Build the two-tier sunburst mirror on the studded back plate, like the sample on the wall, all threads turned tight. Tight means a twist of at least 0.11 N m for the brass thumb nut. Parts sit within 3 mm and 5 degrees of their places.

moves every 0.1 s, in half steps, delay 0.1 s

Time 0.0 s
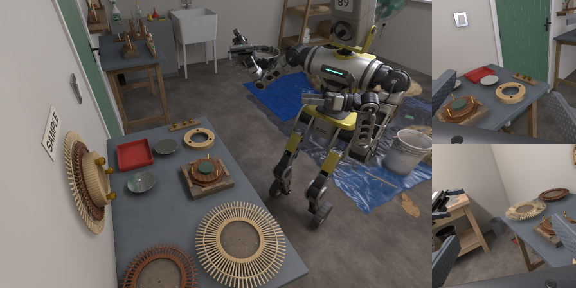C541 R535606526502507400400508498110e573662588 L582612445406507533533533588110e659674439

hold
R500494500 L500494500
R500480500e500482500 L500480500e498482500
R500464500e500464500 L500464500e500464500
R500454500e498454500 L500454500e498454498
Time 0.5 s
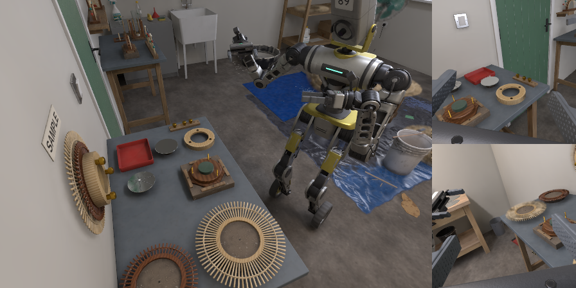C541 R535603526502507400400508498110e572661589 L582609445406507533533533588110e658673439

R500452500e496454501 L500452500e495454495
R500456500e498456502 L500456500e498456498
R500466500e507464497 L500466500e507464506
R500484500e509480496 Le510480510
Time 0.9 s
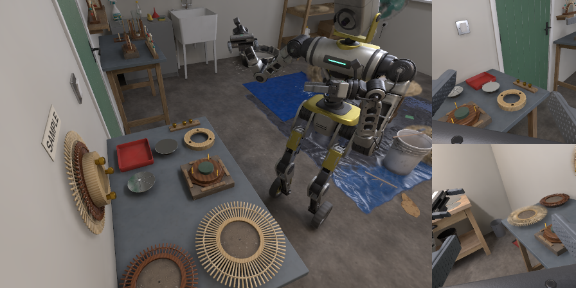C541 R535593526502507400400508498110e571651589 L582599445406507533533533588110e658663438

hold
hold
L500498500
hold
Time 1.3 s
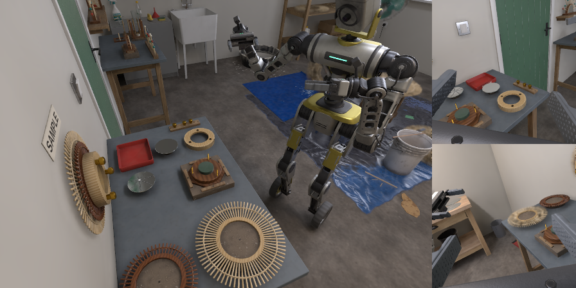C541 R535592526502507400400508498110e573648588 L582598445406507533533533588110e659660439

hold
B506500500
B518500500
B533500500
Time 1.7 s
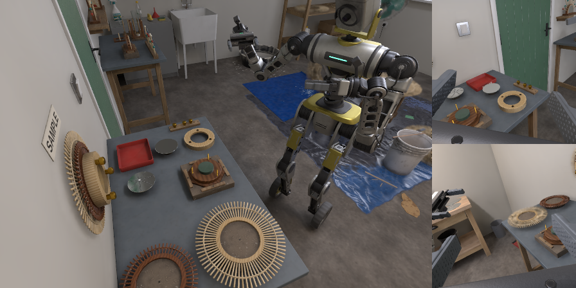C541 R535592525502507400400507498110e572648588 L582598445406507533533534588110e658660439

B545500500
B554500501
B559500501
B562500500
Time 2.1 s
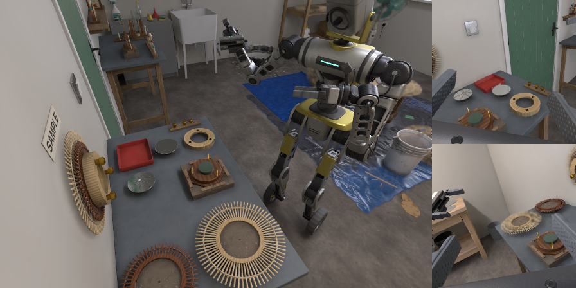C541 R520592511502507400400508498110e559648576 L567598431406507533533533588110e646660427

B561500500
B556500500
B547500501
B537500501
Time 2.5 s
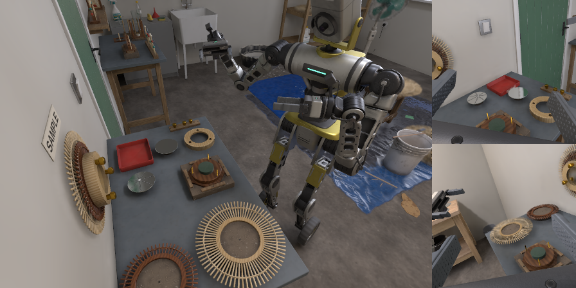C541 R501592493502508400400508498110e540648558 L548598413406507533533533588110e627660409

B524500500
B511500499
B504500493
B507500480
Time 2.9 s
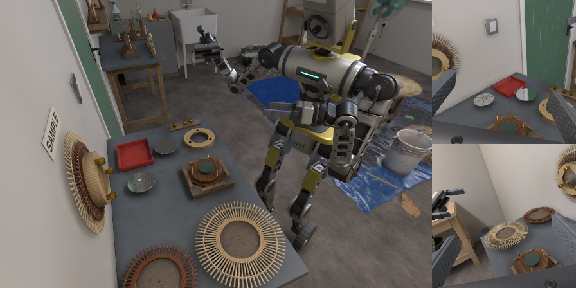C541 R494592487502507400400508498110e532648550 L541598407406507533534533588110e618660401

R500500502 B515500463
L494502499 B522499449
B527498439
B529498432
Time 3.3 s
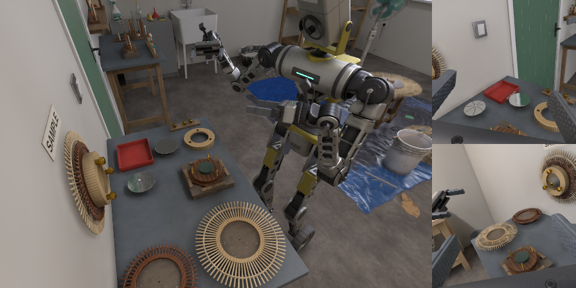C541 R491592497490507401401508510110e535648554 L528598411410507544544533584110e607660397

B530498429
R500500500 B530498430
B528499436
B523499445
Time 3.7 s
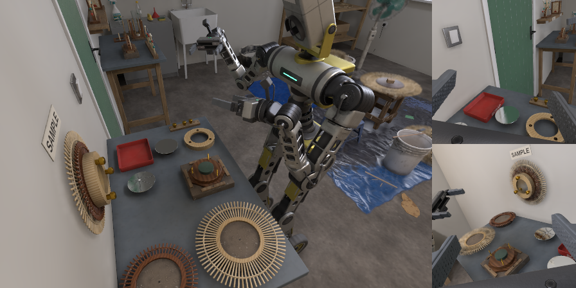C541 R488592513470507405405508531110e542648560 L506598422422507562560533573110e580660392

B517499457
B511499471
B505500487
R501500496 L503500496
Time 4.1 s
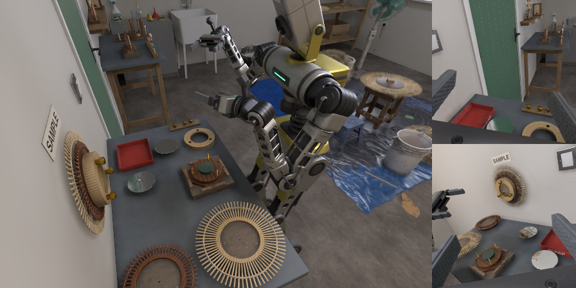C541 R487592523459507409409508541110e548648563 L495598431429507570568533565110e562660392

hold
R500500500
hold
hold
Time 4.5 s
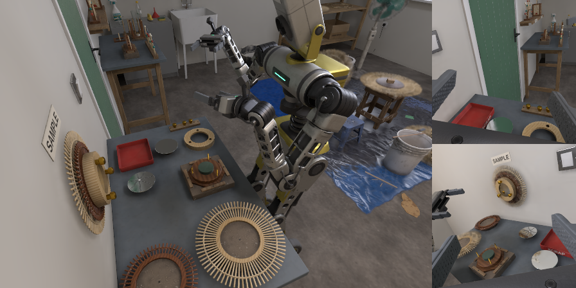C541 R488592523459507409409508541110e548648563 L495598430429507570568533565110e562660392

hold
L505516475501490494485
L507532446503480486500
L503542425506474483500
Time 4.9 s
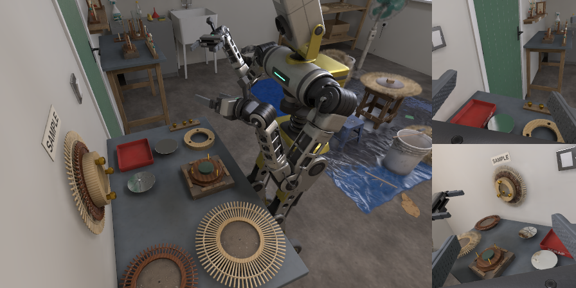C541 R487592523459507409409508541110e548648563 L496600426426509567566531569095e564661391

L495546417506470481500
L496548413505470478500
L502548411505470478500
L509550408504470480500
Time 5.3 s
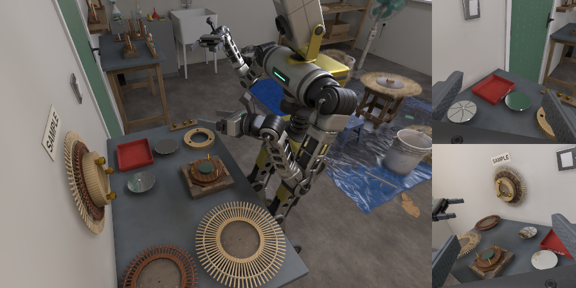C541 R487592523459507409409508541110e548648563 L496610409416519550553519582095e573664388

L515550409504470480500
L520548412506470481500
L526548416506470481500
L532550417505470478500
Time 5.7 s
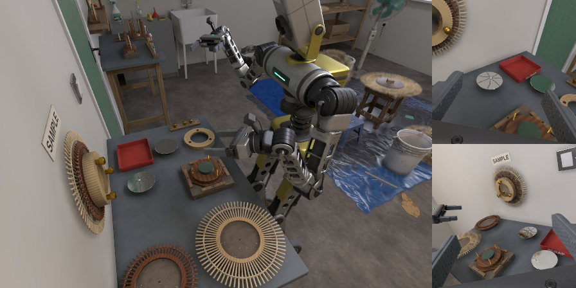C541 R487592523459507409409508541110e548648563 L499620389410529532536509593095e583665386

L535550420505470478500
L538550424504470480500
L541548429504470480500
L545548434505470478500
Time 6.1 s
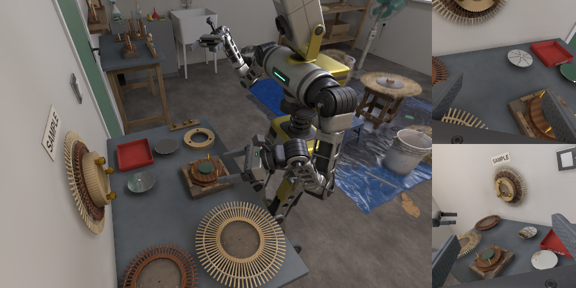C541 R487592523459507409409508541110e548648563 L507631372410542513515502599095e592666386

L546550436505470478500
L549550441506470481500e526504522
L552552446506470481500e509508537
L555552450505470478500e511508535
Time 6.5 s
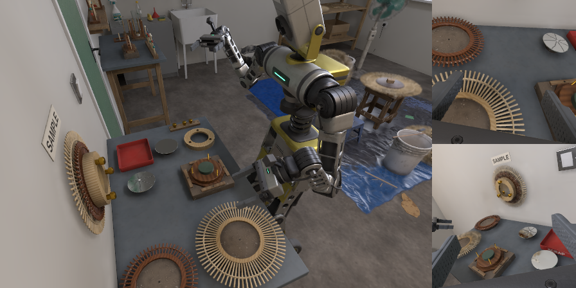C541 R487592523459507409409508541110e548648563 L517642359417555496493497600095e600666388

L559554453505470478500
L558556447504470480500
L554556438504472480500e507502516
L545556430504472480500e486504509
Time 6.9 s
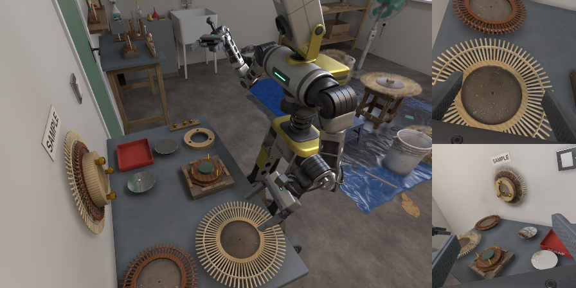C541 R487592523459507409409508541110e548648563 L529654347429567480471497596095e604667394

L540556427506472481500
L535548432504476482500e489500492
L531538441503480486500e476502497
L523528458502486490500e476502499
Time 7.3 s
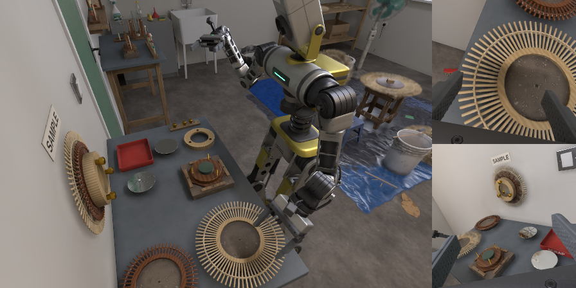C541 R487592523459507409409508541110e548648563 L537665332443577471453499589095e602667395

L516520471502490492500
L509512486501494496500
hold
L500500500
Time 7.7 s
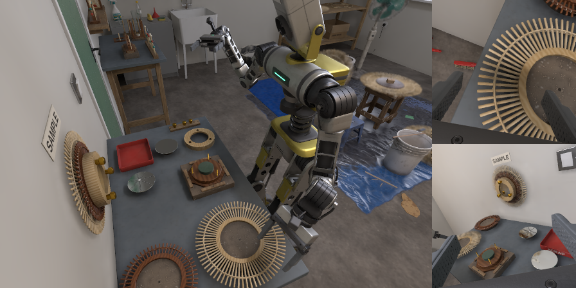C541 R487592523459507409409508541110e548648563 L540668327448579469448500585095e598668394

hold
L498502500
L491514496e483502511
L483530492e469504520
L476540489e472504519
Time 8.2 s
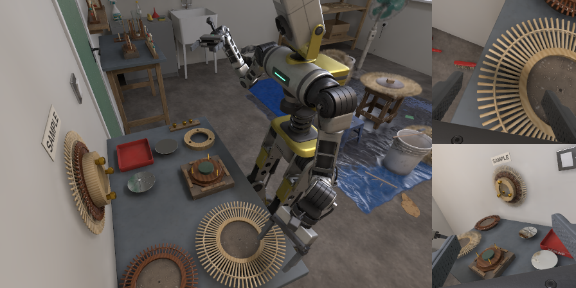C541 R487592523459507409409508541110e548648563 L540670327448579468448500585095e597668395

L472546486e483502511
L476542487
L482534490
L485526493
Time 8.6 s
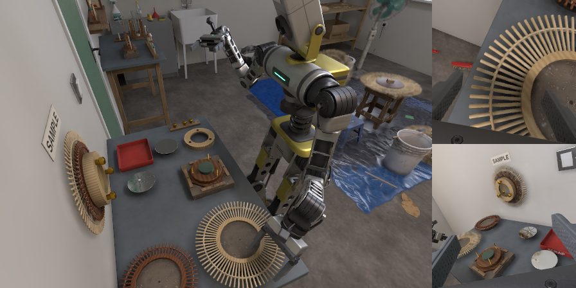C541 R487592523459507409409508541110e548648563 L535678324448579469448500585095e593668398

L489520496
hold
hold
hold
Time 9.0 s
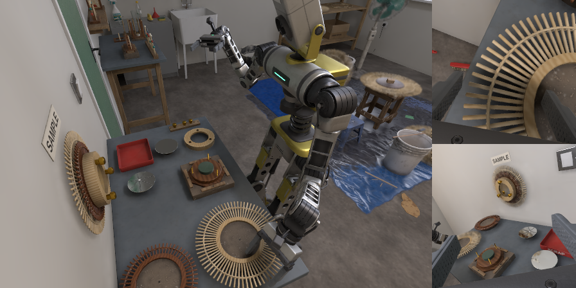C541 R487592523459507409409508541110e548648563 L532683323448579468448500585095e592668398

L500500498500500500460
L500500498500500500460
L500500500500500500460
L500500500500500500490
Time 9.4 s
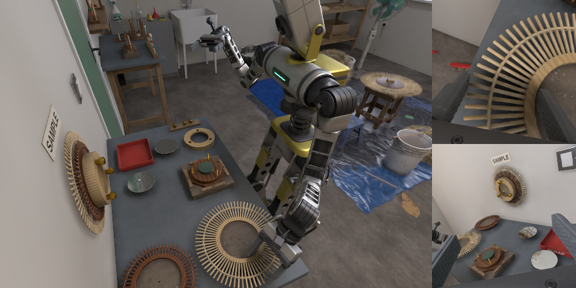C541 R487592523459507409409508541110e548648563 L532683323448579468448500585080e592668398

L500500500500500500490
L500500500500500500490
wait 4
L500480502
L497460505500502500500e479498494
L485444521500506500500e462498498
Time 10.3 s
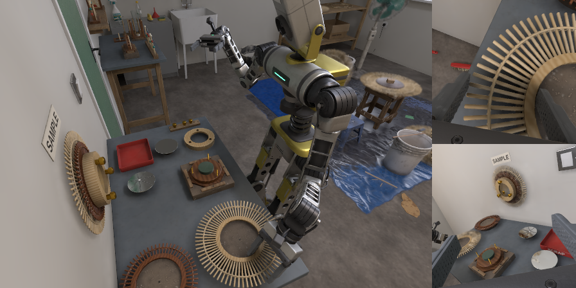C541 R487592523459507409409508541110e548648563 L532680323448579468448500585080e592668398

L473438541500510500500
L461436559500514500500
L452440572502518500500
L446454583502520500500
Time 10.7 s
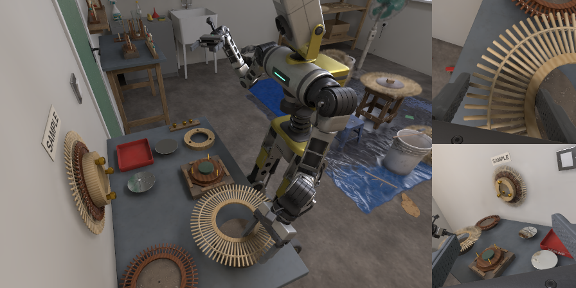C541 R487592523459507409409508541110e548648563 L526667333446579472456501590079e584668398

L440468590500520500500e475498519
L440482592500522500500e483500525
L439490594502524500500e486500526
L438496593502524500500e496500518
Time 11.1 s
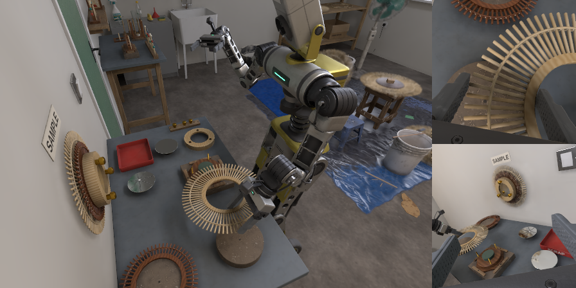C541 R487592523459507409409508541110e548648563 L515661350443580480468501595079e579667402

L438500593502522502500e500500510
L439502594502522500500e494500511
L441500594502524500500e488498510
L442498592502524500500e485496501
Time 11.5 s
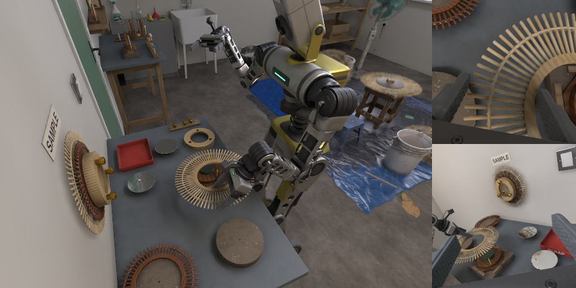C541 R487592523459507409409508541110e548648563 L500661373440580491486501599079e578667405

L445500589502522500500e481496502
L452504574502518500500e483498503
L463506558502514502500e488498499
L479512532502508502500
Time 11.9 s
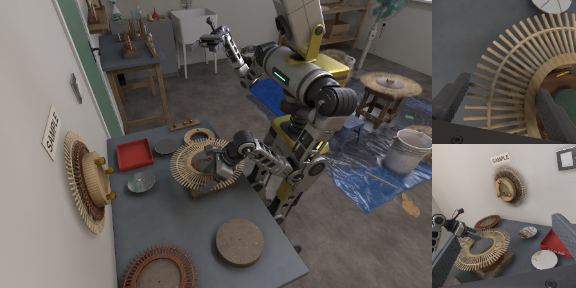C541 R487592523459507409409508541110e548648563 L490662390440580500501501600079e574666405

L493520513500504500500
L500514502
hold
L500500498502500500500
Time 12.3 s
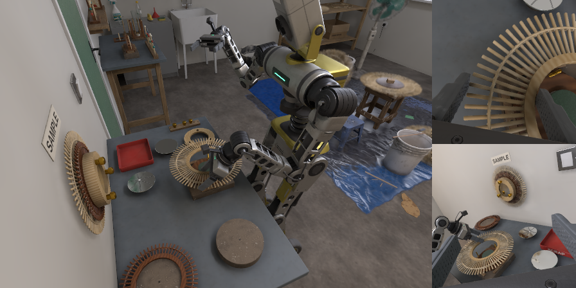C541 R487592523459507409409508541110e548648563 L488664393439580502504501600079e575667406

hold
hold
L500512502498500502500
L500526502496500501500
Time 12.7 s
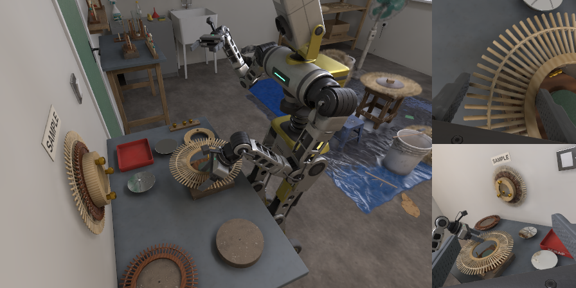C541 R487592523459507409409508541110e548648563 L488665393439579502504501600079e575667406

L500534502490500500500
L500532502485500501500
L502528500489500502500
L502524500494500501500
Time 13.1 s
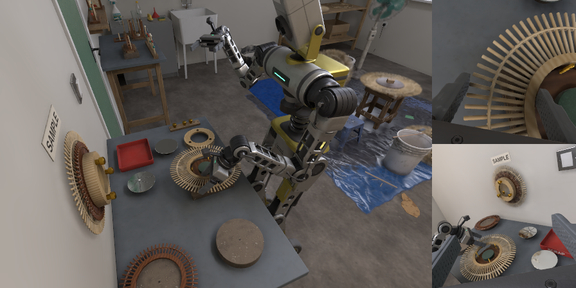C541 R487592523459507409409508541110e548648563 L488672393438579495504509600079e580668407

L500518500e511500496
L500514500500500500490e508500493
L500510500500500500460
L500504500500500500460
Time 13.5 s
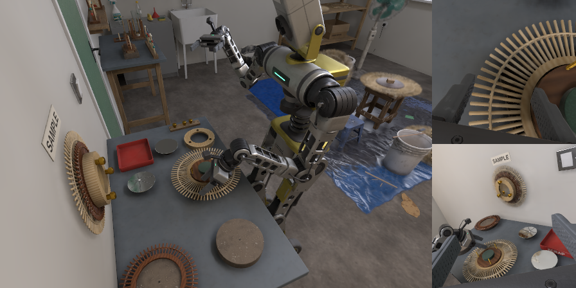C541 R487592523459507409409508541110e548648563 L488675393438578494504511599053e583668407

L500500500500500500462
L500500500
hold
L502494500
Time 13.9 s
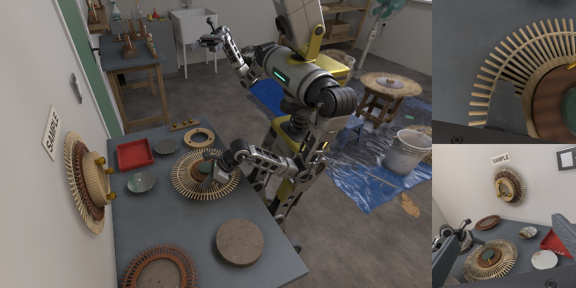C541 R487592523459507409409508541110e548648563 L488676393438578494504511599000e583668407

L510478502
L518458500
L523440497500498500500
L522438482500494500540
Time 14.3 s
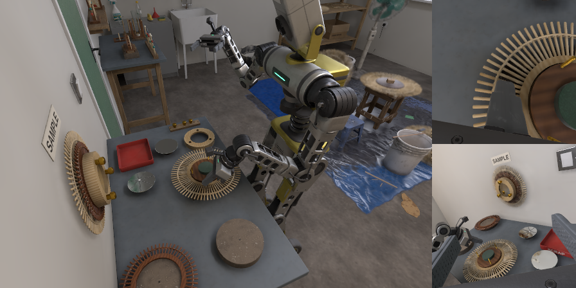C541 R487592523459507409409508541110e548648563 L490669393438578494504511599000e583668407

L511454449502486500540
L498474420504480501540e465492493
L490490402504474501522e463492490
L485498395502472502500e462490488
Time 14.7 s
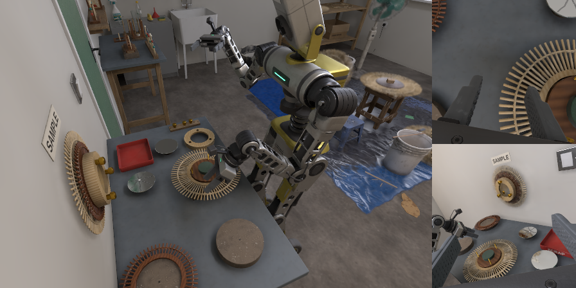C541 R487592523459507409409508541110e548648563 L492661381439578488492509599062e576667406

L485498388502470502500e451486500
L485498388504470503500e437478515
L486500393504472503500e440474502
L486502393502472502500e443472490
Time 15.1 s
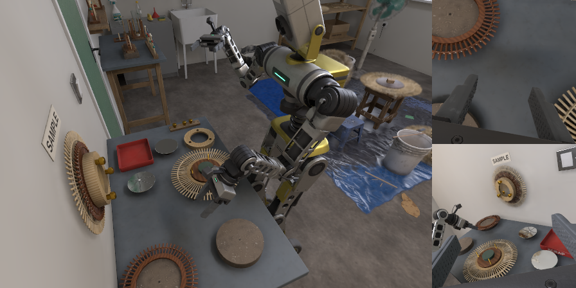C541 R487592523459507409409508541110e548648563 L488660357441578478471506596062e565664406

L486504391502470502500e448472477
L484506390502472502500e446468474
L486510391502472500500e452466465
L486514393502474500500e452462465
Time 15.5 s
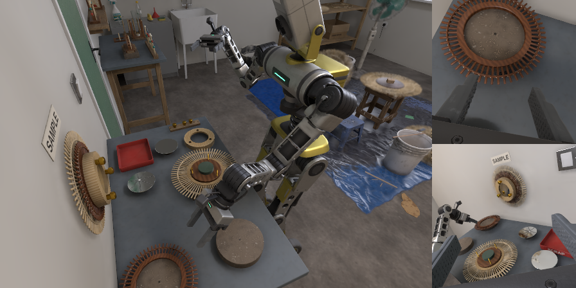C541 R487592523459507409409508541110e548648563 L485662334446578468452503588062e554657402

L488518393502476502500e454458466
L488520401502478502500e458456465
L489518416500480502500e466460466
L492516433500484500500e471464471
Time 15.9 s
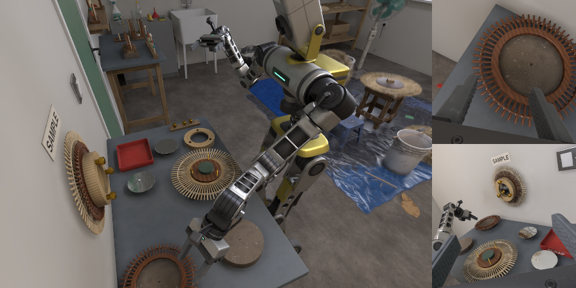C541 R487592523459507409409508541110e548648563 L482666313451578461438500578062e544648394

L494512452500490500500e483476476
L496508469498494500500e493486482
hold
L499500496
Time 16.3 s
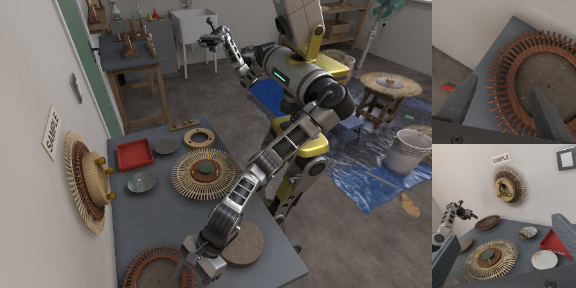C541 R487592523459507409409508541110e548648563 L480668304454578458433500574062e540643389

hold
hold
L493514492
L486530487500500502500
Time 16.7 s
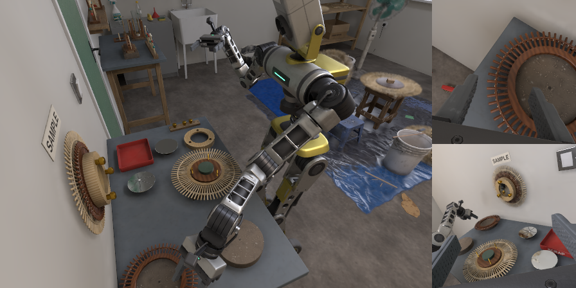C541 R487592523459507409409508541110e548648563 L480668304454578457433501574062e540643388

L479544481
L478548479
L479544481
L484534487
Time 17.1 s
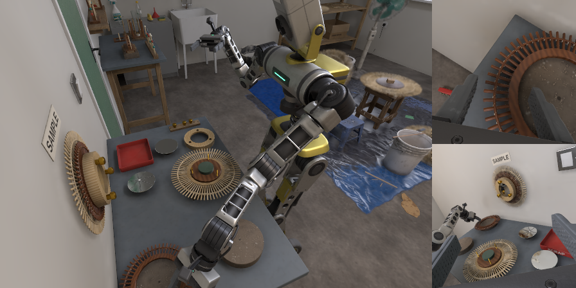C541 R487592523459507409409508541110e548648563 L476678300453578458433500574062e540641384

L488524491
L491518492
L495512495
hold
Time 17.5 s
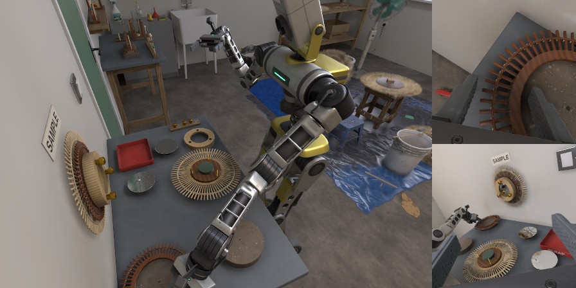C541 R487592523459507409409508541110e548648563 L473683298453578457433500574062e541640380

hold
L500498500500500500460
L500500502502500500460
L500500500500500500460
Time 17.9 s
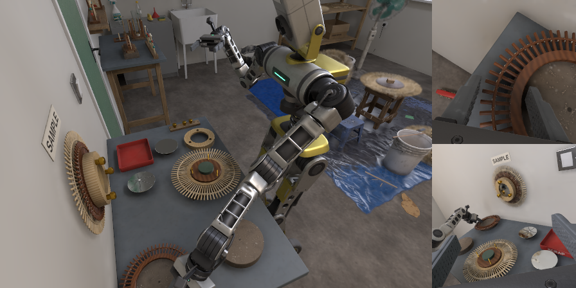C541 R487592523459507409409508541110e548648563 L473683297453578457433500574045e541639380

L500500500500500500490
L500500500500500500490
L500500500500500500490
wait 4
L500480502
L501460506500502500500
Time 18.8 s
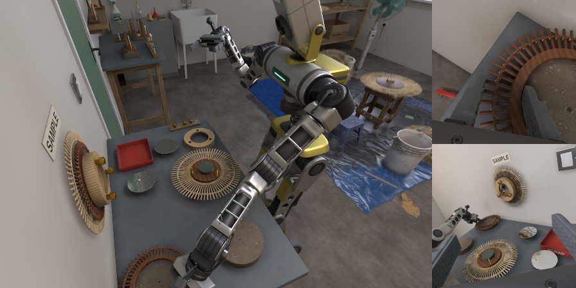C541 R487592523459507409409508541110e548648563 L473683297453578457433500574044e541639380

L499444524500510500500
L500438549500520500500
L499436571500528500500
L498440585502532500500e499518545
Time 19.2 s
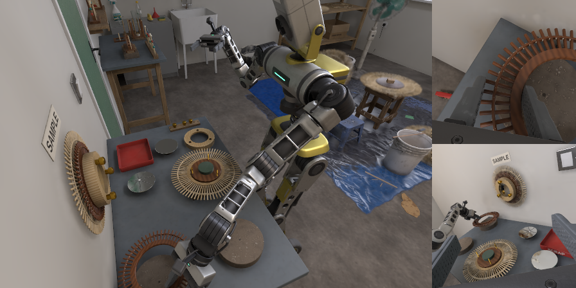C541 R487592523459507409409508541110e548648563 L474671305449577462440500580044e539640385

L500454596502536500500
L501468602500538500500
L500482606500538500500
L500492606502538500500
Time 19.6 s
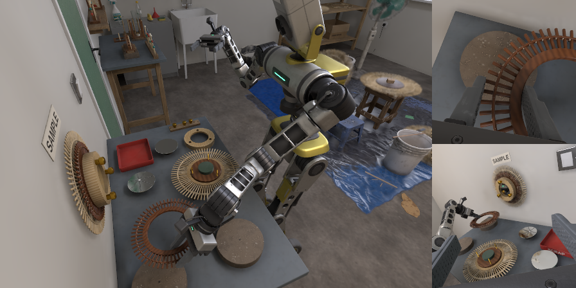C541 R487592523459507409409508541110e548648563 L474661325441577477463500593044e539644395

L500498608502538500500e517524546
L502500609500538500500e532534531
L504502609500538500500e544540515
L504502609502538498500e545538507
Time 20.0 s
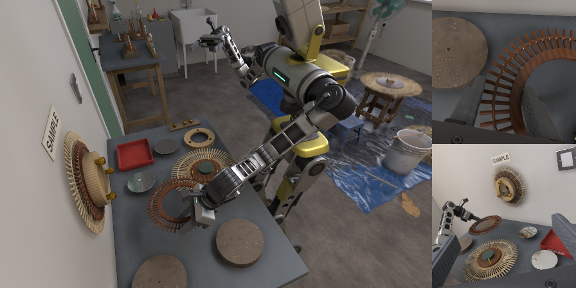C541 R487592523459507409409508541110e548648563 L475660348437577493490501600044e543650405

L503502611502538498500e542530507
L503502611502538500500e540528504
L504502609502540500500e539526500
L506504609502540500500e533520501
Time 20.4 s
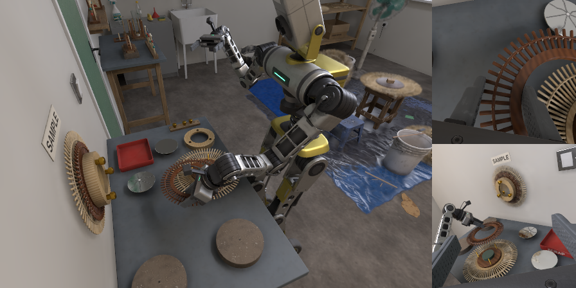C541 R487592523459507409409508541110e548648563 L476660372438577511518500598044e553657407

L506502608500538500500e529516500
L506502606500536498500e525512499
L505504591502530498500e515508505
L504510570502524500500e514506503
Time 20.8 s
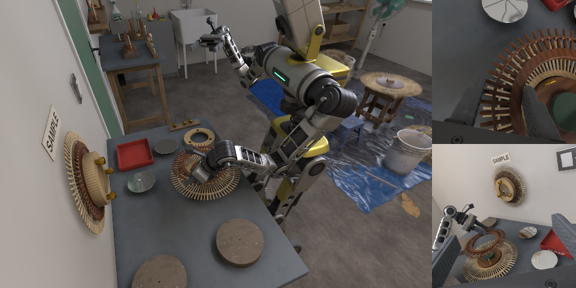C541 R487592523459507409409508541110e548648563 L477661394443578527544501590044e559661407

L502516541502516500500e516508493
L501520515e515508487
L502516502e510506492
Le505502497
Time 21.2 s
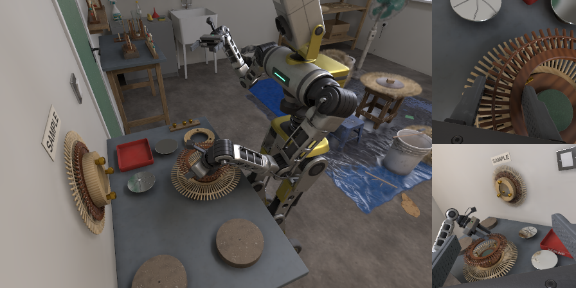C541 R487592523459507409409508541110e548648563 L478664401446578533552500585044e562662406

hold
hold
L501512496498500500500
L503526495
L503536496496500501500
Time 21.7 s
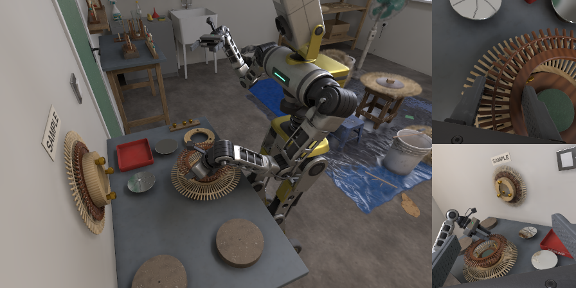C541 R487592523459507409409508541110e548648563 L478665401446578533552500586044e563663405

L502536498495500503500
L502532500495500503500e525508499
L502528500e522508492
L500520500e516504493
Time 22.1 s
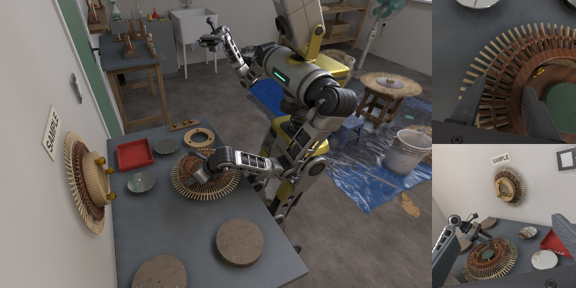C541 R487592523459507409409508541110e548648563 L478673401445578530552504585044e568665406

L500516500500500500500e509504498
Le506502501
L500504500498500502511
hold
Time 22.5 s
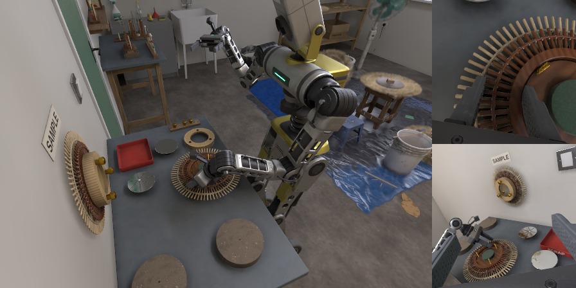C541 R487592523459507409409508541110e548648563 L478676401445578530552504585044e570665405

hold
hold
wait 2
R487524483505504497500 L507480495
R474550466512506492500 L514458491
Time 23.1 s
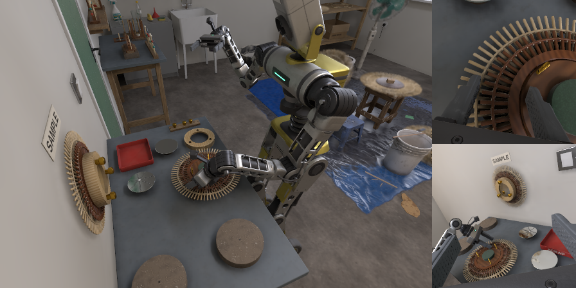C541 R487592522459508409409508542110e548648563 L479676401444578529552505585055e571665405

R465570452518510492500 L521442486500498500500
R461582445520512490500 L527436479500494500540
R457588442521512488500 L530446463502482500540
R455590442521512488500 L530462447502472500540
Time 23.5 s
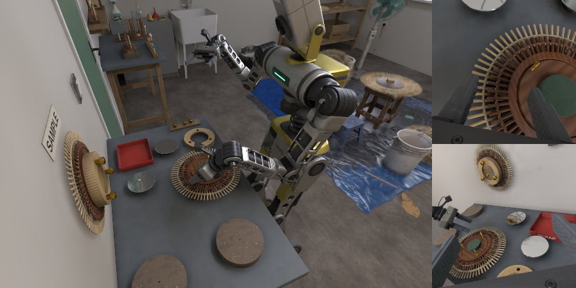C541 R479608512454522414413508549110e551650562 L484663397443577527549505587075e568665403

R455588440521512488500 L527480438502466500520
R457588440521512488500 L524490436502464502500e515506495
R457588442523512488500 L524494436502462502500e517506495
R457588444523512488500 L524496436502462502500e515504499
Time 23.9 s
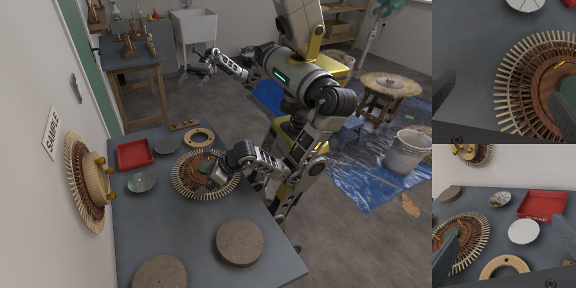C541 R470627499450539423418508557110e551650562 L489659384437576513525504597110e570665403

R457586444521512488500 L524496436502462502500e512502502
R457586442521512488500 L526496436502462500500e508502502
R457586442520512490500e447518458 L526494436502462500500
R457588444519512490500 L526494436502464502500e493500513
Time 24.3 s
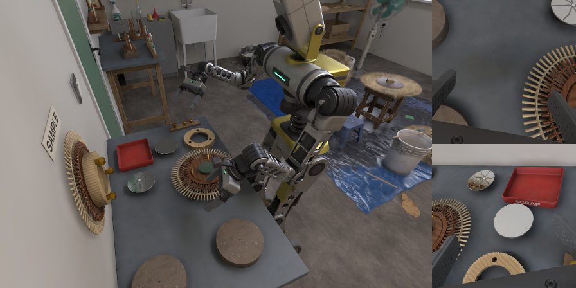C541 R460646487448555435424505565110e542649561 L494658370435576496497503600110e573666403

R457586442519512490500 L525494438500464502500e484496525
R459582444517510489500 L527494438500462502500e483494521
R463572451514508491500 L528496436502462502500e483494515
R470560459511508494500 L528494436502462502500e482494508
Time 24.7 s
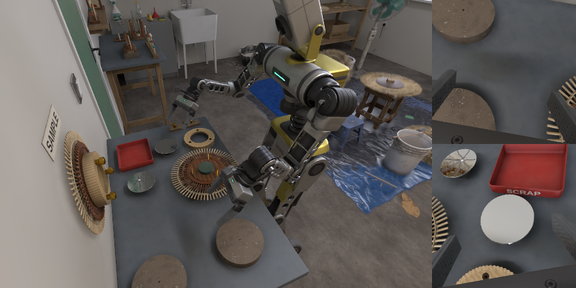C541 R451664475448566446429502570110e532654548 L500657356437575478469502595110e571665406

R478542471509506496500 L527494438502462500500e476492507
R486530481507504497500 L529496439502464500500
R492514490 L526496444500468502500
L522496454500472502500e482492500
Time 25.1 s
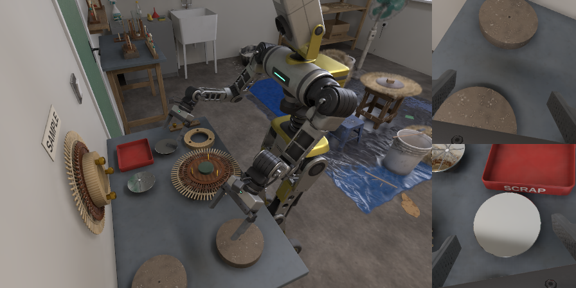C541 R447672469448571452432500573110e528657540 L505656344443574465448500585110e566664407

R500500500 L514496474500482500500e483492505
L504498491e491496504
hold
hold
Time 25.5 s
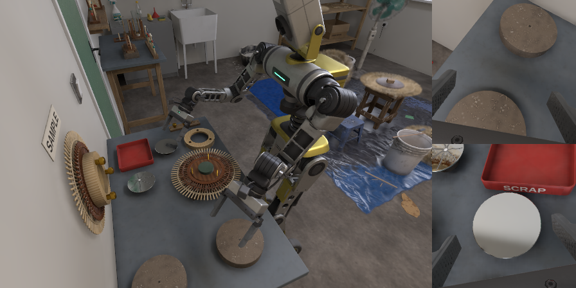C541 R447672469448571452432500573110e528657539 L508655338448574457436500577110e563663408

R500516500
R500534500500500498500
R498548498
R497552495
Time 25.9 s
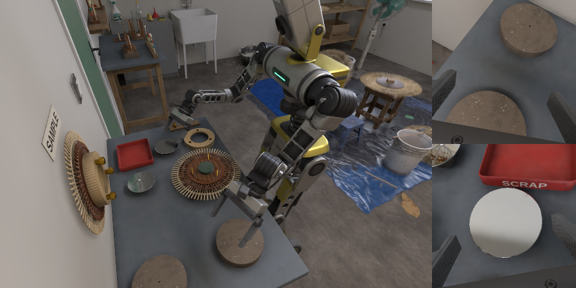C541 R447677469449571452432500573110e529657539 L508655338448574457436500577110e563663408

R491542492
R486526487
R485512485
R486504487
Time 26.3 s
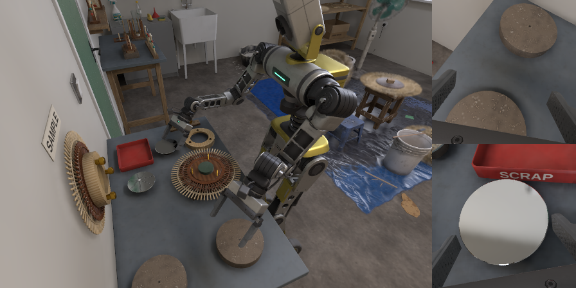C541 R445685466449571452432500573110e529658537 L508655338448574457436500577110e563663408

R486500489
R486500487
R488500487
R490500490
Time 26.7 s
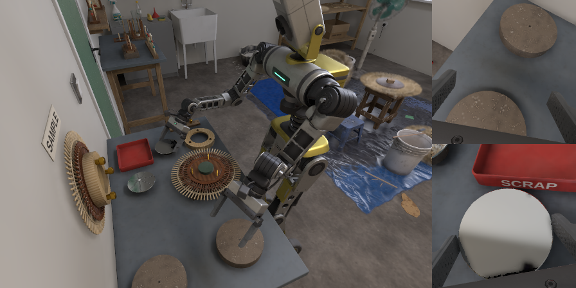C541 R442685464449571452432500573110e527658534 L508655338448574457436500577110e563663408

hold
R498500498
hold
R500500500500500500490
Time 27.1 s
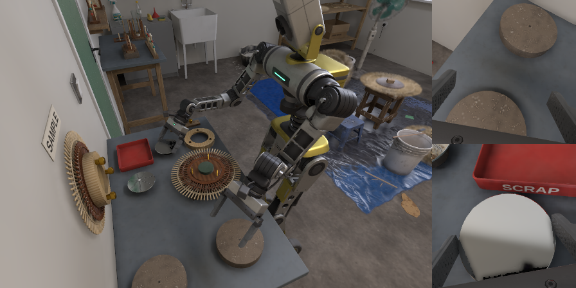C541 R441685463449571452432500573110e525658532 L508655338448574457436500577110e563663408

hold
hold
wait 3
R500480500
R505458497500498500500
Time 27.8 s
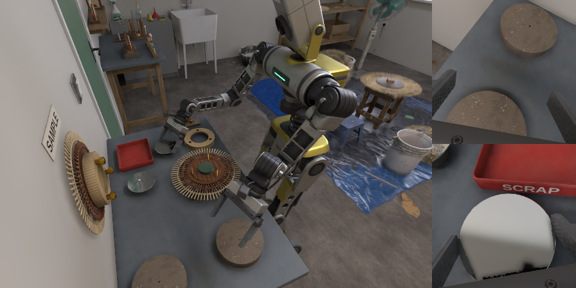C541 R441685463449571452432500573109e525658532 L508655338448574457436500577110e563663408

R515438487500492500500
R530430474500486500500
R547426459500478500500
R560430447500472500500e482494488
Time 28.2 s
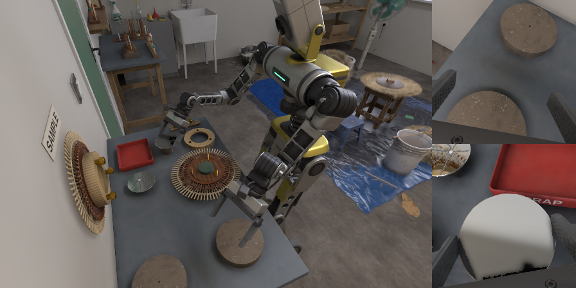C541 R444673460451571450428500569109e522656533 L508655338448574457436500577110e563663408

R570446439498466500500e487498483
R578466432498462500500
R582484431500462500500
R579496435500464500500
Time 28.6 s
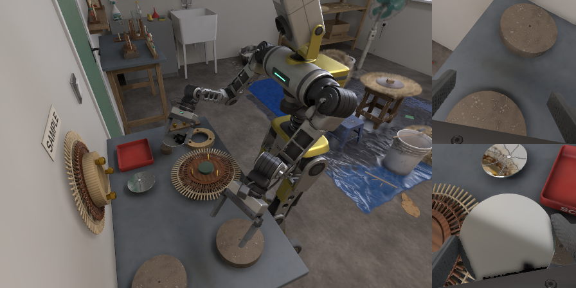C541 R458662447465571439414500550109e519655530 L508655338448574457436500577110e563663408

R567502445500468500500
R554506456500474500500
R532514474498486500500
R512520490498494500500
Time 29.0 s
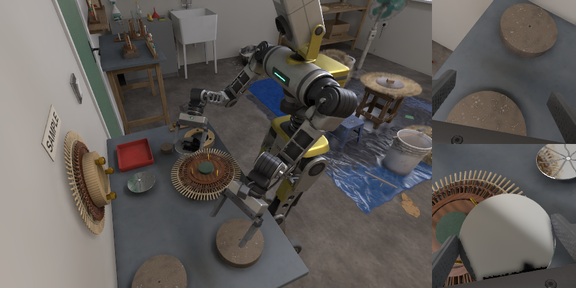C541 R473662435480572433404500529109e518656526 L508655338448574457436500577110e563663408

R502516498
hold
hold
hold
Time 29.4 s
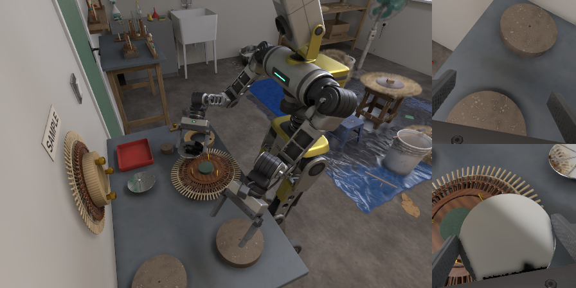C541 R475665434482571432403500526109e520656526 L508655338448574457436500577110e563663408

R515500487
R531502470
R546502456e518516465
R551502451
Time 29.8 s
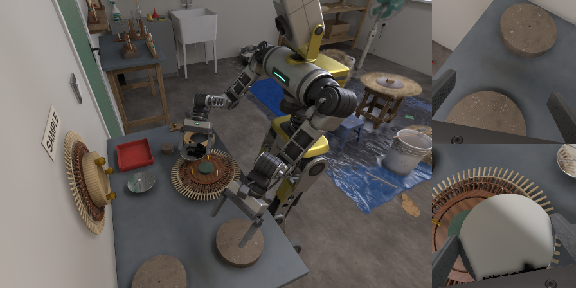C541 R478665431482571432404500526109e521657524 L508655338448574457436500577110e563663408

R551504451
R546506456
R533512470
R518520483
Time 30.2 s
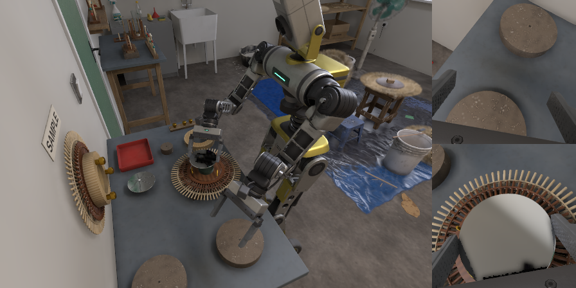C541 R489666419482571432404500526109e524660516 L508655338448574457436500577110e563663408

R508524491500500500500
R502526498
R500524500
R500520502
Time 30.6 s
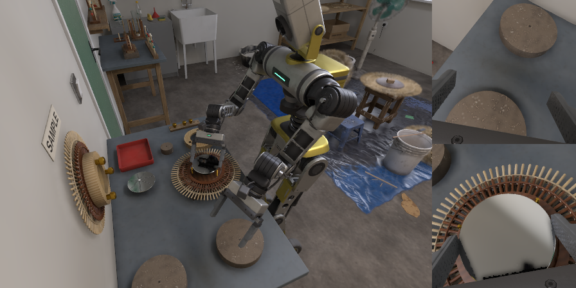C541 R491672418481571432404500526109e527662515 L508655338448574457436500577110e563663408

R500516500
R500514500
R500510500
hold
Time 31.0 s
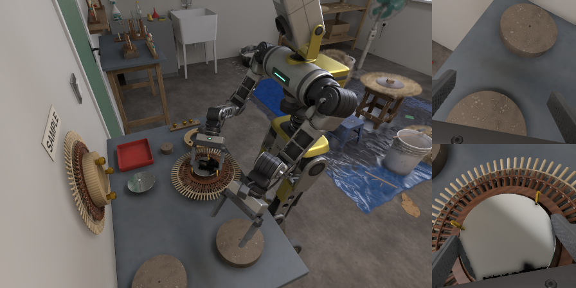C541 R491675418481571432404500526109e528662516 L508655338448574457436500577110e563663408

hold
R500500500502500500510
hold
R501494504
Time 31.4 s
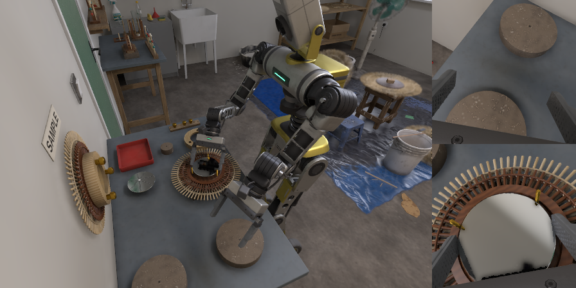C541 R491675418481572433404500526110e528662516 L508655338448574457436500577110e563663408

R503486515
R504478521
R505476524
R506470522
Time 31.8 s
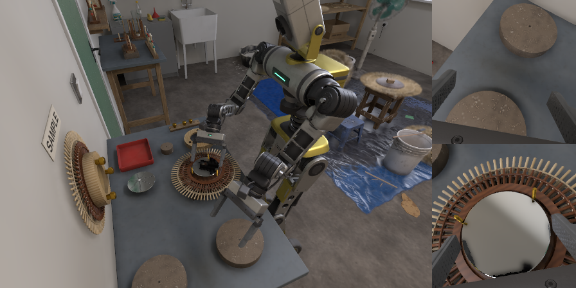C541 R491672421481572433404500526110e528662518 L508655338448574457436500577110e563663408

R506464522
R501458535500504500460
R497458554500510498460e502496529
R490470576500516498460e513498546
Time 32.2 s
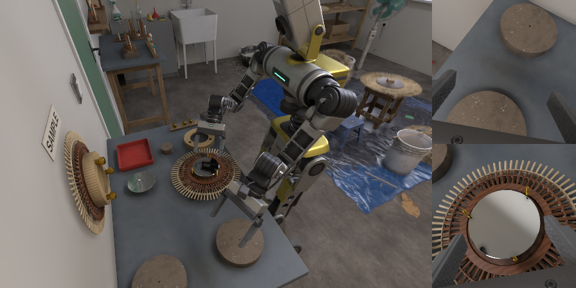C541 R492665426480572433404500528093e526661522 L508655337448574457436500577110e563663408

R481490592502522498476e521498564
R473504601505526497500e530494574
R470508604505528497500e535488577
R472510604502528498500e539484578
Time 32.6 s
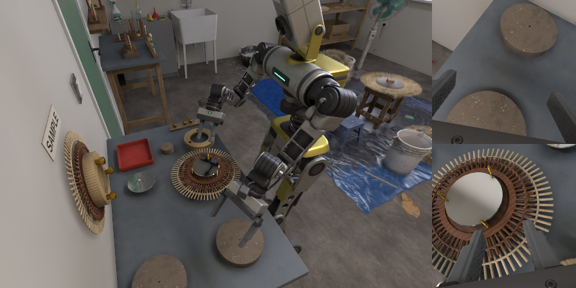C541 R488661448470573439410501544046e531660534 L508655338448574457436500577110e563663408

R472510604502528498500e541482576
R472512604504528499500e544478571
R472516603504528499500
R475522601504526499500
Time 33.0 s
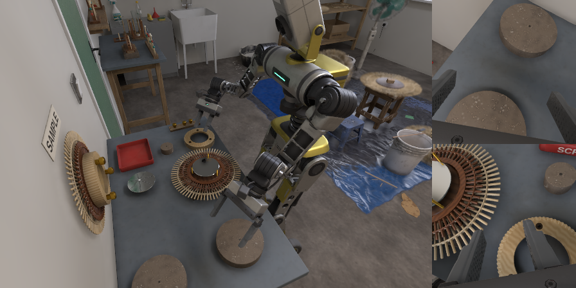C541 R483663468461575446420501560046e540656550 L508655338448574457437500577110e563663408

R475524599502524498500
R477524591502520498500
R480522577502516498500
R486520558502514498500
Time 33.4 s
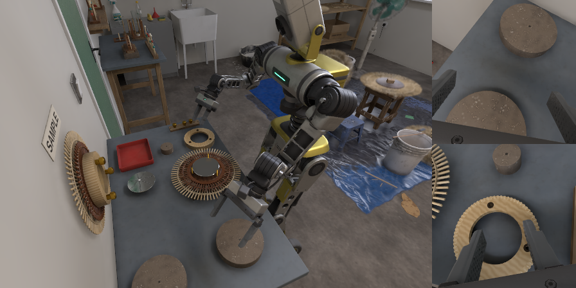C541 R478668489453576455431501573046e551649563 L508655338448574457437500577110e563663408

R490514539502510498500
R495508522
R498504510
hold
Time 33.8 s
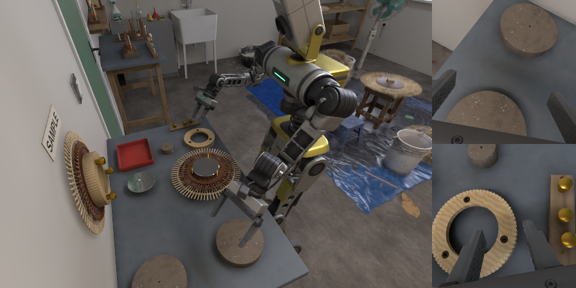C541 R476671498451577459437500577046e556647566 L508655338448574457436500577110e563663408

hold
hold
R493514492
R484530487
R479542481500498502500
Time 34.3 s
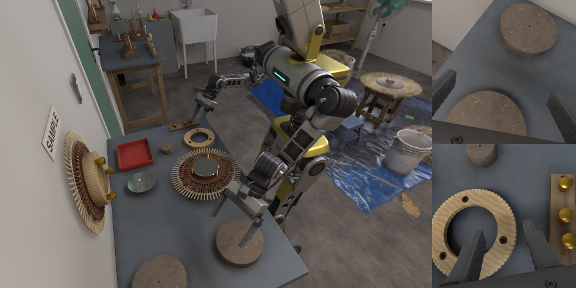C541 R475673497451577460437500577046e556647565 L508655338448574457436500577110e563663408

R478546479
R481542482500498500500
R484534487500498500500
R488526489
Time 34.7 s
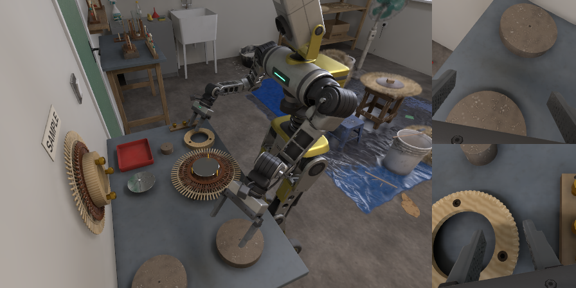C541 R470682494451577459436500577046e553651561 L508655338448574457436500577110e563663408

R491520492
R495510497
hold
hold
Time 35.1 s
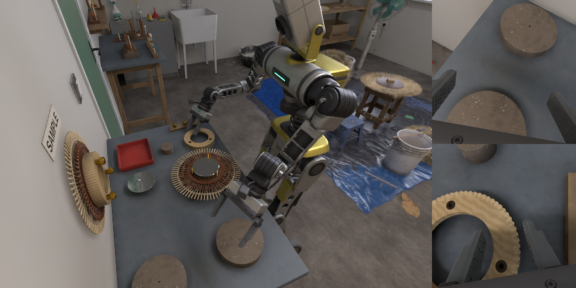C541 R469686492451577459435500576046e552653559 L508655338448574457436500577110e563663408

R502500500500500500460
R502500500500500500460
R500500500500500500460
R500500500500500500490
R500500500500500500490
R500500500500500500490
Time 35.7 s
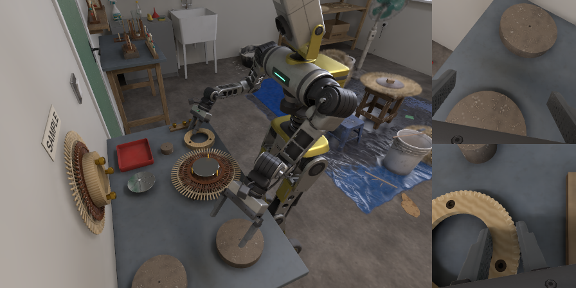C541 R469686492451577459435500576030e553653559 L508655338448574457436500577110e563663408

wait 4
R500480500
R500460500
R500444500
R501436494
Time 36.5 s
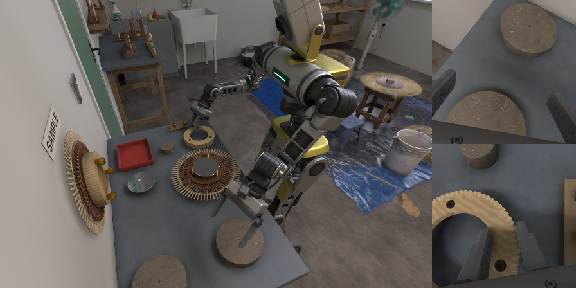C541 R469681492451577459435500576030e551652559 L508655338448574457436500577110e563663408

R505436477500504500500
R511440457500508500500
R515444438500510500500e457530444
R518448424500512500500
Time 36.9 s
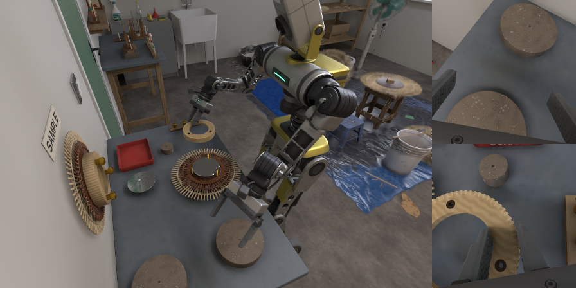C541 R470667486449577461438499579030e545653557 L508655338448574457436500577110e563663408

R522458413498514500500
R525470409498516500500e447522413
R525482411498514500500e428494442
R522490415498512500500e395454476
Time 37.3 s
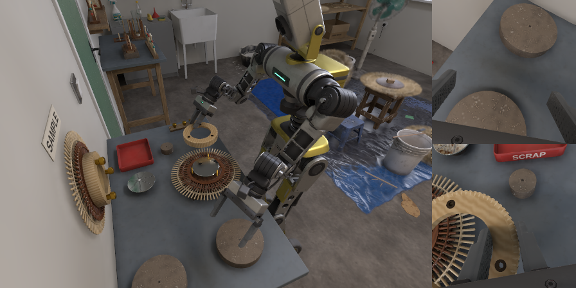C541 R475659467445577466448500585030e534659540 L508655338448574457436500577110e563663408

R522498417498514498500e376428478
R522502415498514498500e386426451
R524502413500514498500e410440424
R524502415500514498500e436456407
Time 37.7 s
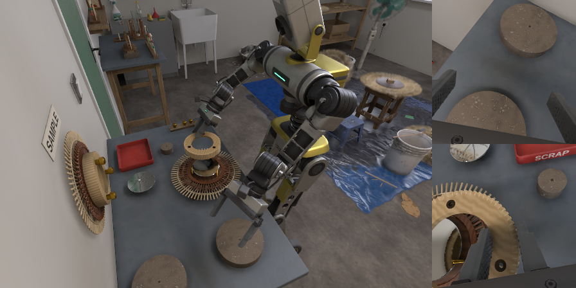C541 R479659449442576472457500590030e510647532 L508655338448574457436500577110e563663408

R522502425498514500500e459468412
R519506439498510500500e478478428
R513512458498506500500e489486453
R506518481e495492483
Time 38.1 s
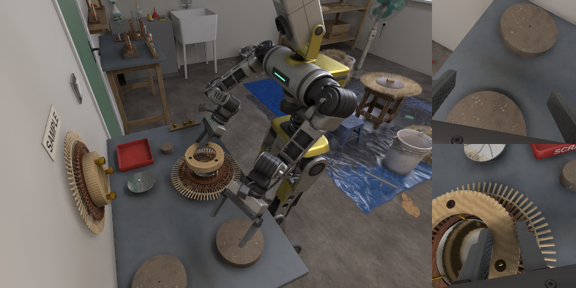C541 R483660434440577478465500594030e500640514 L508655337448574457436500577110e563663408

R501516496e498496500
hold
R500502500
L500500500
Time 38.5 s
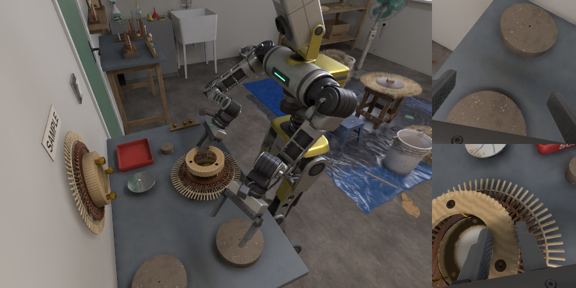C541 R484662433439576478466500594030e499639512 L508655338448574457436500577110e563663408

hold
R500504500
R500514500e497496504
R500520500e495494505
R500520500e495492505
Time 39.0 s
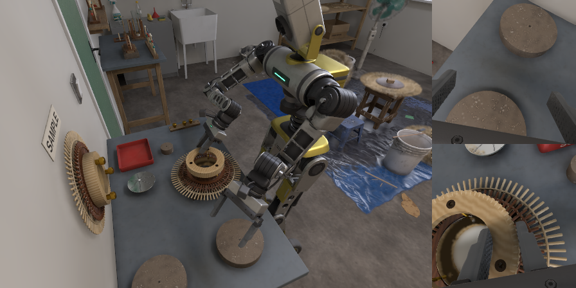C541 R484664433439576478466500594030e499639513 L508655338448574457436500577110e563663408

R500518500e497494504
R502516500e497496504
R500514500e498496502
R500514500e498496502
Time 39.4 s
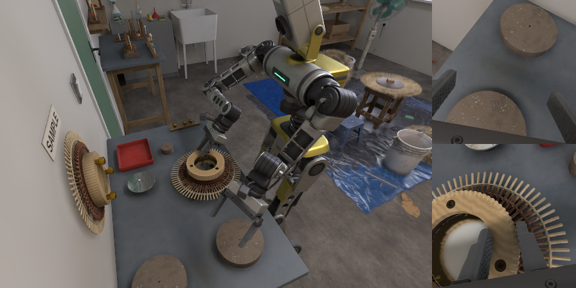C541 R484668433440576478466500594030e498638514 L508655338448574457436500577110e563663408

R500516500e497496504
R500518500e498496502
R500512500e498496502
hold
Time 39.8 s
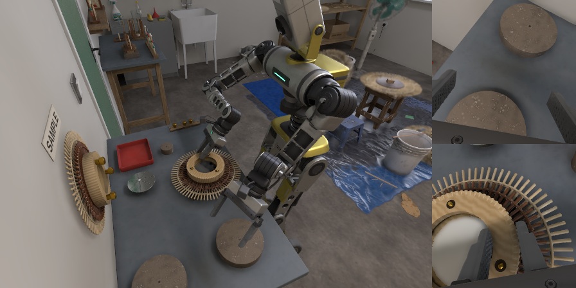C541 R484672433440577478466500594030e498637514 L508655338448574457436500577110e563663408

hold
hold
R500500500500500500512
hold
hold
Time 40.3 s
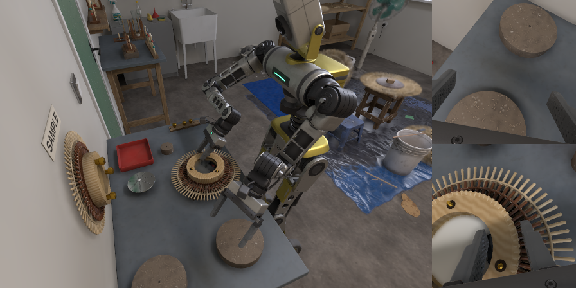C541 R484672433440576478466500594040e497636514 L508655338448574457436500577110e563663408

hold
R504490501500498500500e492488500
R508470502500492500500e481468502
R511452504500484498500e469448510
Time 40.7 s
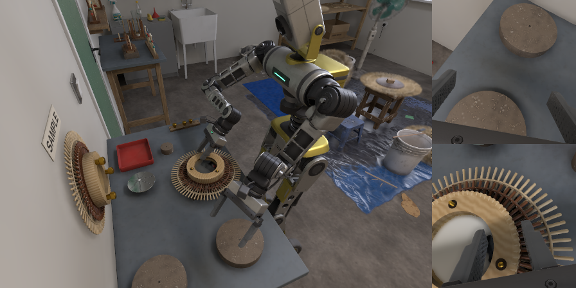C541 R484670433440576477465500594042e497636514 L508655338448574457436500577110e563663408

R512442509500478498500e465434519
R507448516503472496494e474442537
R497466522503464495500e488454559
R487486532506454491500e498460585
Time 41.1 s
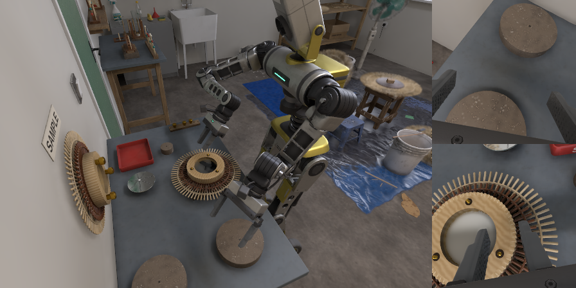C541 R486660435445577469451500587036e491624519 L508655338448574457436500577110e563663408

R478496545510442490500
R473502552513434488500e513442605
R472502555514430491500e518438592
R472502557514430493500
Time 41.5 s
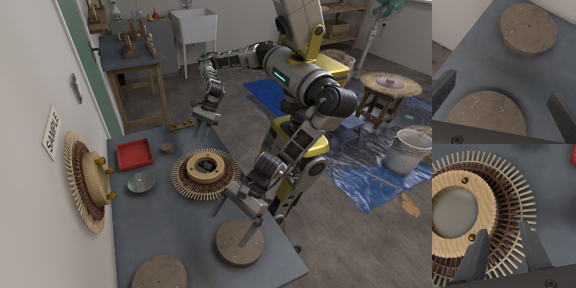C541 R482659444466583456421500561036e492613539 L508655338448574457437500577110e563663408

R471502559515430495500
R471502561517428495500
R470502565517426497500
R467504571518420502500
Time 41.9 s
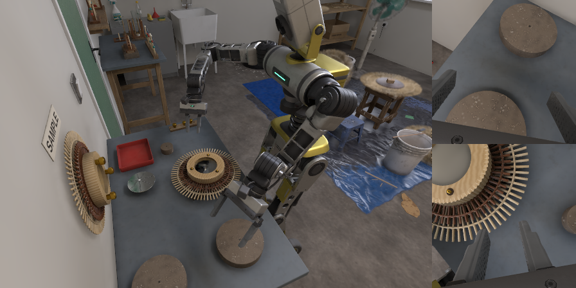C541 R475659458497590457400500507036e496605551 L508655338448574457436500577110e563662408

R461508578519414506500
R458510581520408510500
R456516585520404512500
R451522586519402516500
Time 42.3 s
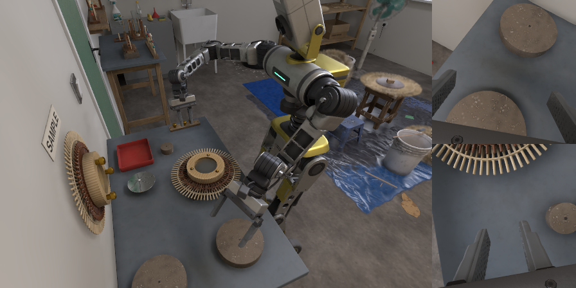C541 R467661475515595474416498446036e496603552 L508655338448574457436500577110e563662408

R449526585517402518500
R450528582512406519500
R451530576508412518500
R455532566507422518500
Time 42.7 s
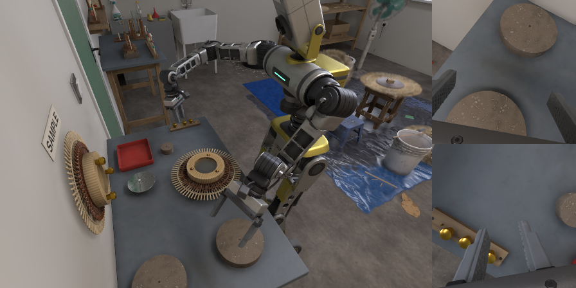C541 R456666493513599495470499405036e495603550 L508655338448574457436500577110e563662408

R462528555503432515500
R468524546499442512500
R472518537498452512500
R480514526498464510500
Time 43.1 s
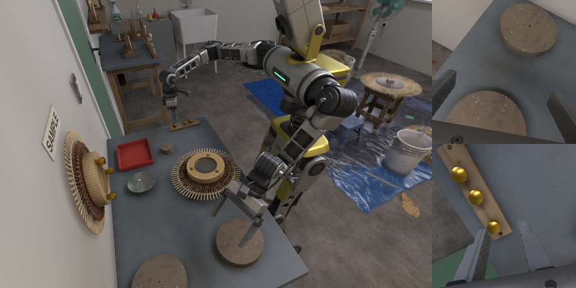C541 R449672505504600500518499402036e497604554 L508655338448574457436500577110e563662408

R486510519499474506500e503494507
R492506511500486502500
hold
hold
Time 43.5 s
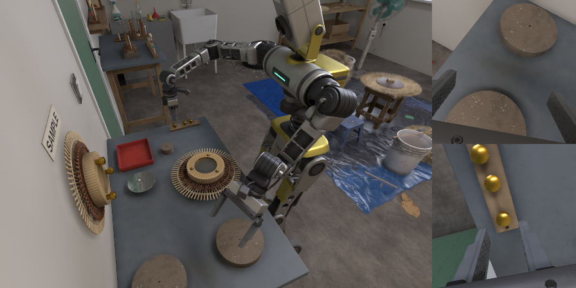C541 R446674509500600500533500406036e498603555 L508655338448574457436500577110e563663408

hold
R500520500
R498538500
R498550502502500500500
R496548499
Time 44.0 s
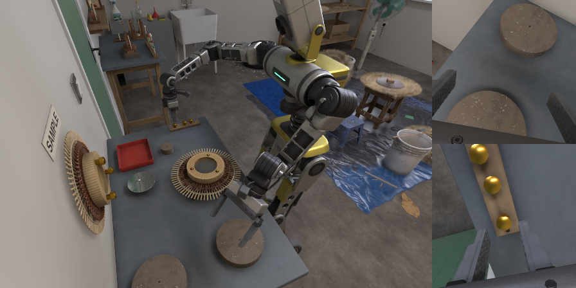C541 R446678509500600500533500406036e498605555 L508655338448574457436500577110e563663408

R498540500
R500528500
R500514500
hold
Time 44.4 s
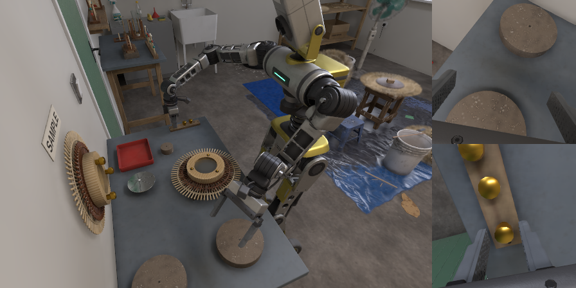C541 R445686509500600500533500406036e497608553 L508655338448574457436500577110e563663408

hold
R500500500500500500464
hold
hold
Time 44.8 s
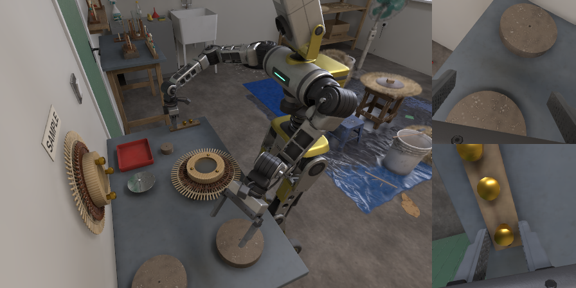C541 R445687509500600500533500406022e497608552 L508655338448574457436500577110e563663408

hold
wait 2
R500480500
R503460496
R512446482500494500500
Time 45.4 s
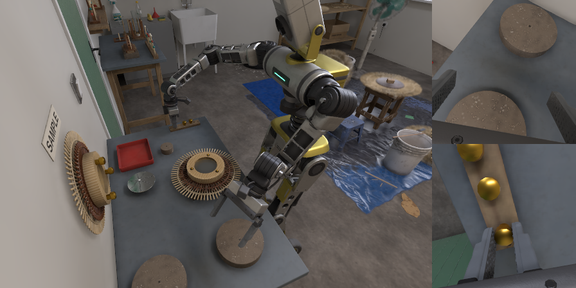C541 R445686509500600500533501406021e497608553 L508655338448574457436500577110e563663408

R524442464500486500500
R534438444500480500500
R543438431500476500500
R549440424500472500500
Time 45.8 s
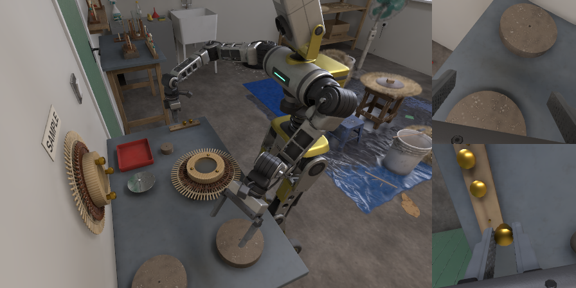C541 R449675503499600500539501408021e497604554 L508655338448574457436500577110e563663408

R551446423500470498500
R554454419500470498500
R555462415498470500500
R557474412498468500500e476488450
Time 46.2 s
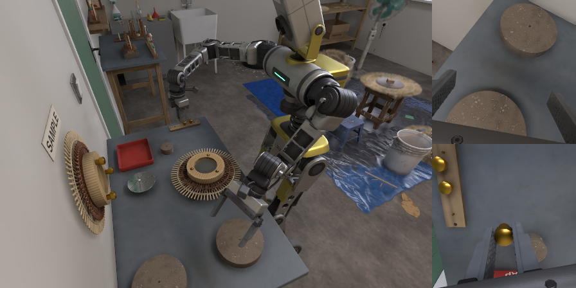C541 R460662485499600501560501420021e494600548 L508655338448574457436500577110e563663408

R558482410500466500500e474488439
R560492410500466500500
R560498410500466498500
R560500410498466498500
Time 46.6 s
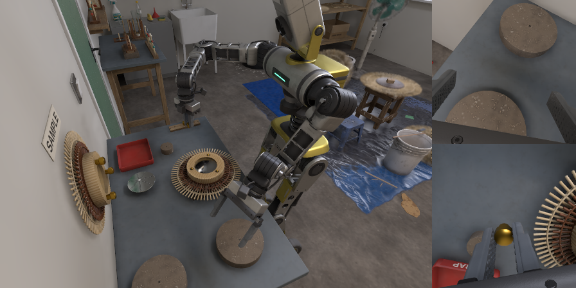C541 R473658466499600500578501437021e488599536 L508655338448574457436500577110e563663408

R558500410498468500500
R557500412500468500500
R555500415500470500500
R548502428498474500500
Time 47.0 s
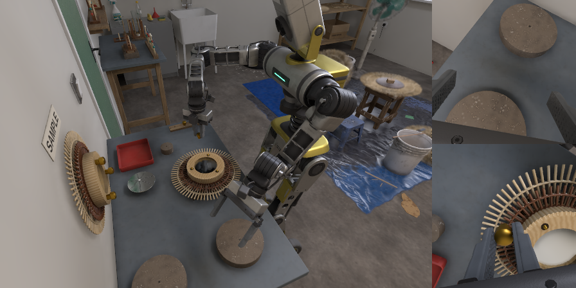C541 R485658446500600500591500458021e485599518 L508655338448574457436500577110e563663408

R536504444498478500500
R521512468
R509518488500496500500
R500514498
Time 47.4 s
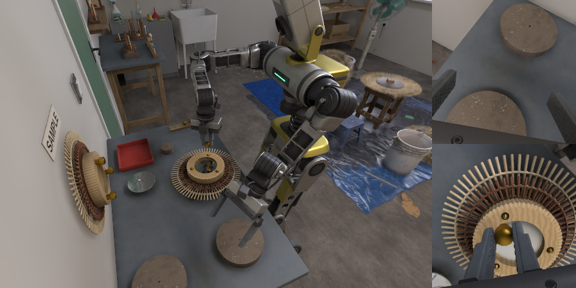C541 R493659434500600500596500473021e485601506 L508655338448574457436500577110e563663408

hold
hold
hold
R500502500500496500500
R500506500500490500500
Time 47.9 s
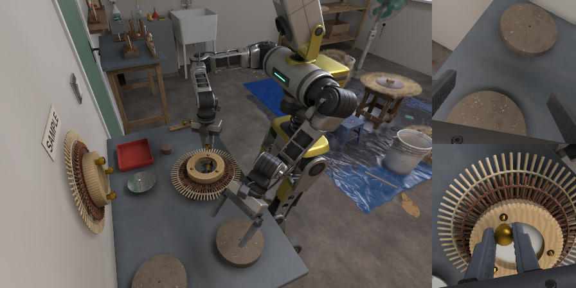C541 R493661434500600500596500473021e485601505 L508655338448574457436500577110e563663408

R500510500500486500500
R500512502500486500500
R500512502500486500500
R500512500500486500500
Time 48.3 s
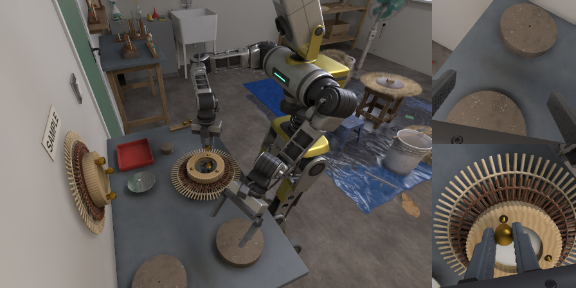C541 R493663434500600500598500481021e485602505 L508655338448574457436500577110e563663408

R500510500500486500500
R500510500
R500510500500496500500
R500512500
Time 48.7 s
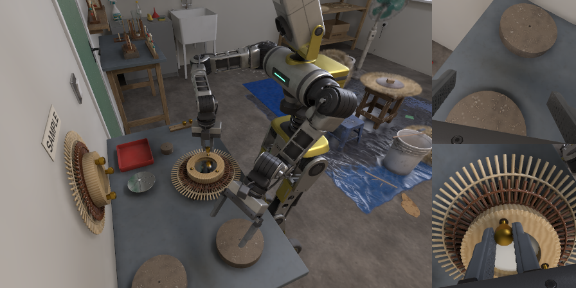C541 R493665434500600500600500490021e485603505 L508655338448574457436500577110e563663408

R500512500
R500512500
R500512500
R500510500
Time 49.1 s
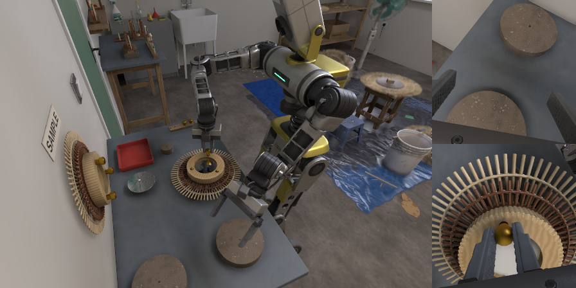C541 R493668434500600500600500491021e486605505 L508655338448574457436500577110e563663408

R500506500
hold
hold
R500504500500546500500
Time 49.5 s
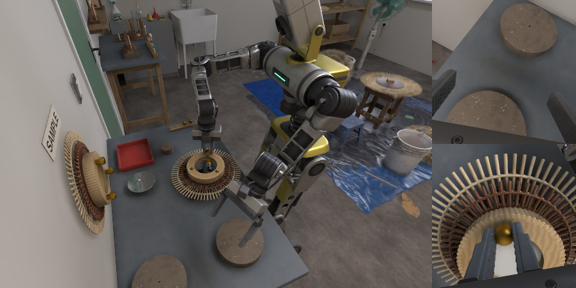C541 R493669434500600500600500491021e486605505 L508655338448574457436500577110e563663408

R500504500500592500500
R500504500500610500500
R500504500500612500500
R500504500500614500500
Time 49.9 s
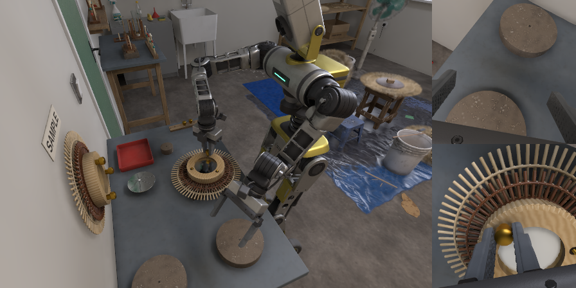C541 R493669434500600500582500443021e486606505 L508655338448574457436500577110e563663408

R500504500500614500500
R498504500500614500500
R498504500500614500500
R498504500500614500500
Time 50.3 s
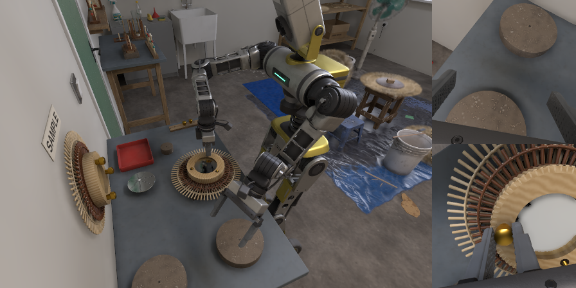C541 R493669434500600500503500400021e486609505 L508655338448574457436500577110e563663408

R500504500500614500500
R500504502500614500500
R500504502500614500500
R500504502500614500500
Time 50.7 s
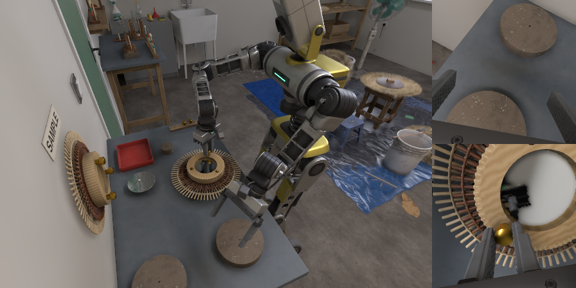C541 R493669434500600500428500430021e487612505 L508655338448574457436500577110e563663408

R500504502500614500500
R500504502500614500500
R500504502500614500500
R500504502500614500500
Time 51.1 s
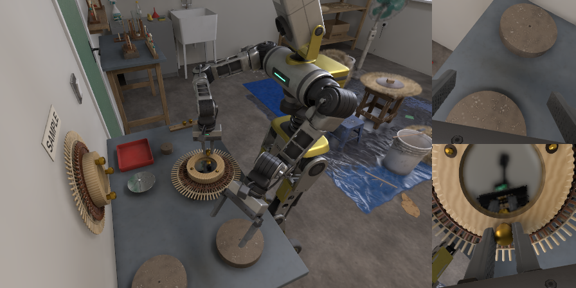C541 R493669434500600500400500506021e488615505 L508655338448574457436500577110e563663408

R500504502500614500500
R500504502500614500500
R500504502500614500500
R500504502500614500500
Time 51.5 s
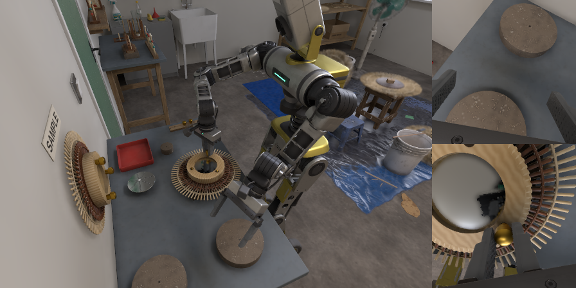C541 R493669434500600500437500578021e489618506 L508655338448574457436500577110e563663408

R500504502500614500500
R500504502500614500500
R500504502500614500500
R500504500500614498500
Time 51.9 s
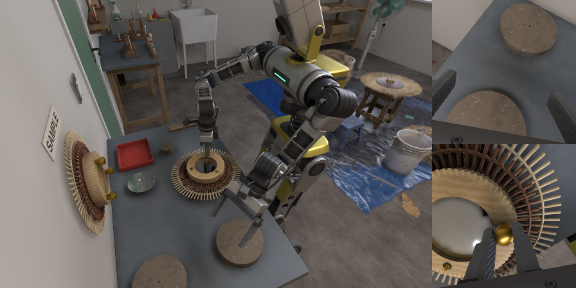C541 R493669434500600500504500600021e490622505 L508655338448574457436500577110e563663408

R500504500500614498500e506512499
R500504500500614500500
R500506500500600500510
R500506500500522500500
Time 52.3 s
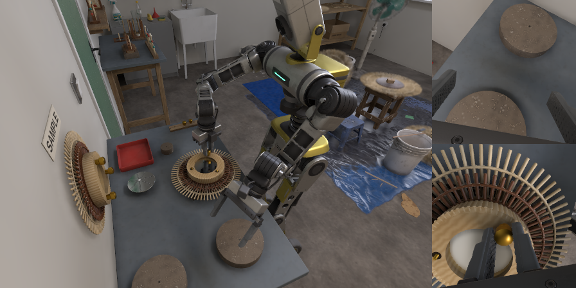C541 R493669434500600500582500557021e492625505 L508655338448574457436500577110e563663408

R500504500500438500500
R498498502500396500500
R500498502500388500500
R500500500500388500500
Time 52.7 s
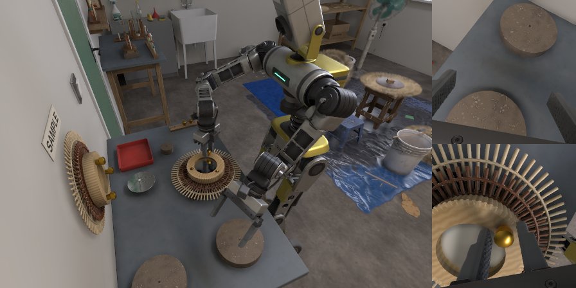C541 R493669434500600500551500586031e491624505 L508655338448574457436500577110e563663408

R500500498500386500500
R500500500500386500500
R500500500500388500500
R500500500500388500500
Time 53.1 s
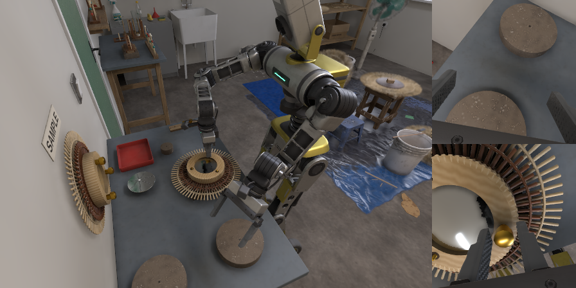C541 R493670434500600500481500598031e489619505 L508655338448574457436500577110e563663408

R500500500500386500500
R500500500500386500500
R500500500500388500500
R500500500500388500500
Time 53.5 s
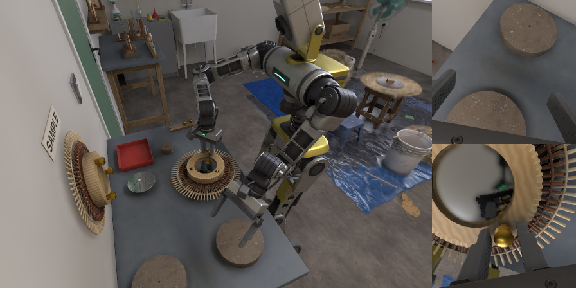C541 R493670434500600500409500542031e488615505 L508655338448574457436500577110e563663408

R500500500500388500500
R500500500500386500500
R500498500500386500500
R500500500500388500500
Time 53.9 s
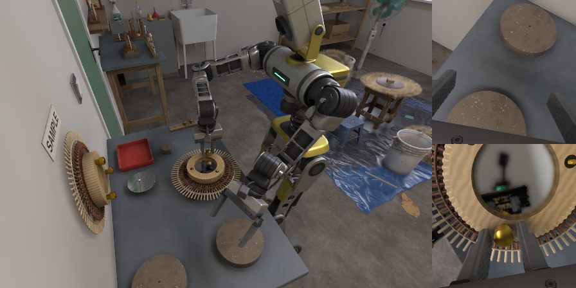C541 R493670434500600500408500461031e487612505 L508655338448574457436500577110e563663408

R500500500500388500500
R500500500500386500500
R500500500500386500500
R500500500500388500500
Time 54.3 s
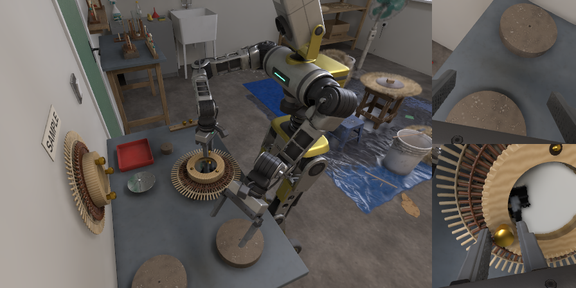C541 R493669434500600500467499406031e486609505 L508655338448574457436500577110e563663408

R500500500500388500500
R500500500500388500500
R500500500502386500500
R500500500502386500500
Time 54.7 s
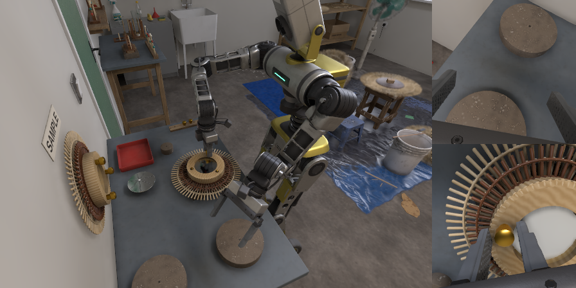C541 R493670434500600500547500412031e486606505 L508655338448574457436500577110e563663408

R500500500500388500500
R500500500500388500500
R500500500500394500500
R500500500500432500500
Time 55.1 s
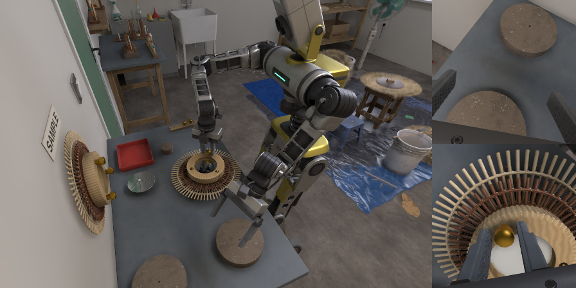C541 R493670434500600500597500475031e486604505 L508655338448574457436500577110e563663408

R500500500
hold
hold
R500500500500546500469
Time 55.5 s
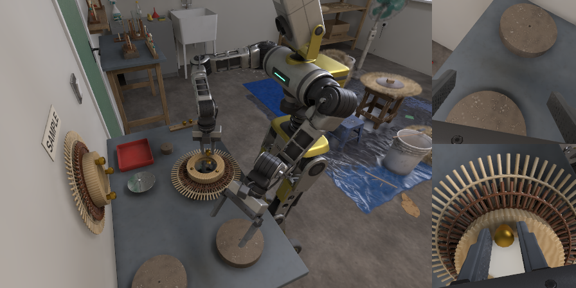C541 R493670434500600500600500495031e485604505 L508655338448574457436500577110e563663408

R500500500500592500500
R500500500500612500500
R500500500500614500500
R500500500500614500500
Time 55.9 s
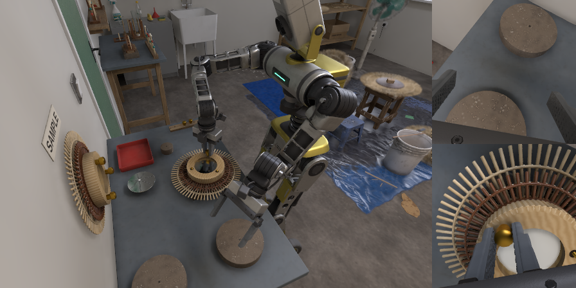C541 R493669434500600500577500436020e486605505 L508655338448574457436500577110e563663408

R500500500500612500500
R500500500500612500500
R500500500500614500500
R500500500500614500500
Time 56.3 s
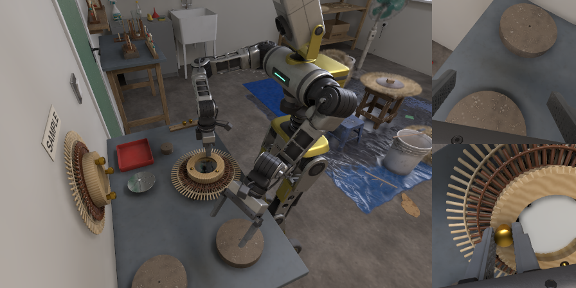C541 R493670434500600500505500400020e486607505 L508655338448574457436500577110e563663408

R500500500498612500500
R500500500500612500500
R500500500500614500500
R500500500500614500500
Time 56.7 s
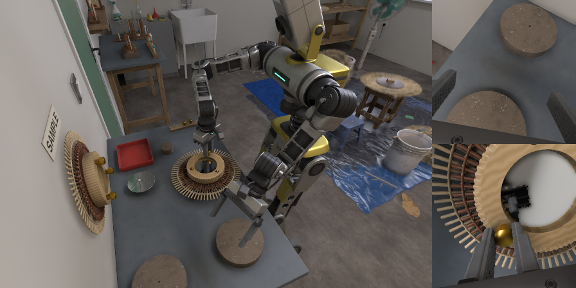C541 R493670434500600500429500429020e486609505 L508655338448574457436500577110e563663408

R500500500500612500500
R500500500500612500500
R500500500500614500500
R500500502500614500500
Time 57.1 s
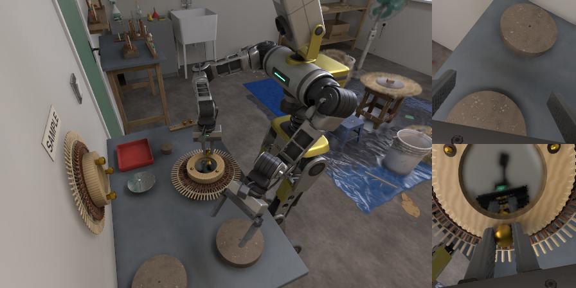C541 R493670434500600500400500494020e487612505 L508655338448574457436500577110e563663408

R500500502500612500500
R500500500500612500500
R500500500500614500500
R500500500500614500500
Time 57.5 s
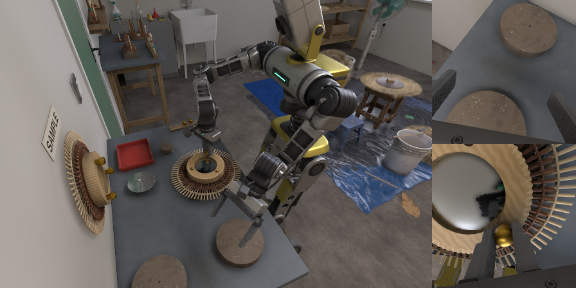C541 R493670434500600500429500570020e488616506 L508655338448574457436500577110e563663408

R500500500500612500500
R500500500500612500500
R500500500500614500500
R500500500500614500500
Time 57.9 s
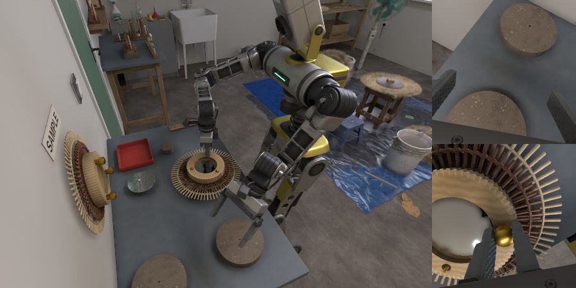C541 R493670434500600500515500599020e489620505 L508655338448574457436500577110e563663408

R500500500500612500500
R500500500500612500500e513528497
R500500500500598500510
R500500500500522500500
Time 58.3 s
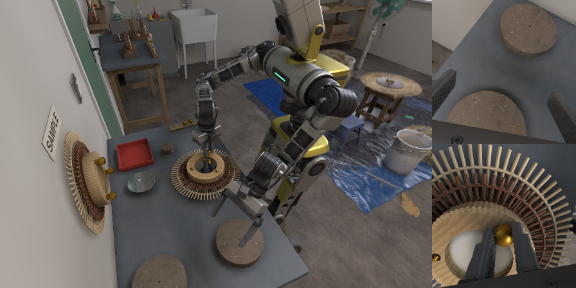C541 R493670434500600500583500556022e491625505 L508655338448574457436500577110e563663408

R500500500500436500500
R500500500500394500500
R500498500500388500500
R500500500500388500500
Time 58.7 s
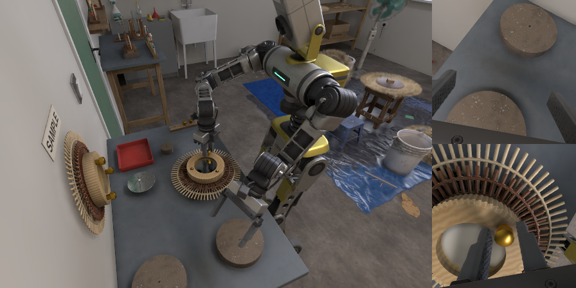C541 R493670434500600500560500580030e491623505 L508655338448574457436500577110e563663408

R500500500500386500500
R500500500500386500500
R500500500500388500500
R500500500500388500500
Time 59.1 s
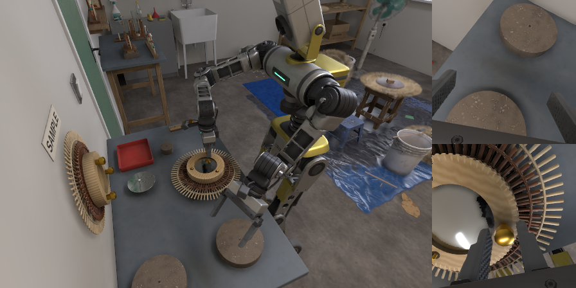C541 R493670434500600500470500596030e489619505 L508655338448574457436500577110e563663408

R500500500500388500500
R500500500500386500500
R500500500500386500500
R500498500500388500500
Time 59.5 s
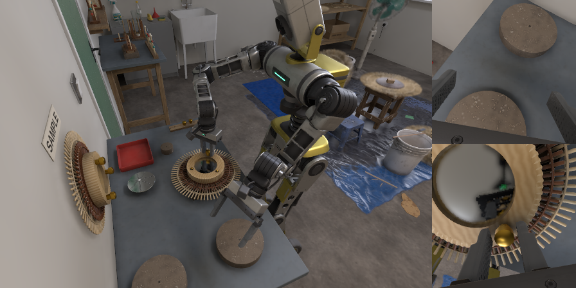C541 R493670434500600500409500542030e488615505 L508655338448574457436500577110e563663408

R500500500500388500500
R500500500500386500500
R500500500500386500500
R500500500500388500500
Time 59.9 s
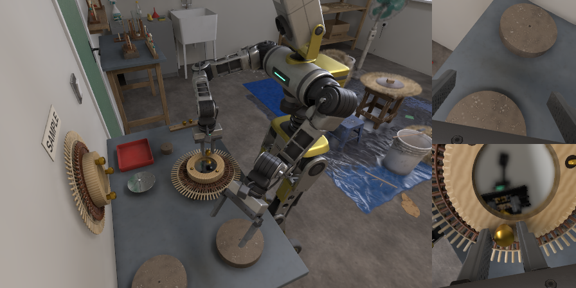C541 R493670434500600500408500461030e487611505 L508655338448574457436500577110e563663408

R500500500500388500500
R500500500500388500500
R500500500500388500500
R500500500500386500500
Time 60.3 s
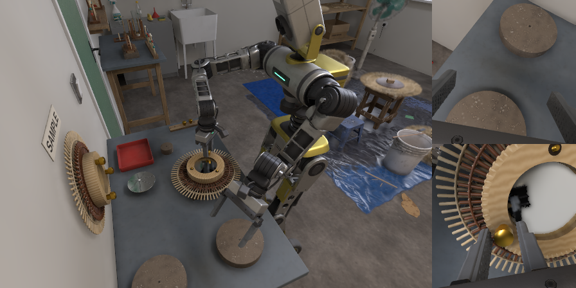C541 R493670434499600500466500406030e486608505 L508655338448574457436500577110e563663408

R500500500500386500500
R500500500500388500500
R500500500502388500500
R500500500500386500500
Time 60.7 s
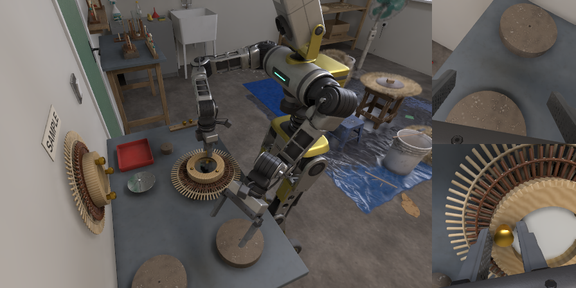C541 R493670434500600500547500412030e486606505 L508655338448574457436500577110e563663408

R500500500500386500500
R500500502500388500500
R500500500500396500500
R500500500500434500500
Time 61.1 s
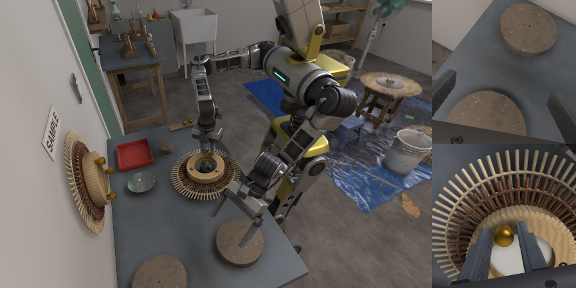C541 R493670434500600500597500475030e486604505 L508655338448574457436500577110e563663408

R500500500500474500500
hold
hold
R500500500500548500470
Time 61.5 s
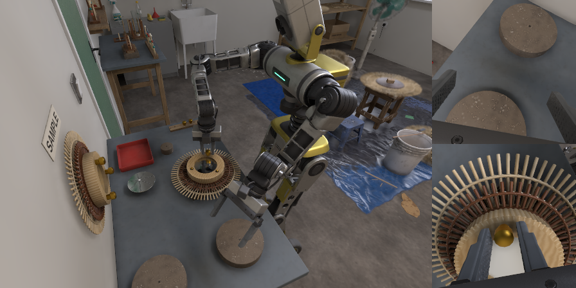C541 R493670434500600500600500495030e485603505 L508655338448574457436500577110e563663408

R500500500500594500500
R500500500500612500500
R500500500500612500500
R500500500500612500500
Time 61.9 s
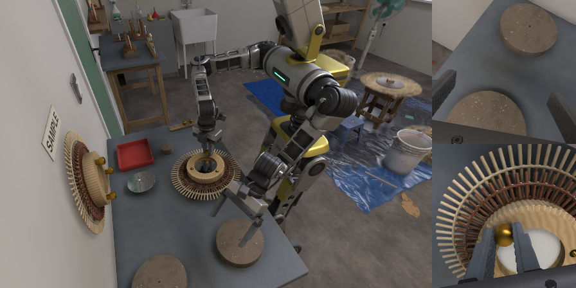C541 R493670434500600500577500436021e486604505 L508655338448574457436500577110e563663408

R500500500500614500500
R500500500500614500500
R500500500500614500500
R500500500500612500500
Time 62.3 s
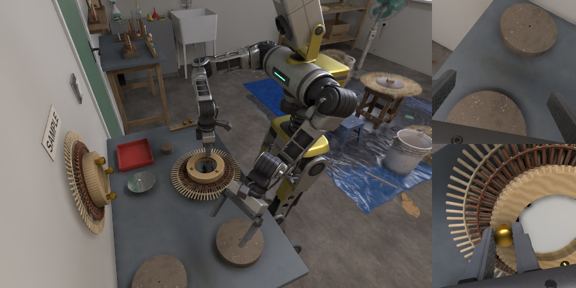C541 R493670434500600500504500400021e486607505 L508655338448574457436500577110e563663408

R500500500500612500500
R500500500500614500500
R500500500498614500500
R500500500498612500500
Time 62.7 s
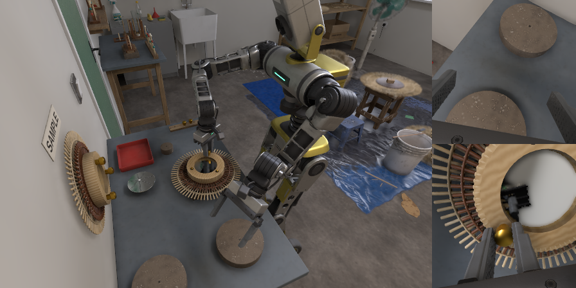C541 R493670434500600500429500430021e486609505 L508655338448574457436500577110e563663408

R500500500500612500500
R500500500500614500500
R500500500500614500500
R500500500500614500500
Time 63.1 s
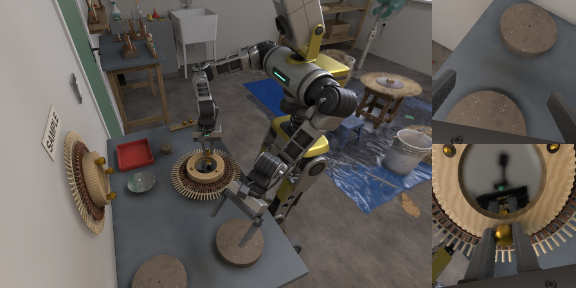C541 R493670434500600500400500505021e487612505 L508655338448574457436500577110e563663408

R500498500500612500500
R500498500500612500500
R500498500500614500500
R500498500500614500500
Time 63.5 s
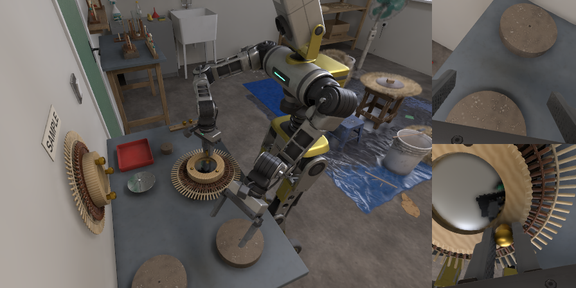C541 R493670434500600500437500578021e488615505 L508655338448574457436500577110e563663408

R500498500500612500500
R500498500500612500500
R500498500500614500500
R500498500500614500500
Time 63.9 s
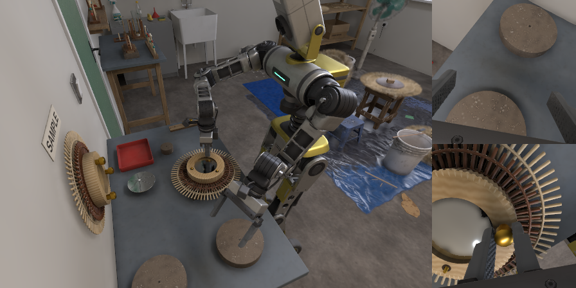C541 R493670434500600500505500600021e489619505 L508655338448574457436500577110e563663408

R500498500500614500500
R502498500500612500500
R502498500500598500510
R500498500500520500500
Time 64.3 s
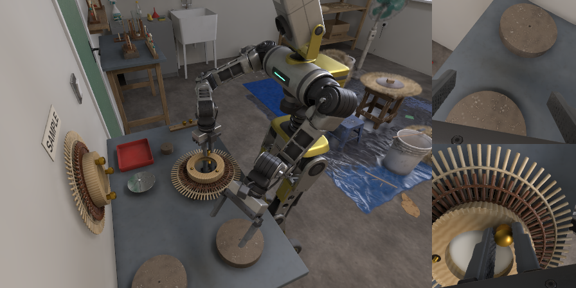C541 R493670434500600500583500556021e491624505 L508655338448574457436500577110e563663408

R500498500500436500500
R500500500500396500500
R500502500500388500500
R500502500500386500500
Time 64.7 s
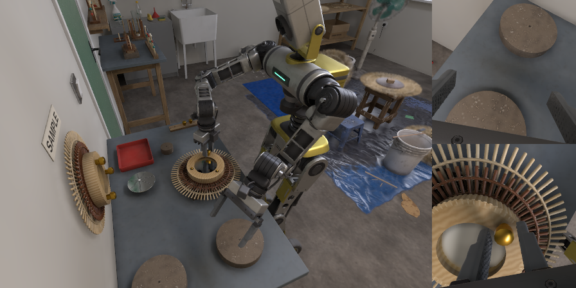C541 R493669434500600500552500586031e490622505 L508655338448574457436500577110e563663408

R500500500500386500500
R500500500500388500500
R500500500500388500500
R500500500500388500500
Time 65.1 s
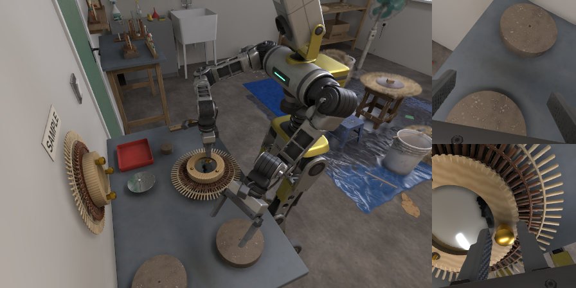C541 R493670434500600500481500598031e489618505 L508655338448574457436500577110e563663408

R500500500500386500500
R500500500500386500500
R500498500500388500500
R500500500500388500500
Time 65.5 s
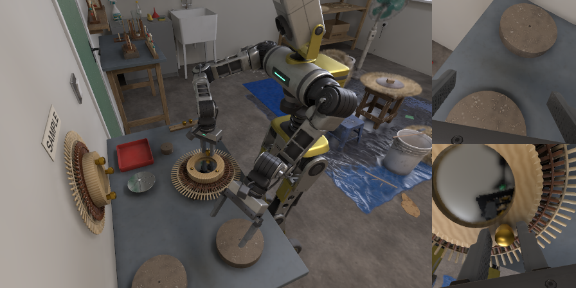C541 R493670434500600500410500543031e488614505 L508655338448574457436500577110e563663408

R500500500500386500500
R500500500500386500500
R500500500500388500500
R500500500500388500500
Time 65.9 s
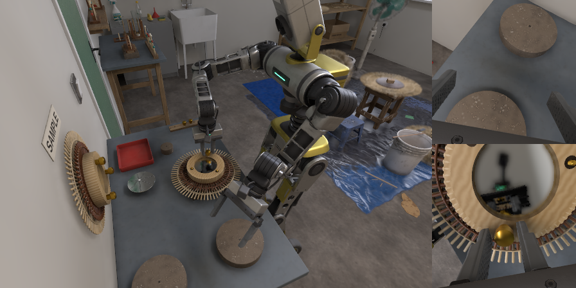C541 R493669434499600500408499462031e487611505 L508655338448574457436500577110e563663408

R500500500500388498500
R500500500500388500500
R500500500500386500500
R500500500500386500500
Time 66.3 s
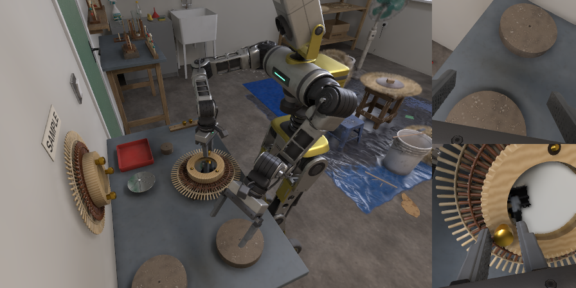C541 R493670434500600500466500406031e486608505 L508655338448574457436500577110e563663408

R500500500500388500500
R500500500500388500500
R500500500500386500500
R500500500500386500500
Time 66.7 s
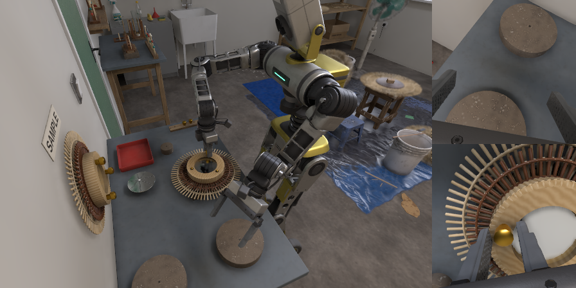C541 R493670434500600500547500412031e486606505 L508655338448574457436500577110e563663408

R500500500500388500500
R500498500500388500500
R500500500500394500500
R500500500500432500500
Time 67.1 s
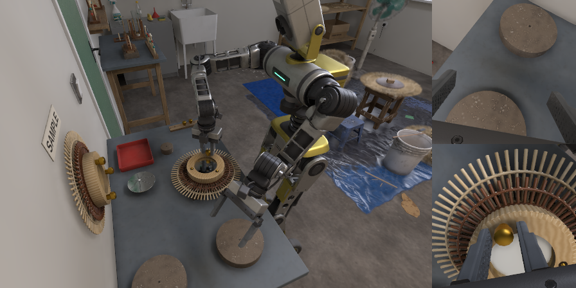C541 R493669434500600500597500475031e486604505 L508655338448574457436500577110e563663408

hold
hold
hold
R500500500500546500469
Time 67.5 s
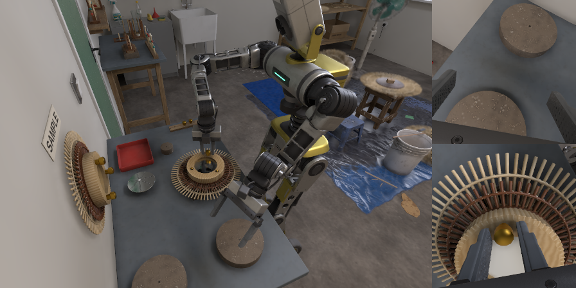C541 R493669434501600500600499494031e485603505 L508655338448574457436500577110e563663408

R500500500500592500500
R500500500500612500500
R500500500500612500500
R500500500500612500500
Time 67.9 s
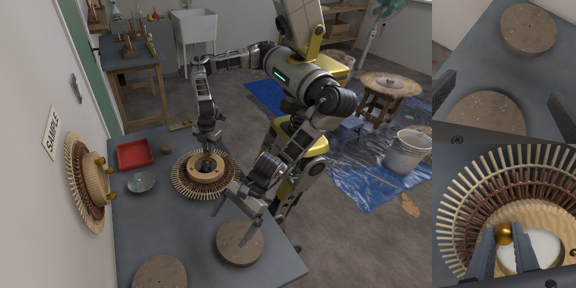C541 R493669434500600500577500436020e486604505 L508655338448574457436500577110e563663408

R500500500500614500500
R500500500500614500500
R500500500500614500500
R500500500500612500500
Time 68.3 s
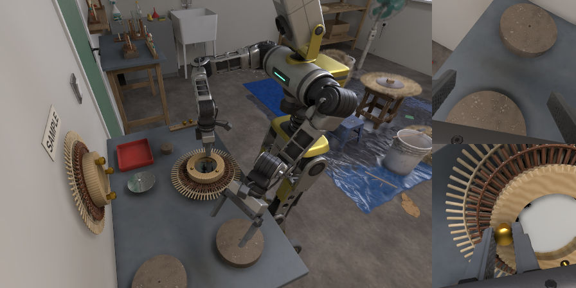C541 R493669434500600500504500400020e486606505 L508655338448574457436500577110e563663408

R500500498500612500500
R500500498500614500500
R500500498500614500500
R500500500500612500500
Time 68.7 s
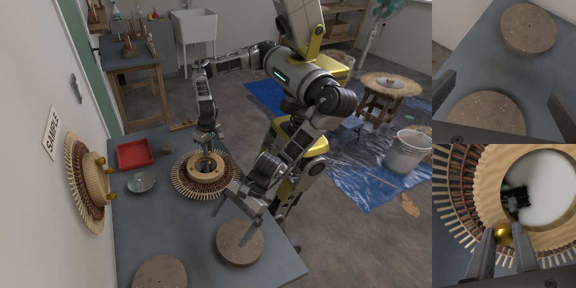C541 R493669434500600500429500430020e486609505 L508655338448574457436500577110e563663408

R500500500500612500500
R500500500500614500500
R500500498498614500500
R500500498498612500500
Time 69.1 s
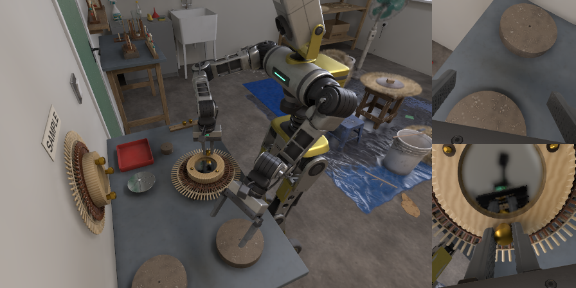C541 R493670434500600500400500506020e487611505 L508655338448574457436500577110e563663408

R500500500500612500500
R500500500500614500500
R500500500500614500500
R500500500500612500500
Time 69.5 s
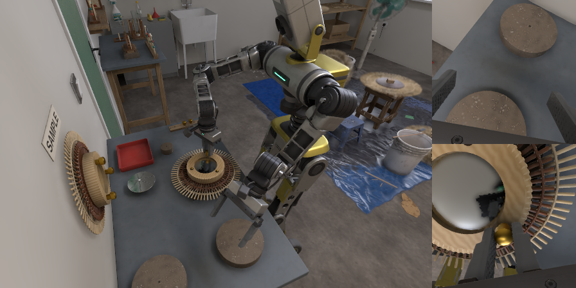C541 R493670434500600500437500578020e488615506 L508655338448574457436500577110e563663408

R500500500500612500500
R500500500500614500500
R500500500500614500500
R500500500500612500500
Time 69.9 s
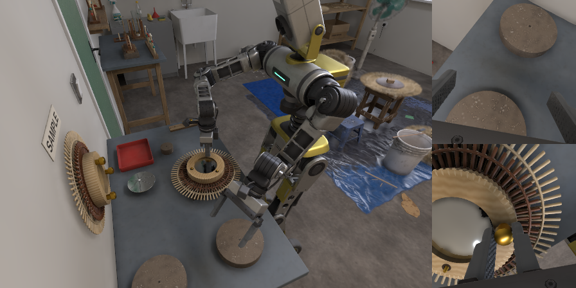C541 R493670434500600500515500599020e489619505 L508655338448574457436500577110e563663408

R500500502500612500500
R500500502500614500500
R500500500500598500510
R500500500500520500500
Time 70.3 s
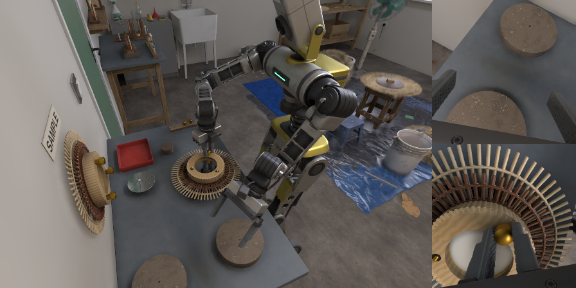C541 R493670434500600500583500556022e491623505 L508655338448574457436500577110e563663408

R500500500500438500500
R500500500500396500500
R500498500500388500500
R500500500500388500500
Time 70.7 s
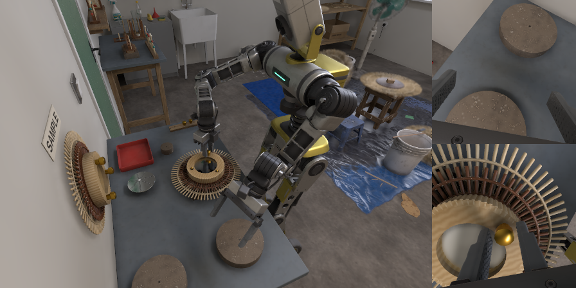C541 R493670434500600500552500585030e490622505 L508655338448574457436500577110e563663408

R500500500500388500500
R500500500500388500500
R500500500500390500500
R500500500500390500500
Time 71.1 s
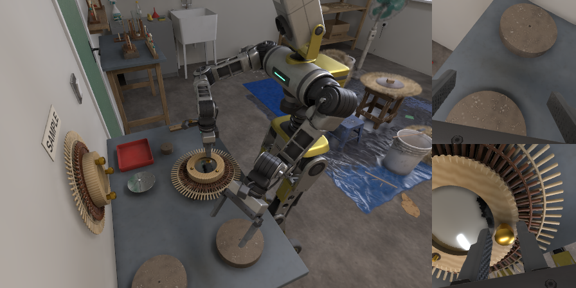C541 R493670434500600500472500596030e488617506 L508655338448574457436500577110e563663408

R500500500500388500500
R500500500500388500500
R500500500500388500500
R500500500500388500500
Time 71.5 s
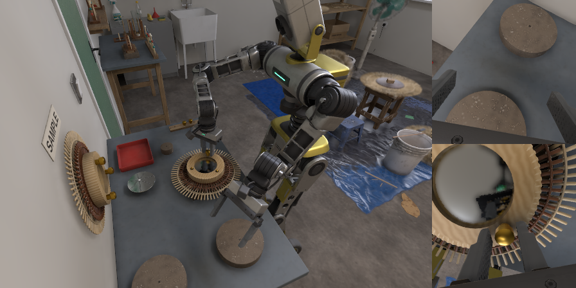C541 R493670434500600500411500545030e487614506 L508655338448574457436500577110e563663408

R500498500500388500500
R500500500500388500500
R500500500500388500500
R500500500500390500500
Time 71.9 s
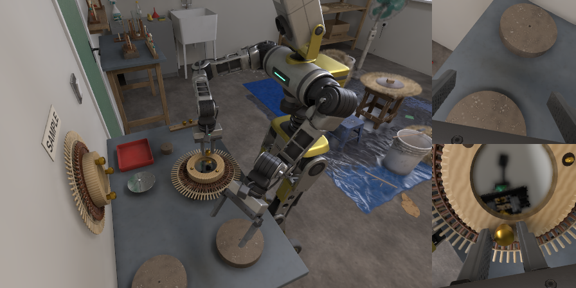C541 R493669434500600500403499475030e487610506 L508655338448574457436500577110e563663408

R500500500500390500500
R500500500500388500500
R500500500500388500500
R500500500500388500500
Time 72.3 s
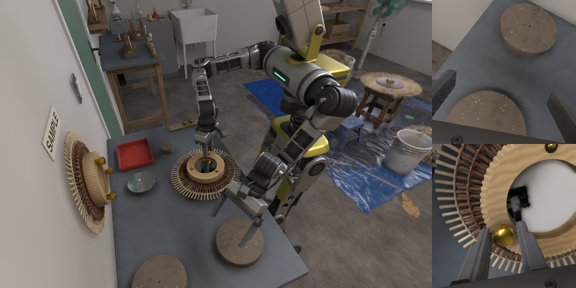C541 R493670434500600500462500407030e486608506 L508655338448574457436500577110e563663408

R500500500502388500500
R500500500502388500500
R500500498500388500500
R500500500500388500500
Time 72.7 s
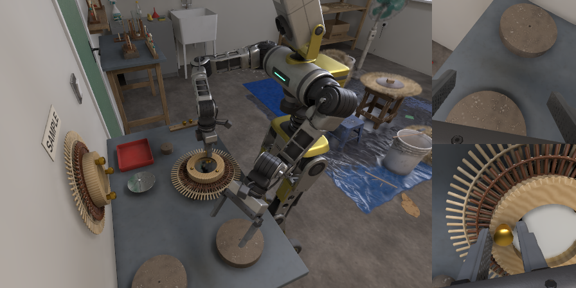C541 R493670434500600500542500409030e486605505 L508655338448574457436500577110e563663408

R500500500500388500500
R500500500500388500500
R500500500500396500500
R500500500500434500500
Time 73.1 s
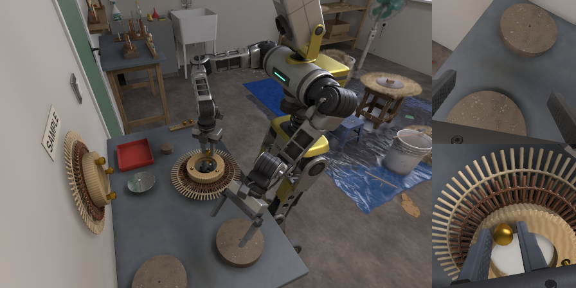C541 R493670434500600500595500469030e486604505 L508655338448574457436500577110e563663408

hold
hold
hold
R500500500500546500470
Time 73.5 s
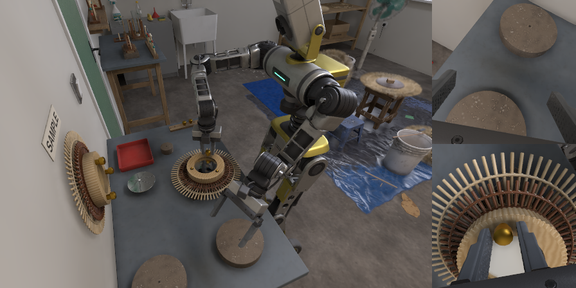C541 R493670434500600500599500488030e485603505 L508655338448574457436500577110e563663408

R500500500500592500500
R500500500500610500500
R500500500500610500500
R500500500500612500500
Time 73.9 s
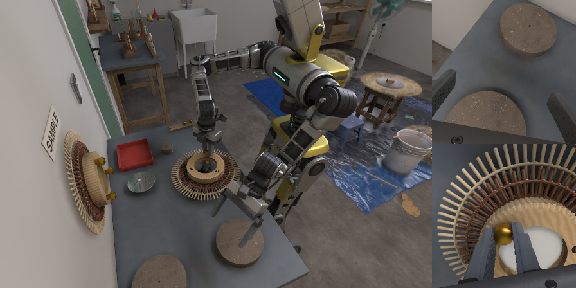C541 R493670434500600500573500432021e486604505 L508655338448574457436500577110e563663408

R500500500500612500500
R500500500500612500500
R500500500500612500500
R500500500500612500500
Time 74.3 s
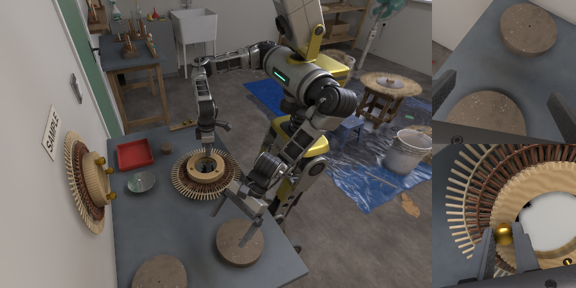C541 R493670434500600500500500400021e486606505 L508655338448574457436500577110e563663408

R500500498498612500500
R500500498498612500500
R500500498500612500500
R500500498500612500500
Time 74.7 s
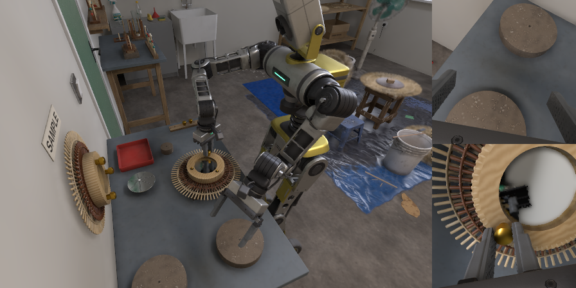C541 R493670434500600500426500433021e486609505 L508655338448574457436500577110e563663408

R500500498500612500500
R500500498500612500500
R500500500500610500500
R500500500500610500500
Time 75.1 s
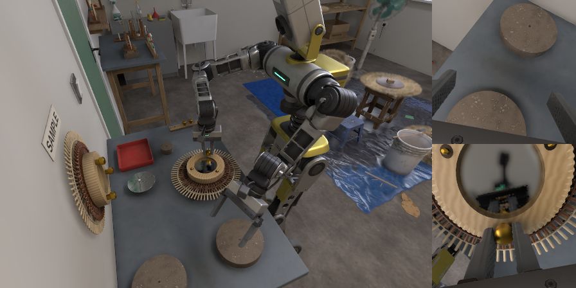C541 R493670434500600500400500509021e487611505 L508655338448574457436500577110e563663408

R498500500500612500500
R498498500500612500500
R500498500500612500500
R500498500500612500500
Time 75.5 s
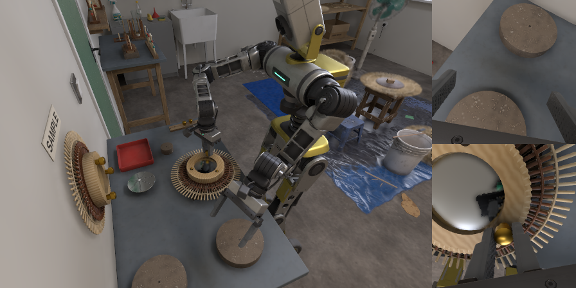C541 R493670434500600500438500579021e488615506 L508655338448574457436500577110e563663408

R500498500500612500500
R500498500500612500500
R500498500500612500500
R500498500500612500500
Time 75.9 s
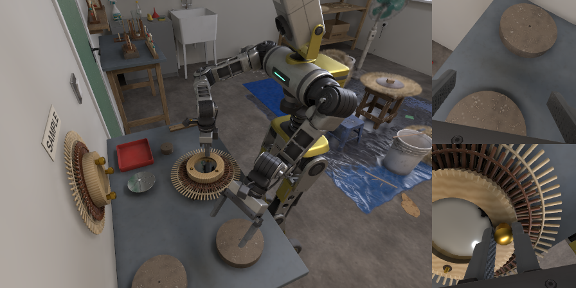C541 R493670434500600500516500599021e489618506 L508655338448574457436500577110e563663408

R500498500500612500500e511526498
R500498500500612500500
R500498500500606500512
R500498500500568500500
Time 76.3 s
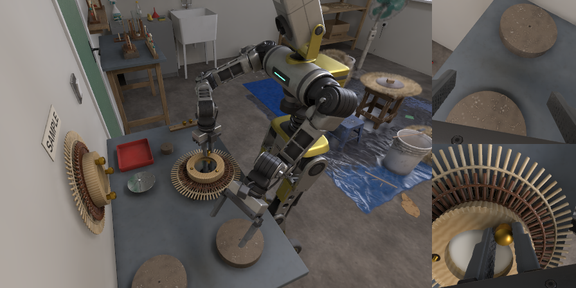C541 R493670434500600500583500556023e491623505 L508655338448574457436500577110e563662408

R502502500
hold
hold
hold
R500478500500492500500
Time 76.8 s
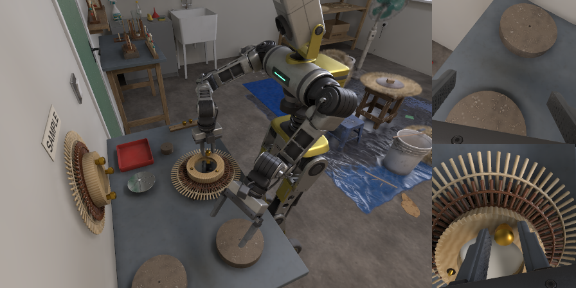C541 R493670434500600500592500538033e492625505 L508655338448574457436500577110e563662408

R500458500500482500500
R499448504500472500500
R498450508500466500500e483458505
R493462513500464500500e481452510
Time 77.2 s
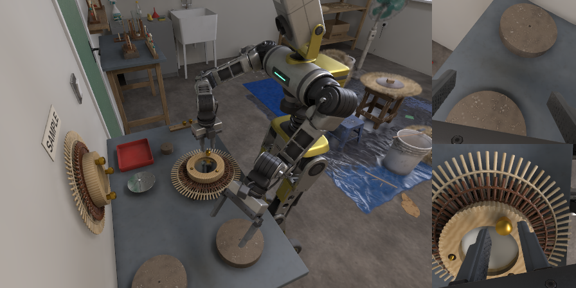C541 R493662434500600500587500549033e490621505 L508655338448574457436500577110e563662408

R490476518500462500503
R488488526500454500500
R487494534500446500500
R481498543502430500500
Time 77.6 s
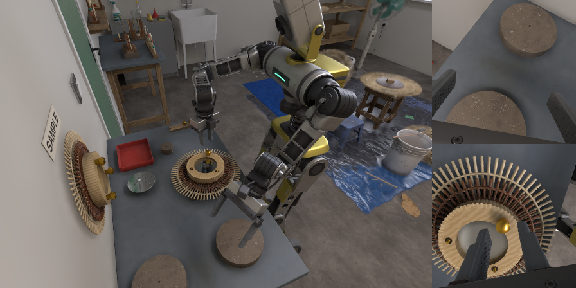C541 R491656438500600500569500573033e487614509 L508655338448574457436500577110e563663408

R475500552502414500500
R473500560500406500500
R473500562500402500500
R473500562500400500500
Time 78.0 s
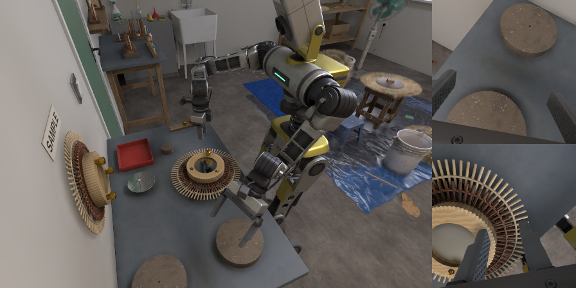C541 R486656449500600500516500599036e487612520 L508655338448574457436500577110e563663408

R473500562502398500500
R473500562500398500500
R473500562500398500500
R473502562500400500500
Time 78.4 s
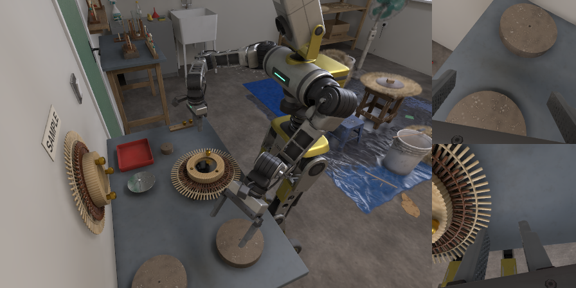C541 R481656462500600500445500584036e489609533 L508655338448574457436500577110e563663408

R473504560502400500500
R473508560502398500500
R473510560500398500500
R473514560500400500500
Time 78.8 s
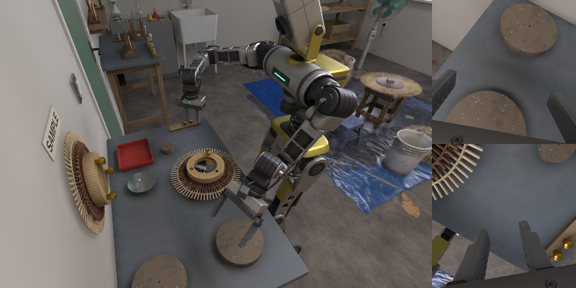C541 R475657475500600500403500524036e493607545 L508655338448574457436500577110e563663408

R473516560500400500500
R473520560500398500500
R473522560500398500500
R474526558500398500500
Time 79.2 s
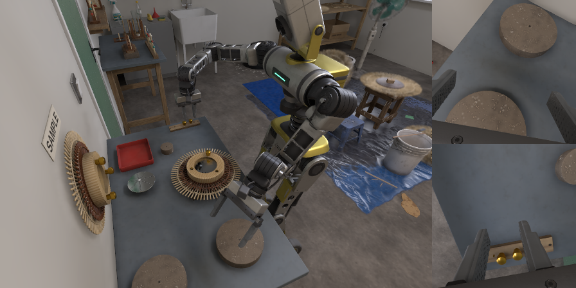C541 R470660488500600500412500452036e498606555 L508655338448574457436500577110e563663408

R474530558502400500500e521492529
R474532556500404500500
R477528552500408500500
R480528547500416500500
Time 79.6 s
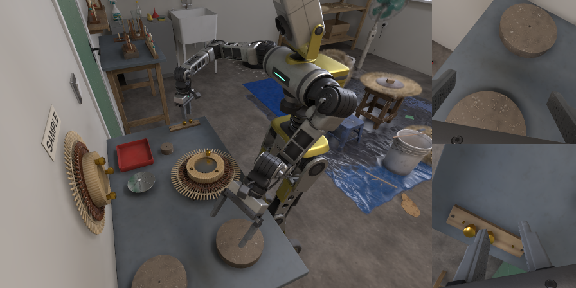C541 R464666501500600500466500406036e503605561 L508655338448574457436500577110e563663408

R481524541500426502500
R485520534500438502500
R488516530502448500500
R489514522502460500500
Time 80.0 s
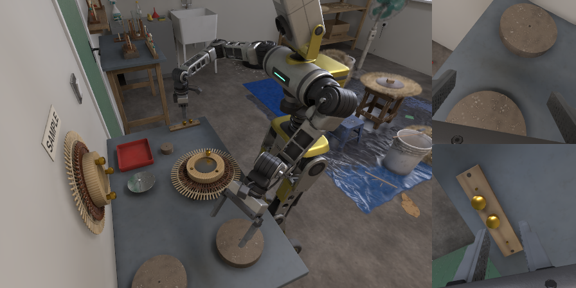C541 R460672510500600499521499402036e506605564 L508655338448574457436500577110e563663408

R493510515500472500500
R496504509500484500500
hold
R500500500
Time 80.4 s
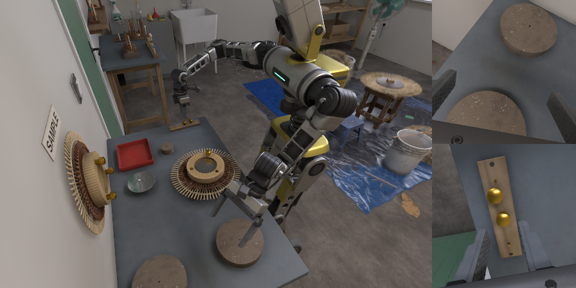C541 R459674514500600500542500409036e507605565 L508655338448574457436500577110e563663408

hold
R500504498
R498518500
R496536499
R498548500
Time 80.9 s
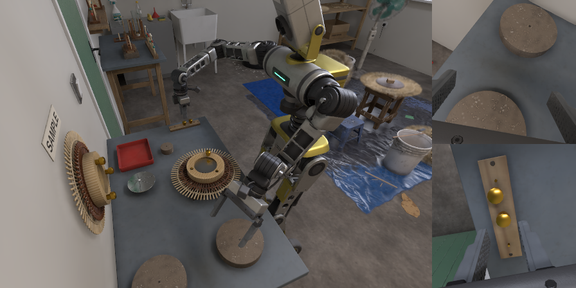C541 R458675514500600500542500409036e507606565 L508655338448574457436500577110e563663408

R498550500500502502500
R500540500
R500526500500500500500
R500514500
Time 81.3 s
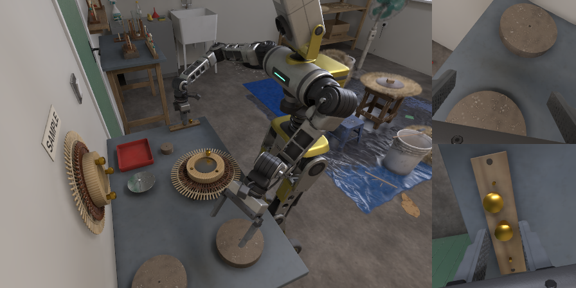C541 R458685514500600500541500409036e506609563 L508655338448574457436500577110e563663408

hold
hold
R500498500500500500464
hold
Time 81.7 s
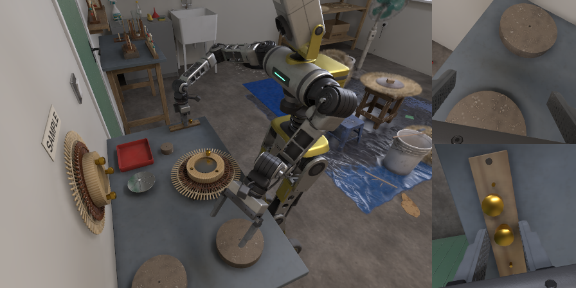C541 R458687514500600500542500409036e506610563 L508655338448574457436500577110e563663408

hold
hold
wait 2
R500480498
R501462494
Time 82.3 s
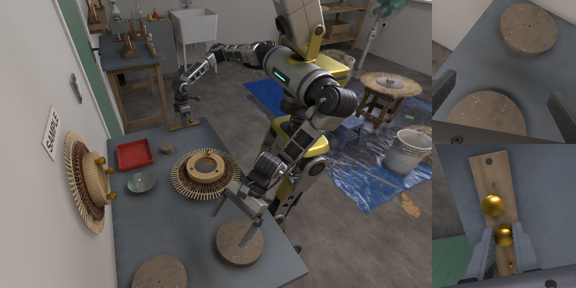C541 R458687514500600500542500409021e506610563 L508655338448574457436500577110e563663408

R509448477500494500500
R519446459500490500500
R528446436500484500500
R535448421500480500500e473486472
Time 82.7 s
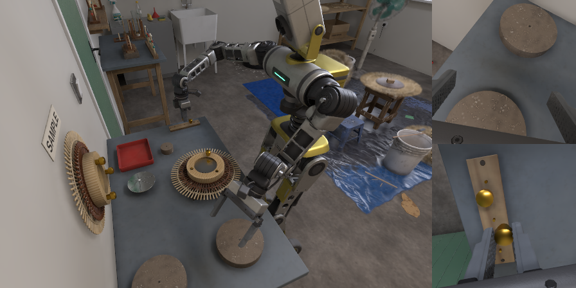C541 R460677509500600500545500411021e505607563 L508655338448574457436500577110e563663408

R538448414500478500500
R539450412500478500500
R539454410500478500500
R542460409500478498500
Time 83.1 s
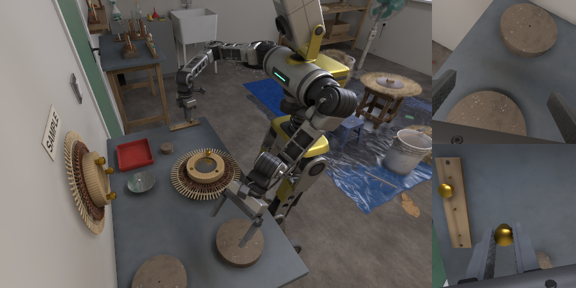C541 R467666491499600500558501419021e499605556 L508655338448574457436500577110e563663408

R542466407498478498500
R542474405498476500500
R542484405500476500500
R543492403500476500500
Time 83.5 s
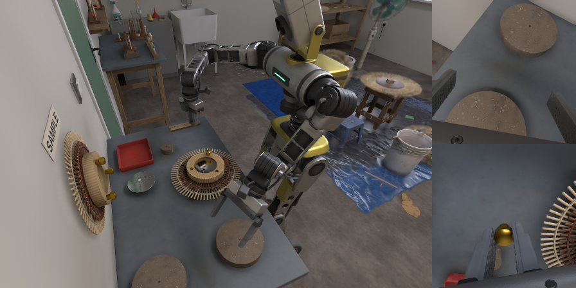C541 R476659471500600500571500430021e491605542 L508655338448574457436500577110e563663408

R543498403500476500500
R543500403498474500500
R543500401498474500500
R543500401500476500500
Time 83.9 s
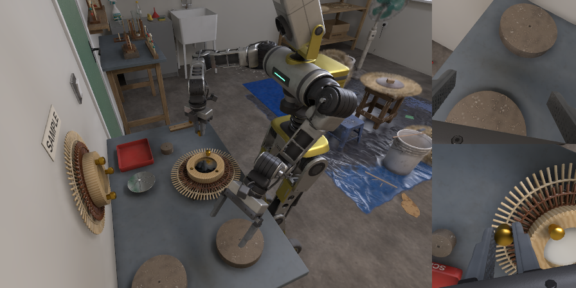C541 R485658450500600500583500444021e486606522 L508655338448574457436500577110e563663408

R543500403500476500500
R543500403498476500500
R542500405498476502500
R541500411500478502500
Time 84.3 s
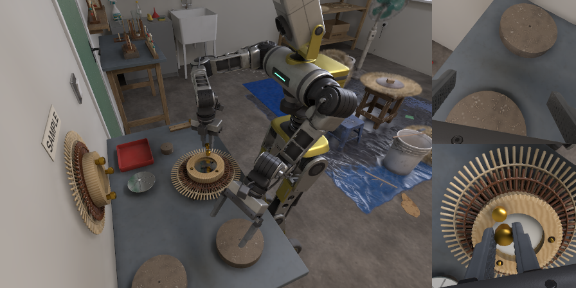C541 R494658429501600500592500460021e486606500 L508655338448574457436500577110e563663408

R537500422500480500500
R529504439498484500500
R516512464498490500500
R505518487
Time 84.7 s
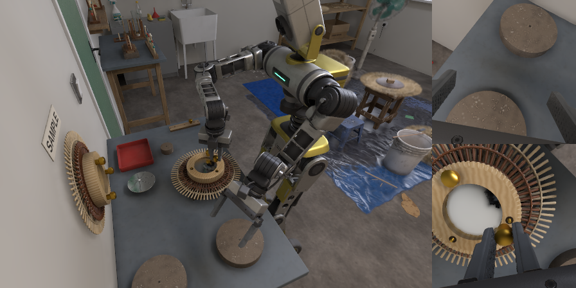C541 R502658412500600500597500474021e492605483 L508655338448574457436500577110e563663408

R500514498
hold
hold
hold
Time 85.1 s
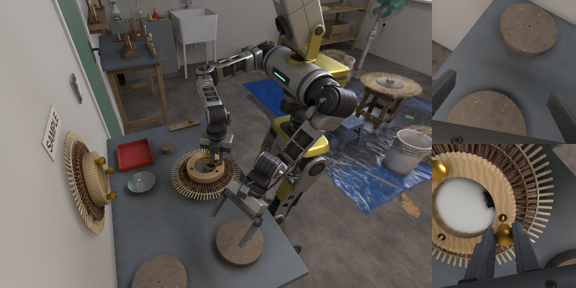C541 R502661410500600500597500476021e492606481 L508655338448574457436500577110e563663408

R500502500500496500500
R498506500500492500500
R498510500500488500500
R500510500500486500500
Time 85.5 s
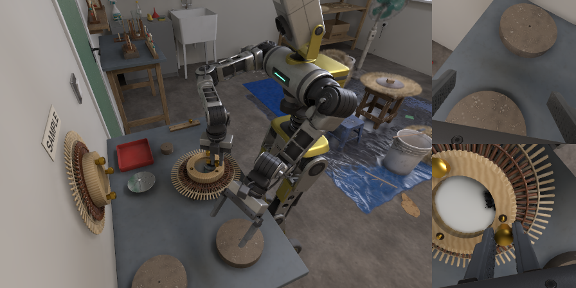C541 R502662410500600500598500480021e493606481 L508655338448574457436500577110e563663408

R500512502500486500500
R500512502500486500500
R498512502500488500500
R498510500500492500500
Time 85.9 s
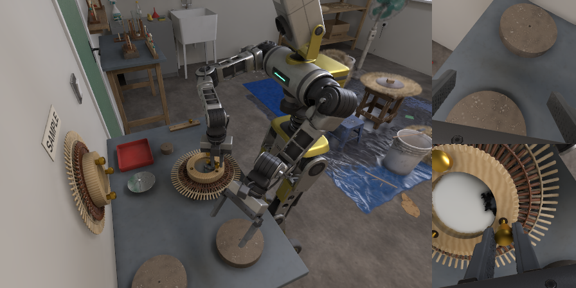C541 R502664410500600500600500491021e493607482 L508655338448574457436500577110e563663408

R500510500
R500512500
R500512500
R500512500
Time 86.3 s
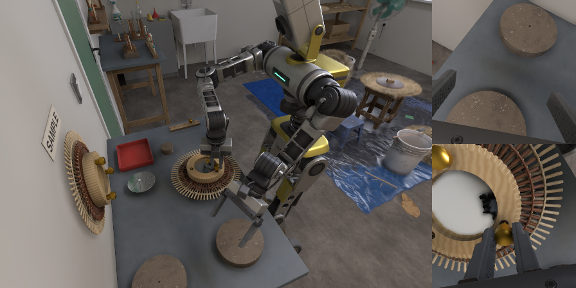C541 R502667410500600500600500493021e493608482 L508655338448574457436500577110e563663408

R502510500
R500510500
R500506500
hold
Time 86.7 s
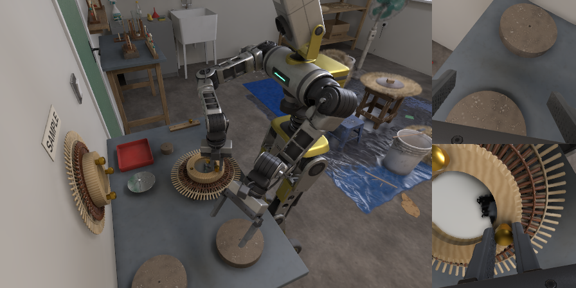C541 R502669410500600500600500493021e493610482 L508655338448574457436500577110e563663408

hold
R500502500500544500500
R500502500500590500500
R500502500500612500500
R500502500500614500500
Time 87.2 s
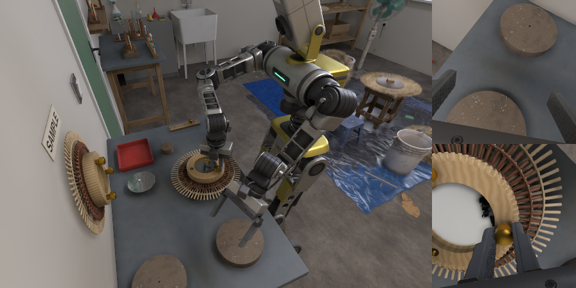C541 R502669410500600500593500462021e493610482 L508655338448574457436500577110e563663408

R500502500500612500500
R500502500500612500500e504516499
R500502500500612500500
R500502500500612500500
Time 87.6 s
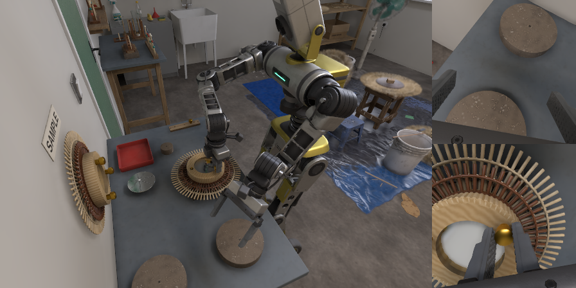C541 R502669410500600500534500406021e494613482 L508655338448574457436500577110e563663408

R500502500500612500500
R500502500500612500500e508522500
R500502502500612498500
R500502502500614498500
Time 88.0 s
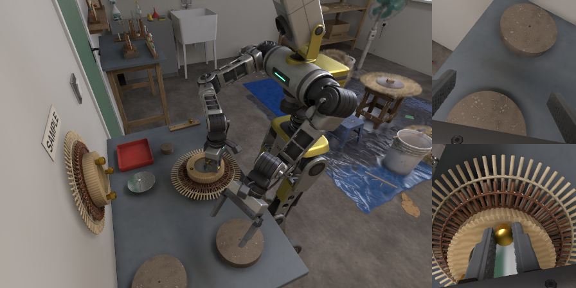C541 R502669410500600500454500411021e495616482 L508655338448574457436500577110e563663408

R500502502500614500500
R500502502500612500500
R500502502500612498500
R500502502500612500500e511526498
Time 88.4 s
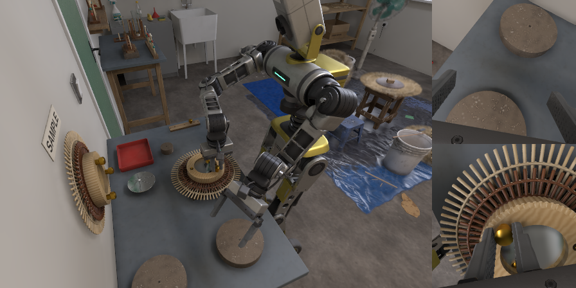C541 R502669410500600500407500464021e496620482 L508655338448574457436500577110e563662408

R500502502500612500500
R500502502500612498500
R500504502500612498500
R500504500500612500500e504508499
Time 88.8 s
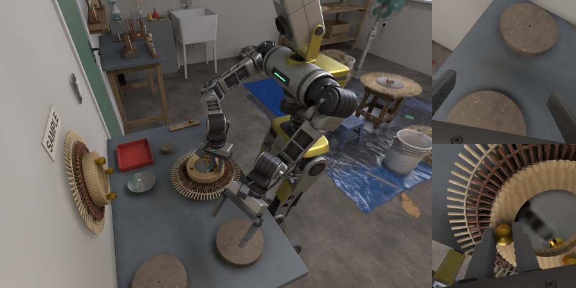C541 R502669410500600500410500544021e498624481 L508655338448574457436500577110e563663408

R500504500500612500500
R500504500500612498500e500500500
R500504500500612498500
R500504500500612500500e498496502
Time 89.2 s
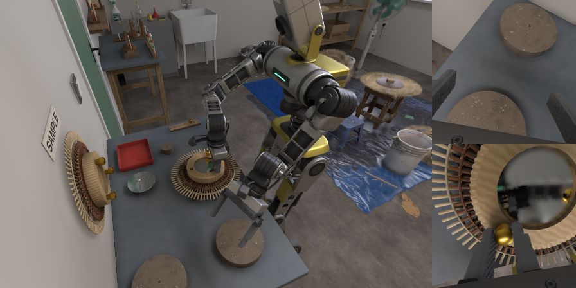C541 R502669410500600500482500598021e499626481 L508655338448574457436500577110e563663408

R500504500500614500500
R500504500500612500500
R500504500500612500500
R500504500500598500510
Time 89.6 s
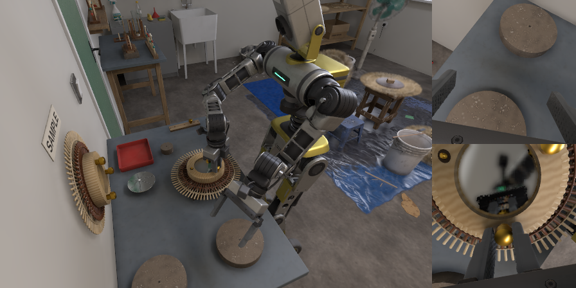C541 R502669410500600500561500580021e500627481 L508655338448574457436500577110e563663408

R500504500500520500500
R500502500500436500500
R500498500500396500500
R500498498500388500500
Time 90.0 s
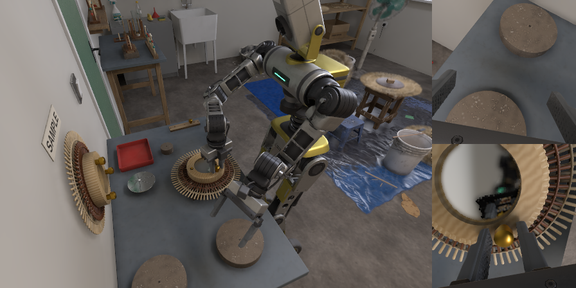C541 R502669410500600500573500568031e500628481 L508655338448574457436500577110e563663408

R500500498500386500500
R500500500500386500500
R500500500500388500500
R500500500500388500500
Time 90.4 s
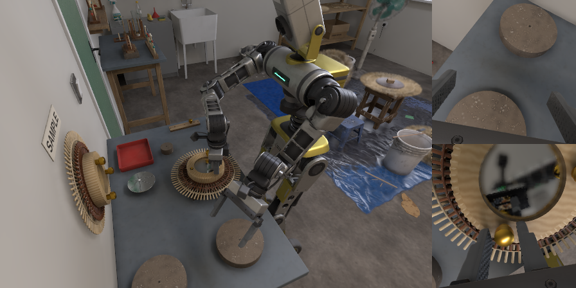C541 R502669410500600500499500600031e497622481 L508655338448574457436500577110e563663408

R498500500500388500500
R500500500500386498500
R500500500500386500500
R500500500500388500500e496488501
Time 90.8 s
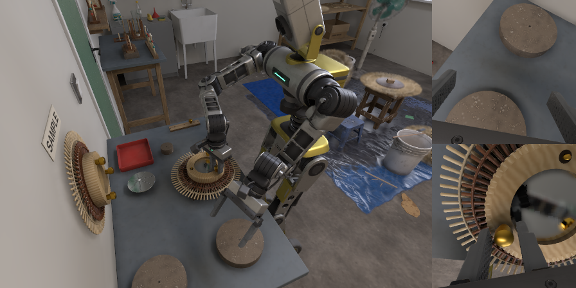C541 R502669410500600500425500567031e495618482 L508655338448574457436500577110e563663408

R500498500500388500500
R500500500500386500500
R500500500500386500500
R500500500500388500500
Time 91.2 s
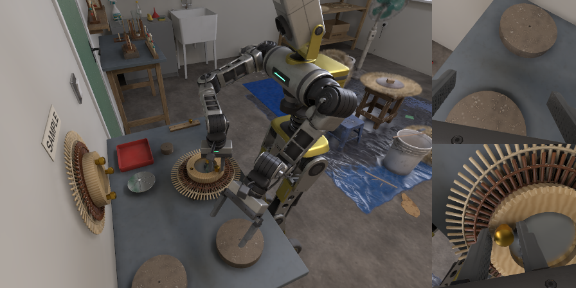C541 R502669410500600500401500489031e494614482 L508655338448574457436500577110e563663408

R500500500500388500500
R500500500500388500500
R500500500500386500500
R500500500500386500500
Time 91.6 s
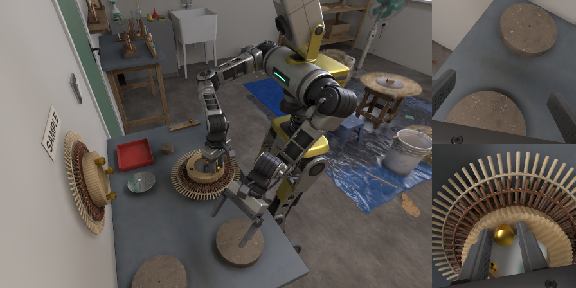C541 R502669410500600500441500419031e493611482 L508655338448574457436500577110e563663408

R500500500500388500500e500498500
R500500500500388500500
R500500500500388500500
R500500500500386500500
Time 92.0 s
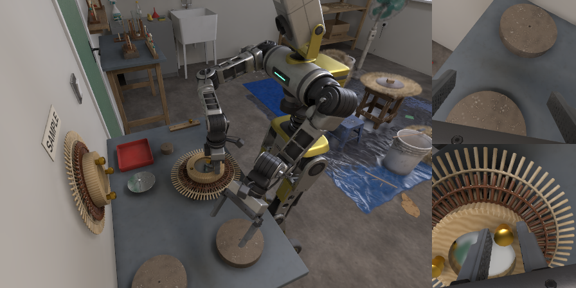C541 R502669410500600500520500402031e493610482 L508655338448574457436500577110e563662408

R500500500500386500500
R500500500500388500500
R500500500500388500500
R500500500502394500500
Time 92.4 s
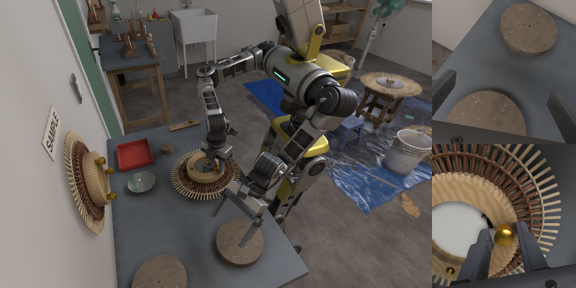C541 R502669410500600500586500449031e493607481 L508655338448574457436500577110e563662408

R500500500500432500500
hold
R500500500500496500500
hold
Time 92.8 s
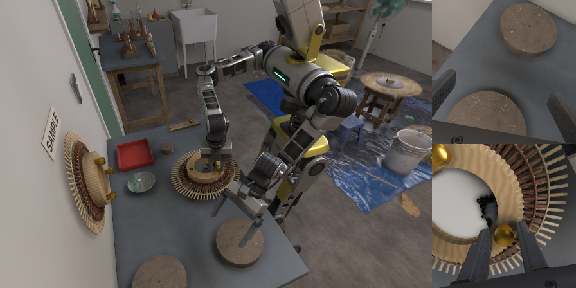C541 R502669410500600500600500497031e493606481 L508655338448574457436500577110e563662408

hold
R500500500500548500469
R500500500500594500500
R500500500500612500500
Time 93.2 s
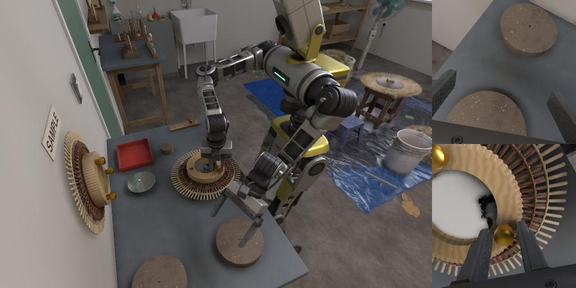C541 R502669410500600500599500485027e493606481 L508655338448574457436500577110e563662408

R500500500500612500500
R500500500500612500500e502516502
R500500500500614500500
R500500500500614500500
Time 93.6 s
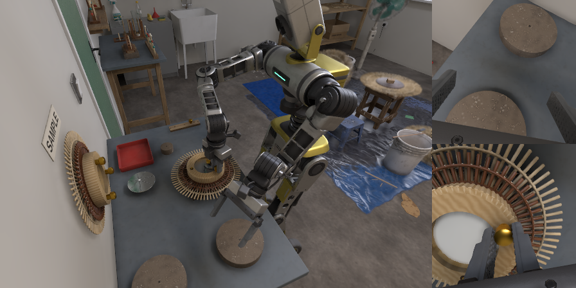C541 R502669410500600500564500423021e493608481 L508655338448574457436500577110e563663408

R500500500500612500500
R500500500500612500500
R500500500500614500500
R500500500500614500500
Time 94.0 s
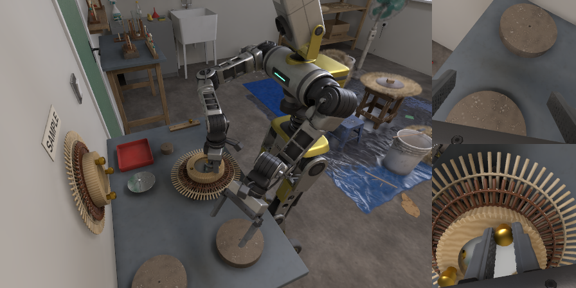C541 R502669410500600500476500403021e493610481 L508655338448574457436500577110e563663408

R500500500500612500500
R500500500500612500500e504516501
R500500500500614500500
R500500500500614500500
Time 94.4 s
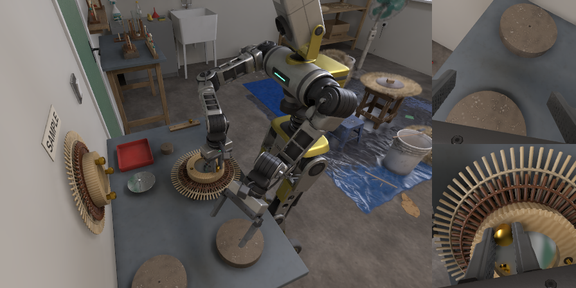C541 R502669410500600500412500452021e494613482 L508655338448574457436500577110e563663408

R500500500500612500500
R500500500500612500500
R500500500500614500500e508522502
R500500500500614500500
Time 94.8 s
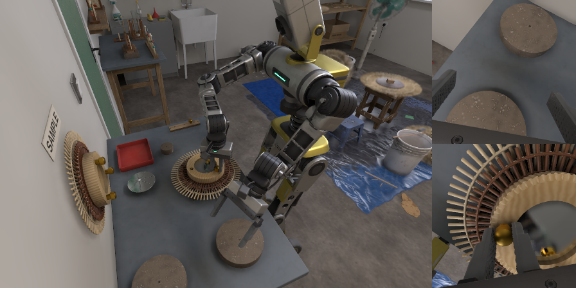C541 R502669410500600500406500533021e495616482 L508655338448574457436500577110e563663408

R500500500500614500500
R500500500500612500500
R500500500500612500500
R500500500500614500500
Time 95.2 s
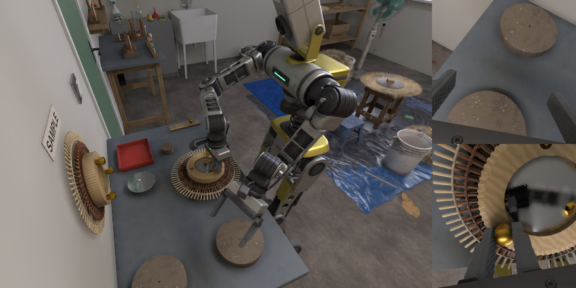C541 R502669410500600500462500592021e496620482 L508655338448574457436500577110e563663408

R500500500500614500500
R500500500500612500500e513526499
R500500500500612500500
R500498500500614500500
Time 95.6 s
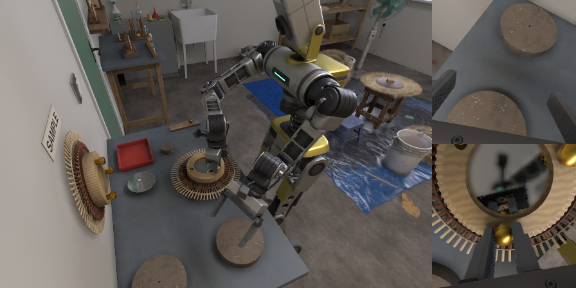C541 R502669410500600500543500591021e499625481 L508655338448574457436500577110e563663408

R500498500500598500510
R500498500500520500500
R500500500500436500500
R500502502500396500500
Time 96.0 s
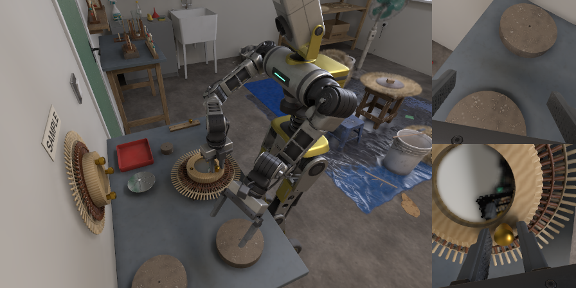C541 R502669410500600500584500554031e501628481 L508655338448574457436500577110e563663408

R500500502500388500500
R500498500500386500500
R500500498500386500500
R500500500500388500500
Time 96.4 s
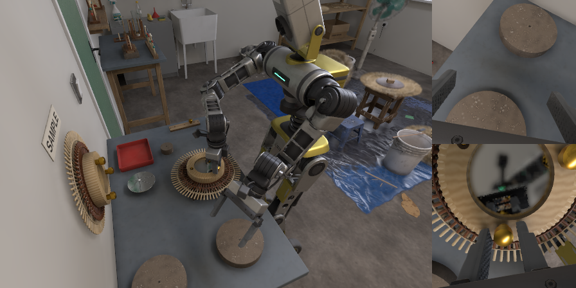C541 R502669410500600500520500598031e498623482 L508655338448574457436500577110e563663408

R500500500500388500500e493486503
R500500500500386500500
R500500500500386500500
R500500500500388500500
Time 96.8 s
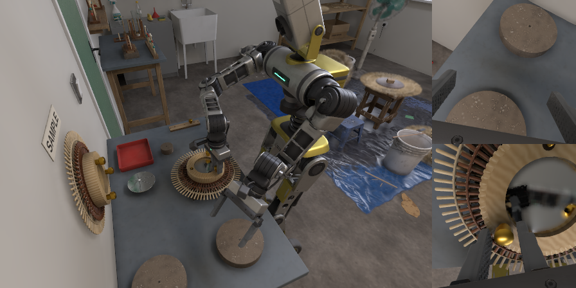C541 R502669410500600500441500581031e496619482 L508655338448574457436500577110e563663408

R500500500500388500500
R500500500500388500500
R500500500500386500500
R500500500500386500500
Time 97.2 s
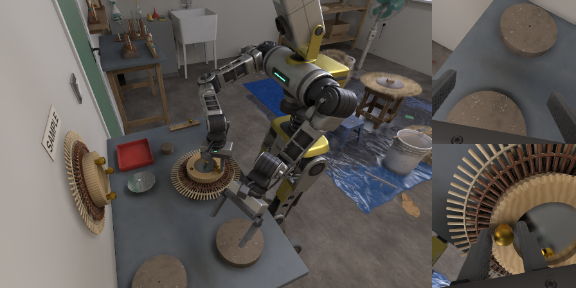C541 R502669410500600500401500511031e494615482 L508655338448574457436500577110e563663408

R500500500500388500500
R500498500500388500500
R500500500500386498500e500496500
R500500500500386500500
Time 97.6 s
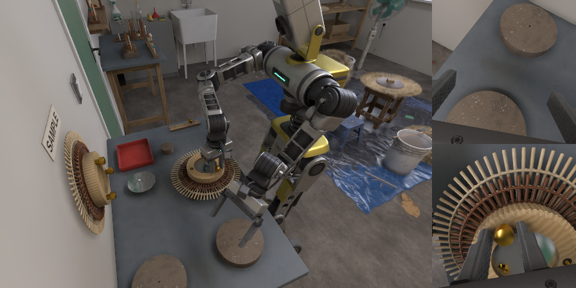C541 R502669410500600500419500442031e493611482 L508655338448574457436500577110e563663408

R500500500500388500500
R500500500500388500500
R500500500500388500500
R500500500500386500500
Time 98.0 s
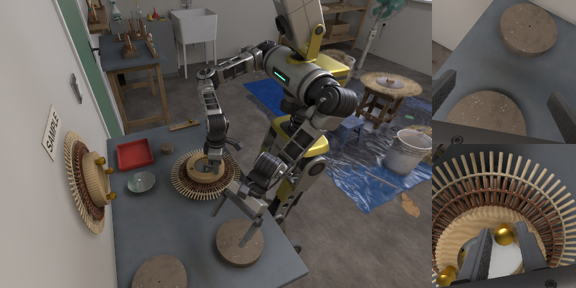C541 R502669410500600500489500401031e493610482 L508655338448574457436500577110e563662408

R500500500500386500500
R500500500500388500500
R500500500500388500500
R500500500500386500500
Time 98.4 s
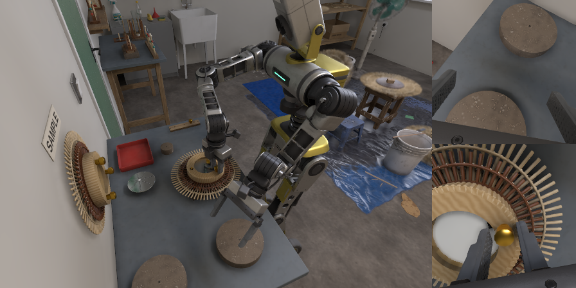C541 R502669410500600500574500432031e493607481 L508655338448574457436500577110e563662408

R500500498500394500500
R500500498500434500500
R500500500500476500500
hold
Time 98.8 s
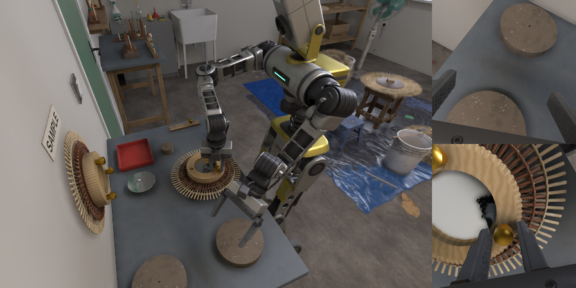C541 R502669410500600500600500495031e493605481 L508655338448574457436500577110e563662408

hold
R500500500500546500470
R500500500500592500500
R500500500500612500500e502516502
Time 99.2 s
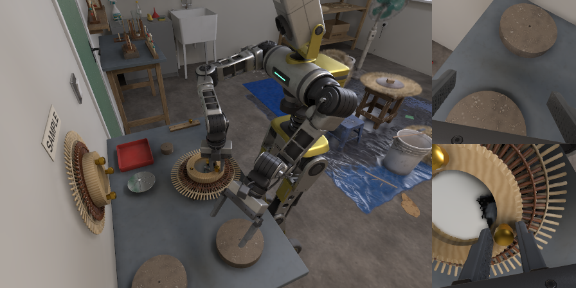C541 R502669410500600500599500485020e493606481 L508655338448574457436500577110e563662408

R500500500500614500500
R500500500500614500500
R500500500500612500500
R500500500500612500500
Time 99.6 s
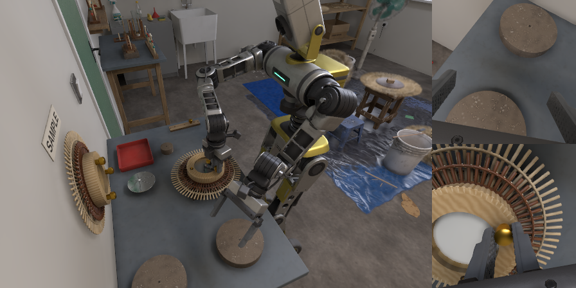C541 R502669410500600500564500423020e493608481 L508655338448574457436500577110e563663408

R500500500500612500500
R500500500500614500500
R500500500500614500500
R500500500500612500500
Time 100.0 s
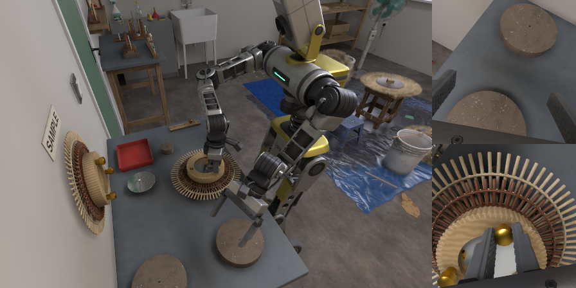C541 R502669410500600500476500403020e493610482 L508655338448574457436500577110e563663408

R500500500500612500500
R500500500500614500500
R500500500500614500500e506522501
R500500500500612500500
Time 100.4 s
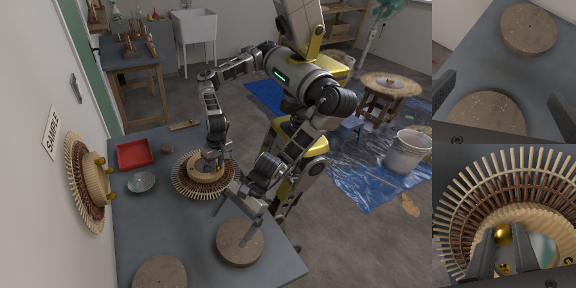C541 R502669410500600500412500453020e494612482 L508655338448574457436500577110e563663408

R500500500500612500500
R500500500500614500500
R500500500500614500500
R500500500500612500500
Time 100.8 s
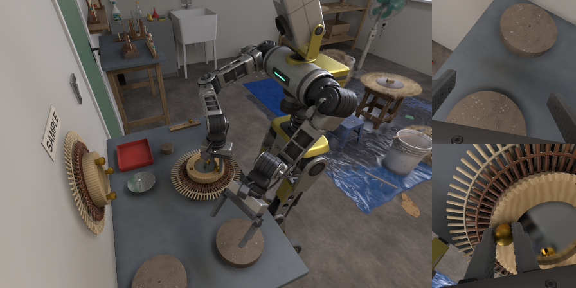C541 R502669410500600500403500523020e495616482 L508655338448574457436500577110e563663408

R500500500500612500500
R500498500500614500500
R500498500500614500500
R500498500500612500500
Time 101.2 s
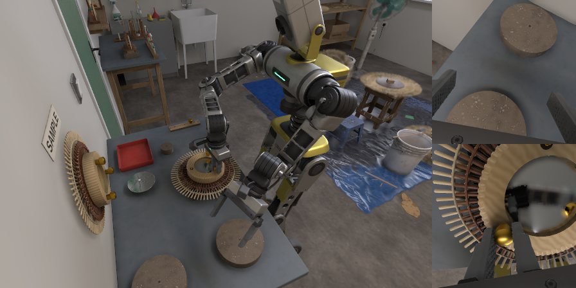C541 R502669410500600500461500592020e496619482 L508655338448574457436500577110e563663408

R500498500500612500500e512526501
R500498500500612500500
R500498500500614500500
R500498500500614500500
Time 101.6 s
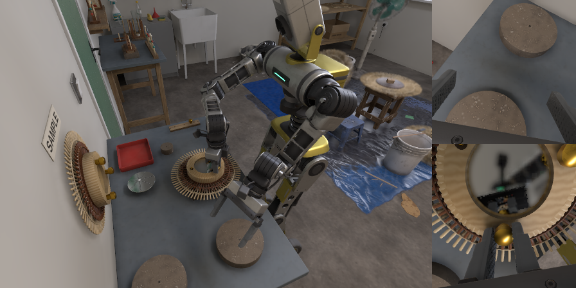C541 R502669410500600500542500591020e499624481 L508655338448574457436500577110e563663408

R500498500500598500510
R500498500500520500500
R500500500500436500500
R500502502500396500500
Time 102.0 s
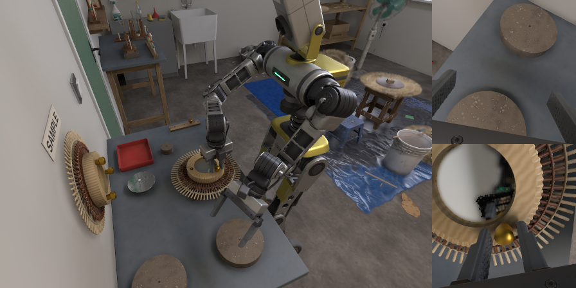C541 R502669410500600500584500554030e500627481 L508655338448574457436500577110e563663408

R500500500500388500500
R500500500500386500500
R500500500500386500500
R500500500500388500500
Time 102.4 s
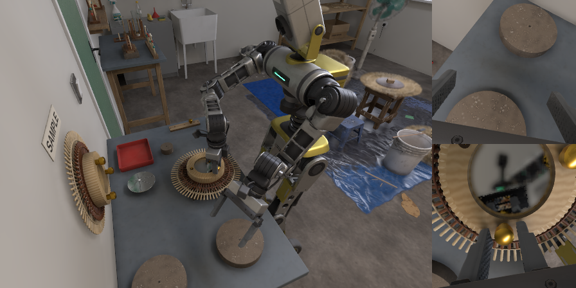C541 R502669410500600500520500598030e497622481 L508655338448574457436500577110e563663408

R500500500500388500500
R500500500500388500500e495490503
R500500500500388500500
R500500500500388500500
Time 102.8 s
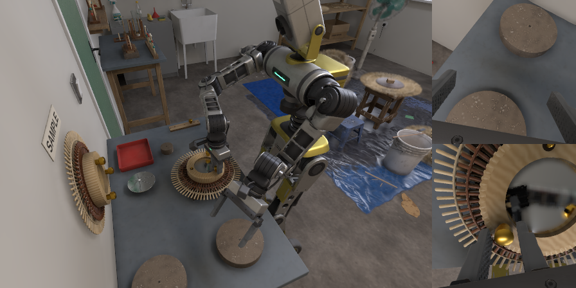C541 R502669410500600500441500581030e496618482 L508655338448574457436500577110e563663408

R500500500500388500500
R500500500500386500500
R500500500500386500500
R500498500500388500500
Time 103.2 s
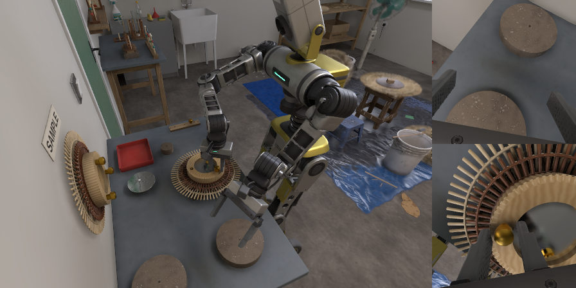C541 R502669410500600500401500511030e494615482 L508655338448574457436500577110e563663408

R500500500500388498500
R500500500500388500500
R500500500500388500500
R500498500500386500500
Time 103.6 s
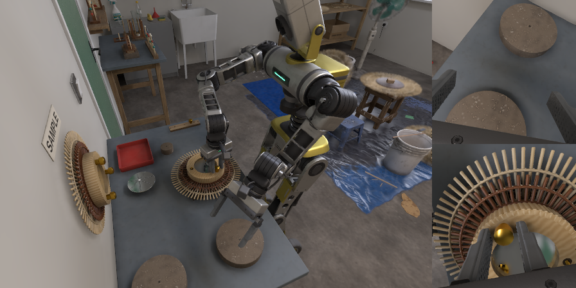C541 R502669410500600500425500434030e494611482 L508655338448574457436500577110e563663408

R500500500500386500500
R500500500500388500500
R500500500500388500500e500498500
R500500500500388500500
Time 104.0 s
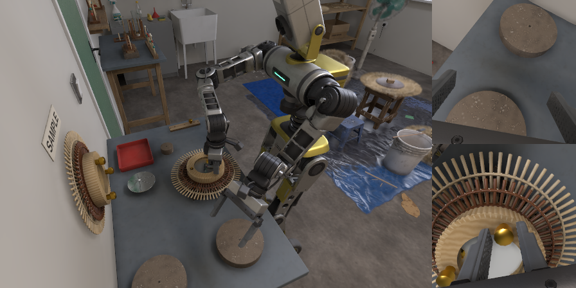C541 R502669410500600500499500400030e493608481 L508655338448574457436500577110e563663408

R500500500500388500500
R500500500500388500500
R500500500500386500500
R500500500500386500500
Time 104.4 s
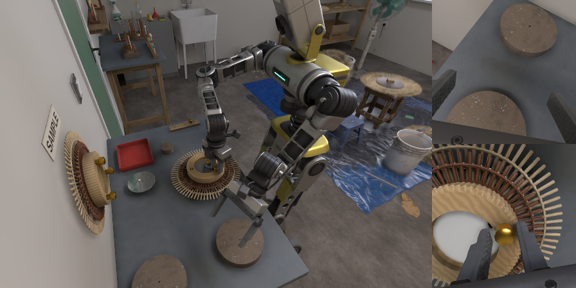C541 R502669410500600500573500431030e493607481 L508655338448574457436500577110e563662408

R500500500500394500500
R500500500500434500500
R500500500500476500500
hold
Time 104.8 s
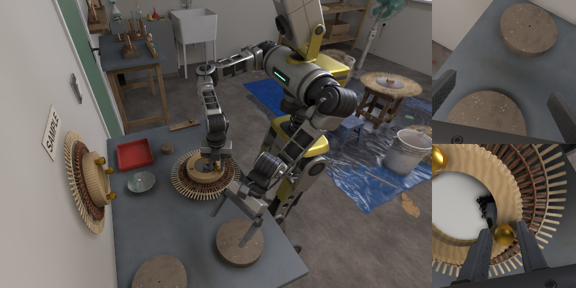C541 R502669410500600500600500495030e493606481 L508655338448574457436500577110e563662408

hold
R500500500500546500470
R500500500500592500500
R500500500500612500500
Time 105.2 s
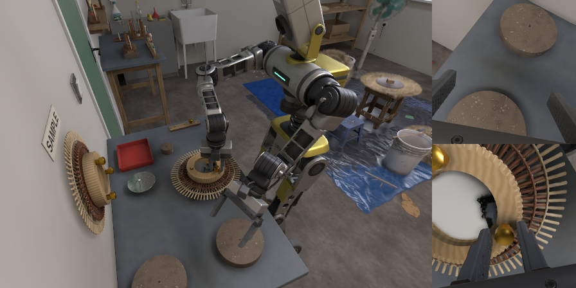C541 R502669410500600500599500484026e493606481 L508655338448574457436500577110e563662408

R500500500500614500500
R500500500500614500500
R500500500500612500500e502516500
R500500500500612500500
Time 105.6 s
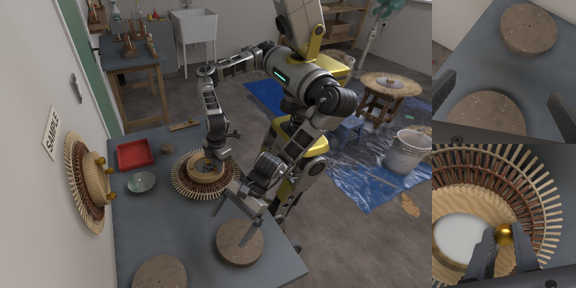C541 R502669410500600500555500416021e493607481 L508655338448574457436500577110e563662408

R500500500500612500500
R500500500500612500500
R500500500500614498500
R500500500500614498500
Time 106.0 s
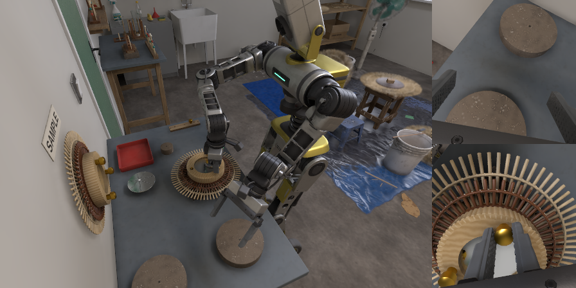C541 R502669410500600500476500403021e493610482 L508655338448574457436500577110e563663408

R500500500500612500500
R500500500500612500500
R500500500500614500500
R500500500500614500500e506520501
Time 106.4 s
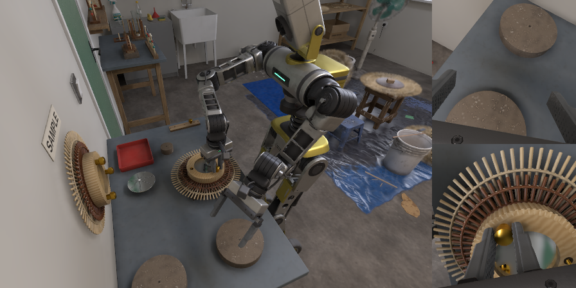C541 R502669410500600500412500453021e494612482 L508655338448574457436500577110e563663408

R500500500500612500500
R500500500500612500500
R500500500500614500500
R500500500500614500500
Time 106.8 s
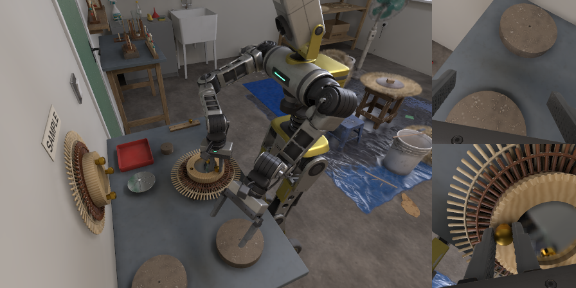C541 R502669410500600500406500533021e495616482 L508655338448574457436500577110e563663408

R500500500500612500500
R500500500500612500500
R500500500500614500500
R500500500500614500500e510524500
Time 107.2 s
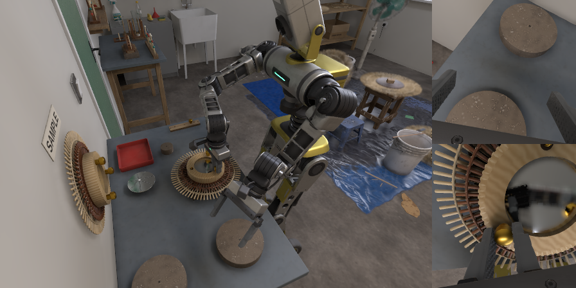C541 R502669410500600500461500592021e496619482 L508655338448574457436500577110e563663408

R500500500500614500500
R500500500500614500500
R500500500500614500500
R500500500500614500500
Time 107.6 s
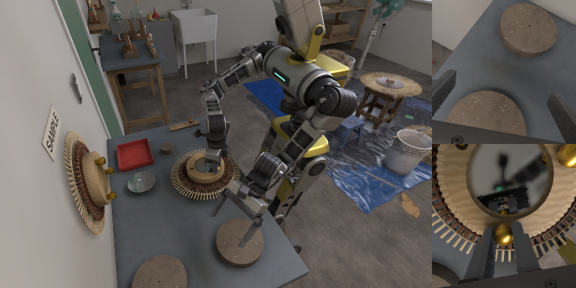C541 R502669410500600500542500591021e498623481 L508655338448574457436500577110e563663408

R500500500500606500512
R500500500500568500500
hold
hold
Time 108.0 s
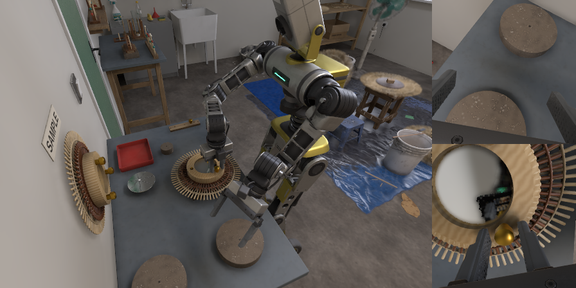C541 R502669410500600500589500545033e500627481 L508655338448574457436500577110e563663408

hold
hold
R500480500500492500500
R500458500500482500500
R499446504498472500500
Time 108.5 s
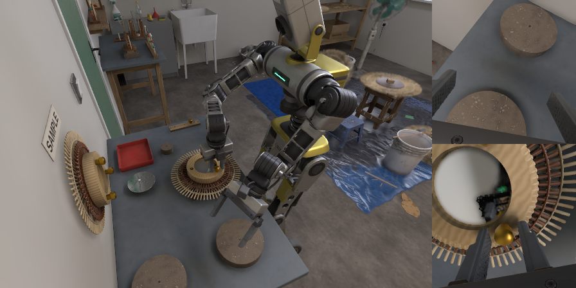C541 R502668410500600500590500543033e500626481 L508655338448574457436500577110e563663408

R498448510500468500503
R494462517500464500500e474458515
R491476525500460500500e466448528
R486488540500450500500e466460544
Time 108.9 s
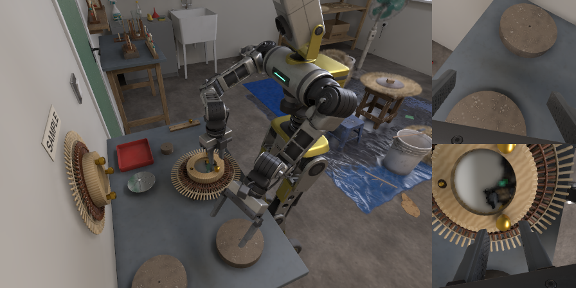C541 R502658411500600500580500559036e496620482 L508655338448574457436500577110e563663408

R483496552500438500500e472480553
R478500565500424500500e474488566
R474500574500410498500
R473500582502404498500
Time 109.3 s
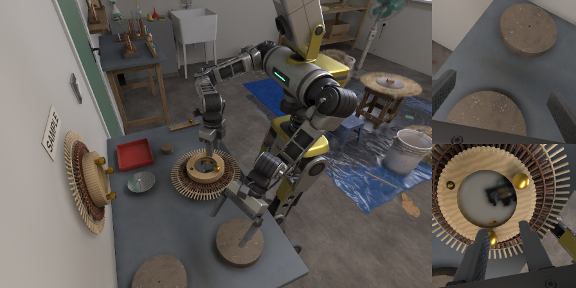C541 R498656423499600499543501590036e490614494 L508655338448574457436500577110e563663408

R473500582502402500500
R473500582500400500500
R473500582500400500500
R471500582500402500500
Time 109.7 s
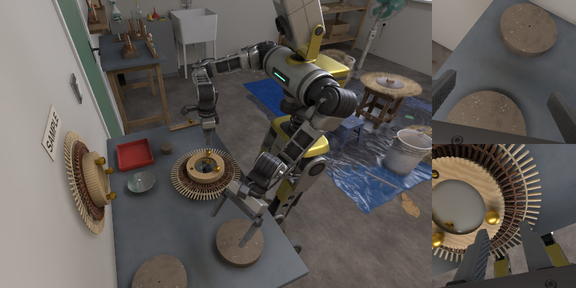C541 R493656438500600500482500598036e486611512 L508655338448574457437500577110e563663408

R473500582500402500500
R473502582502400500500
R471502582502400500500
R471504580500400500500
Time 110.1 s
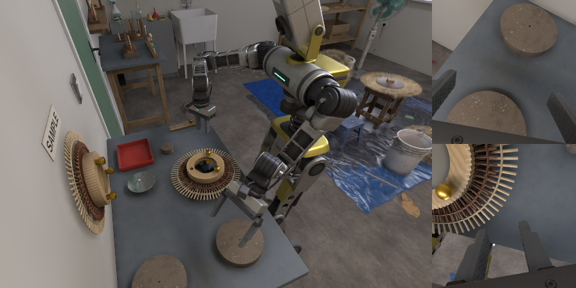C541 R487656458500600500415500553036e488609530 L508655338448574457437500577110e563663408

R473508580500400500500
R473514582502400500500
R473516580502400500500
R473520578500400500500
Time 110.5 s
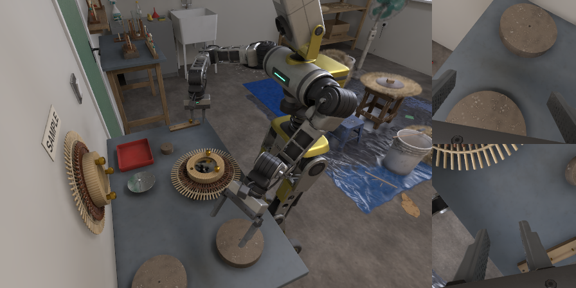C541 R481658476500600500401500483036e494606547 L508655338448574457437500577110e563663408

R473524578500400500500
R473530578502400500500
R474532576502402500500
R474532574500404500500
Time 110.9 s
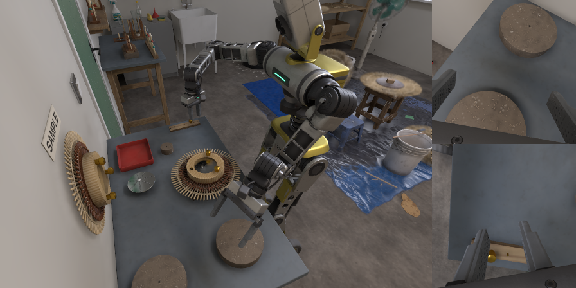C541 R475663493500600500438500421036e502605560 L508655338448574457436500577110e563663408

R475530570500408500500
R479526563500418500500
R482524556502428500500
R484520548502438500500
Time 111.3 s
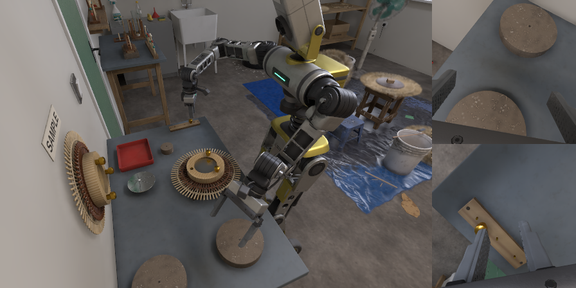C541 R470669508500600500500500400036e509604568 L508655338448574457436500577110e563663408

R486518540500448500500
R490514530500458500500
R493510523500470500500
R495504513500484500500
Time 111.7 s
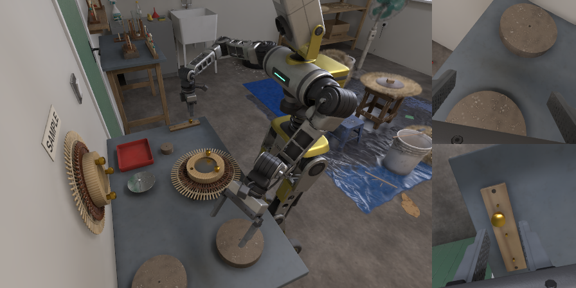C541 R468673517500600500538500408036e513604571 L508655338448574457436500577110e563663408

hold
hold
hold
R498518498
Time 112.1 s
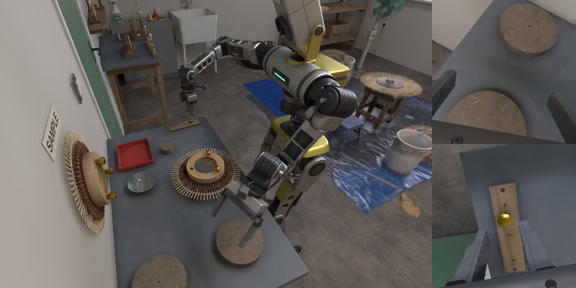C541 R467674518500600500545500411036e514604571 L508655338448574457436500577110e563663408

R496538497
R496550497502500500500
R496548497
R500540500
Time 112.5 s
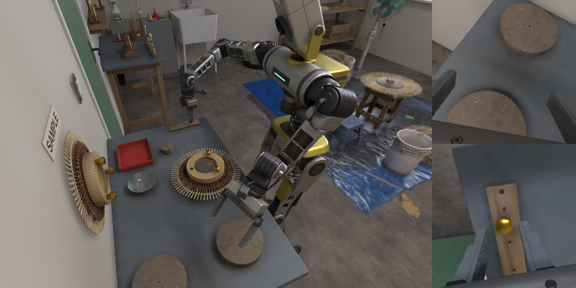C541 R466682518500600501545501411036e512606570 L508655338448574457436500577110e563663408

R500528500
R500514500
hold
hold
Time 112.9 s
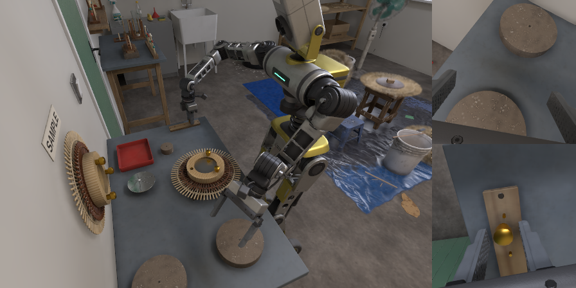C541 R466687518500600501545501411036e511608569 L508655338448574457436500577110e563663408

R500500500500500500464
hold
hold
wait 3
R500480500
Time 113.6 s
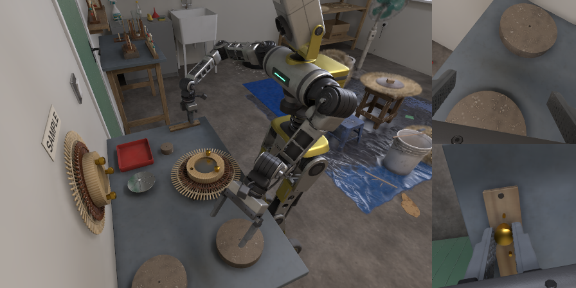C541 R466687518500600501545501411020e511608569 L508655338448574457436500577110e563663408

R501458494500498500500
R503446474500496502500
R506444452500494500500
R507442428500490500500
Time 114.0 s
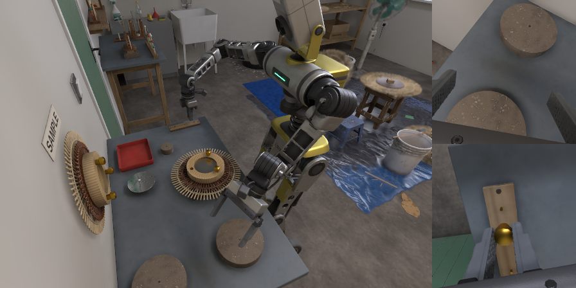C541 R467680516499600500546501411020e512606569 L508655338448574457436500577110e563663408

R510442412500486500500e458494458
R512446404500486500500e451490449
R512448404500486500500e451496441
R512452402500486498500e451498432
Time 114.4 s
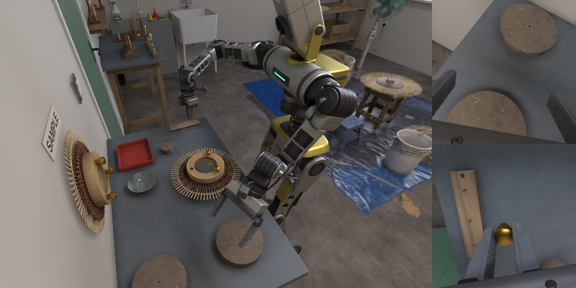C541 R468668498499600500554501416020e503605561 L508655338448574457436500577110e563663408

R511460398498484498500
R512470394498484500500
R512480392500484500500
R513490390500484500500
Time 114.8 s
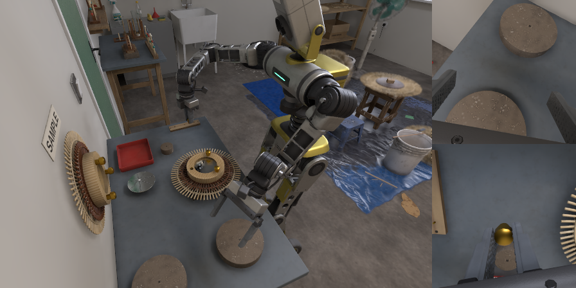C541 R471659476500600500563500422020e493605545 L508655338448574457436500577110e563663408

R513496390498484500500
R513498390498484502500
R513500390500484502500
R513500390500484500500
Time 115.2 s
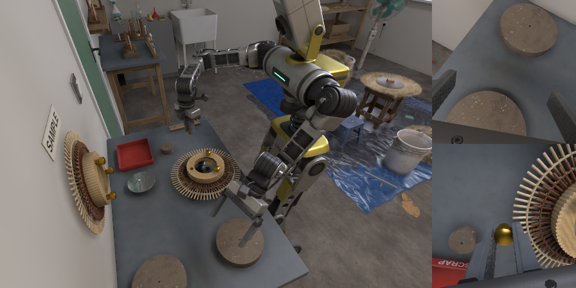C541 R473657453500600500572500430020e486605524 L508655338448574457436500577110e563663408

R515500391498484500500
R514500393498484500500
R513500399498484502500
R511500410498486502500
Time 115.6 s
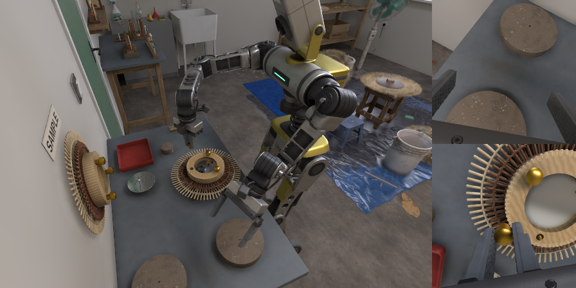C541 R476658429500600500580500439020e486605500 L508655338448574457436500577110e563663408

R507504428498490500500
R505512458500494500500
R501518484
R500514498
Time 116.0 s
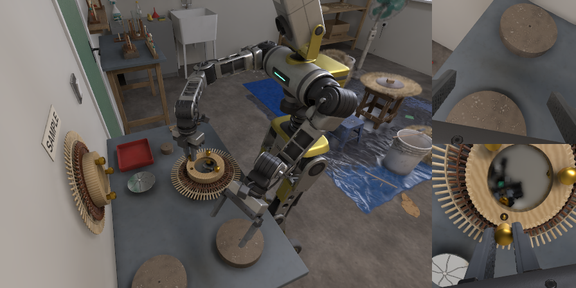C541 R477659414500600500584500446020e491604485 L508655337448574457436500577110e563663408

hold
hold
hold
R500502502500496500500
R498506502500490500500
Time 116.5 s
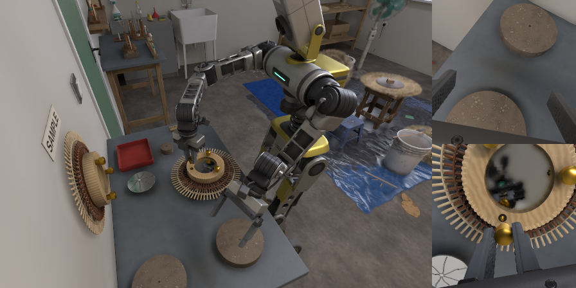C541 R477661414500600500584500446020e491605485 L508655338448574457436500577110e563663408

R498510500500486500500
R500512500500486500500
R500512502500488500500
R498512502500488500500
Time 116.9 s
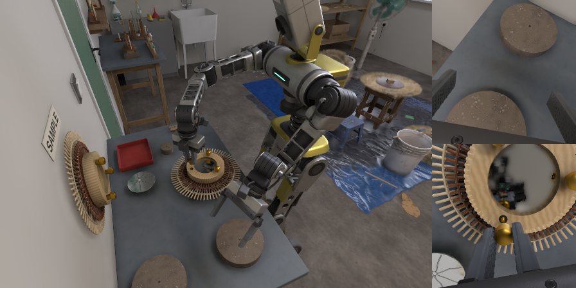C541 R477662414500600500589500454020e491606485 L508655338448574457436500577110e563663408

R498510502500488500500
R500510500500492500500
R500512500500496500500
R500512500
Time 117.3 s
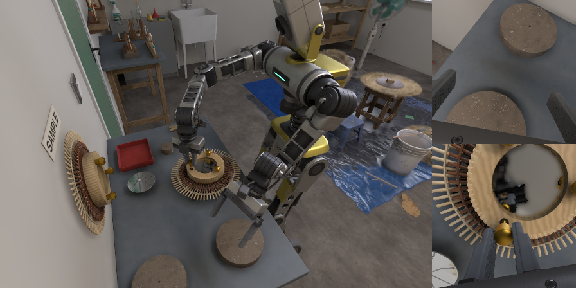C541 R477665414500600500592500461020e491607485 L508655338448574457436500577110e563663408

R500512500500498500500
R500510500
R500510500
R500512500
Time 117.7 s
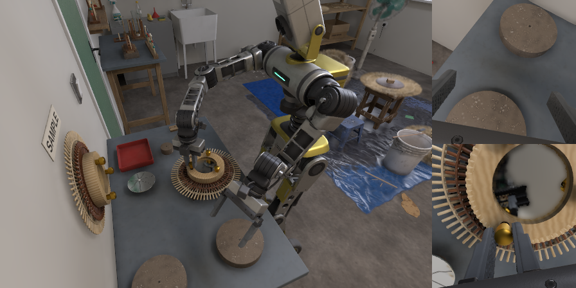C541 R477667414500600500593500462020e491608485 L508655338448574457436500577110e563663408

R500510500
R500500500
hold
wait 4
R498500500500508500500
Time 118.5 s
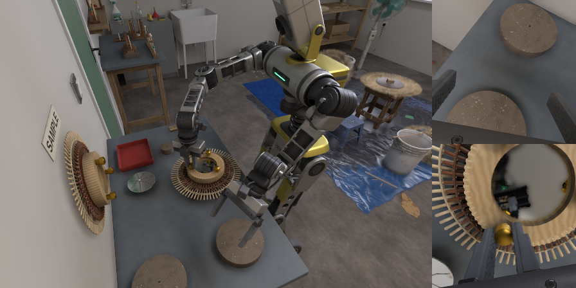C541 R477669414500600500593500462020e492609485 L508655338448574457436500577110e563663408

R498500500500546500500
R498500500500588500500
R498500500500608500500
R498500500500612500500
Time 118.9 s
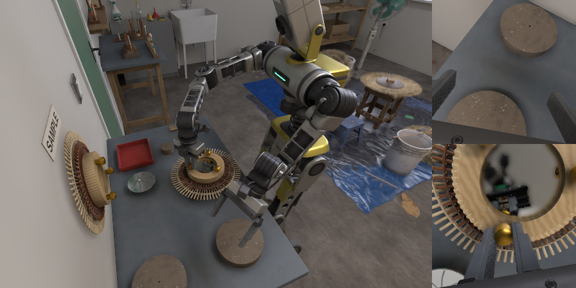C541 R477669414500600500575500434020e492609484 L508655338448574457436500577110e563663408

R498500500500612500500
R498500500500612500500
R498500500500614500500
R498500500500614500500
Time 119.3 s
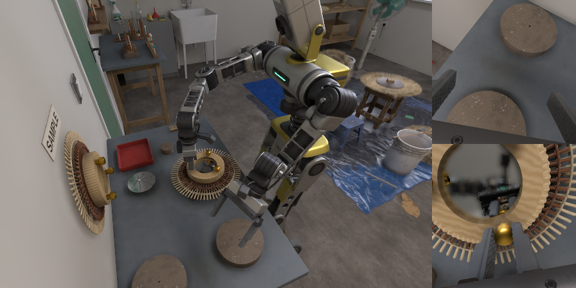C541 R477669414500600500503500400020e492610484 L508655338448574457436500577110e563663408

R498500500500612500500e504516499
R498500500500612500500
R498500500500612500500
R498500500500612500500
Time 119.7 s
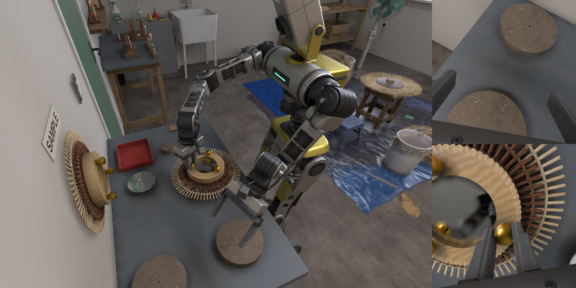C541 R477669414500600500428500431020e493613484 L508655338448574457436500577110e563663408

R498500500500614500500
R498500500500614500500
R498500500500612500500
R498500500500612500500
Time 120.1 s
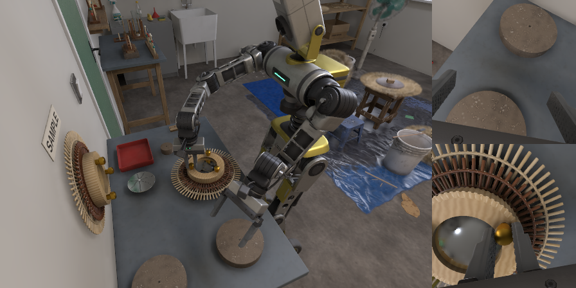C541 R477669414500600500400500507020e493615484 L508655338448574457436500577110e563663408

R498500500500612500500e508518500
R498500500500612500500
R498500500500614500500
R498502500500614500500
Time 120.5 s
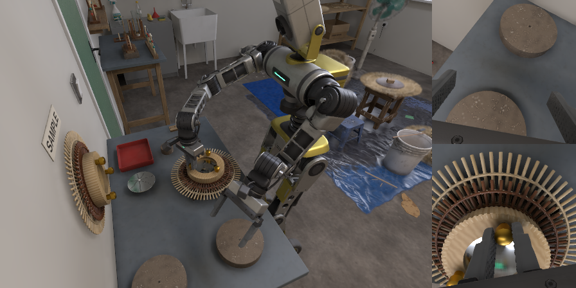C541 R477669414500600500437500578020e495618484 L508655338448574457436500577110e563663408

R498502500500612500500
R498502500500612500500
R498502500500612500500
R498502502500614500500
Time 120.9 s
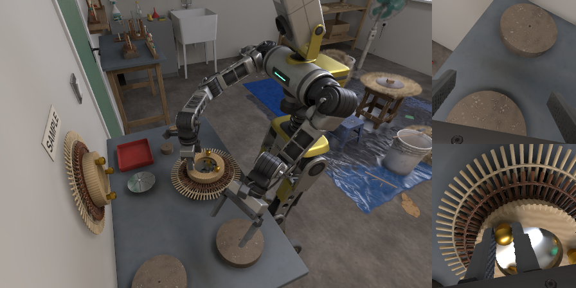C541 R477669414500600500515500599020e496620483 L508655338448574457436500577110e563663408

R498502502500614500500e511522496
R498502502500612500500
R498502500500612500500
R498502502500598500510
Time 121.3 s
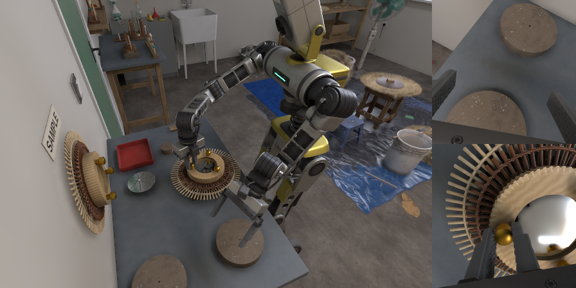C541 R477669414500600500583500555020e498624482 L508655338448574457436500577110e563663408

R498502502500520500500
R500502500500436500500
R502500498500396500500
R500500500500388500500
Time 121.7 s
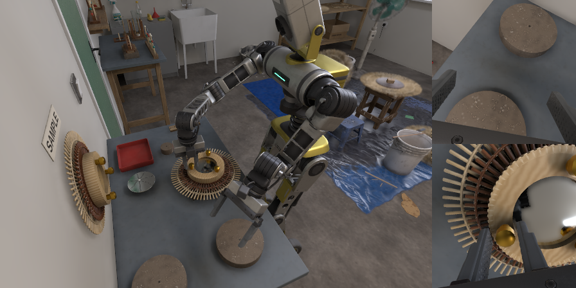C541 R477669414500600500592500540030e498625482 L508655338448574457436500577110e563663408

R500500500500386500500
R500498500500386500500
R500498500500388500500
R500500500500388500500e496490501
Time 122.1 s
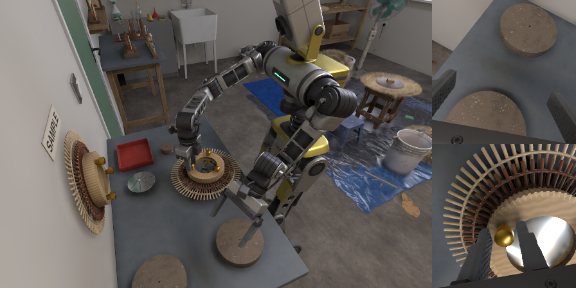C541 R477669414500600500532500595030e496621483 L508655338448574457436500577110e563663408

R500502500500386500500
R500500500498386500500
R500500500500388500500
R500500500500388500500
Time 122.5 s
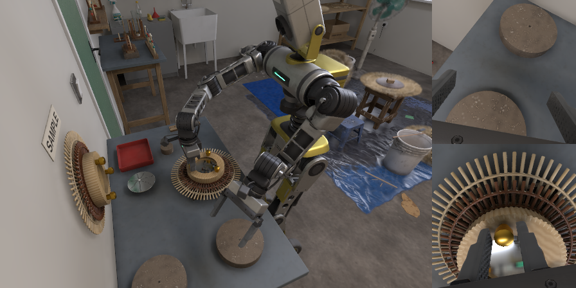C541 R477669414500600500461500592030e495618484 L508655338448574457436500577110e563663408

R500500498500388500500
R500498500500388500500
R500500500500386500500
R498500500500386500500
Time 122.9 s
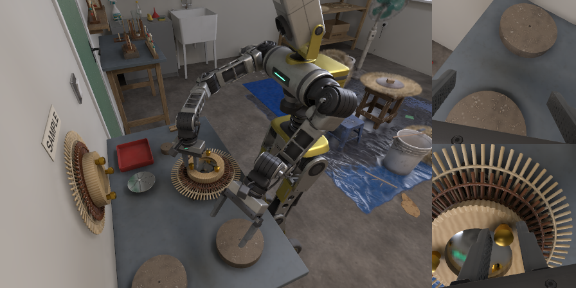C541 R477669414500600501403500523030e494615484 L508655338448574457436500577110e563663408

R500500500500388500500e498494502
R500500500500388500500
R500500500500386500500
R500500500500386500500
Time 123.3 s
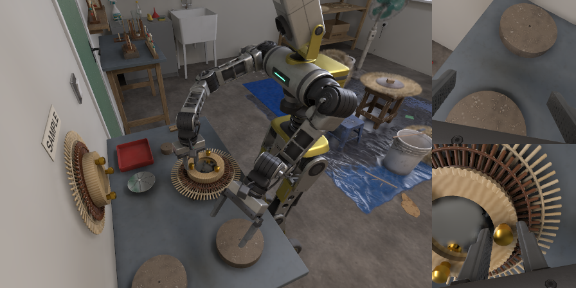C541 R477669414500600500412500452030e493613484 L508655338448574457436500577110e563663408

R500500500500388498500
R500500500500388500500
R500500500500386500500
R500500502500386500500
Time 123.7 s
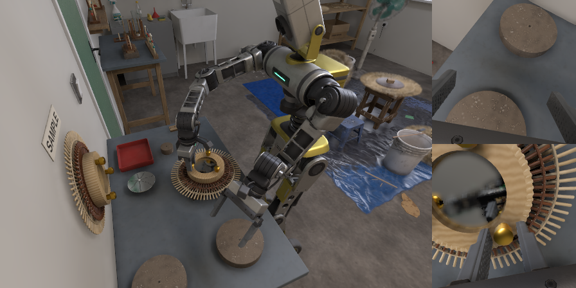C541 R477669414500600500476500403030e492611484 L508655338448574457436500577110e563663408

R500500500500388500500
R500500500500388500500e500500500
R500498500500388500500
R500500500500394500500
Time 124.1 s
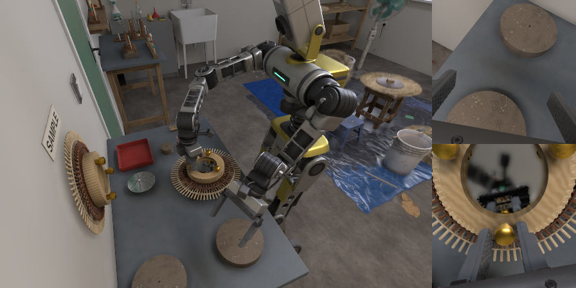C541 R477669414500600500564500424030e492609485 L508655338448574457436500577110e563663408

R500500500500432500500
hold
hold
hold
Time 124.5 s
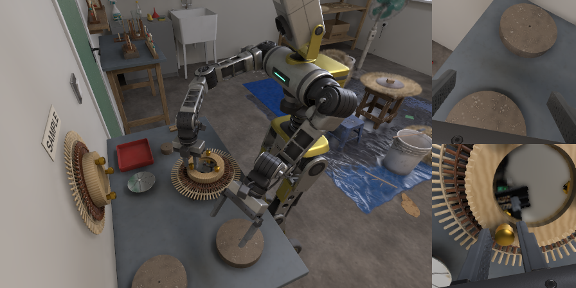C541 R477669414500600500594500465030e492609485 L508655338448574457436500577110e563663408

R500500500500546500470
R500500500500592500500
R500500500500612500500
R498500500500614500500
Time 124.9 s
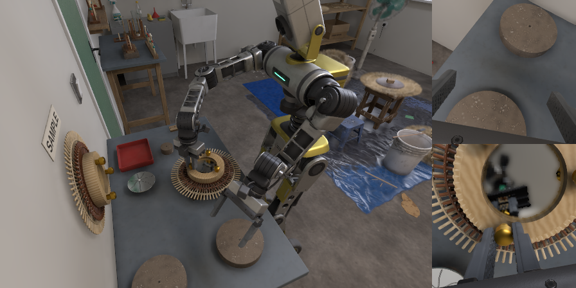C541 R477669414500600500583500445021e492609485 L508655338448574457436500577110e563663408

R498500500500614500500
R498500500500612500500
R498500500500612500500
R498500500500614500500e504514499
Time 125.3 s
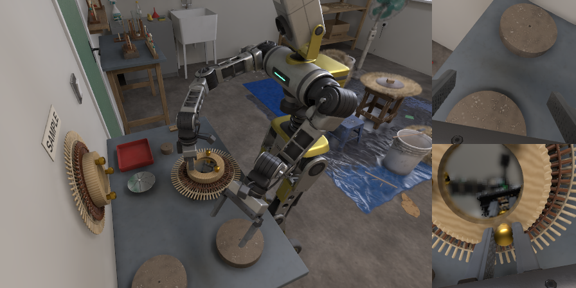C541 R477669414500600500505500400021e492610484 L508655338448574457436500577110e563663408

R498500500500614500500
R498500500500614500500
R498500500500612500500
R498500502500612500500
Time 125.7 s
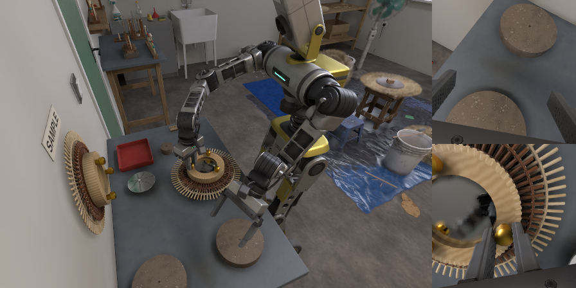C541 R477669414500600500429500430021e493613484 L508655338448574457436500577110e563663408

R498500502500614500500
R498500500500614500500
R498500500500614500500
R498500500500612500500e506516499
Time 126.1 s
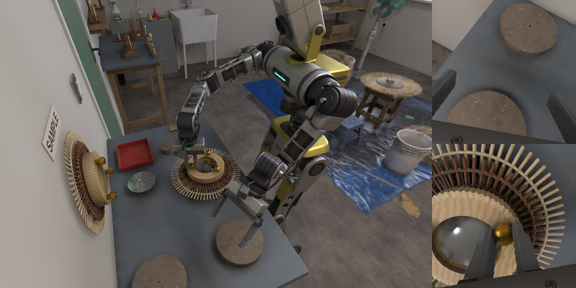C541 R477669414500600500400500505021e493614484 L508655338448574457436500577110e563663408

R498500500500612500500
R500500500500614500500
R500500500500614500500
R498500500500612500500
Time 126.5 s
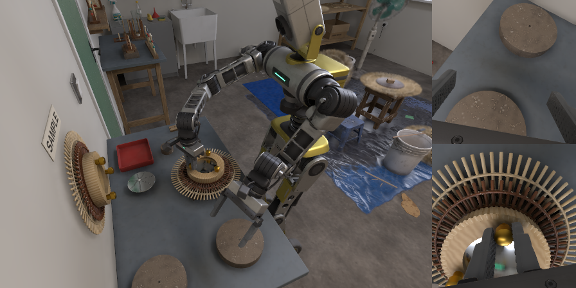C541 R477669414500600500437500577021e494617484 L508655338448574457436500577110e563663408

R498500500500612500500
R498500500500614500500e511520498
R498500500500614500500
R500500500500614500500
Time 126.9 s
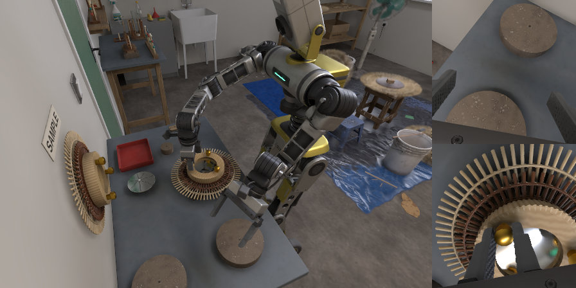C541 R477669414500600500515500599021e496620483 L508655338448574457436500577110e563663408

R500500500500612500500
R498500500500612500500
R498500500500614500500
R498500500500598500510
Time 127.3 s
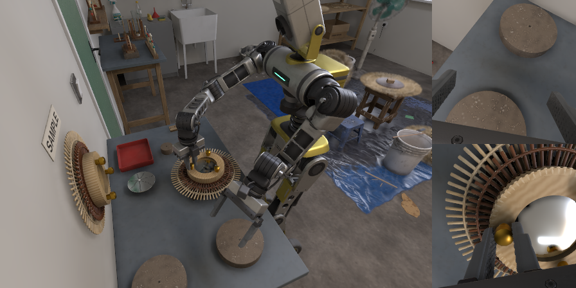C541 R477669414500600500583500556021e498624482 L508655338448574457436500577110e563663408

R498500502500520500500
R500500500500436500500
R502498500500396500500
R502500500500388500500
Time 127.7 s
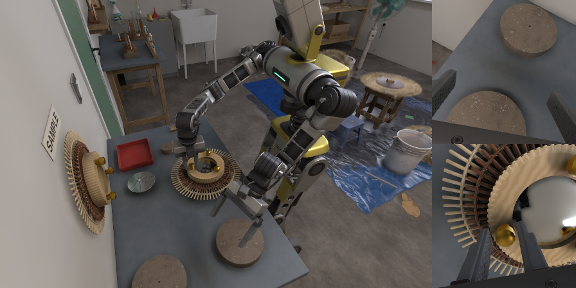C541 R477669414500600500592500540031e498624482 L508655338448574457436500577110e563663408

R500500500500386500500e493488505
R500500500500386500500
R500500500500388500500
R500500500500388500500
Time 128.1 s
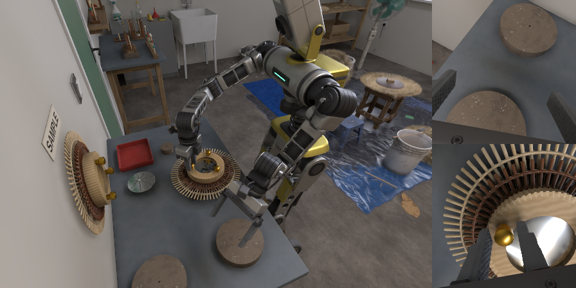C541 R477669414500600500532500595031e496621483 L508655338448574457436500577110e563663408

R500500500500388500500
R500500500500386500500
R500500500500386500500
R500500500500388500500
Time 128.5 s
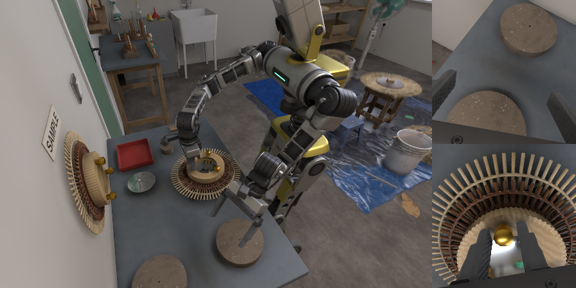C541 R477669414500600500451499587031e494617484 L508655338448574457436500577110e563663408

R500498500500388498500e498492502
R500500500500386498500
R500500498500386500500
R500500500500388500500
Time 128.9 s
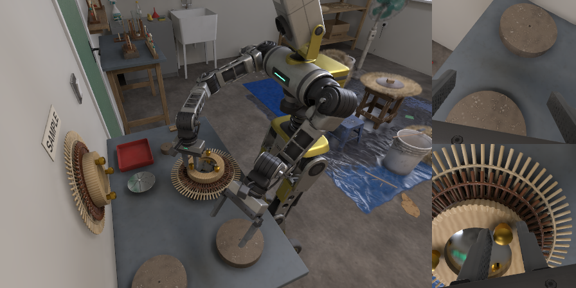C541 R477669414500600501403500523031e494615484 L508655338448574457436500577110e563663408

R500500500500388500500
R500500500500388500500
R500500500500386500500
R500500500500386500500
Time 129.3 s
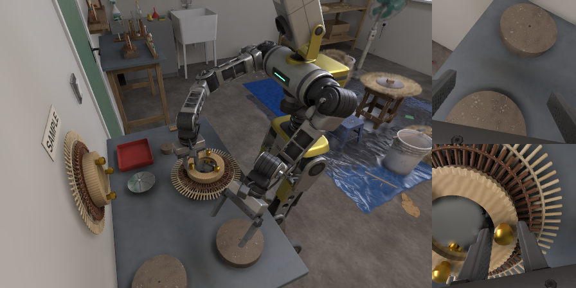C541 R477669414500600500418500443031e493612484 L508655338448574457436500577110e563663408

R500500500500388500500
R500498500500388500500
R500500500500388498500e500498500
R500500500500386498500
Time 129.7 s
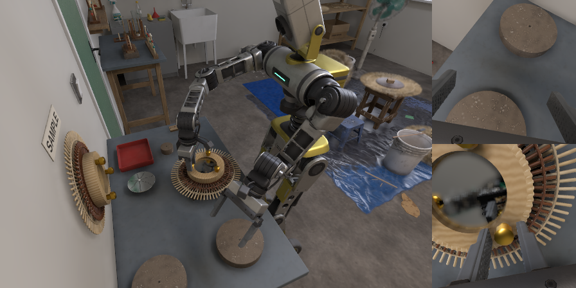C541 R477669414499600500487500401031e492610484 L508655338448574457436500577110e563663408

R500500500500386500500
R500500500500388502500
R500500500500388500500
R500500500500394500500
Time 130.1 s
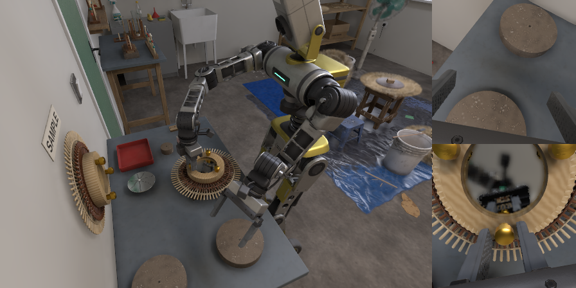C541 R477669414500600500564500424031e492609485 L508655338448574457436500577110e563663408

R500500500500432500500
hold
hold
hold
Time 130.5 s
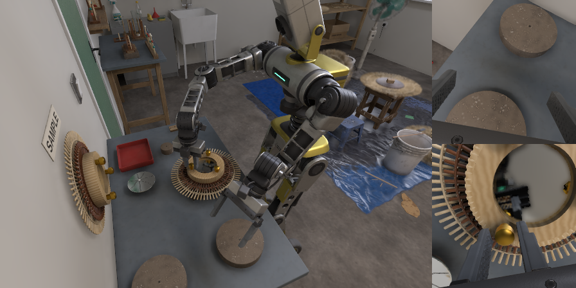C541 R477669414500600500594500465031e491608485 L508655338448574457436500577110e563663408

R500500500500546500469
R500500500500592500500
R498500500500612500500
R498500500500614500500
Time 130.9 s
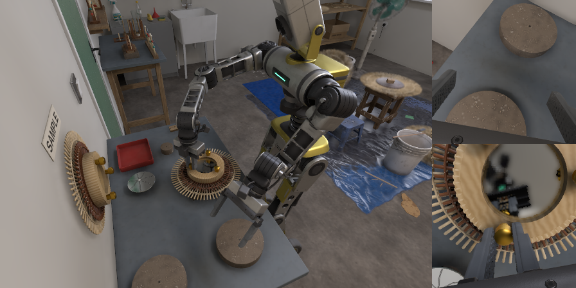C541 R477669414500600500583500445020e492608485 L508655338448574457436500577110e563663408

R498500500500614500500e504516499
R498500500500612500500
R498500500500612500500
R498500500500614500500
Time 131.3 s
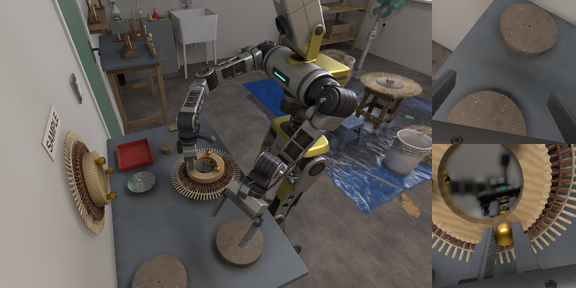C541 R477669414500600500505500400020e492611484 L508655338448574457436500577110e563663408

R498500500500614500500
R498500500500612500500
R498500500500612500500
R498500500500614500500
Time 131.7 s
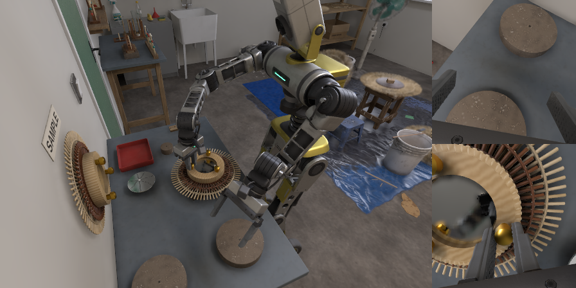C541 R477669414500600500429500429020e493612484 L508655338448574457436500577110e563663408

R498500500500614500500
R498500500500614500500
R498500500500612500500
R498500500500612500500e506516501
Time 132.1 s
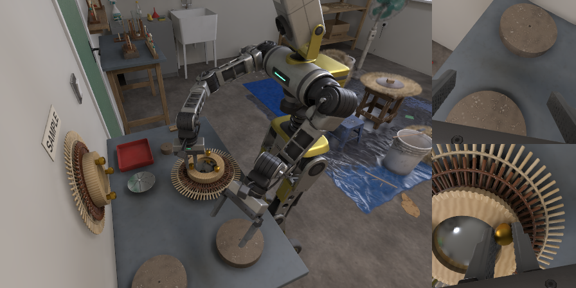C541 R477669414500600500400500505020e493614484 L508655338448574457436500577110e563663408

R498500500500614500500
R498500500500614500500
R498500500500612500500
R498500500500612500500
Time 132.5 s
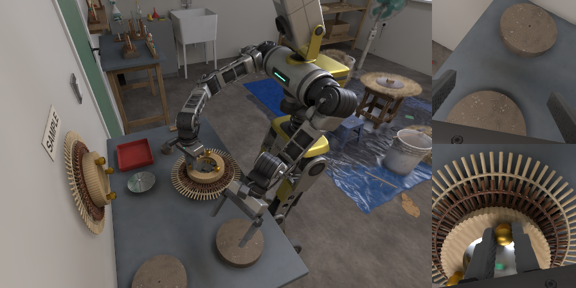C541 R477669414500600500437500577020e494617484 L508655338448574457436500577110e563663408

R498500500500614500500
R498500500500614500500e508516500
R498500500500612500500
R498500500500612500500
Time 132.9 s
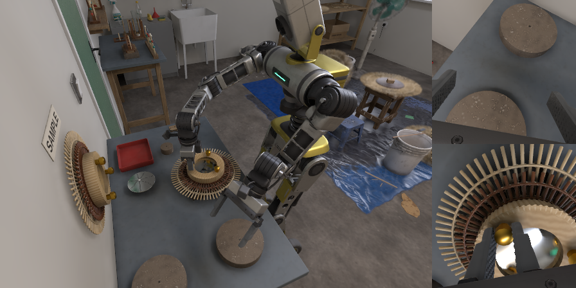C541 R477669414500600500504500600020e496620483 L508655338448574457436500577110e563663408

R498500500500614500500
R498500500500614500500
R498500502500614500500e511520494
R498500502500598500510
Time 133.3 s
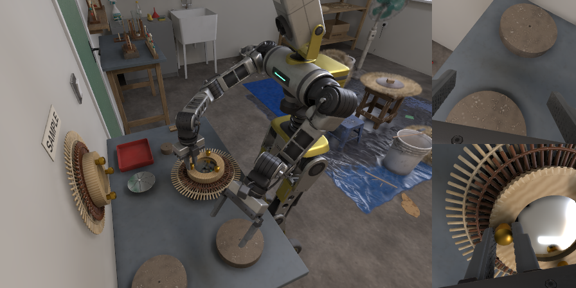C541 R477669414500600500583500556020e497623483 L508655338448574457436500577110e563663408

R500500500500520500500
R500500500500436500500
R500500500500396500500
R500498500500388500500
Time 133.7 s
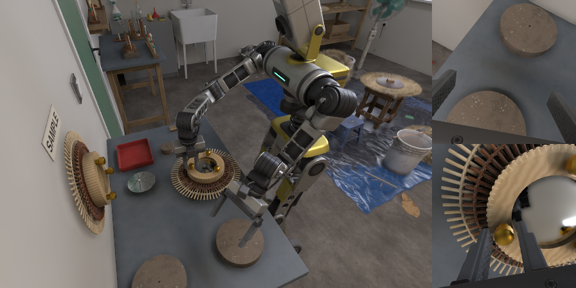C541 R477669414500600500592500540030e498624482 L508655338448574457436500577110e563663408

R500500500500386500500
R500500500500386500500
R500500500500388500500
R500500500500388500500
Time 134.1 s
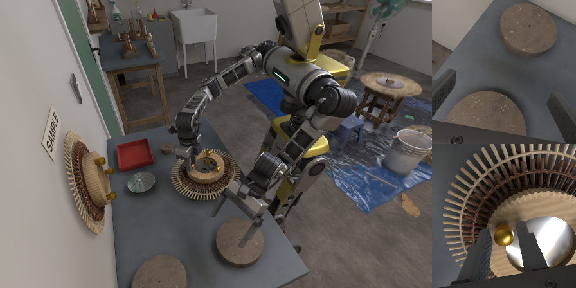C541 R477669414500600500532500595030e496620483 L508655338448574457436500577110e563663408

R500500500500386500500e496492501
R500498500500386500500
R500500500500388500500
R500500500500388500500
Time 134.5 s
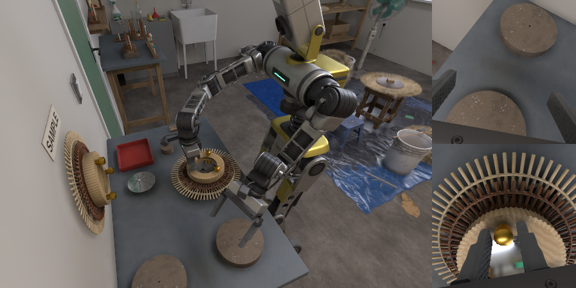C541 R477669414500600500451500587030e494618484 L508655338448574457436500577110e563663408

R500500500500386500500
R500500500500386500500
R500500500500388500500
R500500500500388500500
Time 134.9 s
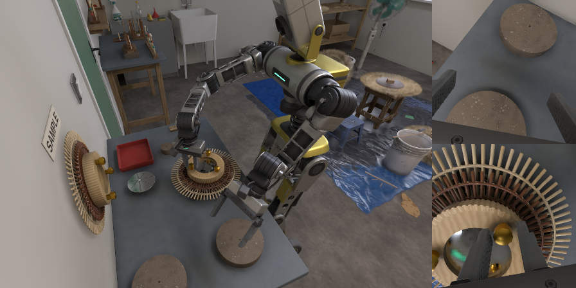C541 R477669414500600500402500522030e493615484 L508655338448574457436500577110e563663408

R500500500500388500500
R500500500500386498500
R500498500500386498500
R500500500500388500500e500498500
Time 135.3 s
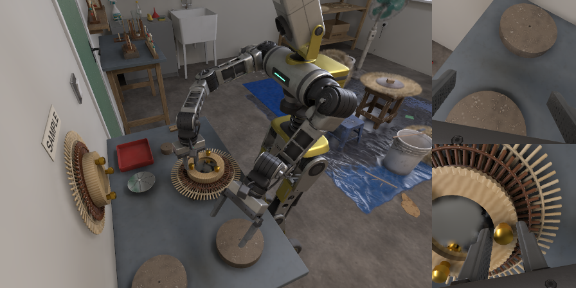C541 R477669414500600500418500443030e492612484 L508655338448574457436500577110e563663408

R500500500500388500500
R500500500500386500500
R500500498500386500500
R500500500500388500500
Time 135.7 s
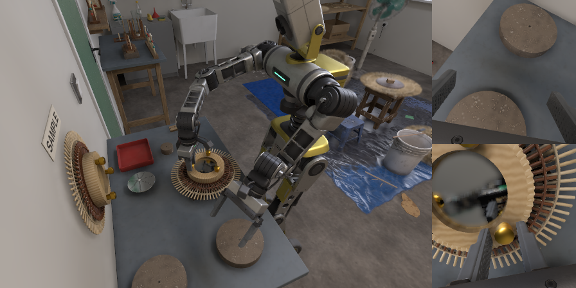C541 R477669414500600500487500401030e492611484 L508655338448574457436500577110e563662408

R500500500500388500500
R500500500500388500500
R500500500500386500500
R500500500500394500500
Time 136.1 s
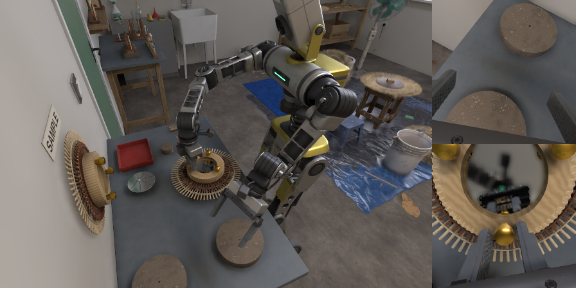C541 R477669414500600500565500424030e492609484 L508655338448574457436500577110e563663408

R500500500500434500500
R500500500500476500500
hold
hold
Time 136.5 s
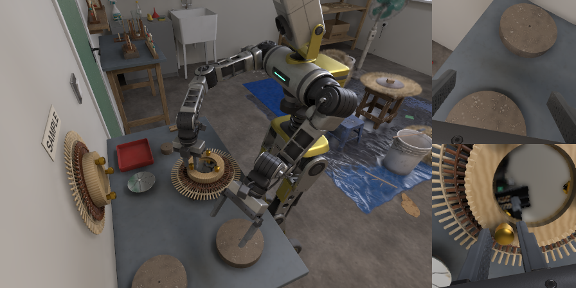C541 R477669414500600500594500465030e491608484 L508655338448574457436500577110e563663408

R500500500500546500470
R500500500500592500500
R500500500500612500500e502512500
R498500500500614500500
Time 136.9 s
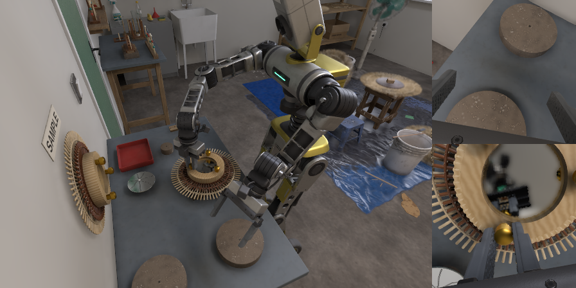C541 R477669414500600500578500437021e492608484 L508655338448574457436500577110e563663408

R498500500500614500500
R498500500500612500500
R498500500500612500500
R498500500500614500500
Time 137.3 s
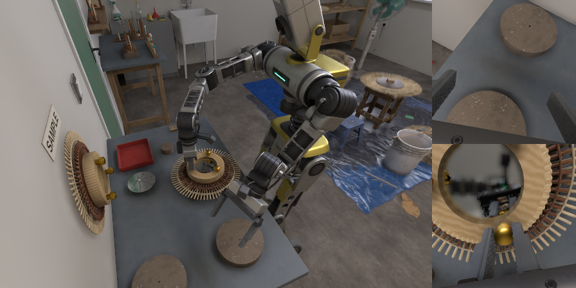C541 R477669414500600500505500400021e492610484 L508655338448574457436500577110e563663408

R498500500500614500500
R498500500500614500500e504512501
R498500500500612500500
R498500500500612500500
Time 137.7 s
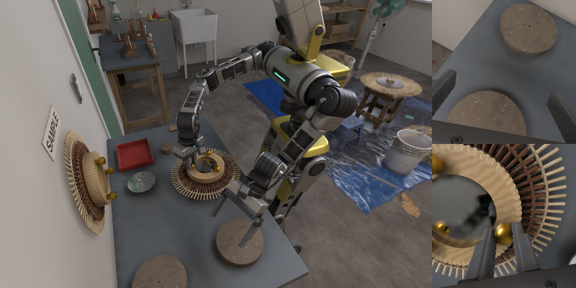C541 R477669414500600500437500422021e492612484 L508655338448574457436500577110e563663408

R498500500500614500500
R498500500500614500500
R498500500500614500500
R498500500500614500500e506516499
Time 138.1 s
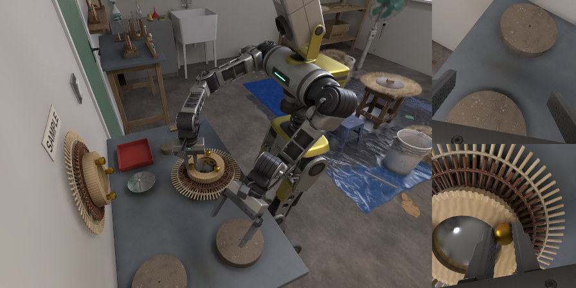C541 R477669414500600500400500505021e493614484 L508655338448574457436500577110e563663408

R498500500500612500500
R498500500500612500500
R498500500500614500500
R498500500500614500500
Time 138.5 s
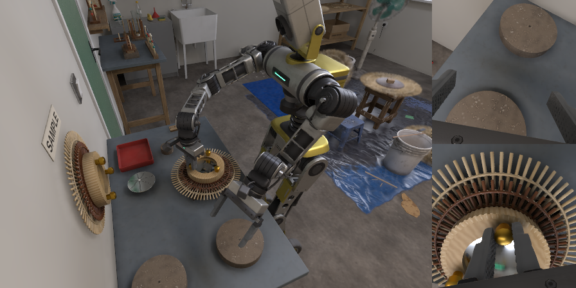C541 R477669414500600500436500577021e494617484 L508655338448574457436500577110e563663408

R498500500500614500500
R498500500500614500500
R498498502500612500500e509518498
R498498502500612500500
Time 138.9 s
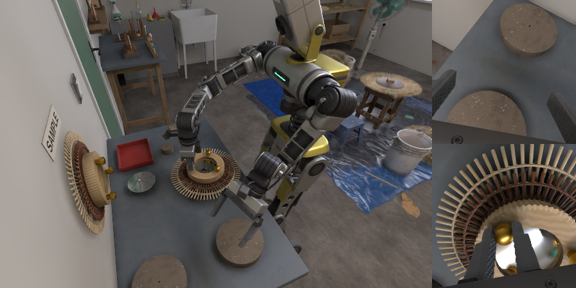C541 R477669414500600500514500599021e495619483 L508655338448574457436500577110e563663408

R498498500500614500500
R498498500500614500500
R498498500500614500500
R498498502500600500510
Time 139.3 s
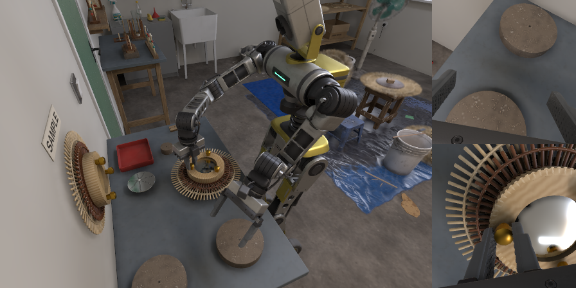C541 R477669414500600500583500556021e497623483 L508655338448574457436500577110e563663408

R498498502500526500500
R500500500500444500500
R502500498500404500500
R502500500500396500500
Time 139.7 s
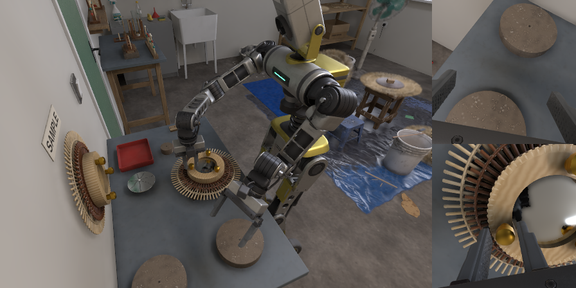C541 R476669414500600500593500538031e497623483 L508655338448574457436500577110e563663408

R500500500500396500500
R500500500500398500500e496492501
R500500500500398500500
R500500500500396500500
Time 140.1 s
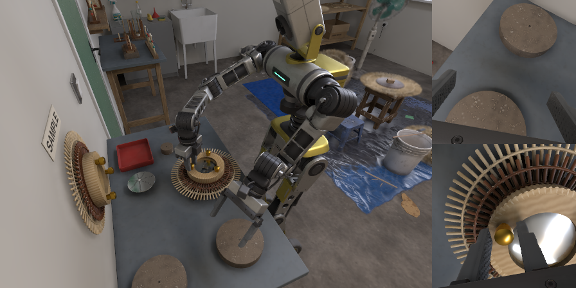C541 R477669414500600500541500591031e496621483 L508655338448574457436500577110e563663408

R500500500500396500500
R500500500500398500500
R498500500500398500500
R500500500500396500500
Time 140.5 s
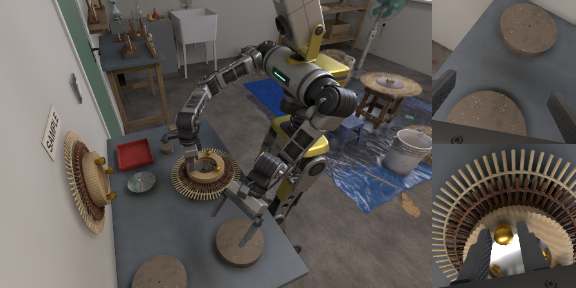C541 R477669414500600500467500594031e495618484 L508655338448574457436500577110e563663408

R500500500500396500500
R500500500500410500469
R500500500500482500500
R498498500500558500500
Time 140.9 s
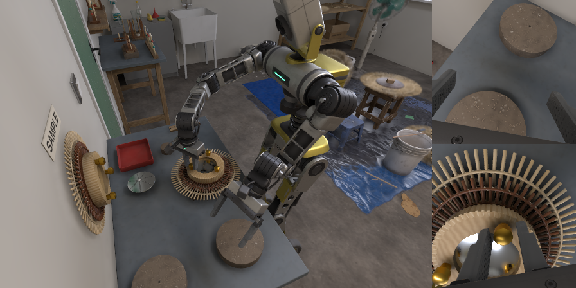C541 R477669414500600500412500548021e494615484 L508655338448574457436500577110e563663408

R498498500500596500500e506516499
R498498500500604500500
R498498500500606502500
R500498500500604502500
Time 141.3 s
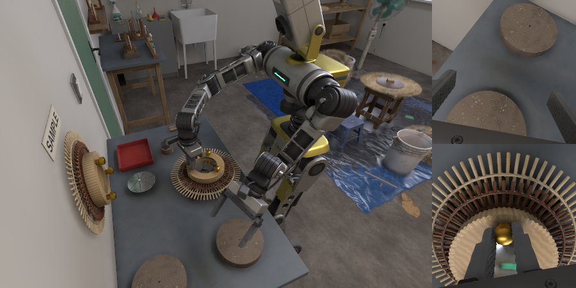C541 R477669414501600500451500587020e494618484 L508655338448574457436500577110e563663408

R500498502500604500500
R500498500500604500500
R500498500500606500500
R500498500500606500500
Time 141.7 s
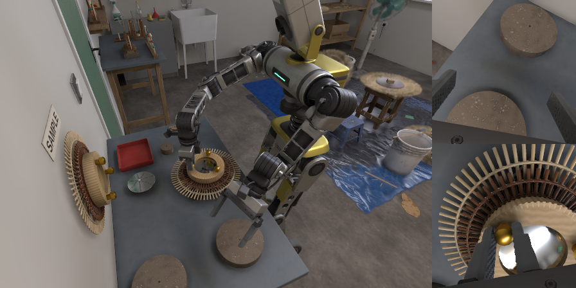C541 R477669414500600500524500597021e495620484 L508655338448574457436500577110e563663408

R500498500500606500500
R500500498500604500500e511518494
R500500498500604500500
R500500498500598500500
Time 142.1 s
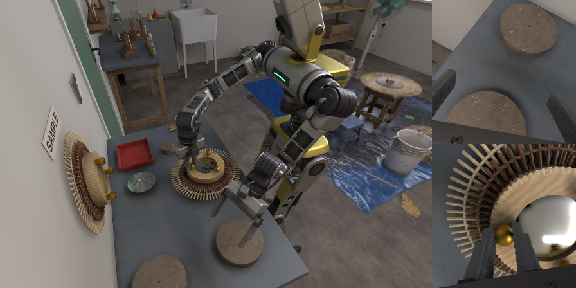C541 R477669414500600500585500553021e497623483 L508655338448574457436500577110e563663408

R498500498500562500500
R498500500500524500500
hold
hold
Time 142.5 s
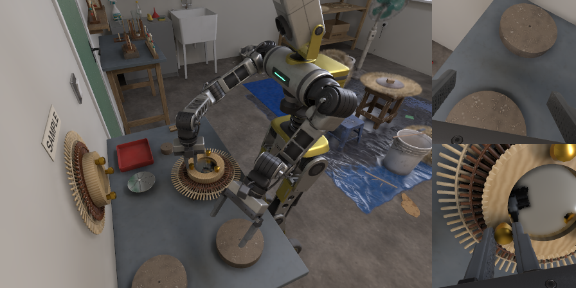C541 R477669414500600500600500510021e498625482 L508655338448574457436500577110e563663408

hold
hold
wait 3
R498500500500500500512
hold
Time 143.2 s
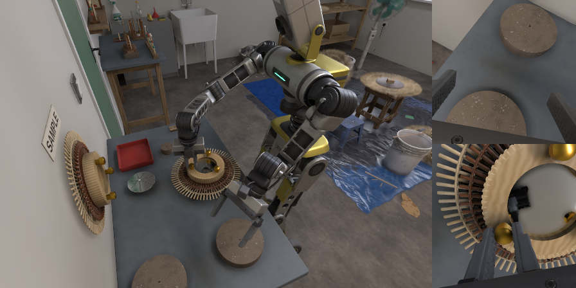C541 R477669414500600500600500509021e498625482 L508655338448574457436500577110e563663408

hold
hold
R502494500500488500503
R502484500500474500500
R500474500500458500500
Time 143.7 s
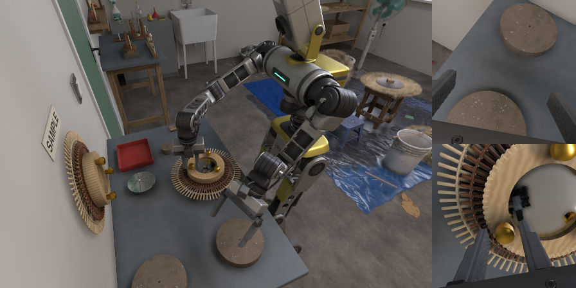C541 R477669414500600500599500512036e498624482 L508655338448574457436500577110e563663408

R502468500500442500500
R508470500500426500500
R517476497500414500500
R527486496500408500500
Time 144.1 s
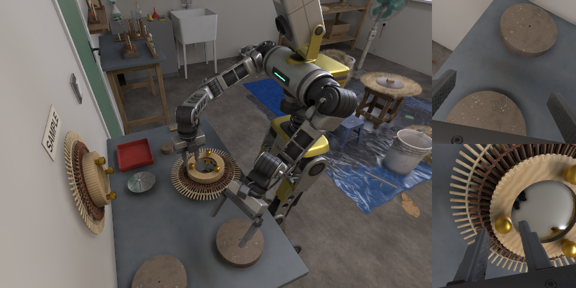C541 R477662414500600500586500551036e496620482 L508655338448574457436500577110e563663408

R534494495500406500500
R536498495500404500500e500500502
R534500495500404500500
R536502495500404500500
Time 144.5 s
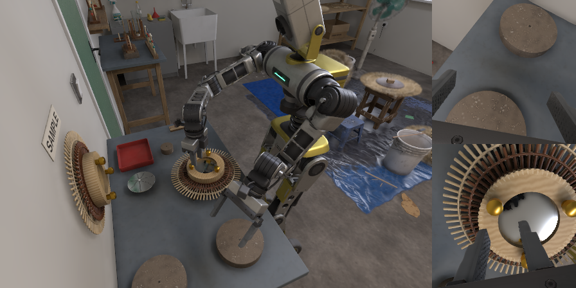C541 R484660413500600500534500594036e495618483 L508655338448574457436500577110e563663408

R536500495498404500500
R536500495498404498500
R536500495500404500500
R536500493500406500500
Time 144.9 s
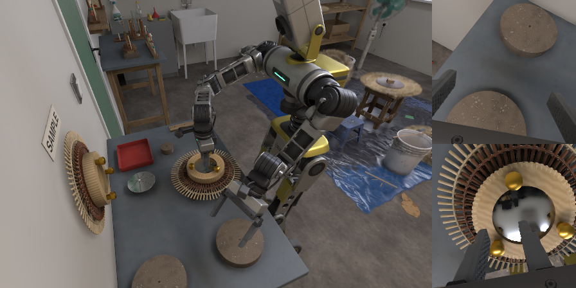C541 R492661412500600499464501593036e495617483 L508655338448574457436500577110e563663408

R534500493500406500500
R531502496500412500500
R527506498500420500500
R519512496500430500500e505506495
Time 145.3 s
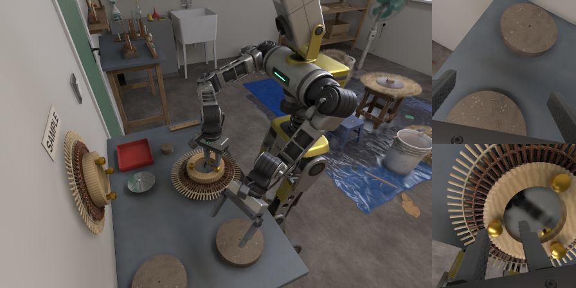C541 R499661411500600500413500549036e494615482 L508655338448574457436500577110e563663408

R515520497500440500500
R508528500500452500500
R502532500500460500500
R498526500500472498500
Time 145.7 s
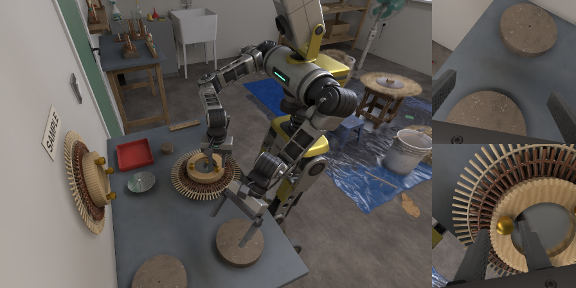C541 R502665410500600500400500506036e495616481 L508655338448574457436500577110e563662408

R500518500500480498464
R500508500500490500500
R500504500
R502502500
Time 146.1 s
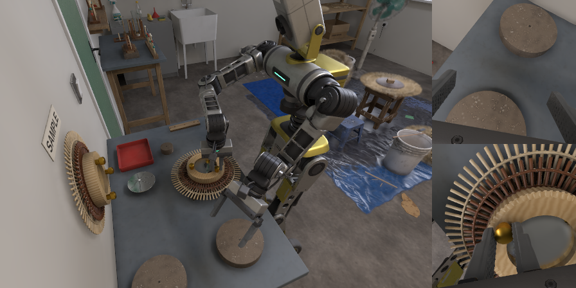C541 R502669410501600500401501490020e495617482 L508655338448574457436500577110e563662408

hold
hold
R502502500500546500500
R502502500500592500500
R502502500500610500500
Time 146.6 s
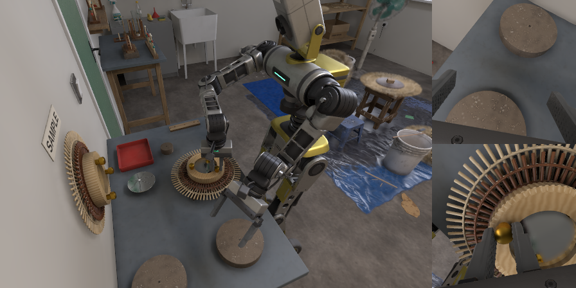C541 R502669410500600500401500511020e495617482 L508655338448574457436500577110e563662408

R502502500500612500500
R502502500500614498500
R502502500500614498500e513528499
R500502500500614500500
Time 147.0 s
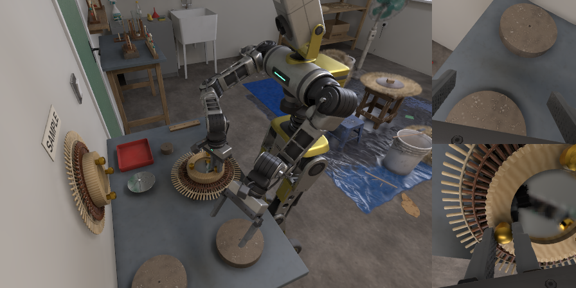C541 R502669410500600500439500579020e497621482 L508655338448574457436500577110e563662408

R500502500500614500500
R500502500500616500500
R500502500500616500500e504508499
R500502500500614500500
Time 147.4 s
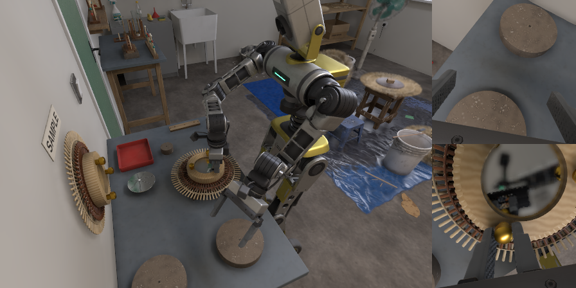C541 R502669410500600499517501599020e499626481 L508655338448574457436500577110e563663408

R500502502500614500500
R500502502500614498500
R500500502500604498500
R500500502500566500500
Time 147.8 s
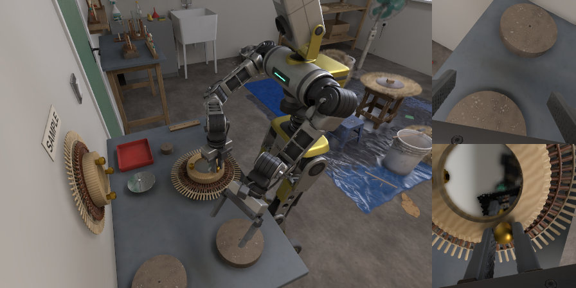C541 R502669410500600499584500555021e501629481 L508655338448574457436500577110e563663408

R502500502502526500500
hold
hold
hold
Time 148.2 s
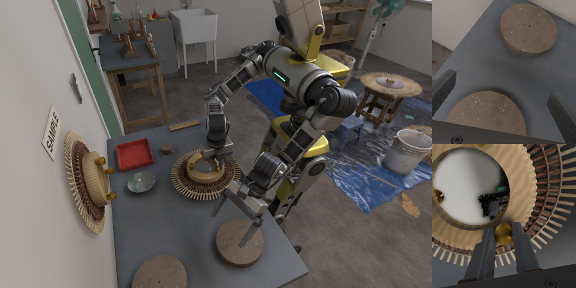C541 R502669410499600500593501537021e502630480 L508655338448574457436500577110e563663408

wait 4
R502500500500500500512
hold
hold
hold
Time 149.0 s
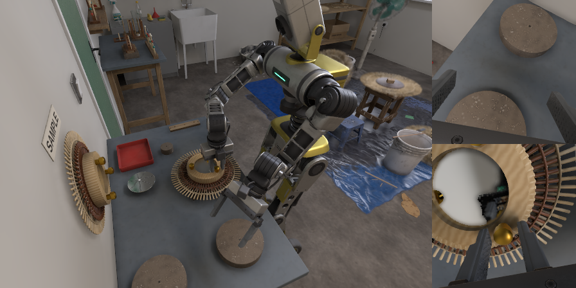C541 R502669410499600500593501536033e502630480 L508655338448574457436500577110e563663408

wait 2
R500486500500488500503
R498472500500474500500
R492462500500456500500
R481462502500440500500e468446506
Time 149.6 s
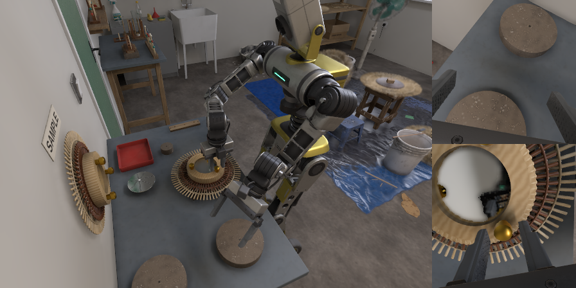C541 R502666410499600500589501545036e502629480 L508655338448574457436500577110e563663408

R464474507500424498500e460432516
R445488509500412498500e468442518
R437496509500406500500
R435500509500404500500
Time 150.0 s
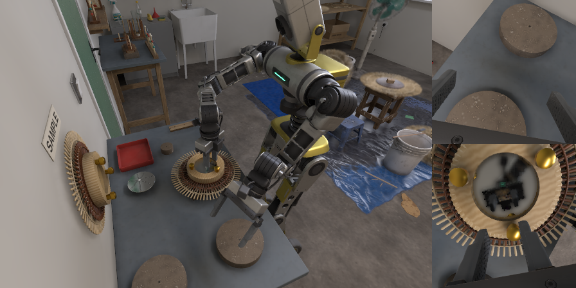C541 R495661411500600500554500584036e495617482 L508655338448574457436500577110e563663408

R439500510500412500500
R447500509500422500500
R458506507500432500500
R466512505500442500500
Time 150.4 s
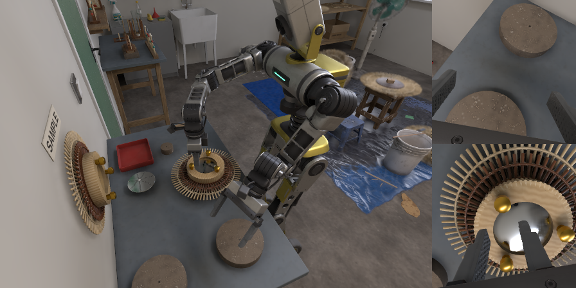C541 R483661413500600500499500600036e492612484 L508655338448574457436500577110e563663408

R479524502500454500500
R489532502500464502500
R496534501500474502500
R498528500500482500464
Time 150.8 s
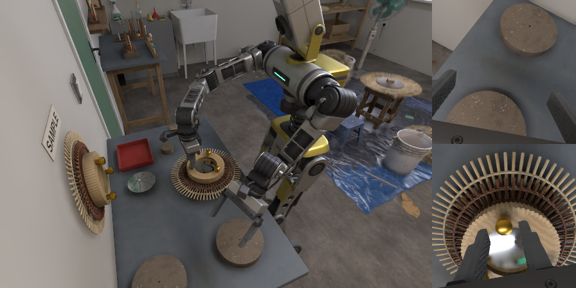C541 R477665414500600501458500591036e492612484 L508655338448574457436500577110e563663408

R500516498500490500500
R502506500500496500500
hold
hold
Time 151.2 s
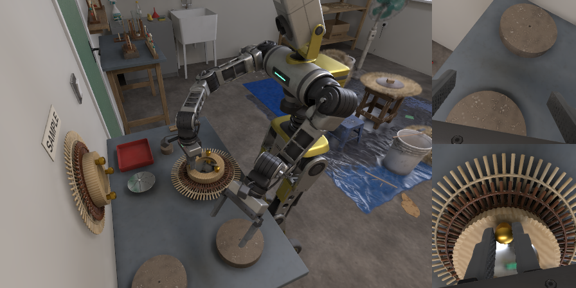C541 R477668414500600500450500586021e493613484 L508655338448574457436500577110e563663408

hold
R500506502500546500500
R500506502500592500500
R500504502500612498500
R500504500500614498500
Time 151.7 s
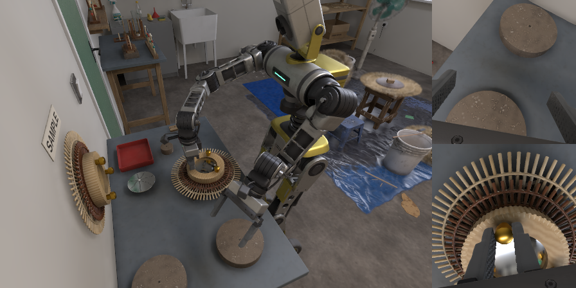C541 R477669414500600500478500598021e493614484 L508655338448574457436500577110e563663408

R500504500502614500500
R502504500500614500500e507520497
R502502500500614500500
R500502500500614500500
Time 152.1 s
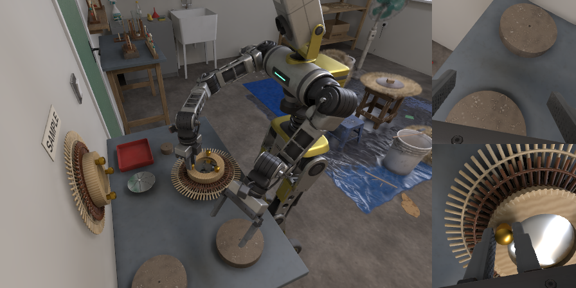C541 R477669414500600500556500583021e494617484 L508655338448574457436500577110e563663408

R500502500500614500500
R500502500500606500511
R500500500500566500500
R500500500
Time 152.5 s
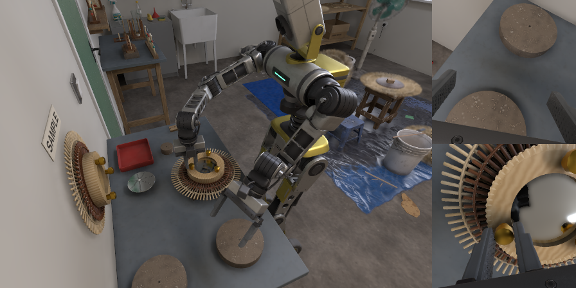C541 R477669414500600500597500525023e495620484 L508655338448574457436500577110e563663408

R500500500500504500500
hold
hold
R500480500
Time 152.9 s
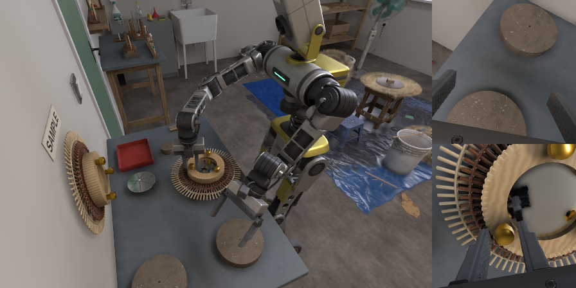C541 R477669414500600500600500506033e495620484 L508655338448574457436500577110e563663408

R500458502500498500500
R496440511502492502500
R492434527503484505540
R486448556508470510540
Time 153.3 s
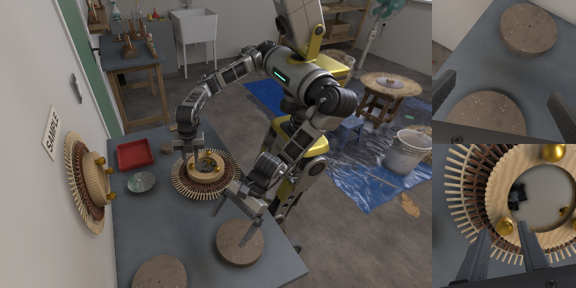C541 R476662415499600500600501508033e494617484 L508655338448574457436500577110e563663408

R477468581511456515540
R472478596512446519538
R470480602512442523500e472474604
R470480602509440524500e479468612
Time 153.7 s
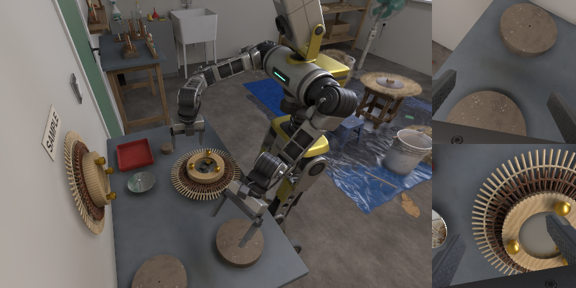C541 R472653431488599505592509537110e488613498 L508655338448574457437500577110e563663408

R471478600507440524500
R471478598503440523500
R472480594501442525500
R476480585499448522500
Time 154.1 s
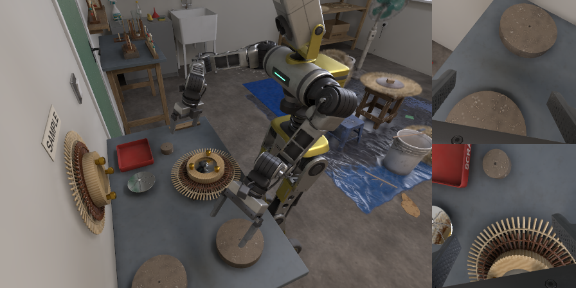C541 R466648453468595500564521574110e486607524 L508655338448574457437500577110e563663408

R480482574498454518500
R484486558497464514500
R487490544496472511500
R493496523
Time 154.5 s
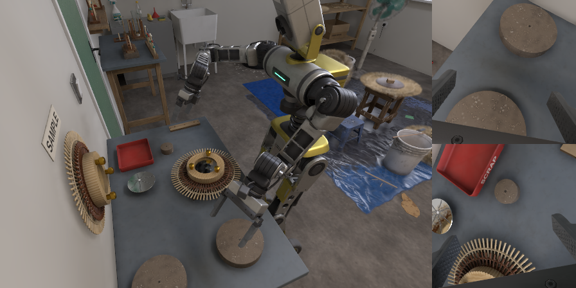C541 R462644469457589486532530590110e494605547 L508655338448574457437500577110e563663408

R498498508500496502500
hold
hold
hold
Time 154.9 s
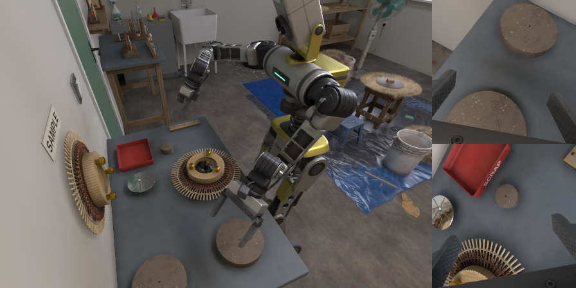C541 R461644472456588482524532592110e497605553 L508655338448574457436500577110e563663408

hold
hold
hold
hold
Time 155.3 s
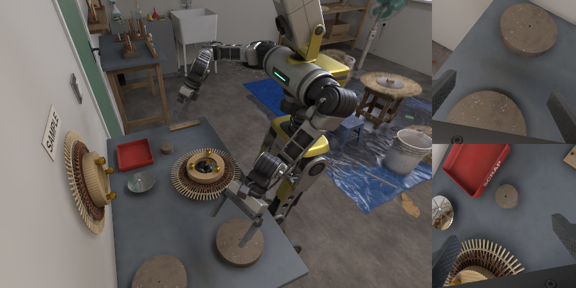C541 R461644472456588482525531592110e497605552 L508655338448574457436500577110e563663408

hold
hold
hold
hold
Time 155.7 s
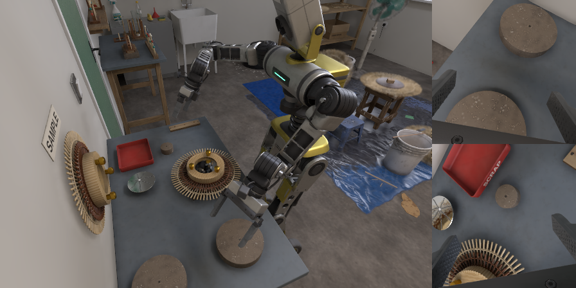C541 R461644472456588482525531592110e497605552 L508655338448574457436500577110e563663408

done
